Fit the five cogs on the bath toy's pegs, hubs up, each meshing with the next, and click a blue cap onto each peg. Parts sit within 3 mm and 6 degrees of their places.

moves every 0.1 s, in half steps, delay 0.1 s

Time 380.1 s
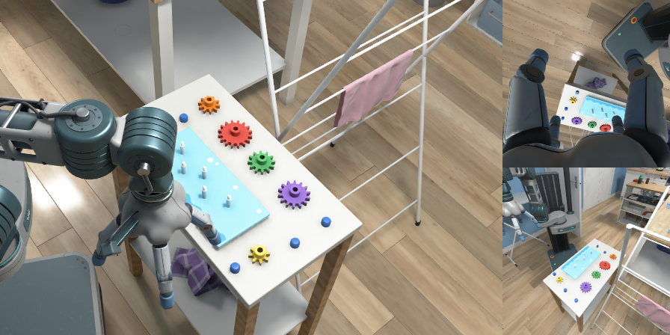C552 R479714373500600500476500597160t500407658i593500658m500593658r407500658e409658386

hold
B505500500
B518500500
B531500500
B536500500
B530500500
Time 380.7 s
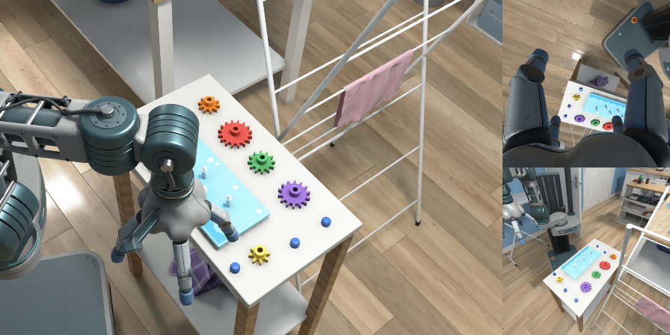C552 R490714376500600500476500597160t500407658i593500658m500593658r407500658e420658389

B516500500
hold
hold
hold
hold
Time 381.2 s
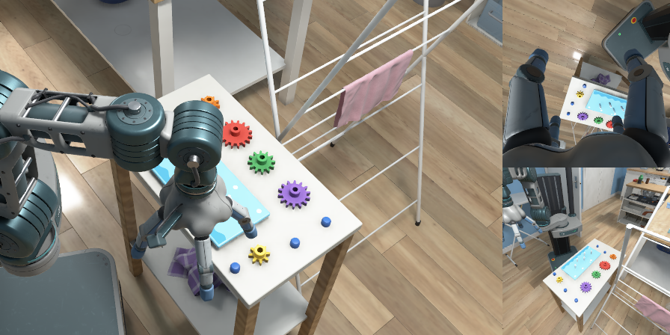C552 R494714377500600500476500597160t500407658i593500658m500593658r407500658e424658390

hold
hold
R506508518
R520528562502498500500
R532556621502496500500
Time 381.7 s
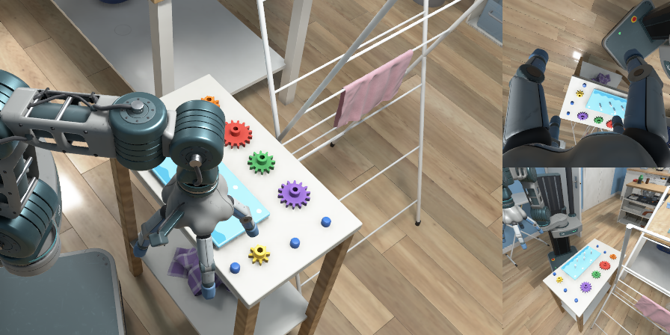C552 R496716382500600501475499597160t500407658i593500658m500593658r407500658e425657391

R529574658500494500500e521498548
R513574651498494500500e517498551
R501554608
R497528553
hold
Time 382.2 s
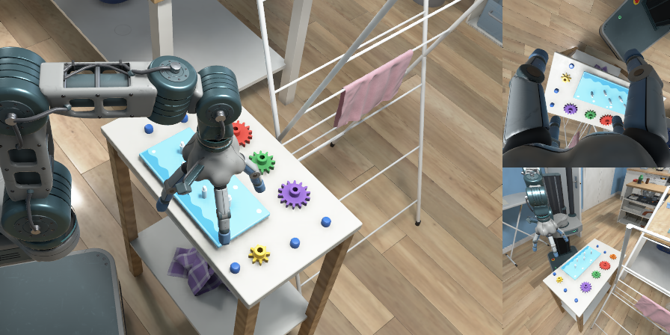C552 R499732413500600500472500596160t500407658i593500658m500593658r407500658e429657401

hold
hold
hold
R501506514500498500500t500502500i498500500m500498500r502500500
R503514534t500512500i488500500m500488500r512500500
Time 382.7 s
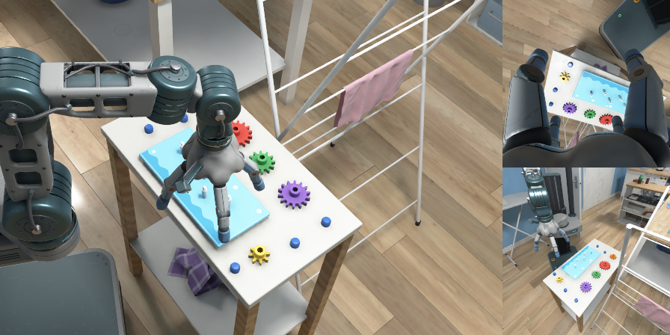C552 R499732414500600500472500596160t500407658i593500658m500593658r407500658e429657401

R507524556
R511532571500498500500t500511500i489500500m500489500r511500500
R513538587500496500500t500511499i490500499m500490499r510500499
R514542599t500511500i489500500m500489500r511500500
R514546603500496498500t500511500i489500500m500489500r511500500
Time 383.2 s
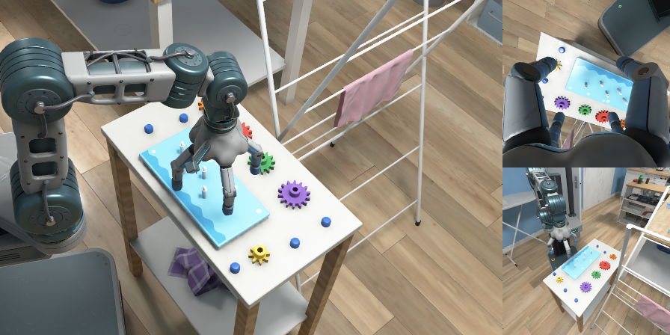C552 R502741434499600500470500595129t500427657i575500658m500575658r425500658e437658409

R514546603t500512500i489500500m500489500r511500500
R514544603502496500500t500512500i489500500m500489500r511500500
R514544605502496500500t500512500i489500500m500489500r511500500
R514546603500496500500t500512500i489500500m500489500r511500500
R514546603500496498500t500512500i489500500m500489500r511500500
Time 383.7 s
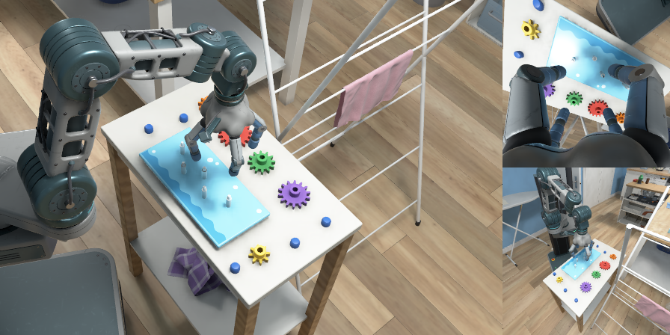C552 R506753462499600499467500594095t500445658i559500658m500559658r441500658e450661426

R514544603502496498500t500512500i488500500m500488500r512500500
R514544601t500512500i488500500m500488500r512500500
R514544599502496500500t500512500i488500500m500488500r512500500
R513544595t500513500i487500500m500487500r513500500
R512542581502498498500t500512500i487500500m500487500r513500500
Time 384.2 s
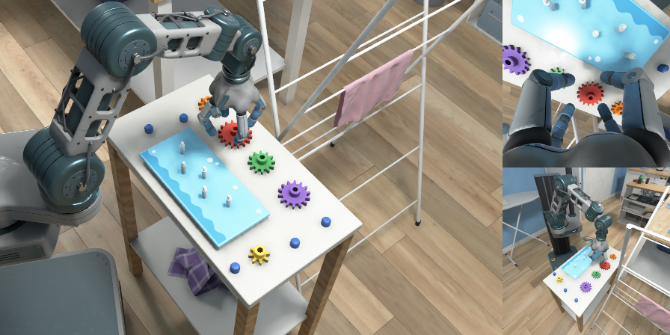C552 R510765488499600500464500593059t500464658i542500658m500542658r458500658e461669446

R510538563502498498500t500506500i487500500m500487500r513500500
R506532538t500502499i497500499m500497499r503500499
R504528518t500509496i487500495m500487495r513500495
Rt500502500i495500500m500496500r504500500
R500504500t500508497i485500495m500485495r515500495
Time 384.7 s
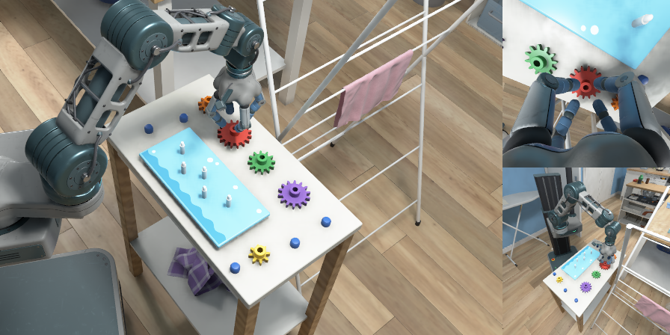C552 R511773498500600500463500593032t500476656i526500656m500527656r473500656e465674454

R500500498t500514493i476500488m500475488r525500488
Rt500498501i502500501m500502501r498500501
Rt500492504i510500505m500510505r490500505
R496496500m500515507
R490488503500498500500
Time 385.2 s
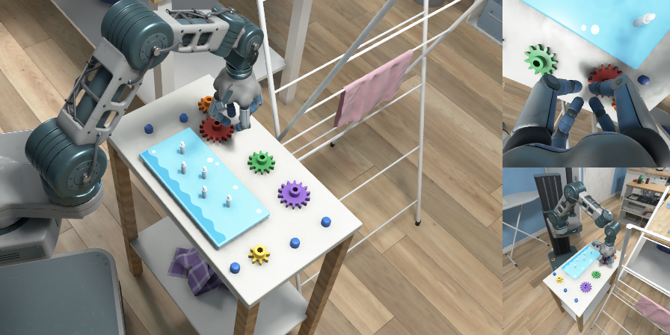C552 R511773498500600500463500593032t500474657i524500656m500525656r475500656e464674454

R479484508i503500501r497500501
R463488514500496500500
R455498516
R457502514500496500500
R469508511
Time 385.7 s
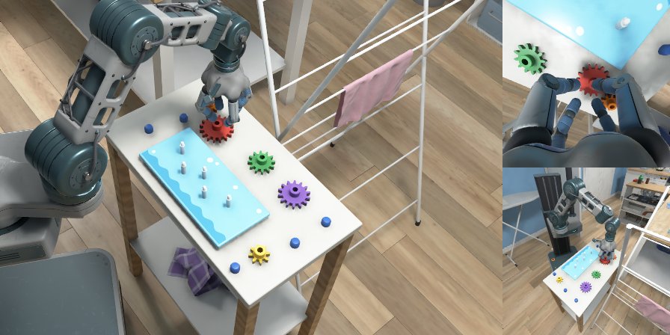C552 R502771501500600500460500592035t500473657i527500657m500527657r473500657e459671454

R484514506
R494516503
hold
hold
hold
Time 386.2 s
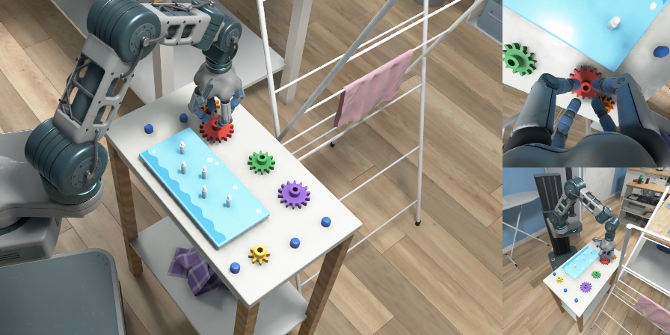C552 R500774502500600500460500591035t500473657i527500657m500527657r473500657e459671455

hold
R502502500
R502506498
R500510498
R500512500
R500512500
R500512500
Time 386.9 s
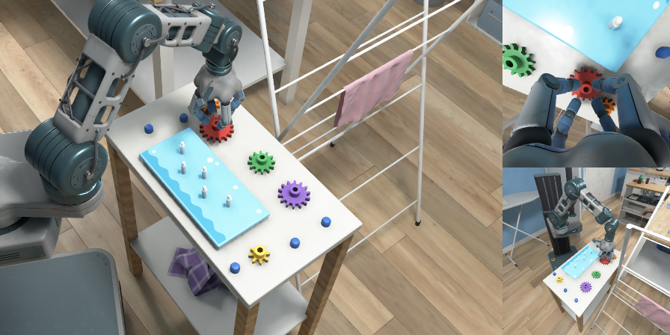C552 R500776502500600500460500591035t500473657i527500657m500527657r473500657e460672456

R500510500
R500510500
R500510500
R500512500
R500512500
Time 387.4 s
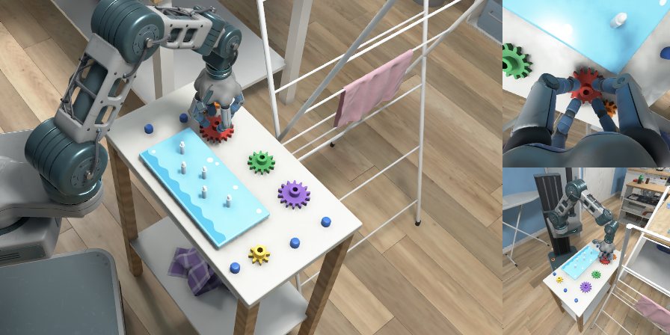C552 R500779502500600500460500591035t500473657i527500657m500527657r473500657e461673457

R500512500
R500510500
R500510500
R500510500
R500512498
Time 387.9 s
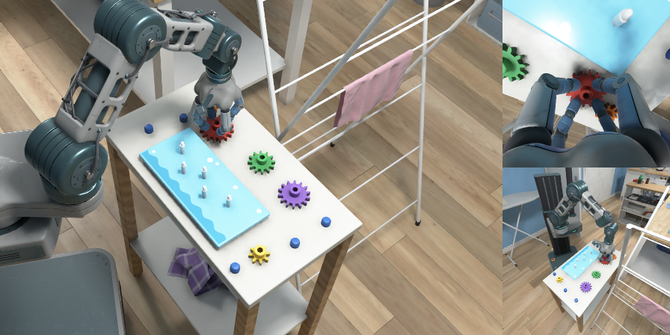C552 R500782502500600500460500591035t500473657i527500657m500527657r473500657e461674458

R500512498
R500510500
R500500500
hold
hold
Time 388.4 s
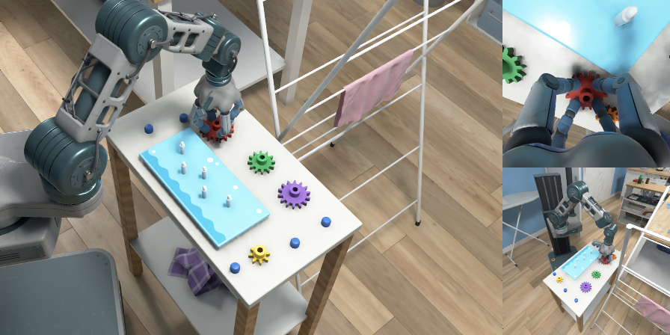C552 R500783502500600500460500591035t500473657i527500657m500527657r473500657e462675458

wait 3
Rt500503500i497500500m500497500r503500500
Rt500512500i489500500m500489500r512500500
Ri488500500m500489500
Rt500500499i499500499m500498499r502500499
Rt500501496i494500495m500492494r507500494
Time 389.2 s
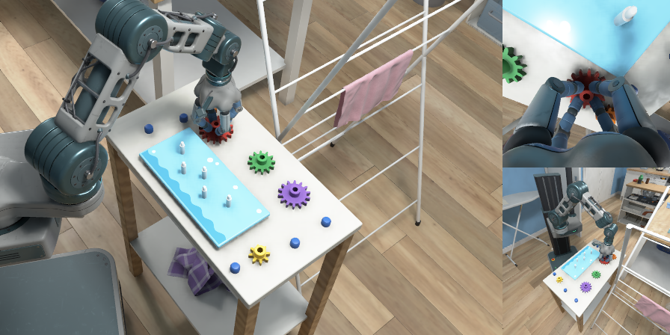C552 R500783502500600500460500591022t500481658i520500658m500522659r479500659e462674458

R500502500t500507493i486500490m500483489r516500489
Rt500510494i482500489m500481489r519500489
Ri484500491m500483491r517500491
Rt500505498i490500495m500488494r512500494
Rt500504499i491500496m500490495r510500495
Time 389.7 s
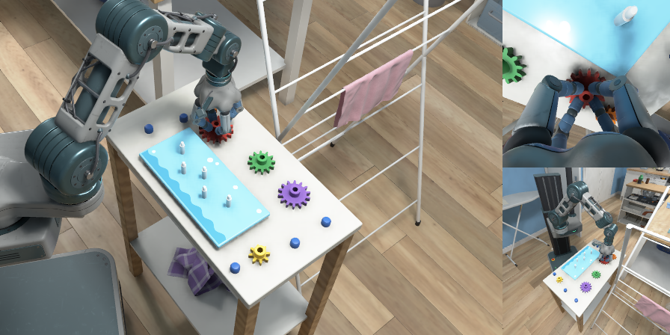C552 R500783502500600500460500591020t500481655i519500655m500520656r480500656e462675458

hold
hold
R500482500
R498464498
R493444493
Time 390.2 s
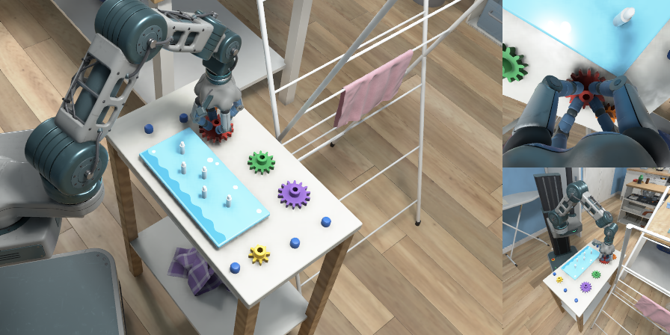C552 R500779502500600500460500591020t500481655i519500655m500520656r480500656e461673457

R487432485
R475436468t500505497i489500494m500489494r512500494
R461448454t500507496i487500493m500486493r514500493
R446468439t500508496i485500492m500484492r516500492
R439486430i484500492m500483491r517500491
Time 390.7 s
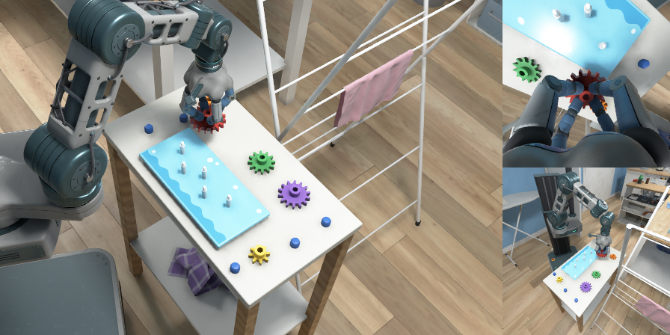C552 R492765492501600501460500591020t500481655i519500655m500520656r480500656e451664444

R441498431t500508496
R450504445
R466512463i485500492
R482516480t500506497i488500494m500487493r514500493
R495512492t500504499i491500496m500490495r510500495
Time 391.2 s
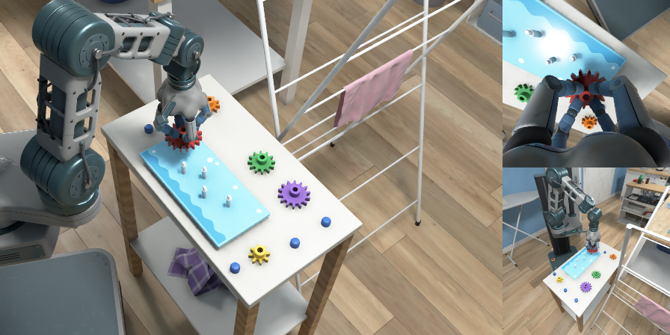C552 R480767480500600501460500591020t500481655i519500655m500520655r480500656e443660433

R500504498
R500500500t500504498
hold
hold
R500502500
R500506500
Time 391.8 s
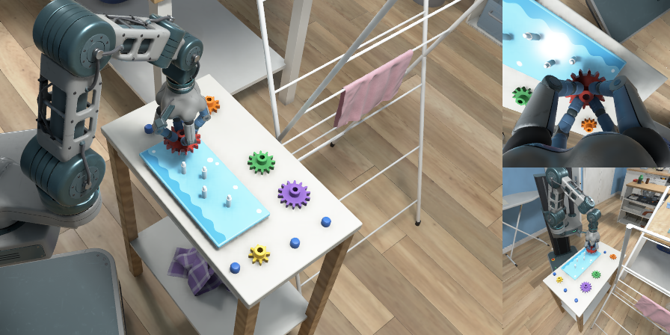C552 R480768479500600500460500591020t500481655i519500655m500520655r480500656e444660434

R500510500
R500512500
R500512500
R500512500
R498512500
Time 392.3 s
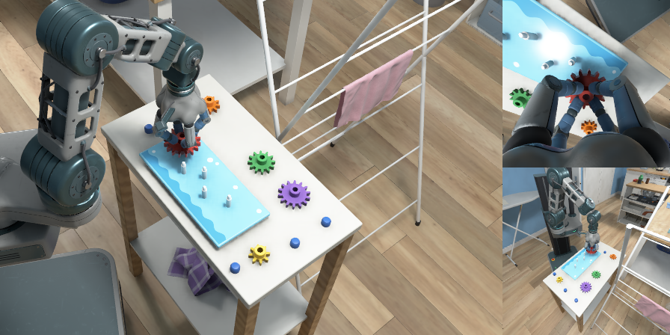C552 R480770479500600500460500591020t500481655i519500655m500520655r480500656e445661435

R500510500
R500510500
R500512498
R500512498
R500510500
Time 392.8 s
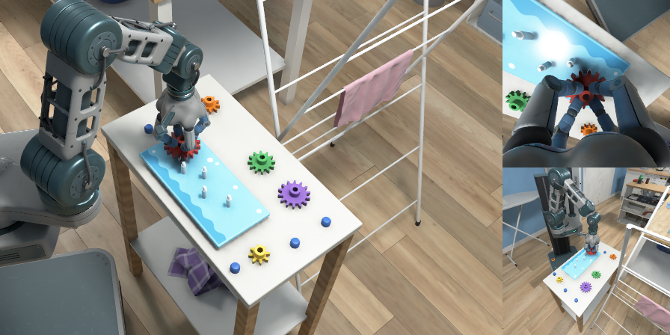C552 R480774479500600500460500591020t500481655i519500655m500520656r480500656e446661437

R500510500i490500495
R500512500
R500512498
R500512498
R500510498
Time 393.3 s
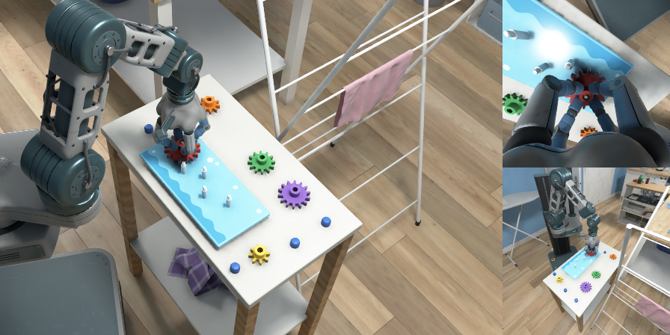C552 R480777479500600500460500591020t500481655i519500655m500520656r480500656e447662438

R500512500t500505498m500489495r512500495
R500510500t500507497i487500493m500487493r514500493
Rt500505498i489500494m500489494r512500494
Rt500504498i491500495m500490495r511500495
hold
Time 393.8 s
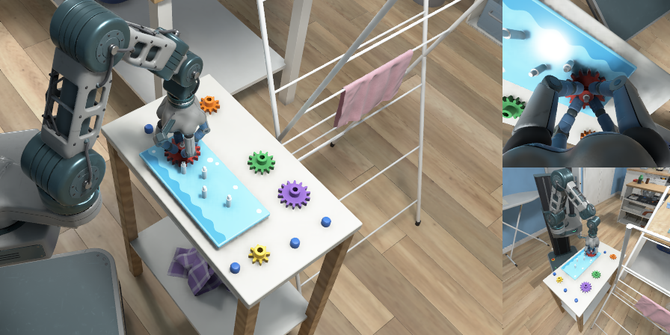C552 R480779479500600500460500591020t500481655i519500655m500520655r480500656e448663439

hold
R500500498500502500500t500502499i495500498m500495498r505500498
R500498498500504500500t500501500i499500500m500500499r500500499
R500496500t500498500i502500500m500502500r498500500
R500492500t500499500i501500500m500501500
R500480500t500498500i501500500m500501500r499500500
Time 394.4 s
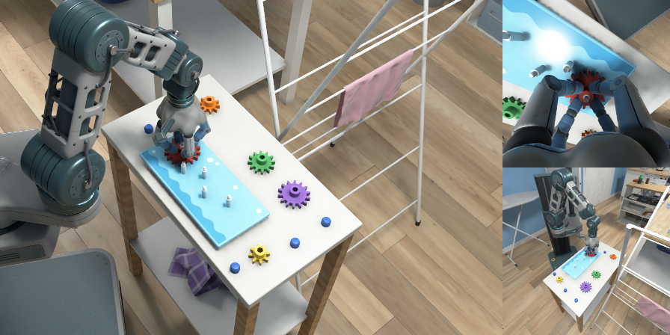C552 R480778479500600500461500592024t500479655i521500655m500522656r478500656e448662439

R500470498i501500500
R503464494
R511466485t500497501i503500501m500502501r497500501
R525474467t500496501i504500501m500503501r496500501
R537482448t500496502i505500502m500504502
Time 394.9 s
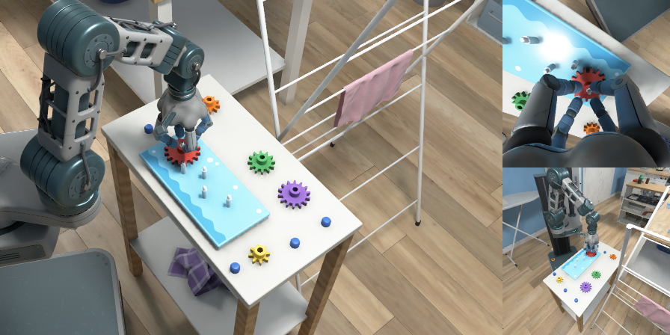C552 R483770476500600500461500592029t500476656i523500656m500524656r476500656e445660433

R548490431m500503501
R555496420t500498501r498500501
R558500416
R560500414i501500500
R560500414498502500500
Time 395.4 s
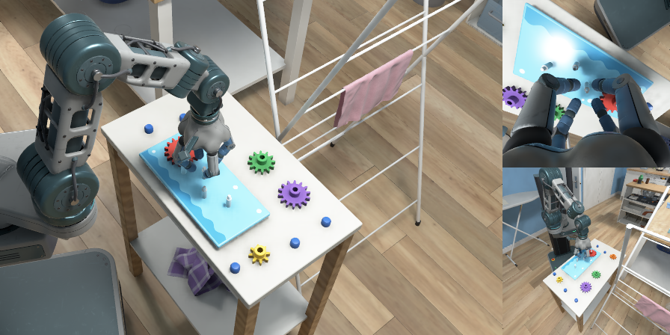C552 R497769455500600501461499592035t500473657i527500657m500527657r473500657e448661423

R560500412
R560500414
R560500414
R560500414
R560500414
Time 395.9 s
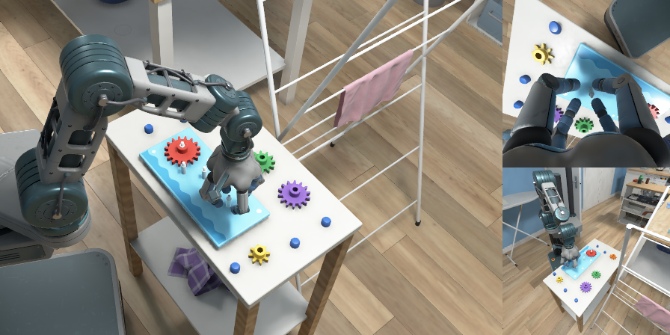C552 R513769432499600500462500592035t500473657i527500657m500527657r473500658e456664415

R556504416
R553508425500502498500
R542516440
R532522455
R518526474
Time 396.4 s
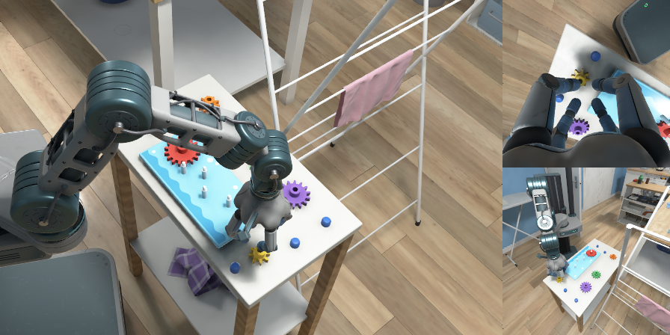C552 R525772414499600500462500593035t500473657i527500657m500527657r473500658e465669408

R507526491
R500516500
hold
hold
hold
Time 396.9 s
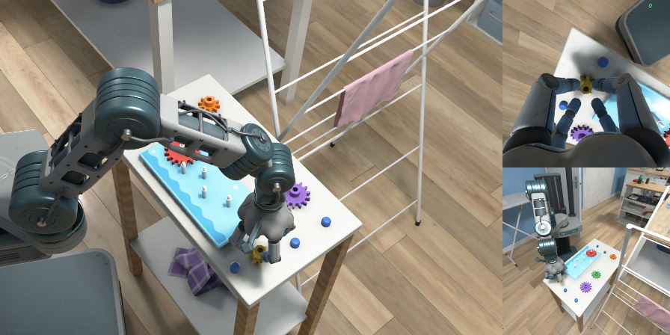C552 R526775413500600500463500593035t500473657i527500657m500527657r473500658e466670407

R500514502
R502526502
R502532502
R500526500
R498520500
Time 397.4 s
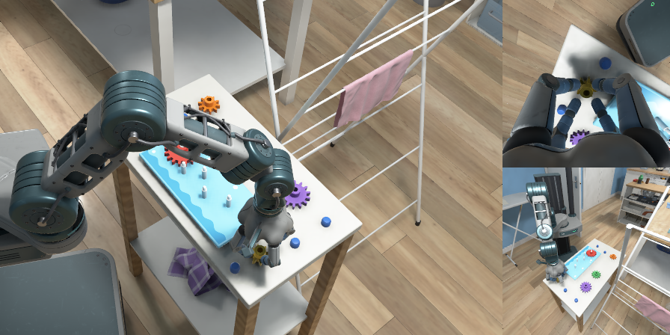C552 R526781413500600500463500593035t500473657i527500657m500527657r473500658e469673408

R500512500
R502506500
R500502500
hold
Rt500505500i494500500m500495500r506500500
Rt500511500i488500500m500489500r512500500
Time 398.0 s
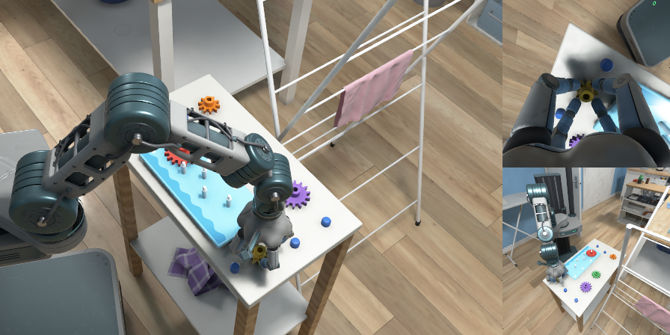C552 R526783413500600500463500593034t500474657i526500657m500526657r473500658e470673408

Rt500512500i488500500m500489500r512500500
Rt500502499i496500498m500496498r505500498
R500502500t500506496i489500494m500489494r512500493
Rt500511492i481500488m500481488r520500488
Rt500513493i479500488m500479488r521500488
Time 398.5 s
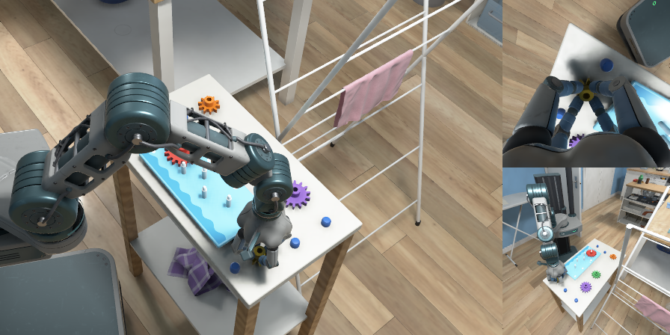C552 R526783413500600500463500593021t500480657i520500657m500520657r480500657e470673408

hold
hold
R500482500
R498464500
R493444507
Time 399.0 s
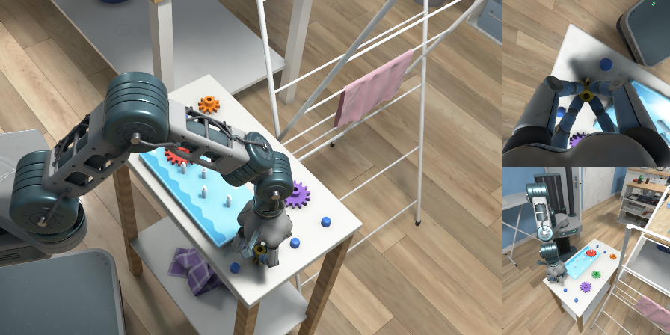C552 R526779413500600500463500593020t500481656i520500657m500520657r481500657e468672408

R484434518500498500500
R471436537e454472504
R457450552
R442468566500498502500
R431486579
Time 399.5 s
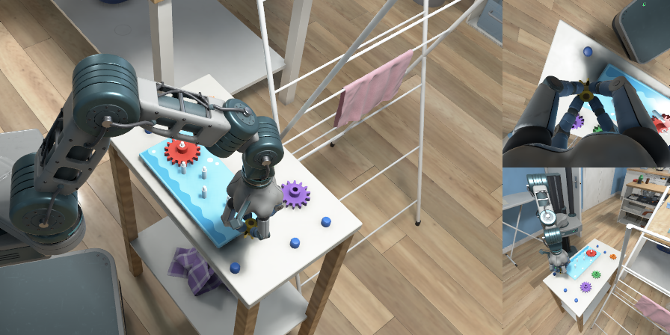C552 R517765424500600500461500592020t500481656i520500657m500520657r481500657e456664410

R428496585
R426498586500498502500
R426500588
R426500588500498500500
R428500585
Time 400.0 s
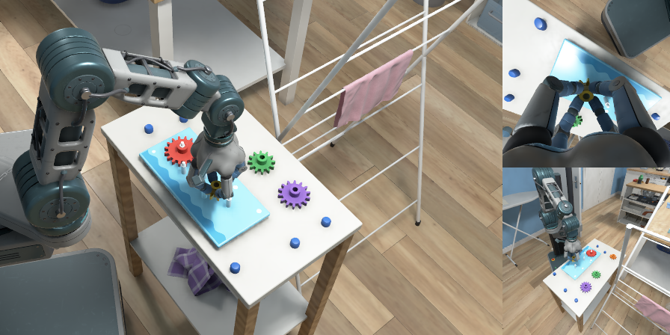C552 R498765447501600499460501592020t500481656i520500657m500520657r481500657e445660417

R430500581502498502500
R439502570
R449506557500498502500
R468512539
R482516522
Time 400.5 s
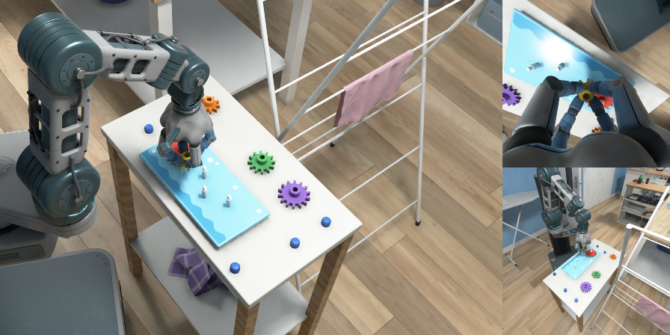C552 R483766464500600500459501591020t500481656i520500657m500520657r481500657e441658423

R493512507
hold
hold
hold
R502502500500502500500
R502506500500508500500
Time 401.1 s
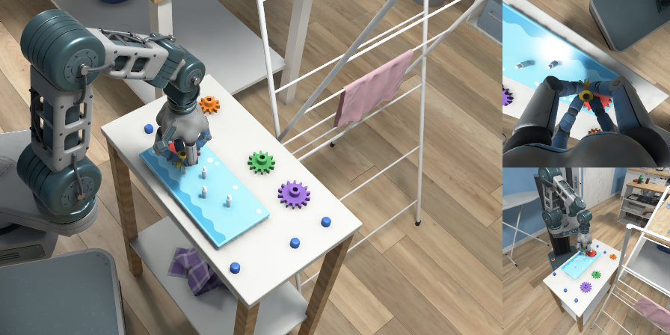C552 R482768464500600500459500591020t500481656i520500657m500520657r481500657e441659425

R502510500500510500500
R500512500
R500512500
R500512500
R500510500
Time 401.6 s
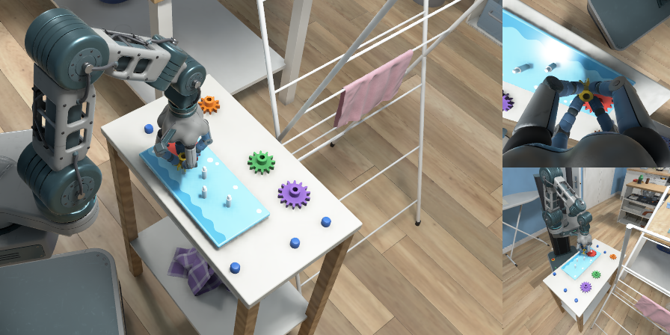C552 R482771465500600500463500593020t500481656i520500657m500520657r481500657e443659426

R500510500
R500512500
R500514500
R500514500
R500510500
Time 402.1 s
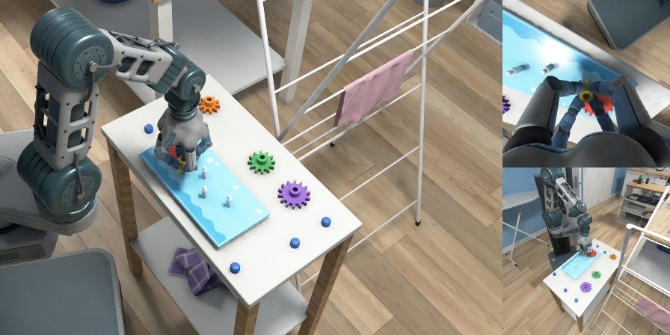C552 R482774465500600500463500593020t500481656i520500657m500519656r481500657e445660428

R500510498
R500510498
R500512498
R500512500
R502512500
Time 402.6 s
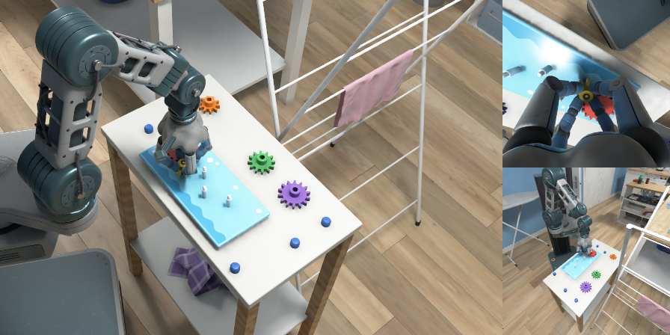C552 R482777465500600500463500593020t500481656i520500657m500519656r481500657e446660429

R500510498
R500508498
hold
Rt500511495m501480489
hold
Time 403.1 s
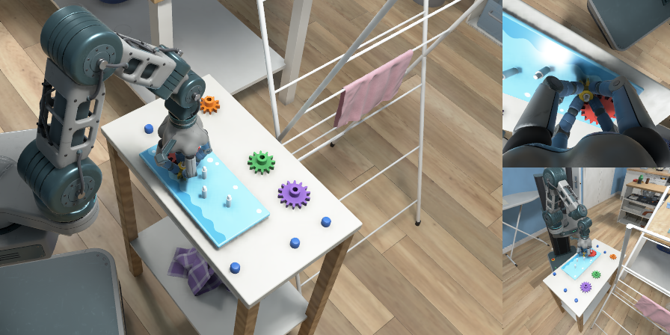C552 R482779465500600500463500593020t500481656i520500657m500519656r481500657e447661430

hold
R500500500500502500500t500505498i489500495m500490495r511500495
Rt500500499i499500500m500501500r499500500
R500498498500502500500t500498500i502500500m500502500r498500500
R500492500t500496500i504500500m500504500r496500500
R502480500t500496500i504500499r496500499
R502468500m500502500
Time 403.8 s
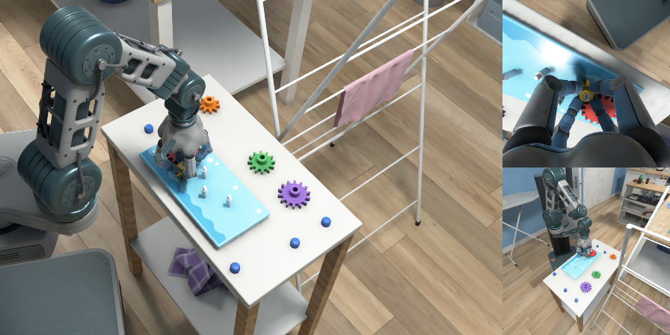C552 R482777465500600500465500594027t500477656i523500657m500523657r477500657e446660429

R508464501t500498500i503500500m500502500r497500500
R519466506t500498501m500502501r497500501
R539474512t500498501i502500501m500502501
R560482516
R583492522m500502500
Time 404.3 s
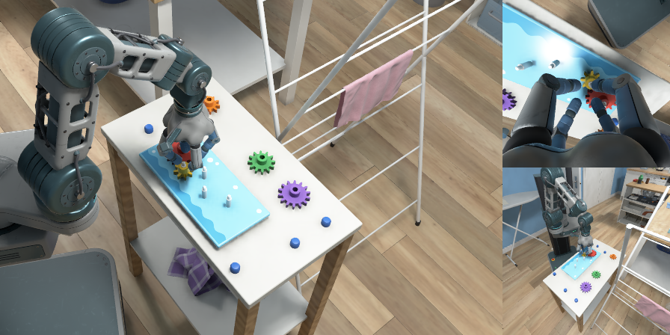C552 R488769466500600500464500593033t500474657i526500657m500526658r473500657e447660429

R595496527t500499500i501500500
R601500528500502500500
R601500528
R599504527
R591510525
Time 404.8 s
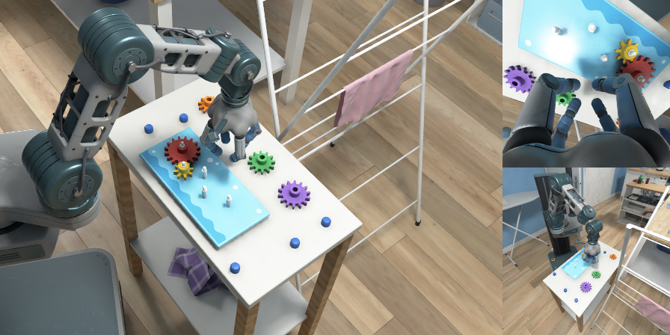C552 R514768473499600500465500594036t500473657i527500657m500528657r473500657e464669439

R572518521
R554524515
R529528507
R512528503
R502516502
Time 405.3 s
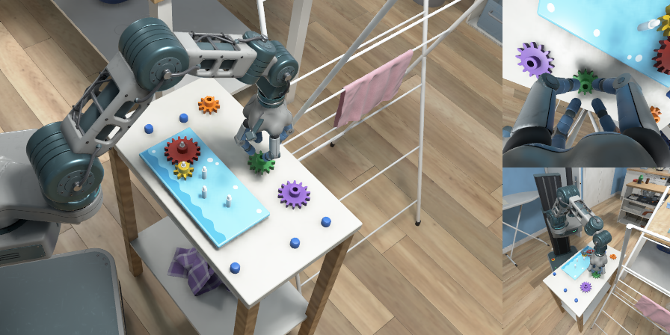C552 R528774477499600500465500594036t500473657i527500657m500528657r473500657e473677445

hold
hold
hold
hold
R498514500
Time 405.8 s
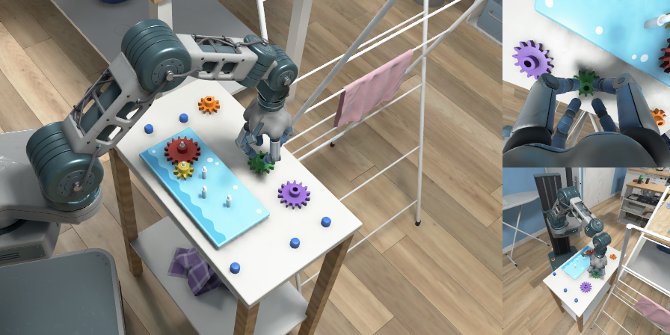C552 R528775477500600500465500594036t500473657i527500657m500528657r473500657e473677445

R498526500
R500530500
R500526500
R498522500
R500514502
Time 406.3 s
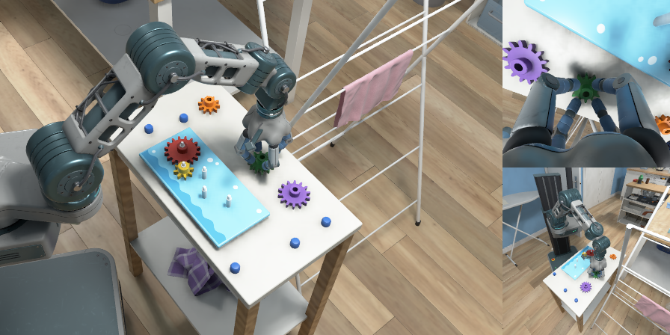C552 R528782477499600500465500594036t500473657i527500657m500528657r473500657e475680446

R500506500
hold
hold
Rt500505500i495500500m500494500r506500500
Rt500511500i489500500m500488500r512500500
Rt500511500i489500500m500488500
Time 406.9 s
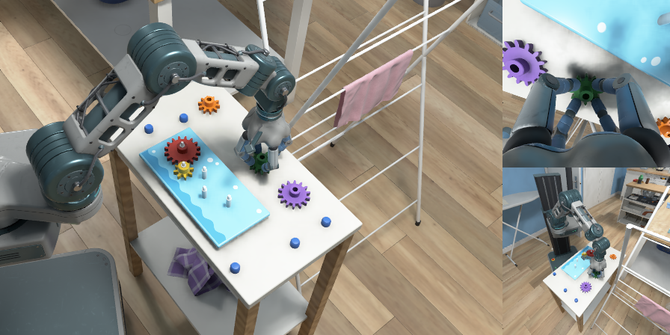C552 R528783477500600500465500594031t500475657i525500657m500525658r475500658e475680446

Rt500502499i496500498m500496498r504500498
R500502500t500505496i491500494m500490494r510500494
Rt500510493i483500490m500482489r518500489
Rt500513493i479500489m500479488r521500488
hold
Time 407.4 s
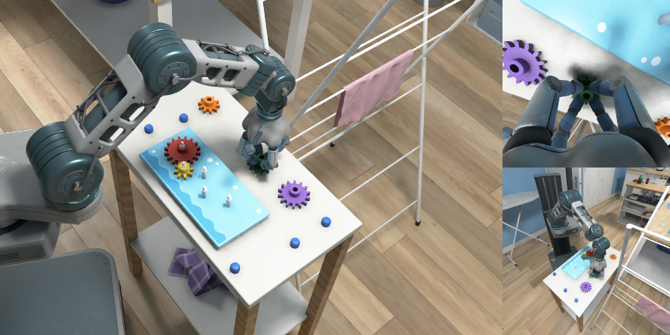C552 R528783477500600500465500594020t500481656i520500656m500519657r481500657e475680446

hold
R498484500
R496468498
R481456492500496500500
R464452483500490500500
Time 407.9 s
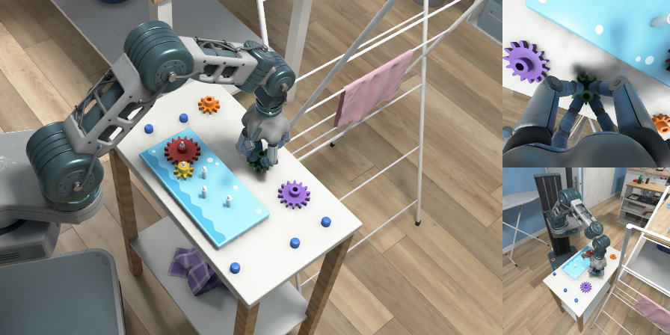C552 R527778477500600500464500593019t500481656i520500656m500519657r481500657e473677445

R441452472500488500500
R422456463500486500500e437452448
R412464460500486500500
R412470458500486502500
R418474464498486502500
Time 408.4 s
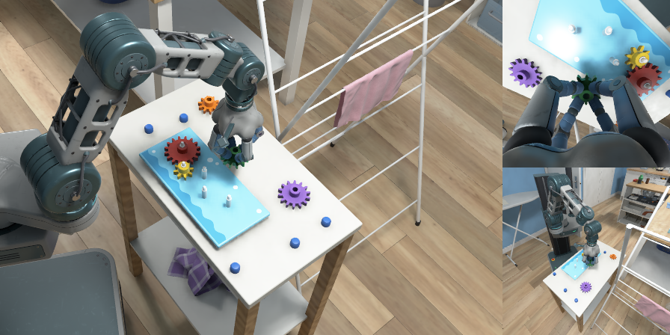C552 R507767468501600500453500588019t500481656i520500656m500519657r481500656e456664432

R431478469498488502500
R447488475500492502500
R464500483500494502500
R483516492
R494524499
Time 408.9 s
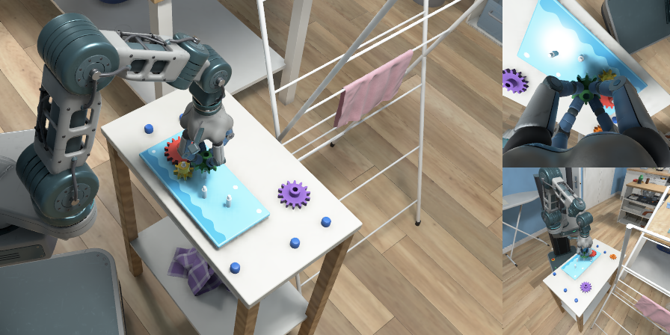C552 R495765462500600500447500585019t500481656i520500656m500519657r481500656e447660425

R500516500
R500506500
hold
hold
hold
R500502500
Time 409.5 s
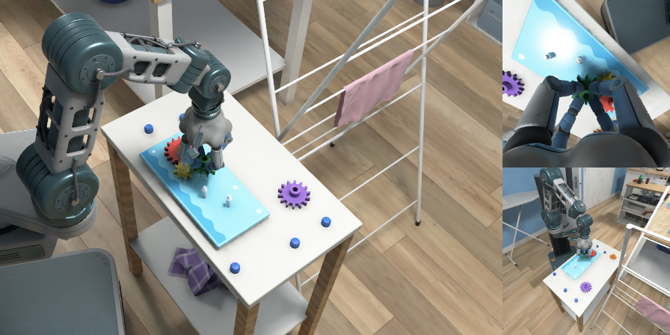C552 R494768462500600500447500585019t500481656i520500656m500519657r481500656e448661426

R500506500500502500500
R500510500
R500510500
R498512500
R498512500
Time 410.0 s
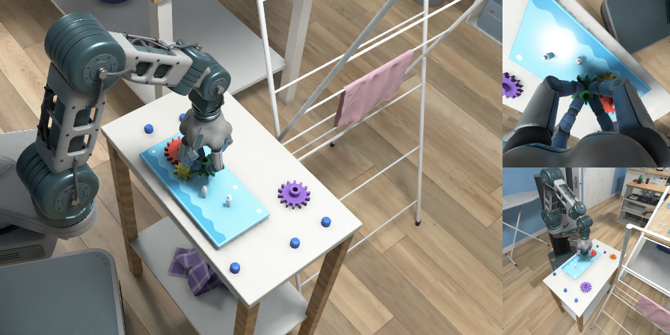C552 R494770462500600500448500585019t500481656i520500656m500519657r481500656e449661427

R500512500
R500510500
R500510498
R500510500
R500512500
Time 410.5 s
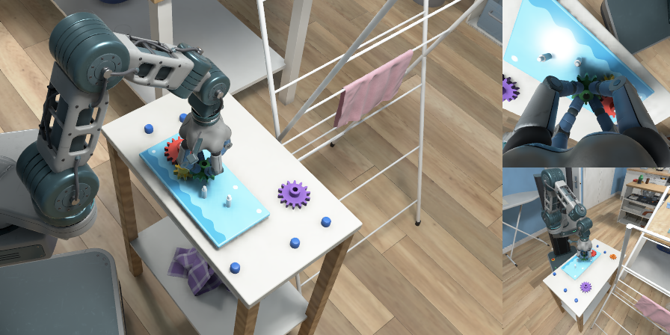C552 R494773462500600500448500585019t500481656i520500656m500519657r481500656e450662428

R500512500
R500510500
R500510500
R500512498
R500512498
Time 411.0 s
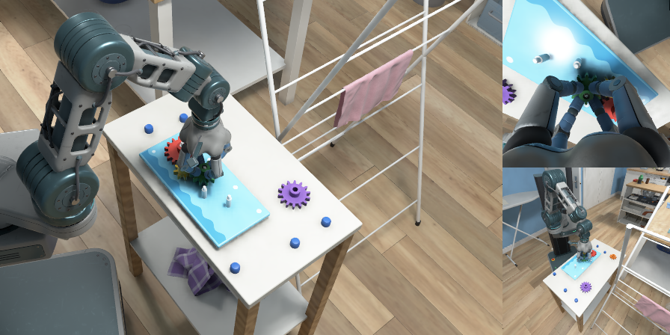C552 R494776462500600500448500585019t500481656i520500656m500519657r481500656e452663429

R500510500
R500510500
R500510500
hold
hold
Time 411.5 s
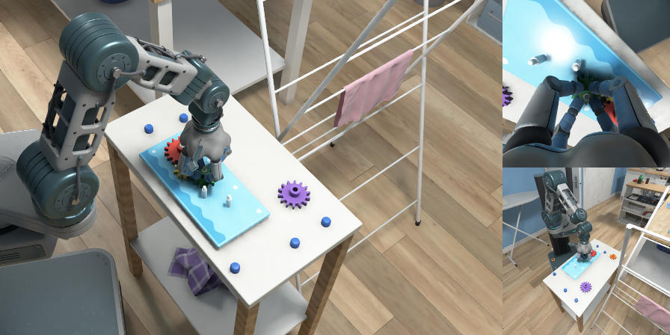C552 R494779462500600500448500585019t500481656i520500656m500519656r481500656e453664430

hold
R500500500500502500500t500506498i490500495m500490495r510500495
R500498500t500499500i501500500m500499500r501500500
R500496500500502500500t500498500i502500500m500502500r498500500
R500492500t500496500i504500500m500504500r496500500
R500480500
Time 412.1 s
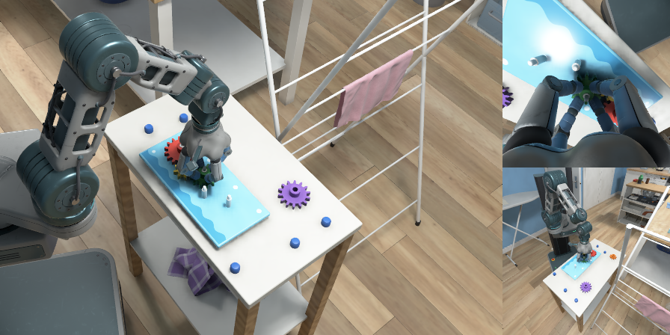C552 R494778462500600500449500586024t500479656i522500657m500521657r479500657e453663430

R501466506500498500500m500503500r497500500
R501460526500494500500t500498500i502500500m500503500r496500500
R501462550500490500500t500498500i502500500m500503500
R500474578500486500500t500497501i502500501
R500486599500482500500i502500501m500502501r498500501
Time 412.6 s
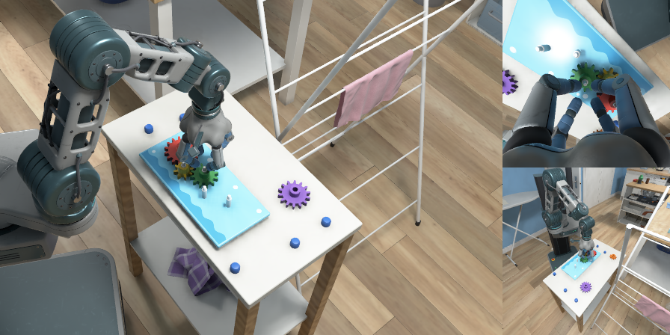C552 R495769469500600500444500583032t500475656i525500657m500526657r474500657e450662433

R501496610500482500500
R501498614500482500500
R499500615500480500500i501500500
R499500615500480500500
R501504612502482500500
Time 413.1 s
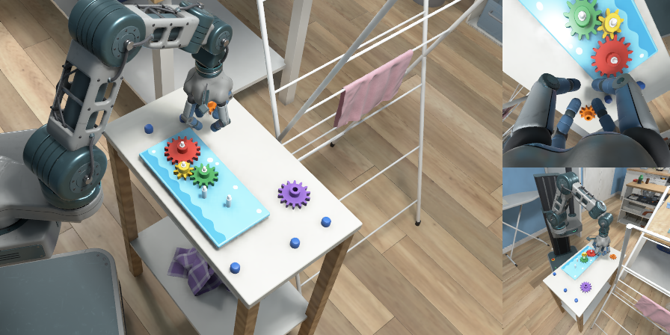C552 R494768499500600499431500572035t500473657i527500657m500527658r473500658e455668453

R500508606502484500500
R498514587502486498500
R500522566502488498500
R502528536502492500500
R501530514500496500500
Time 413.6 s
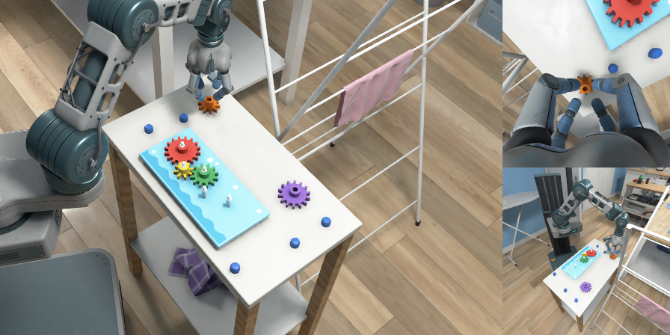C552 R494772522500600500422500562035t500473657i527500657m500527658r473500658e458676469

R498518502
hold
R500500500
hold
hold
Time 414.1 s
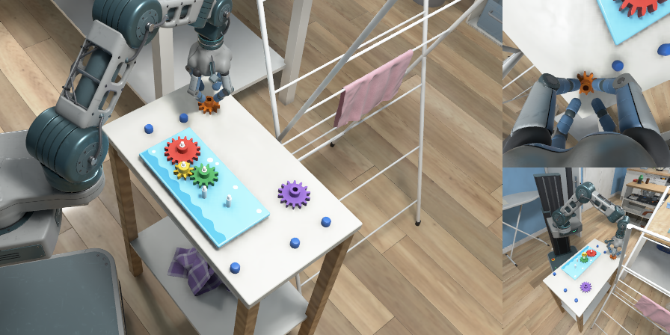C552 R495775523500600500421500562035t500473657i527500657m500527658r473500658e458677470

R500512500
R500526500
R500532500
R500526500
R500520498
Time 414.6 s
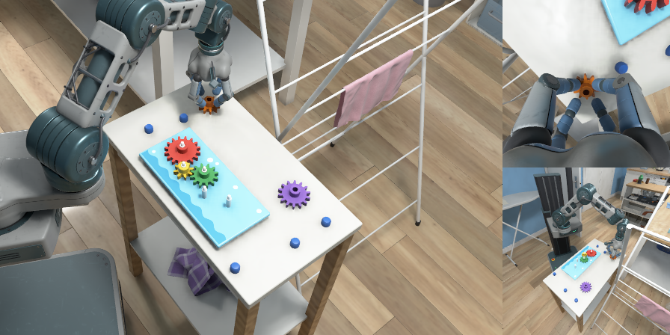C552 R495781523500600500421500562035t500473657i527500657m500527658r473500658e459679472

R500514500
R500506500
hold
Rt500506500i494500500m500493500r507500500
Rt500512500i488500500m500487500r513500500
Ri488500500
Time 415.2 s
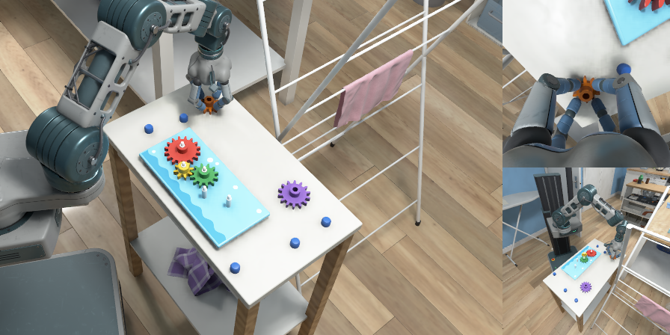C552 R495783523500600500421500562029t500476657i525500657m500524658r476500658e460680472

Rt500502499i496500498m500495498r505500498
Rt500506495i490500493m500488492r512500492
Rt500512492i482500488m500480487r520500487
Rt500514492i480500488m500478487r522500487
R500500500t500512493r521500488
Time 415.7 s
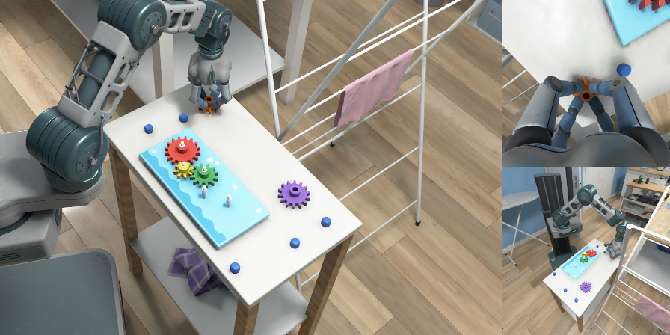C552 R495783523500600500421500562019t500481656i519500656m500519657r481500657e460680472

Rt500508496i488500494m500486493r514500493
hold
Rt500508497
hold
R500492500
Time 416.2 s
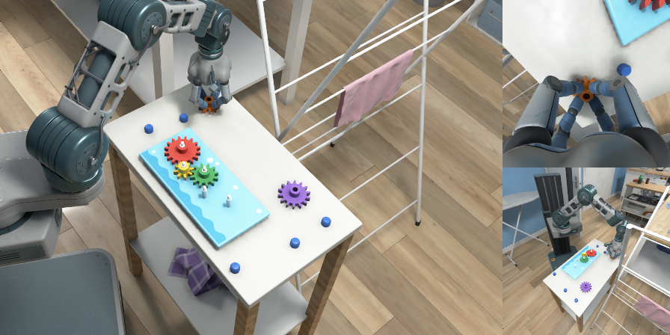C552 R495783523500600500421500562020t500481656i520500656m500519657r481500657e460680472

R500476498
R501462486
R501456468
R501460444500502500500
R502466417
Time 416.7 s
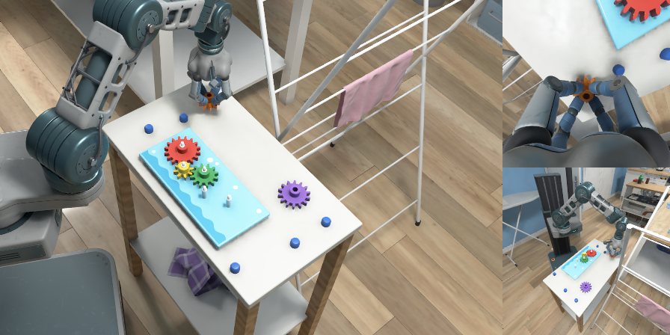C552 R495775518500600500421500562020t500481656i520500656m500519657r481500657e457674465

R500474401
R502480393500502500500t500509496i486500494m500484492r515500492
R502484393t500510495i484500492m500482490r517500490
R501484391498502502500t500512494i482500491m500480489r520500489
R499484392498502502500i481500490m500479488e484482417
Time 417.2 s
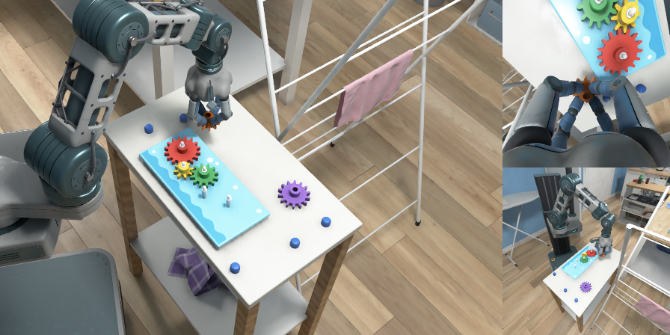C552 R495769492501600501422500563019t500481656i520500656m500519657r481500657e453665444

R501486391
R501486389500502500500t500510495i484500492m500482490r517500491
R502484393t500508497i488500494m500486493r514500493
R500484400498502502500
R501488407498502502500
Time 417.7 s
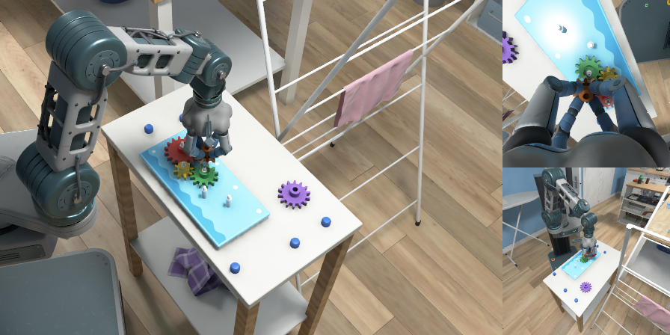C552 R495765463501600501423500564020t500481656i520500656m500519657r481500657e447660423

R501494428t500508496
R501498448500502500500
R501510468
R501522486
R500522498498500500500
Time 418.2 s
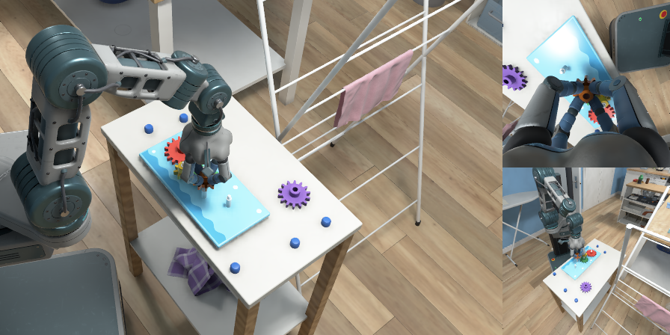C552 R495765448500600501424500565020t500481656i520500656m500519657r481500657e445660417

hold
R500502502
hold
hold
R500502500
R498508500
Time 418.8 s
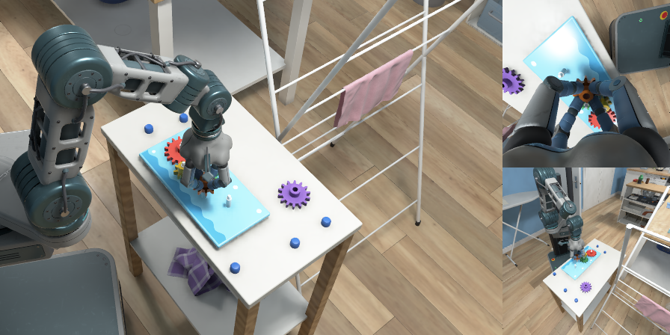C552 R495768448500600500424500565020t500481656i520500656m500519657r481500657e446660418

R498512500
R500512500
R502510500
R500510500
R500512500
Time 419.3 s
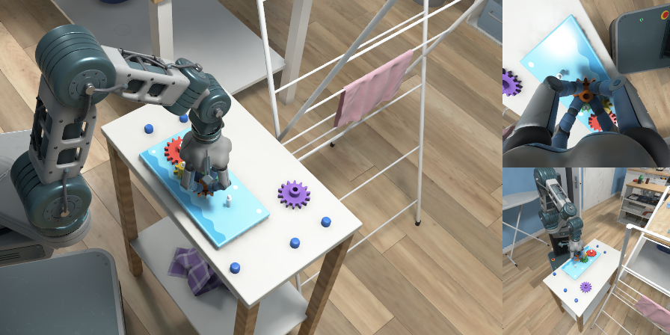C552 R495770448500600500424500565020t500481656i520500656m500519657r481500657e447661419

R500512500
R500512500
R500512500t500509496i486499493m500484492r515499493
R500512500t500508496i487499494m500485492r514499493
R500512500i487499494r514499493
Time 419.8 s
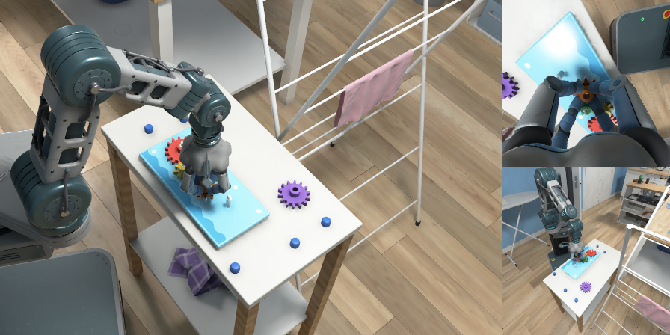C552 R495774448500600500424500565020t500481656i520500656m500519657r481500657e449661420

R500512500i487499494r514499493
R500510498
R500510498
R500512500
R502512500
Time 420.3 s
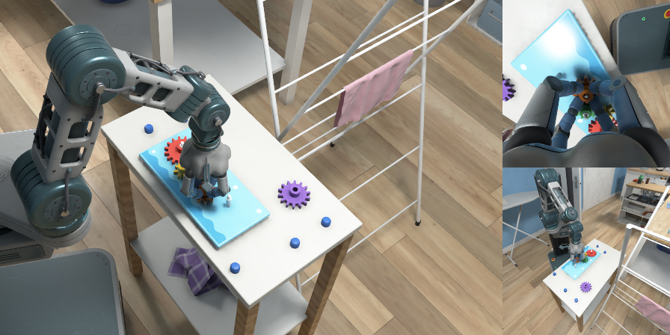C552 R495777448500600500424500565020t500481656i520500656m500520657r481500657e451662421

R500512500
R500508500
hold
hold
R500500500500502500500t500506497i490499495m500489494r510499495
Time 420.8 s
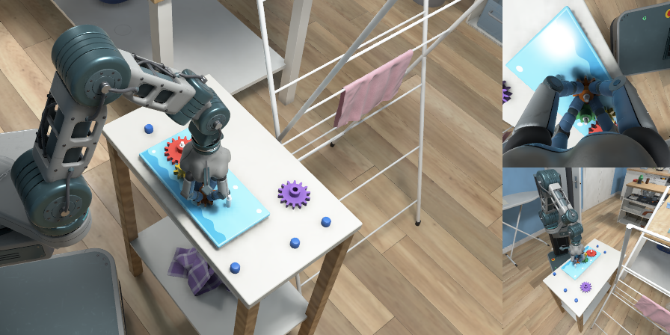C552 R495779448500600500424500565020t500481656i520500656m500519657r481500657e452663421

Rt500502499i497500498m500496498r504500498
R500498500500502500500t500499500i501500500m500501500r499500500
R500494500t500497500i503500500m500503500r497500500
R502482500500502500500t500495500i504500500m500504500r496500500
R506468499500504500500
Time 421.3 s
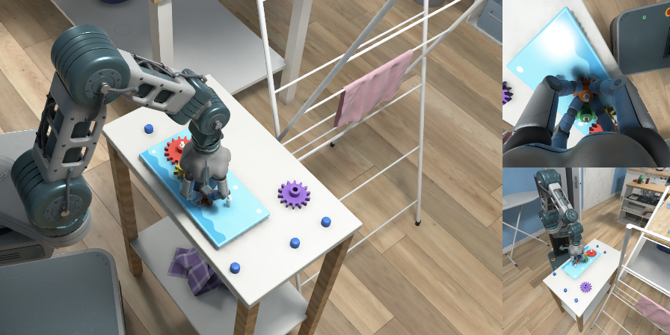C552 R495778448500600500425500566025t500478656i522500656m500522657r478500657e451662421

R518462502500508500500t500498500
R537464504500512500500t500499500i502500500m500503500r497500500
R565472508500516500500t500498501i502500501
R585482510500520500500i502500501r497500501
R597492511500522500500i502500501m500502501
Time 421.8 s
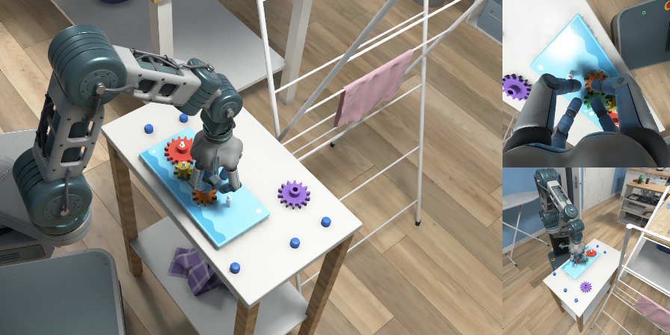C552 R506769449500600500433500574033t500474657i526500657m500526657r474500657e455664422

R602498512500524500500
R604500512500524500500t500499500r499500500
R604502514500524498500
R600506512500522498500
R592510511500522498500
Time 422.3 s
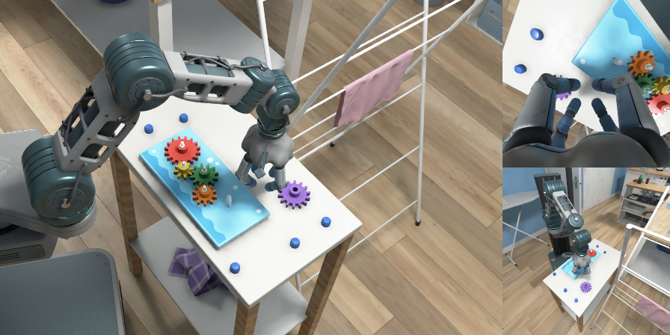C552 R533769453499600500450500587036t500473657i527500657m500528658r473500658e474675430

R573518509500518498500
R553524507500514498500
R530526503500508498500
R512526503500504498500
R502516500
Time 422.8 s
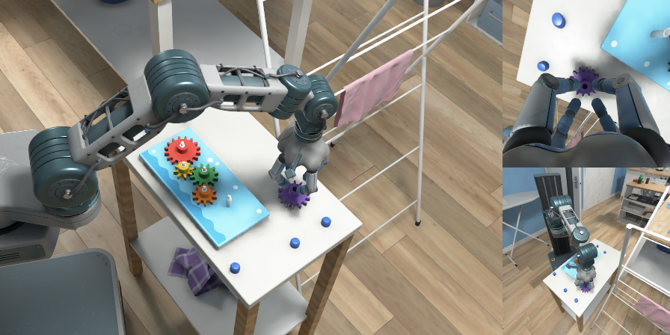C552 R547774454499600500462500592036t500472657i527500657m500528658r472500658e483685434

hold
hold
R500514500
R500526502
R500532502
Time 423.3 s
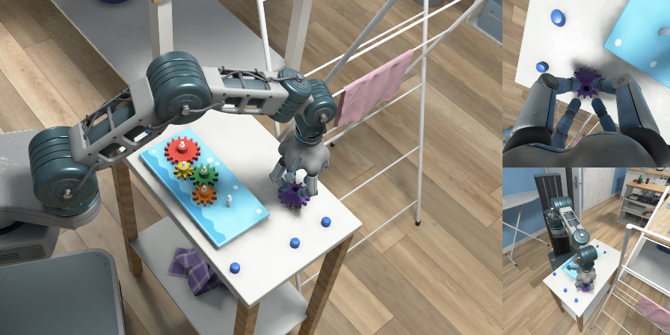C552 R547777454500600500462500593036t500472657i527500657m500528658r472500658e484686434

R498526500
R498520500
R500512500
R500506500
hold
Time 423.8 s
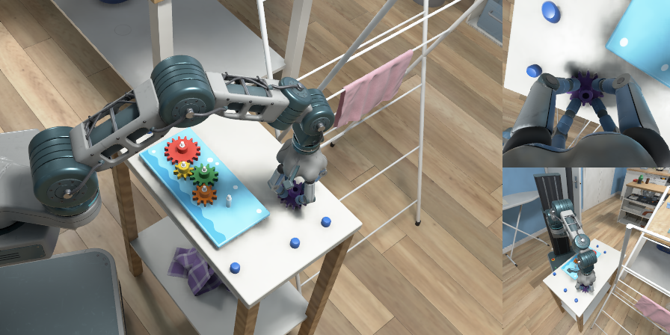C552 R547783454500600500462500593036t500472657i527500657m500528658r472500658e485688435

hold
Rt500505500i494500500m500493500r506500500
Rt500511500i488500500m500487500r512500500
Rt500511500r512500500
Rt500502499i496500498m500496498r504500498
Rt500505496i490500494m500489493r511500493
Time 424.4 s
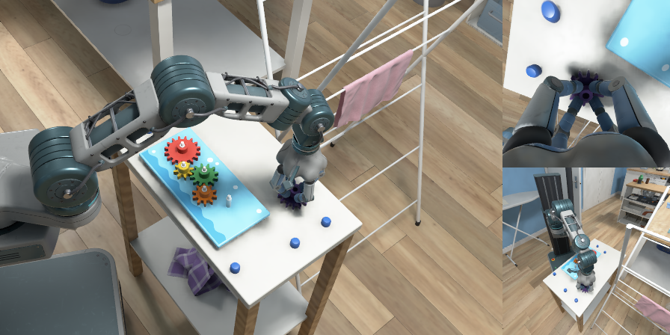C552 R547783454500600500462500593022t500479659i520500659m500520659r479500659e485688435

Rt500511493i482500489m500481488r519500488
Rt500513493i479500488m500479488r521500488
R500500500i480500489
Rt500507496i487500493m500487493r514500493
hold
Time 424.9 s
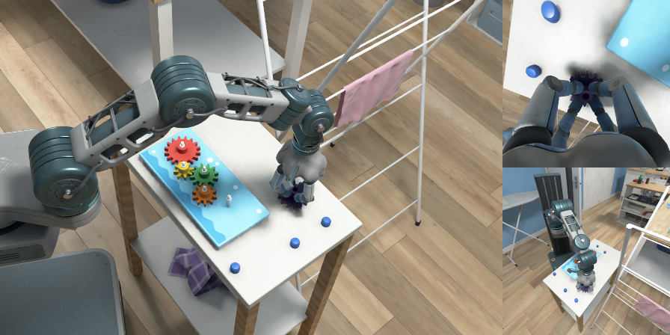C552 R547783454500600500462500593020t500480656i519500657m500519657r480500657e485688435

hold
hold
R500484500
R496466498
R477454492
R456450486
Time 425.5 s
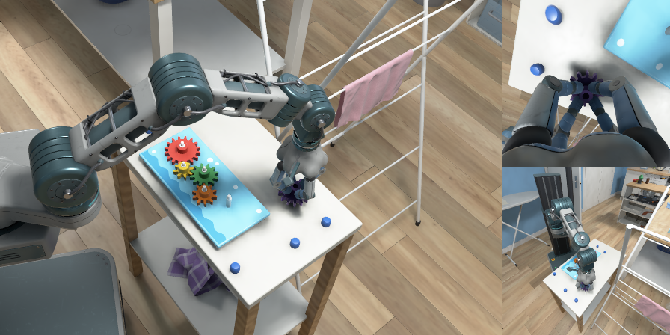C552 R545777454500600500462500593020t500480656i519500656m500519657r480500657e482684434

R434452478
R413460474t500509496i485500492m500485492r516500492
R401466471t500510496i483500491m500482491r518500491
R401470469500502502500t500512495i481500489m500480489r520500489e421448455
R407474473
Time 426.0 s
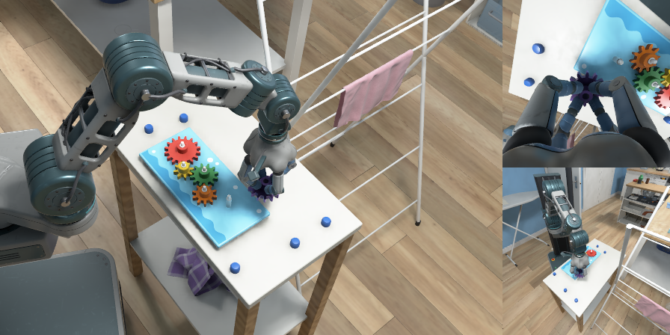C552 R523767447501600500463500593020t500480656i519500656m500519657r480500657e464668424

R419480474500500502500
R440488482
R459498488
R479514494t500509496i484499492m500484492r517499491
R494524499t500507497i488499494m500487494r514499493
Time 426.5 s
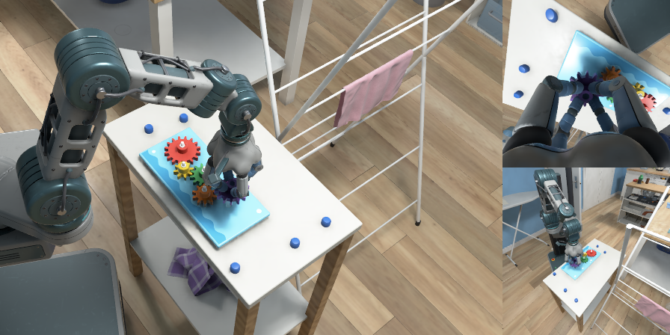C552 R509765443501600500463500593020t500480656i519500656m500519657r480500657e452662419

R500518500i488499494r514499493
R500506500i487499494r514499493
Ri487499494m500487493r514499493
hold
hold
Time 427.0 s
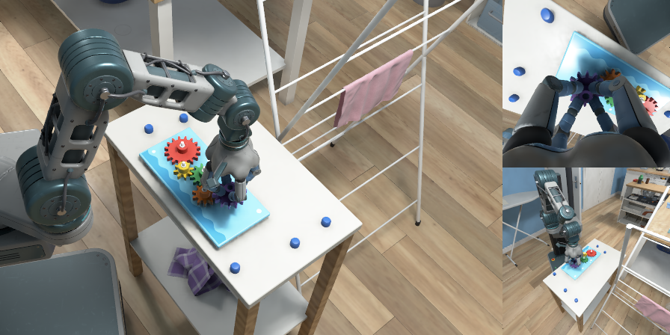C552 R509768443500600500463500593020t500480656i519500656m500519657r480500657e454663419

R500502500500502500500
R500508500500504500500
R500510502500504500500
R500512500
R498512500
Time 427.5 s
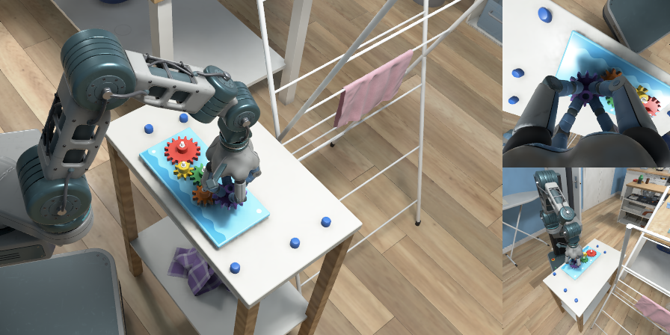C552 R509770443500600500465500594020t500480656i519500656m500519657r480500657e455663420

R500512500
R500510500
R500510500
R500512498
R500512500
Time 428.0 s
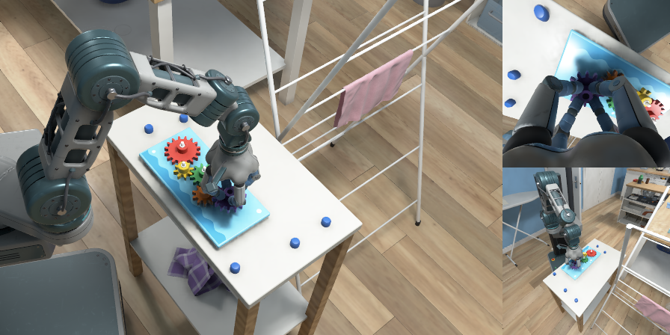C552 R509773443500600500465500594020t500480656i519500656m500519657r480500657e456664420

R500512500
R500510500
R500510500
R500512500
R500512500
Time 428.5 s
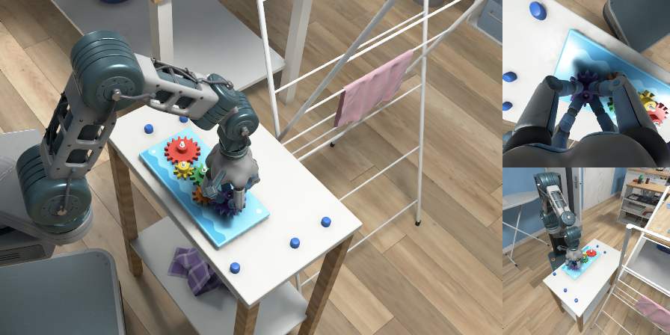C552 R509776443500600500465500594020t500480656i519500656m500519657r480500657e458665421

R500512500
R500510500
R500510500
R500508500i487499494m500487494r514499493
Ri487499494r514499493
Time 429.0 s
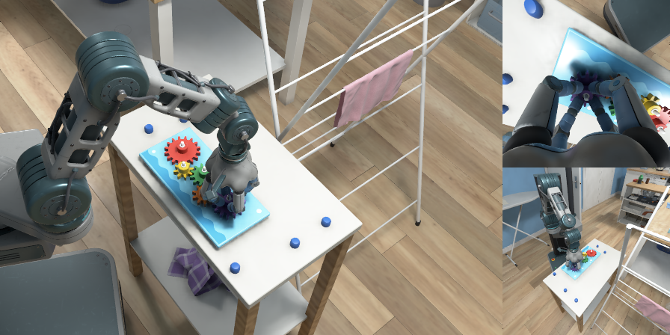C552 R509779443500600500465500594020t500480656i519500656m500519657r480500657e459666422

Ri487499494r514499493
Ri487499494r514499493
Ri487499494r514499493
Rt500506497i490499495m500490495r511499495
R500502500500502500500t500502499i497500498m500497498r504500498
R500500500t500499500i501500500m500501500r499500500
R500498500500502500500t500497500i503500500m500503500r497500500
R500494500t500499500i501500500m500501500r499500500
R502482498t500498500i502500500m500502500r498500500
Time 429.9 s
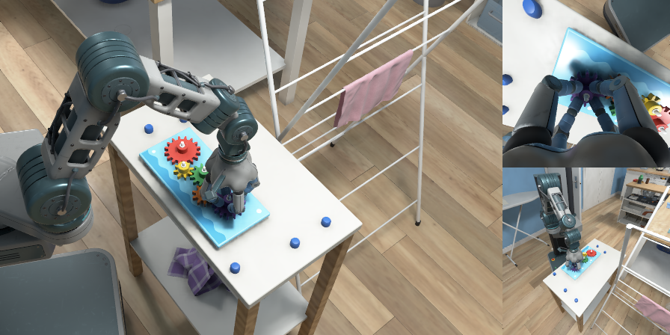C552 R509778443500600500466500594025t500477656i522500657m500522657r478500657e459666422

R506470497t500499500
R521466488i502500500m500503500r498500500
R538470478t500498500i503500500m500503500r498500500
R561478464r498500500
R578486456t500498501i502500501
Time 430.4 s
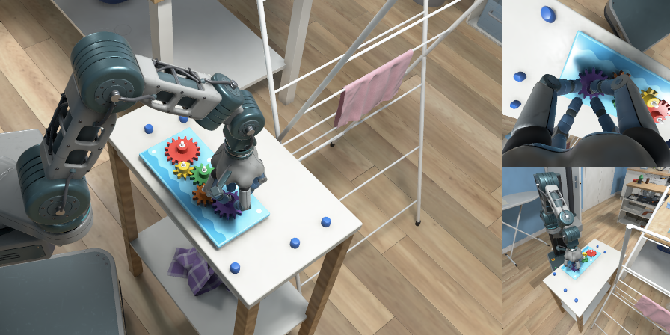C552 R515771440500600500466500594030t500476656i524500657m500525657r476500657e460666419

R590494451m500501501
R593500449t500499501r499500501
R589508449
R582514452r499500500
R565524464
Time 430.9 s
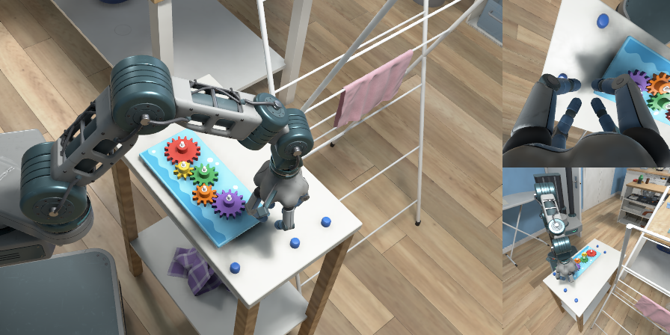C552 R538771426499600500466499594033t500474658i526500658m500526658r474500658e475676416

R546534475
R525536488
R510530495
R500518500
hold
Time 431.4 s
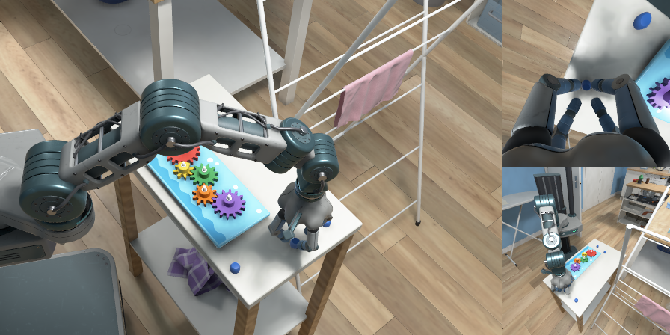C552 R546779421500600500466500594033t500474658i526500658m500526658r474500657e482683415

hold
hold
R500512500
R500524500
R500530500
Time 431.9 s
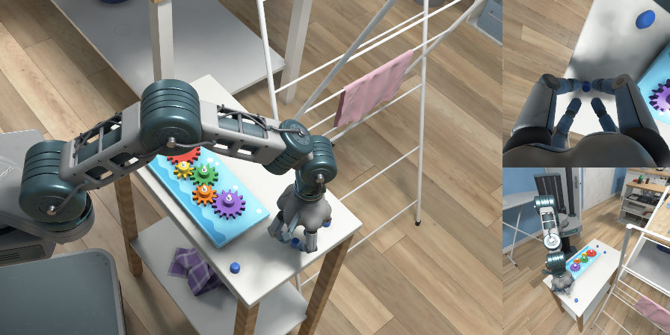C552 R546781421500600500466500594033t500474658i526500658m500526658r474500657e482684415

R500526500
R500520500
R502514500
hold
R500502500
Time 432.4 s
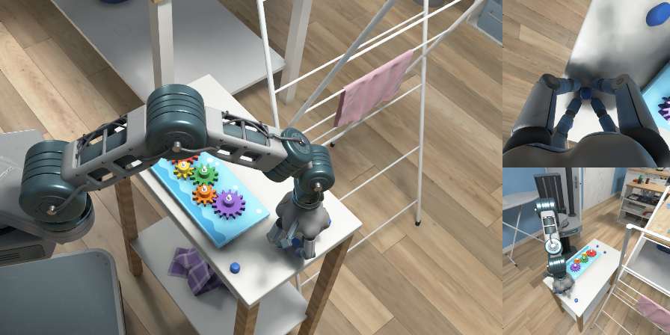C552 R547786421500600500466500594033t500474658i526500658m500526658r474500657e484686415

Rt500506500i494500500m500493500r505500500
Rt500512500i489500500m500489500r511500500
Rm500492500r511500501
Rt500507497i489500495m500489495r510500496
Rt500511492i481500489m500479488r518500489
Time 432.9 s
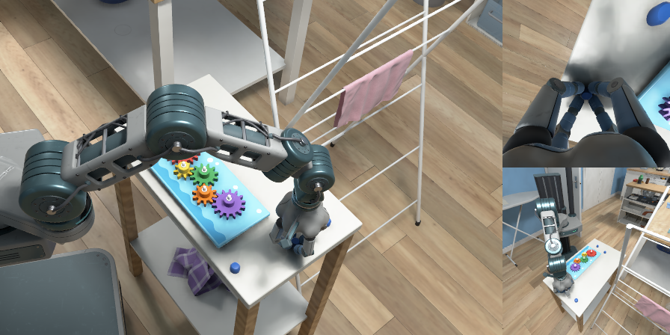C552 R547786421500600500466500594017t500482658i518500658m500519658r481500658e484686415

Rt500515490i476500484m500473483r524500484
Rt500515491
Ri477500486
Rm500475485
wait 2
R498488500
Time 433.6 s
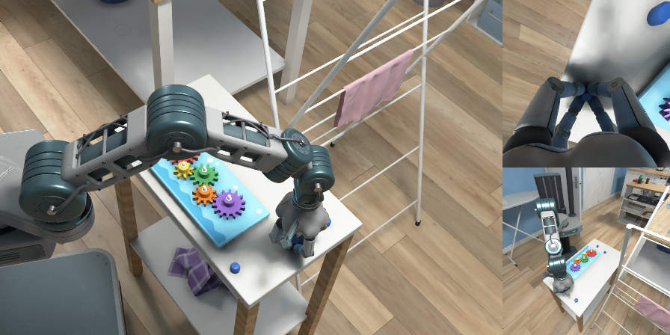C552 R547786421500600500466500594015t500484656i516500656m500517657r483500656e484686415

R496474502
R481464510
R466464519
R445468532
R430470541
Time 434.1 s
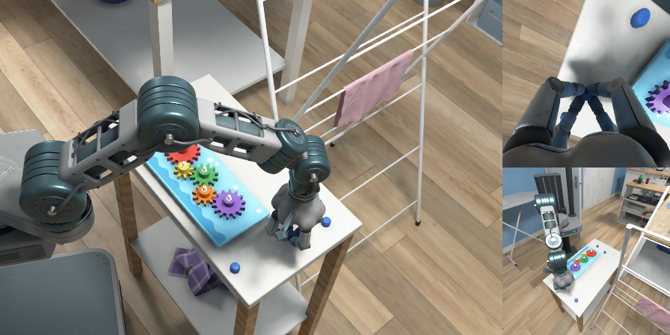C552 R541779424501600500466500594015t500484656i516500656m500517657r483500656e477678416

R418474546
R414476547
R416478546
R420478546
R430482541
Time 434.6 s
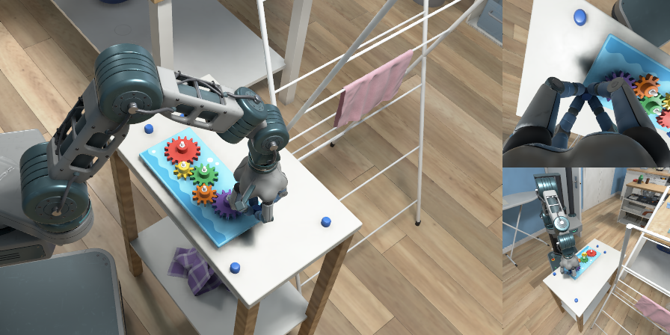C552 R520772436501600500466500594015t500484656i516500656m500517657r483500656e460666419

R443488532
R464498522
R481504512
R492506505
hold
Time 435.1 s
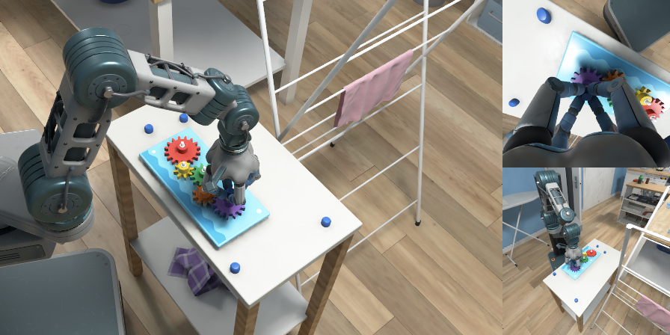C552 R509771443500600500466500594015t500484656i516500656m500517657r483500656e455663420

Rt500514493m500474484
hold
hold
R500502500
R500506500
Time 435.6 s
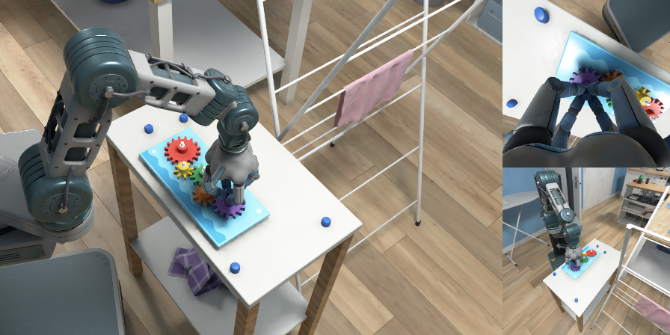C552 R509771443500600500466500594015t500483656i516500656m500517657r483500656e455663421

R500510500
R500510500
R500510500
R500510498
R500510498
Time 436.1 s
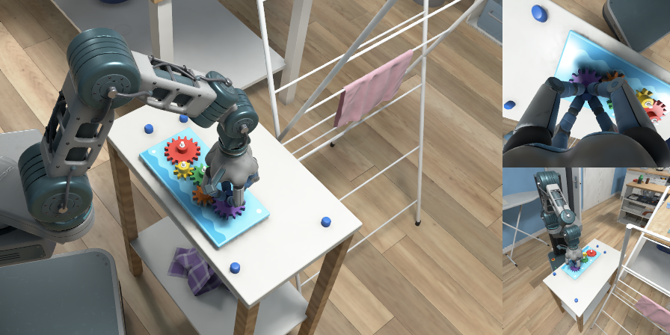C552 R509774443500600500466500594015t500483656i516500656m500517657r483500656e457664421

R500510498t500513493r524500485
R500512500
R500514500
R500516498
R500514498
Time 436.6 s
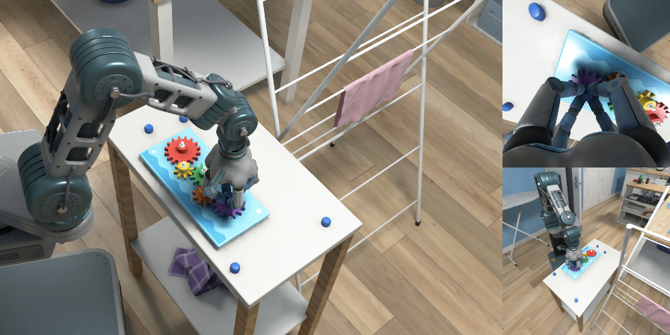C552 R509775443501600500466500594014t500483656i516500656m500517656r483500656e457664421

Rt500515492i476500485m500476485r523500486
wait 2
R500502498e501504494
R500494498
R500494498
hold
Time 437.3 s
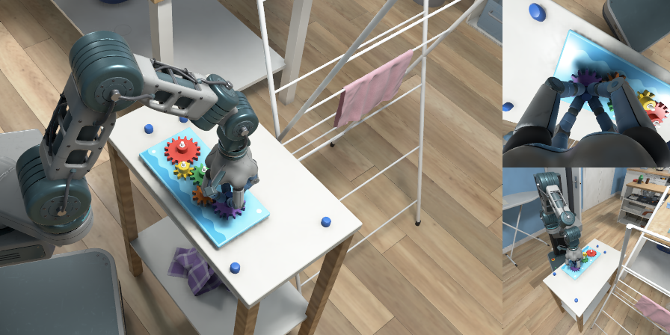C552 R509775443500600500466500594015t500483656i516500656m500517656r483500656e457664420

hold
R500500500
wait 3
R500496498t500509495i485500492m500484492r514500492
R500494498500502500500t500502499i497500499m500497499r503500499
R500492498t500498500i502500500m500502500r498500500
R500488498t500496500i504500500m500503500r497500500
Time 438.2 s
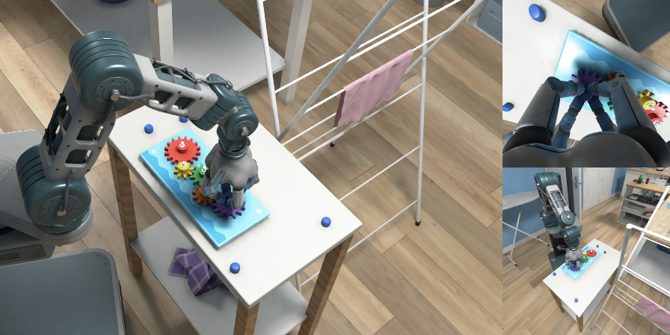C552 R509774443500600500467500594018t500482656i518500657m500519657r481500657e457664420

R500476500t500494500i506500499m500505499r495500499
R500468498t500494501i507500500m500506500r494500500
R503472488t500495501i506500501r495500501
R503480472t500497501
R507490447
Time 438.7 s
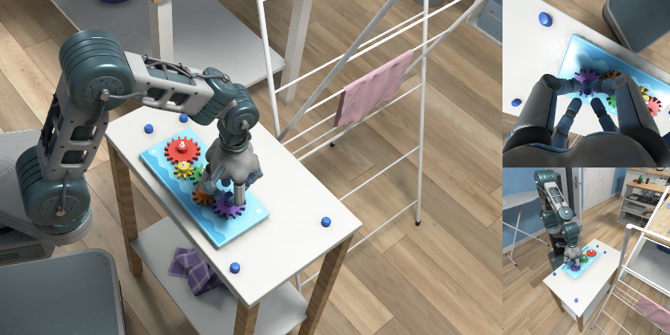C552 R509768440500600500467500594032t500475657i525500657m500526657r474500657e453662417

R509496425
R511498406
R512502398500498500500
R512510398
R511520406
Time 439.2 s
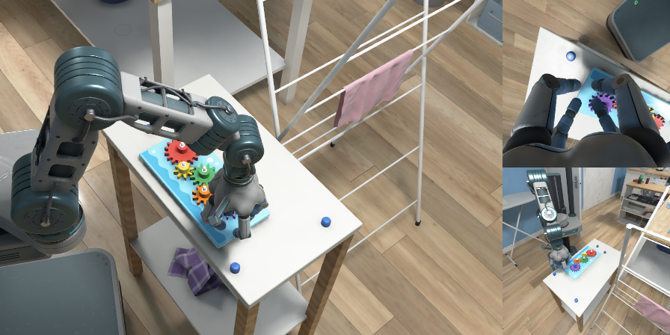C552 R512768416500600501466499594033t500474657i526500657m500526657r474500657e453663406

R509534429
R505544453
R502544478
R499534492
R500518500
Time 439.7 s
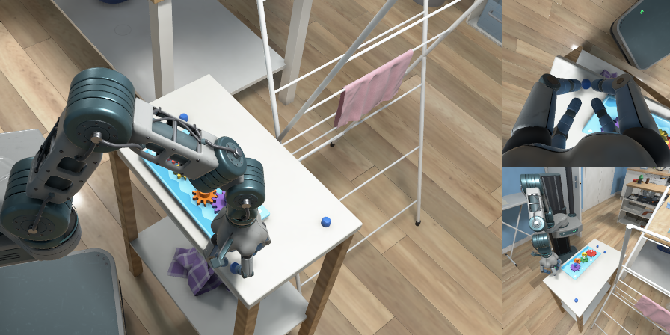C552 R513778405500600501466499594033t500474657i526500657m500526657r474500657e458666402

hold
hold
hold
R500514500
R500526500
R500530500
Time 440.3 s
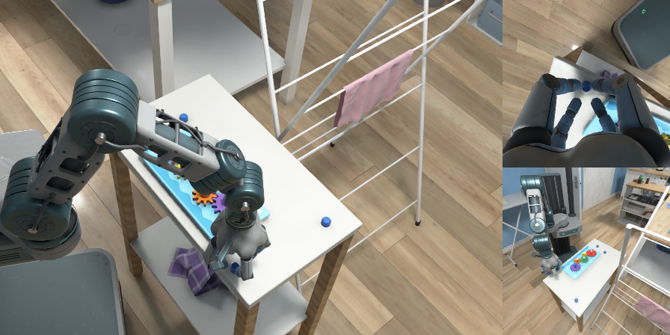C552 R513781405500600500466500594033t500474657i526500657m500526657r474500657e460667402

R500526500
R498520500
R500514500
hold
hold
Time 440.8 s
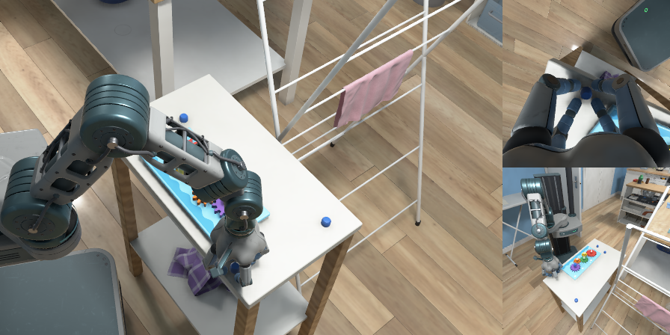C552 R513786405500600500466500594033t500474657i526500657m500526657r474500657e463669402

Rt500505500i495500500m500495500r505500500
Rt500511500i489500500m500489500r511500500
R500502500t500507500i494500500m500494500r506500500
Rt500506497i489500495m500489495r511500495
Rt500512493i481500489m500480489r520500489
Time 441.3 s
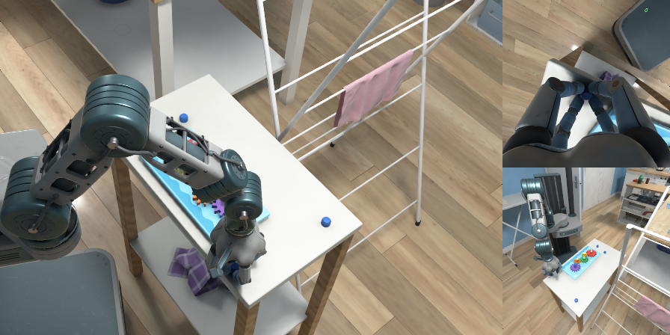C552 R513786405500600500466500594018t500482657i519500657m500519657r481500657e463669402

Rt500516491i475500485m500474485r525500485
Rm500476486
Ri477500487
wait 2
R500484500
R498468504
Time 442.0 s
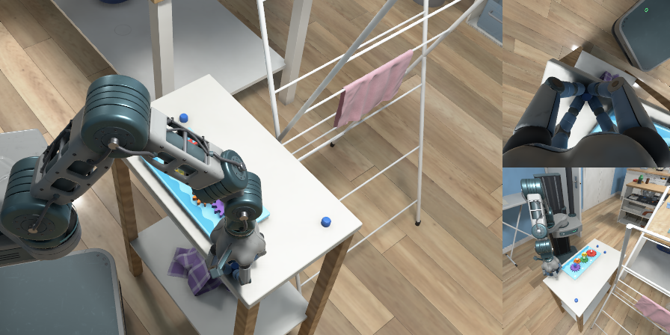C552 R513785405500600500466500594014t500483656i517500656m500517656r483500656e462669402

R491454515
R487448531
R477450554
R469458575
R463470590
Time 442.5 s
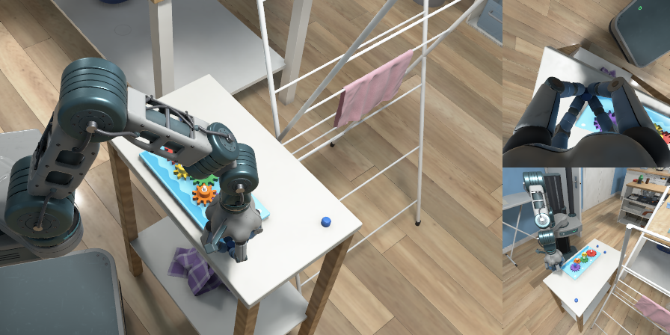C552 R509773416501600500466500594014t500483656i517500656m500517656r483500656e453663407

R461480594
R459484594
R461484592
R464484584
R471488571
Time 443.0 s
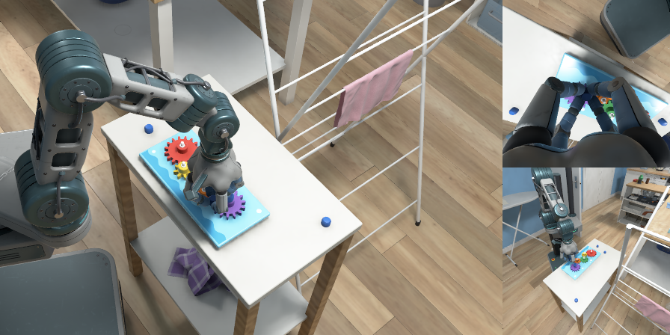C552 R498768440500600500466500594014t500483656i517500656m500517656r483500656e446659416

R479496552
R485506536
R492516519
R499522506
R500516500
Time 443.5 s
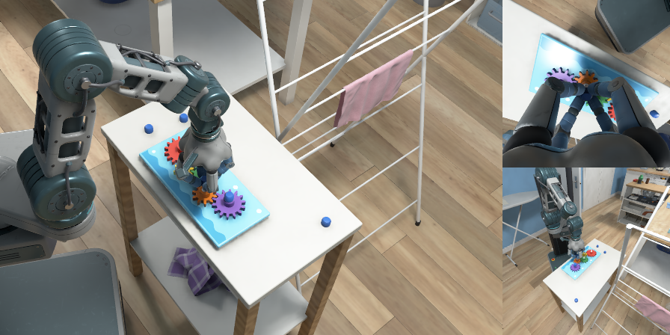C552 R495770448500600500466500594014t500483656i517500656m500517656r483500656e446660420

hold
R500500498
hold
hold
R500502500
R500508500
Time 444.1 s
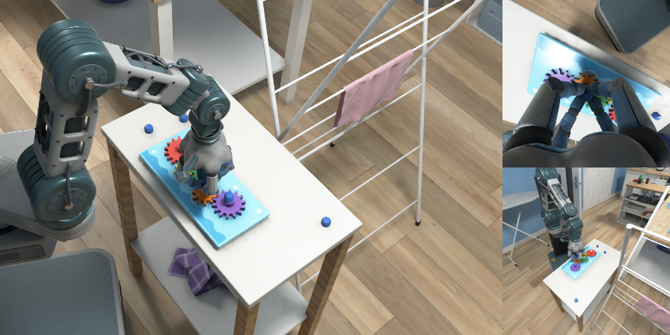C552 R495771448500600500466500594014t500483656i517500656m500517656r483500656e447660421

R500510500
R500510500
R500510500
R500512500
R500510500
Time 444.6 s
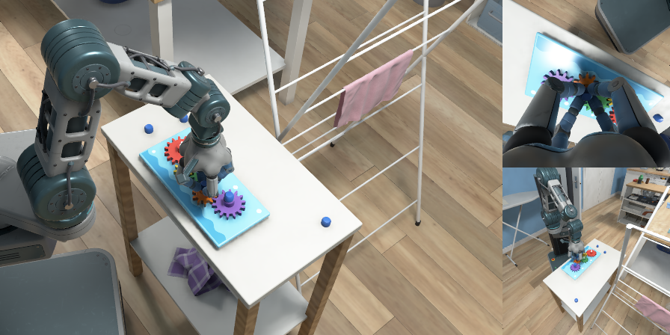C552 R495774448500600500466500594014t500483656i517500656m500517656r483500656e449660422

R500510500
R500510500
R500514500
R500514500
R500512500
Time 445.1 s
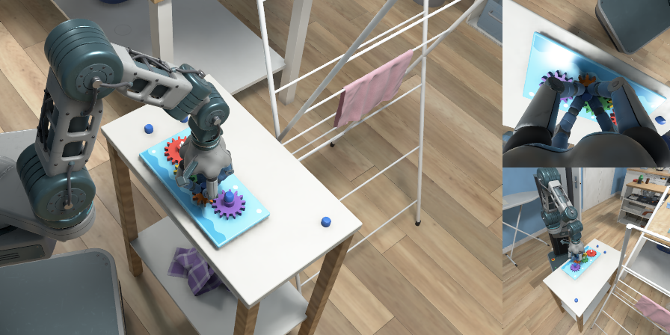C552 R495775448500600500466500594014t500484655i517500656m500517656r484500656e449661422

hold
hold
R500502500
R500494500
R500494500
hold
hold
R500500500
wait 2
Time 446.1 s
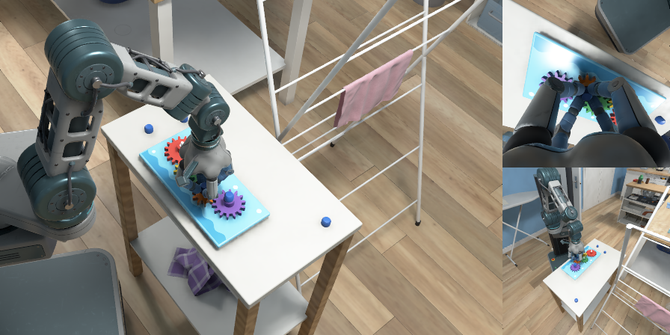C552 R495775448500600500466500594014t500483656i517500656m500517656r483500656e449661422

hold
R500496500t500509496i485500493m500485493r515500493
R500494500500502500500t500501499i497500499m500497499r503500499
R500492500t500498500i502500500m500502500r498500500
R500488500t500496500i504500500m500503500r497500500
R500478500t500496499i504500499m500504499r496500499
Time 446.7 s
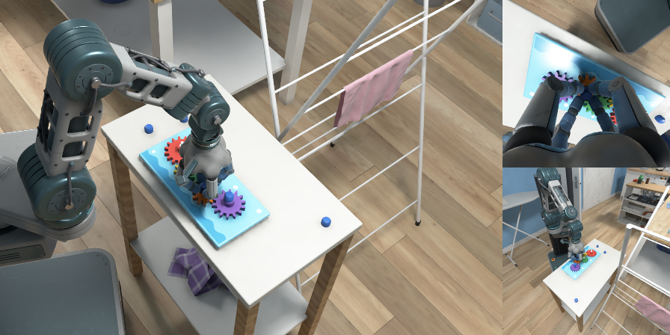C552 R495774448500600500467500594020t500481656i520500657m500520657r481500657e448660421

R502470500
R514472499t500497501i504500500m500504500r496500500
R528478495t500497502i504500501m500504501r496500501
R549488491t500497502
R571496487t500498501i502500501r497500501
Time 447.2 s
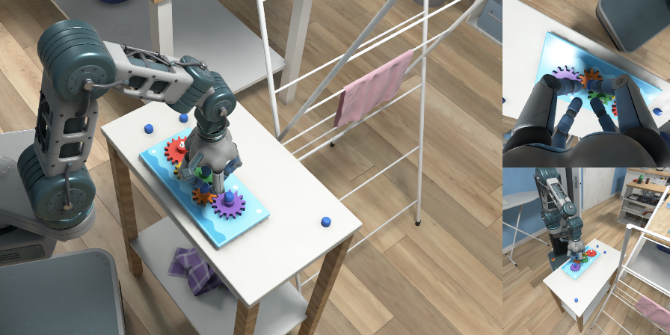C552 R501767447500600500467500594030t500475657i525500657m500525657r475500657e449660420

R589500485
R599500484t500499500
R605500482t500499500i501500500
R607500482500498498500
R605500482
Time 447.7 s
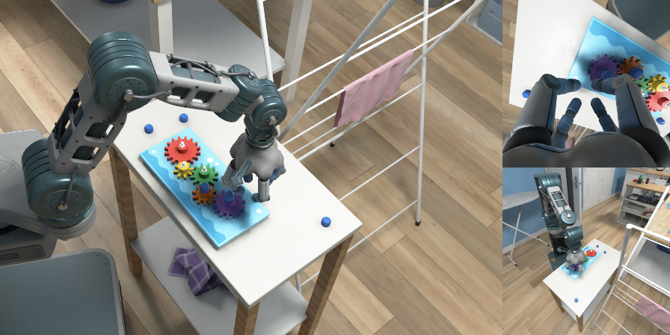C552 R527767443499600500466499594032t500474657i526500657m500525657r474500657e466669423

R605502484
R607502482
R605504484
R599510484
R591522487
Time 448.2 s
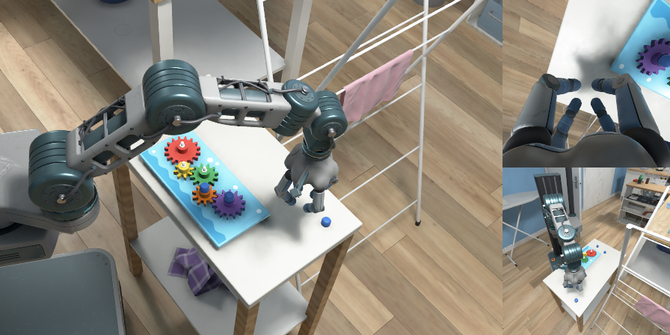C552 R554768438499600500466499594033t500474657i526500657m500525657r474500657e486686426

R569536489
R544546494
R522542498
R508534501
R502518502
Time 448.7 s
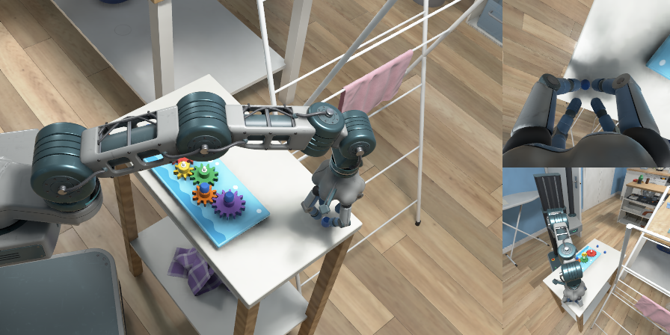C552 R565778436500600500466500594033t500474657i526500657m500525657r474500657e494702428

hold
hold
hold
R500514498
R502526498
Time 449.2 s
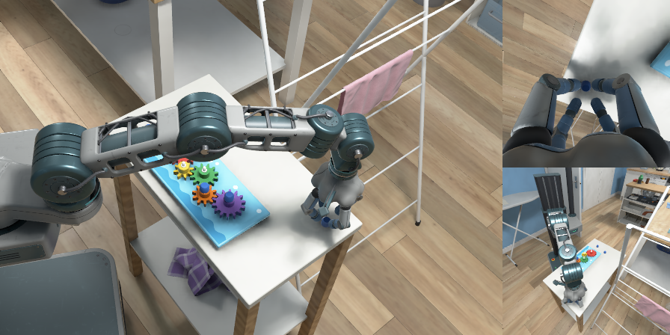C552 R565780436500600500466500594033t500474657i526500657m500525657r474500657e494702428

R502530498
R500526500
R498520500
R500514500
hold
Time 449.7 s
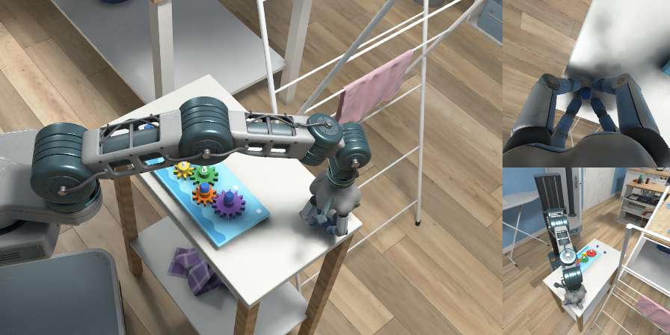C552 R565786436500600500466500594032t500474657i526500657m500525657r474500657e495705428

R500502500
Rt500505500i495500500m500495500r505500500
Rt500511500i489500500m500489500r511500500
Rt500511500i489500500r511500500
Rt500506497i490500496m500491496r510500496
Rt500511493i483500490m500482489r518500489
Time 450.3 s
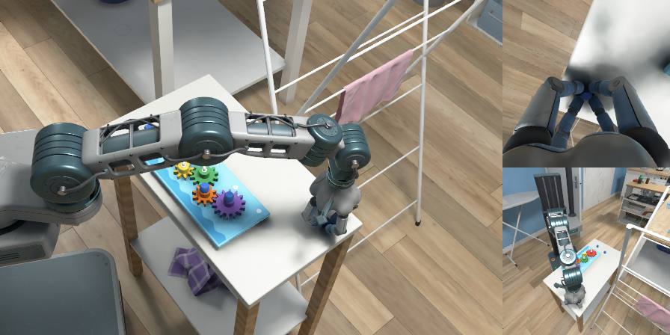C552 R565786436500600500466500594018t500482658i518500658m500519658r481500658e495705428

Rt500516490i476500485m500474484r525500484
Ri478500486m500476485
Rt500514492m500477486r523500486
hold
hold
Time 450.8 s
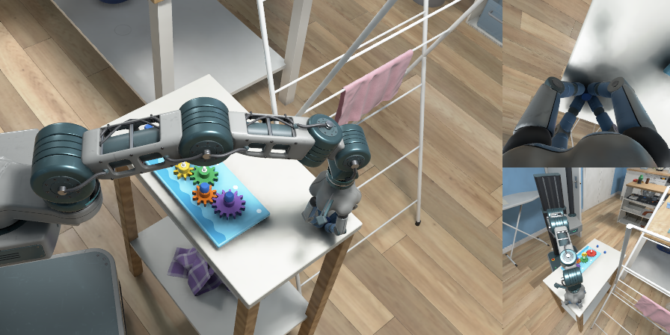C552 R565786436500600500466500594014t500483656i516500656m500517656r483500656e495705428

R498486500500498500500
R490474503
R471472511500496500500
R448478519500494500500
R426480527500492500500
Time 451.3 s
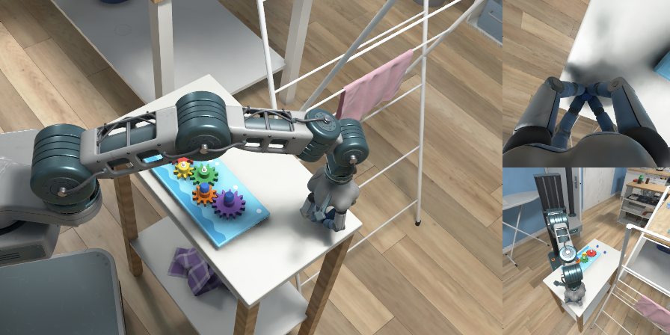C552 R561782438500600500464500593014t500483655i516500656m500517656r483500656e491695427

R409478533500492502500
R399480536500492502500
R395482536500490502500e434434498
R393482537500488502500e432442499
R395482536500490502500e432448501
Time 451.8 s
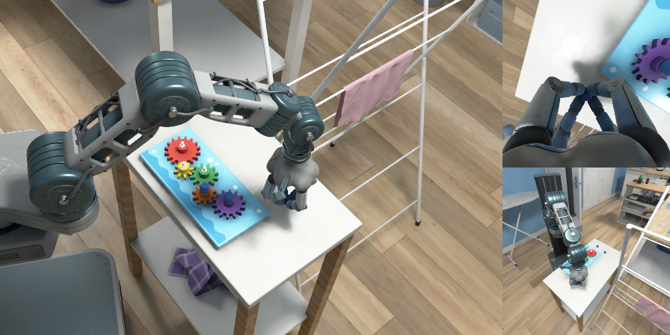C552 R536777447501600500456500590014t500483655i516500656m500517656r483500656e473675427

R395482538500490502500e436454502
R395482538498490502500
R395482538498490502500
R399482538500490504500
R413484533500490504500
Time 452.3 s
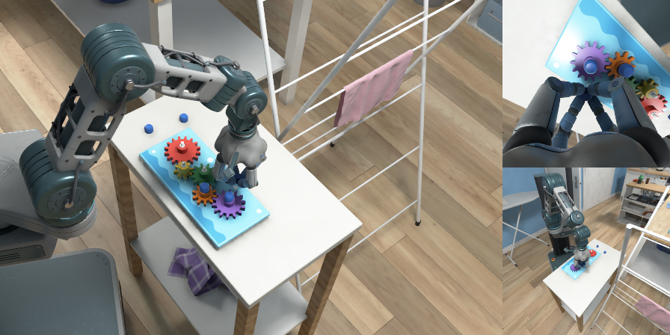C552 R508772457501600500448501585014t500483655i516500656m500517656r483500656e455664428

R428488525500492502500
R452498519
R473506513500498502500
R490506505
Rt500513494i479500488m499476486
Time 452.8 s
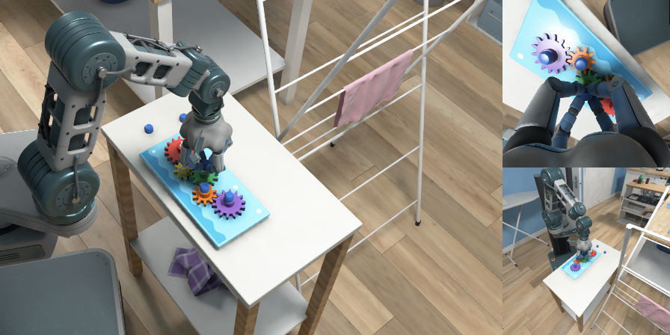C552 R494771462501600500444500583014t500483655i516500656m500517656r483500656e449661427

R500500500500500502500
hold
hold
R500502500
R500506500
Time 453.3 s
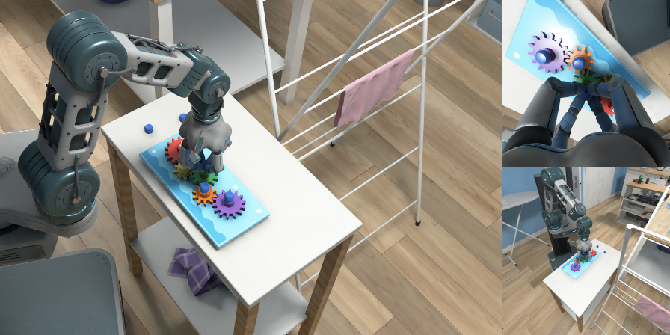C552 R494771462500600500444500583015t500483656i517500656m500517656r483500656e449661428

R500510500
R500512500
R500510500
R500510498
R500512498
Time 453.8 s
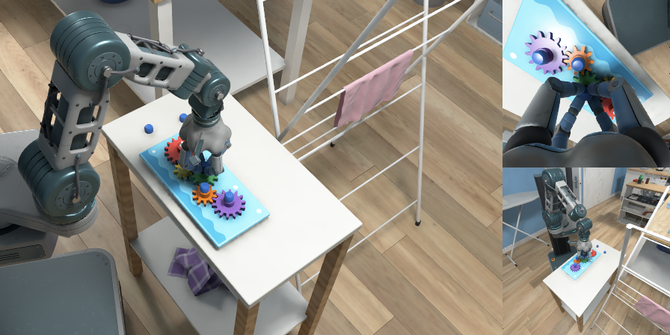C552 R494774462500600500444500583014t500483656i517500656m500517656r483500656e451662429

R500512498
R500510498
R500514498
R500516498
Rt500513493m499476485
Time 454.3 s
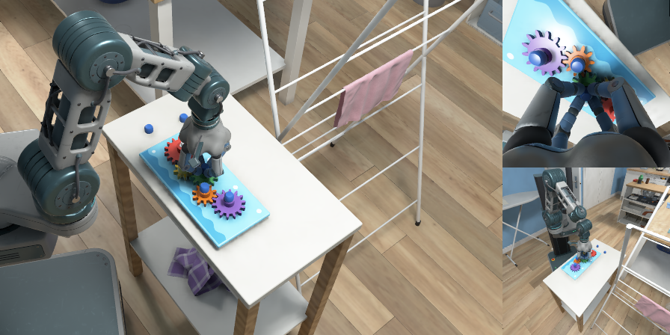C552 R494775462500600501444500583014t500483656i516500656m500517656r483500656e451662429

Rt500514492i478500486m500477486
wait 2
R500502498
R500494498
R500494498
hold
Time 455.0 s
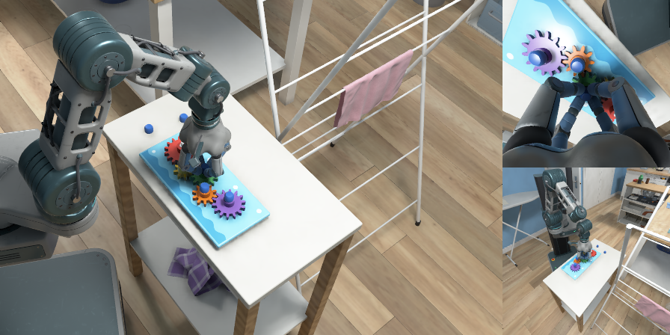C552 R494775462500600500444500583014t500483655i516500655m500517656r483500656e451662429

hold
R500500500
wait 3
R500496498t500509496i486500493m500486492r514500492
R500494498500502500500t500501499i498500499m500497499r503500499
R500492498t500498500i502500500m500502500r498500500
R500488498t500496500i504500500m500503500r497500500
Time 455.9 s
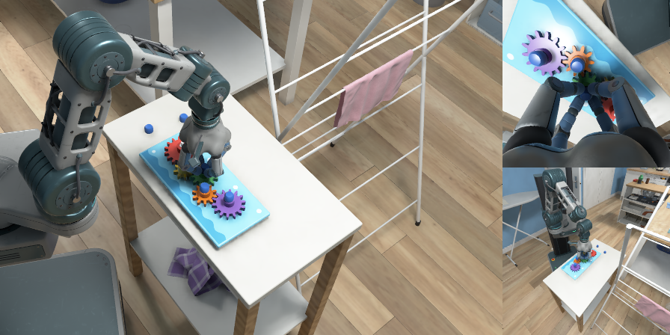C552 R494775462500600500445499583018t500482656i518500656m500519657r481500657e451662429

R500476498t500496499i504500499m500504499r496500499
R500468502t500497500r498500499
R495472515500498500500t500497500i503500500m500504500r497500500
R491480531500494500500t500497501i504500501m500504501r497500501
R483488554498490500500t500497502i504500502r497500502
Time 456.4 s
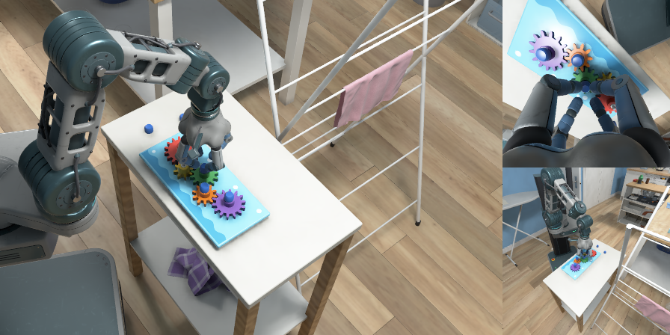C552 R493768465500600501443500582028t500477656i523500656m500524656r477500656e448661428

R477494573498488500500m500502501r497500501
R471500591500484500500t500498501
R468500602500482500500m500501501
R466500606500482500500
R468502606502482500500i501500500
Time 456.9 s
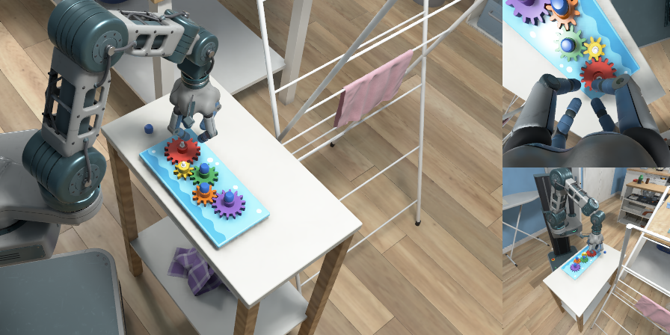C552 R486767488500600499432500573033t500474657i526500657m500526657r474500657e448662442

R469510599502482500500
R471520591500482500500
R477534571500486500500
R486544546502488500500
R494542521502492500500
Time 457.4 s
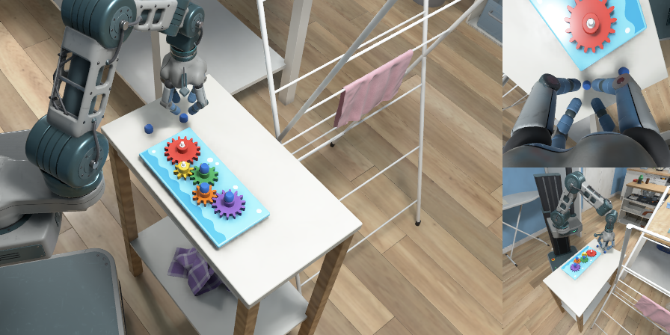C552 R479774509500600499422500563034t500474657i527500657m500526658r474500657e450667459

R497534506
R498520500
hold
hold
hold
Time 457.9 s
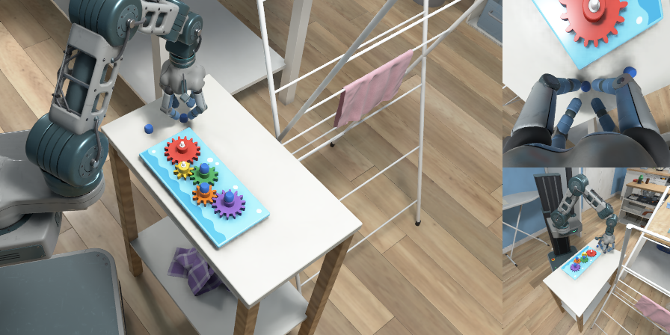C552 R479779510500600500421500562034t500474657i527500657m500526658r474500657e451669462

hold
R502512500
R502526500
R500530500
R500526500
R500520500
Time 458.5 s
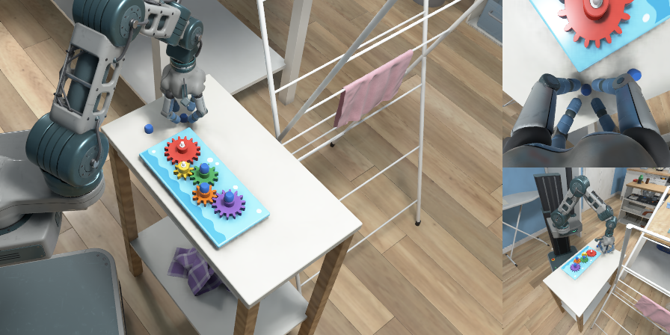C552 R479784510500600500421500562034t500474657i527500657m500526658r474500657e452671464

R500514500
R500506500
hold
hold
Rt500512500i489500500m500489500r511500500
hold
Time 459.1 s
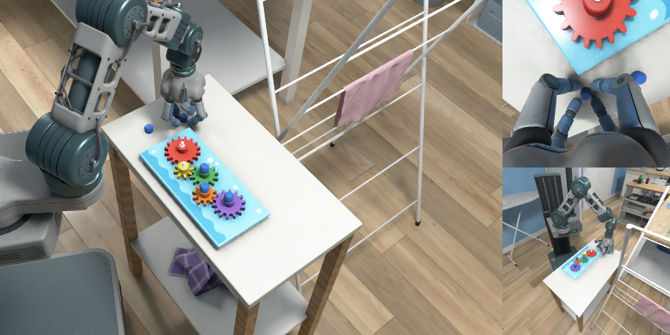C552 R479786510500600500421500562033t500474657i526500657m500526657r474500657e453672465

Rt500506500i494500500m500495500r505500500
Rt500506496i490500495m500489494r510500495
Rt500512492i481500489m500479488r520500488
Rt500516490i475500485m500473484r526500484
Ri477500486m500475485r524500485
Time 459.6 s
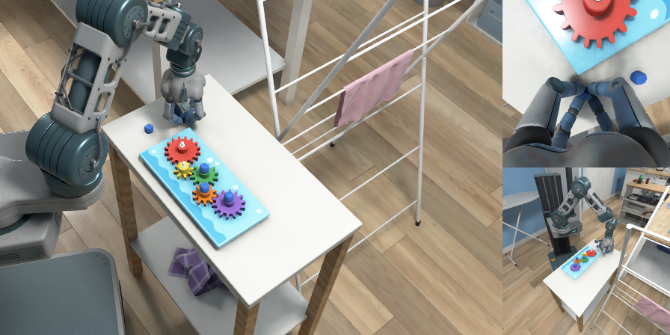C552 R479786510500600500421500562015t500483656i517500656m500518657r483500656e453672465

Rt500514492r523500486
hold
hold
R500486500
R500472496
R500458484
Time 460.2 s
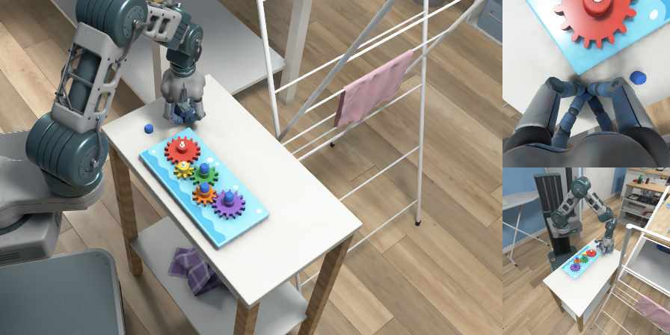C552 R479784510500600500421500562014t500484656i517500656m500517657r483500656e452670463

R503454466
R504458441
R504464421
R504470413
R504476413
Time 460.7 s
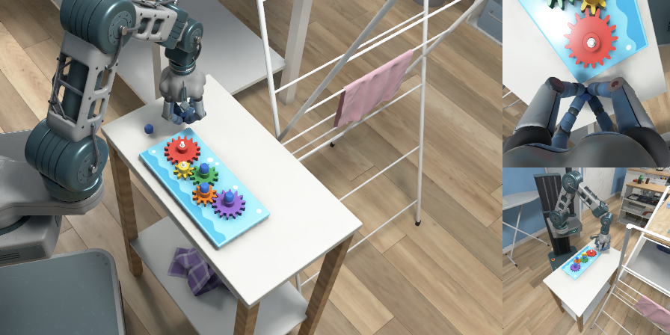C552 R480774496500600500421500562014t500484656i517500656m500517657r483500656e448663447

R505482423
R504486437
R502496460
R500506478
hold
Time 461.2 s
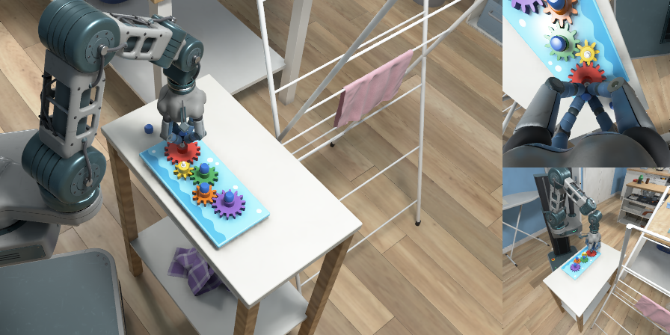C552 R481770480500600500421500562014t500484656i517500656m500517657r483500656e445661436

hold
hold
hold
hold
R500504500
R500510500t500513493m499475484
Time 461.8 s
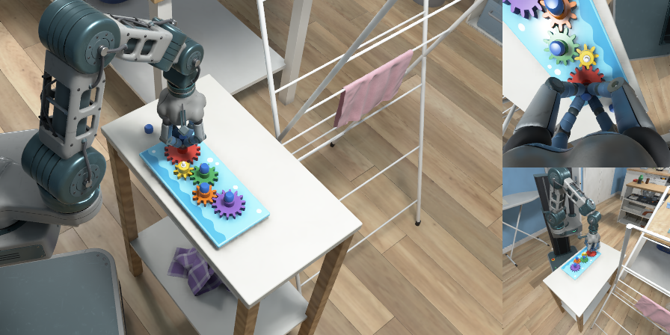C552 R481771480500600500421500562014t500484656i517500656m500517657r483500656e445661436

R500512500
R500510500
R500510500
R502510500
R502510500
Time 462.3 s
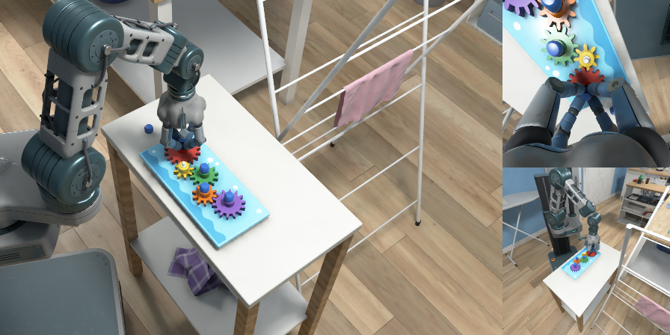C552 R481774480500600500421500562014t500484656i517500656m500517656r483500656e447661438

R500510498
R500512498
R500516498
hold
R502514498t500515492i477500486m500476486r523500486
hold
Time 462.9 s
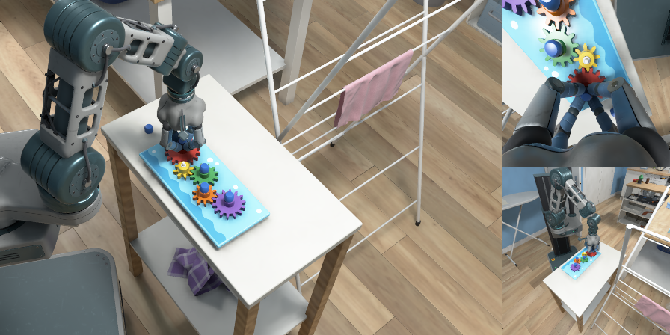C552 R480775480500600500421500562014t500484655i517500656m500517656r483500656e447662438

hold
R502504498
R502494498
R502494498500500500500
hold
hold
R500500500
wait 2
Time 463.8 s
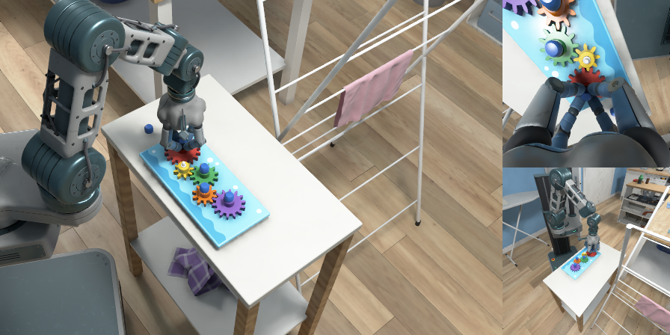C552 R481775480500600500421500562014t500484656i517500656m500517656r483500656e447661438

hold
R500496500t500509496i486500493m500484492r515500493
R502494500500502500500t500502499i498500499m500497499r503500499
R502494500t500498500i502500500m500502500r498500500
R502490500t500496500i503500500m500503500r497500500
R500480498t500494500i505500500m500505500r494500500
R498470500t500494501i506500500m500506500r494500500
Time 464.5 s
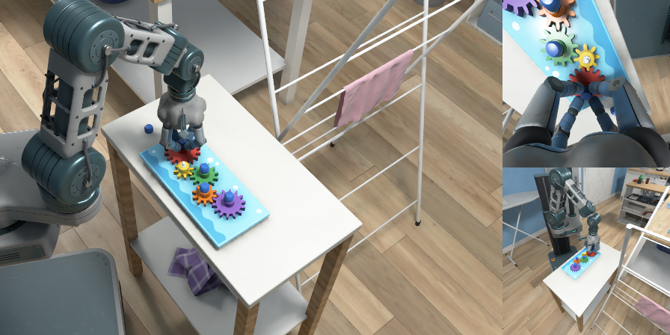C552 R481773480500600500422500562021t500480656i520500657m500521657r480500657e446661437

R493472507500502500500t500495501
R485478515500504500500t500497501r497500501
R470486527498506500500
R456494540498510500500
R441500552500512500500t500499500r499500500
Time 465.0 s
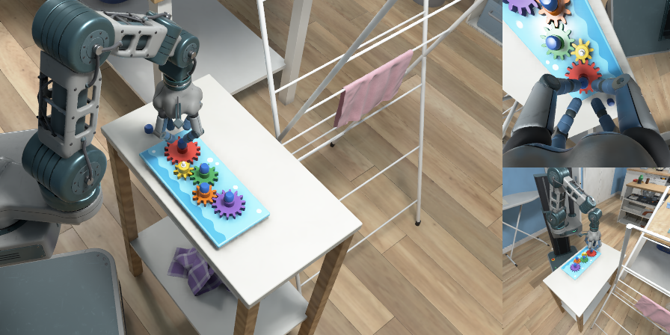C552 R476767484500600500424500565033t500474657i526500657m500526657r474500657e442659437

R433504559500514500500i501500501
R435514557500514500500
R443524552500512502500
R459536536500510502500
R476542520502510500500
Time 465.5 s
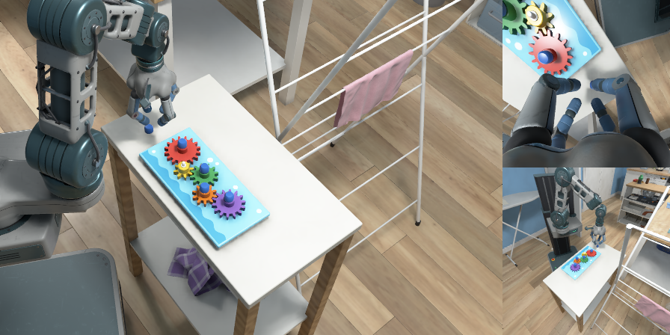C552 R460771498500600499433500574034t500474657i527500658m500526657r474500657e439660448

R489540509
R496530502500502500500
R500516500
hold
R500500500
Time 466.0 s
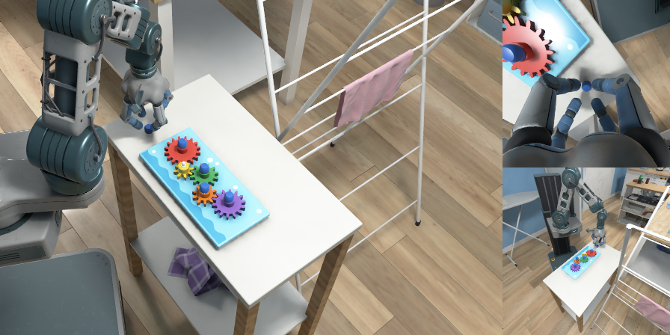C552 R458779500500600499435501576034t500473657i527500658m500526657r474500657e440662453

hold
hold
R500512500
R500524500
R498530500
R498526500
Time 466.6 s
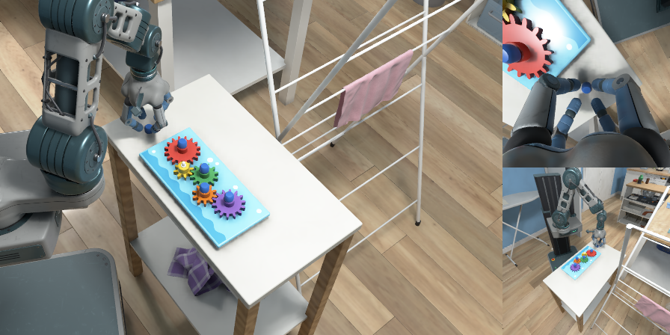C552 R458782500500600500435500576034t500473657i527500658m500526657r474500657e441663456

R500520498
R500512500
R500506498
hold
Rt500511500i488500500m500489500r512500500
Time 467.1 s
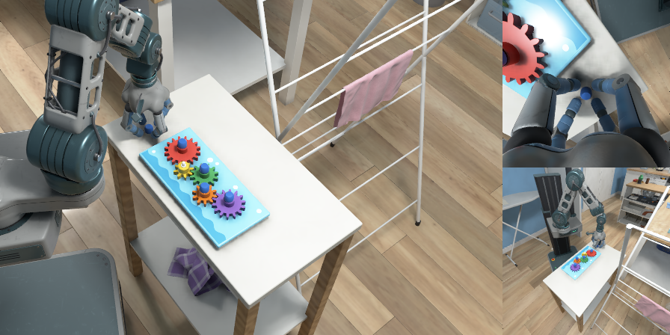C552 R458786500500600500435500576034t500473657i526500658m500526657r474500657e442664458

hold
Rt500504500i496500499m500497500r503500500
Rt500505498i490500496m500491496r509500496
Rt500511493i481500489m500481489r518500489
R500502500t500517490i473500484m500473484r526500484
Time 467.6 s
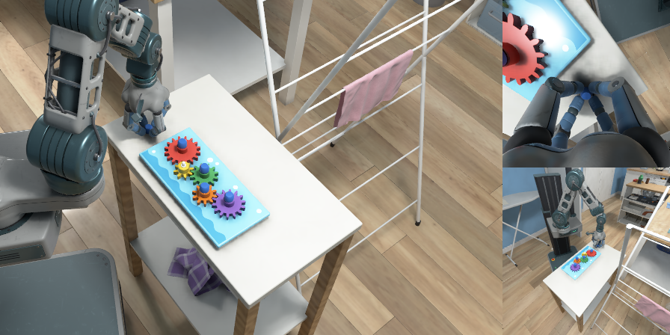C552 R458786500500600500435500576017t500482657i518500657m500518657r482500657e442664458

Ri475500485m500475485r525500485
hold
Rt500514493
hold
hold
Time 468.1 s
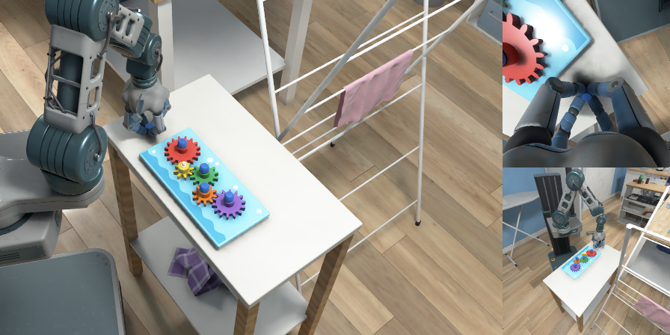C552 R458786500500600500435500576014t500484656i517500656m500517656r483500656e442664458

R500486500
R502468498
R505448491
R511436485
R521438470
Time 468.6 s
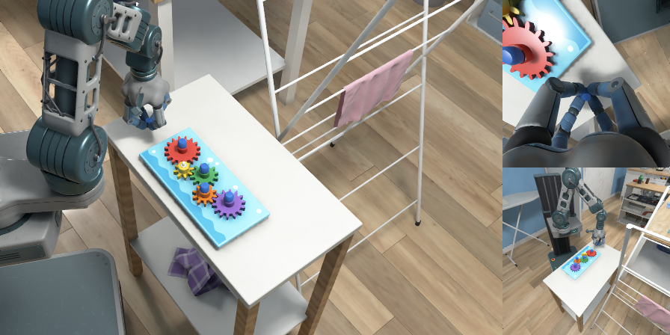C552 R459776498501600500435500576014t500484656i517500656m500517656r483500656e440661450

R534446453
R546462435
R555478422
R560490414
R560494414
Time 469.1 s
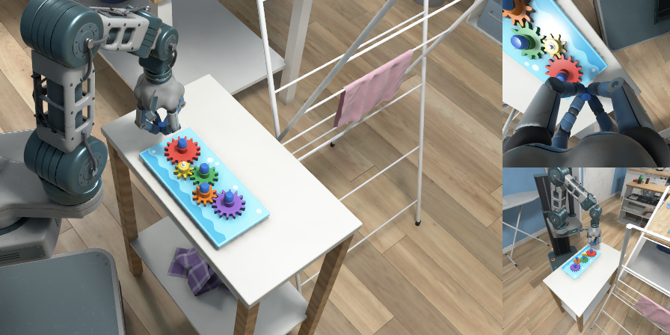C552 R471767481500600500435500576014t500484656i517500656m500517656r483500656e439658433

R553496423
R546498435
R534504453
R523510468
R510518483
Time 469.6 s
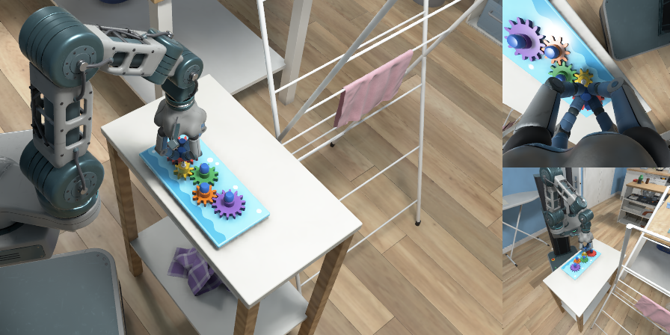C552 R482768465500600500435500576014t500484656i517500656m500517656r483500656e441658426

R503524494
R500518500
hold
hold
hold
hold
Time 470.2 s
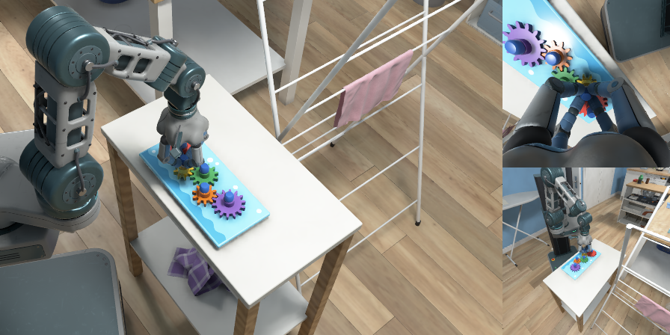C552 R482771465500600500435500576014t500484656i517500656m500517656r483500656e443659427

R500502500
R500506500
R500510500
R500510500
R500510500
R500510500
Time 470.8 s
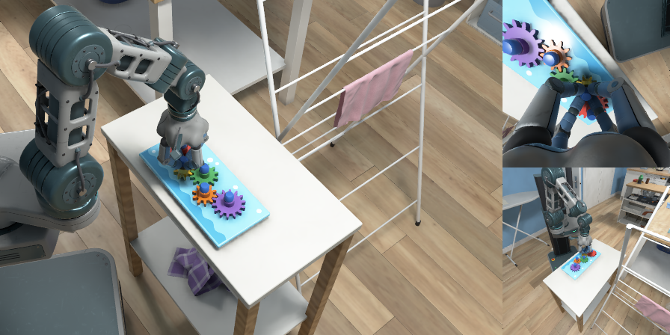C552 R482773465500600500435500576014t500484656i517500656m500517656r483500656e444659428

R500510500
R500510500
R500510500
R500514500
R500514500
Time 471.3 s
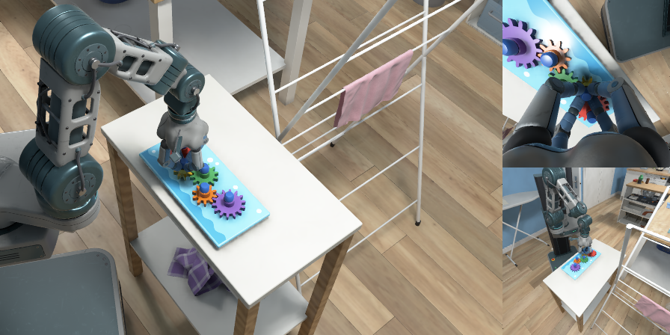C552 R482775465500600500435500576014t500484656i517500656m500517656r484500656e445660429

hold
hold
R502502498
R502494498
R500494498
hold
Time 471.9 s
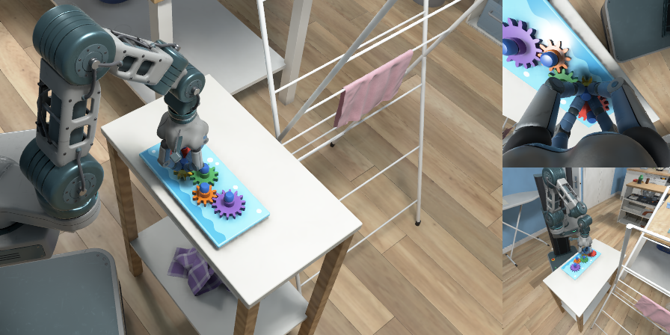C552 R482775465500600500435500576014t500484656i517500656m500517656r483500656e444660429

hold
R500500500
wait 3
R500496500500502500500t500509495i485500492m500485492r515500492
R502494500t500502499i497500499m500497499r503500499
R502492500500502500500t500498500i502500500m500502500r498500500
R500488498t500499500i501500500m500501500r499500500
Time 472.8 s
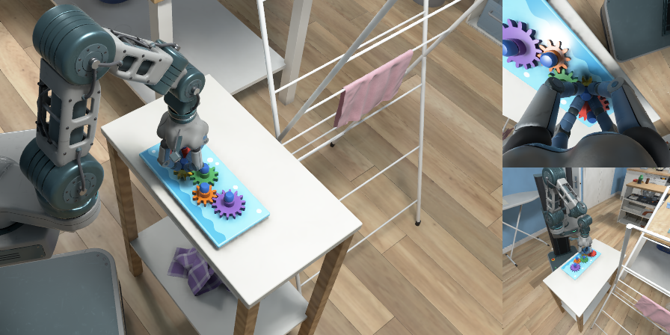C552 R482775465500600500436500577017t500482656i518500657m500518657r482500657e444660429

R500478500t500498499i502500499m500502499r498500499
R500466500t500500499i499500499m500499499r500500499
R500454500t500489501i511500500m500510500r489500500
R500444496t500476502i523500501m500523501r477500501
R498442482t500477502i523500501m500523501r477500501
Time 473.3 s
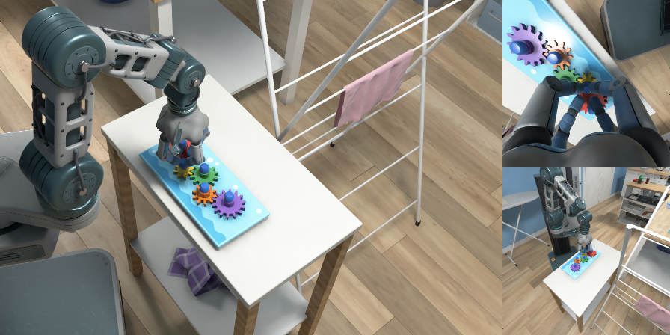C552 R482766465500600500437500577030t500475656i524500657m500524657r476500656e439658424

R499442468
R498436454
R499430446500498502500t500498500i503500500r497500500
R499434446
R499444452
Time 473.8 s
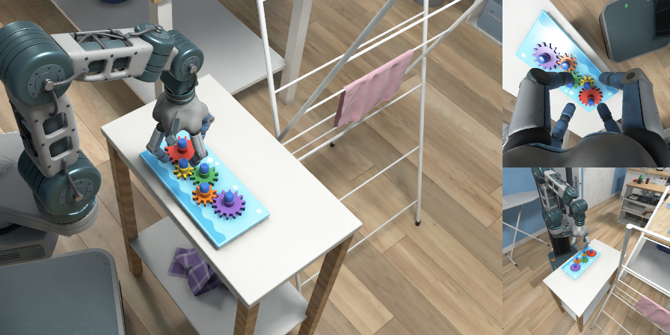C552 R482749454500600501436500577069t500456658i544500658m500544657r456500657e428657411

R499460466
R500472476
R501486488
hold
hold
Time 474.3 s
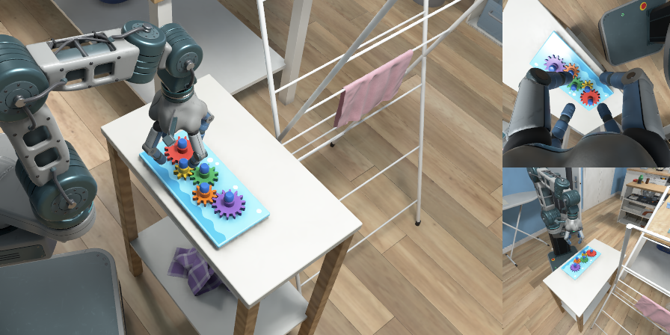C552 R482740447500600500436500577070t500455658i544500658m500544657r456500657e424657407

hold
hold
hold
hold
hold
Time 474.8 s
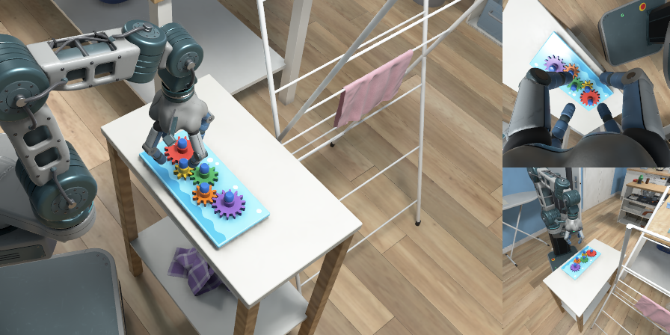C552 R482741447500600500436500577070t500455658i544500658m500544657r456500657e425657407

hold
hold
hold
hold
hold
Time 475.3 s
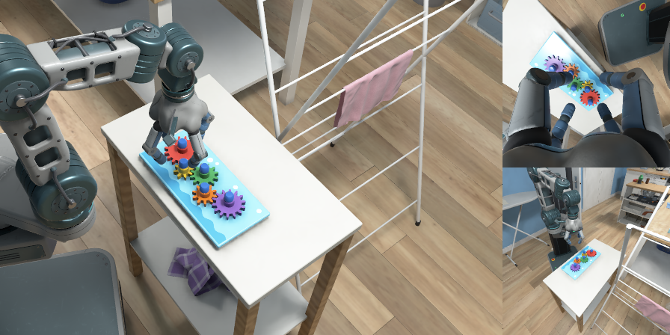C552 R482741447500600500436500577070t500455658i544500658m500544657r456500657e425657407

done
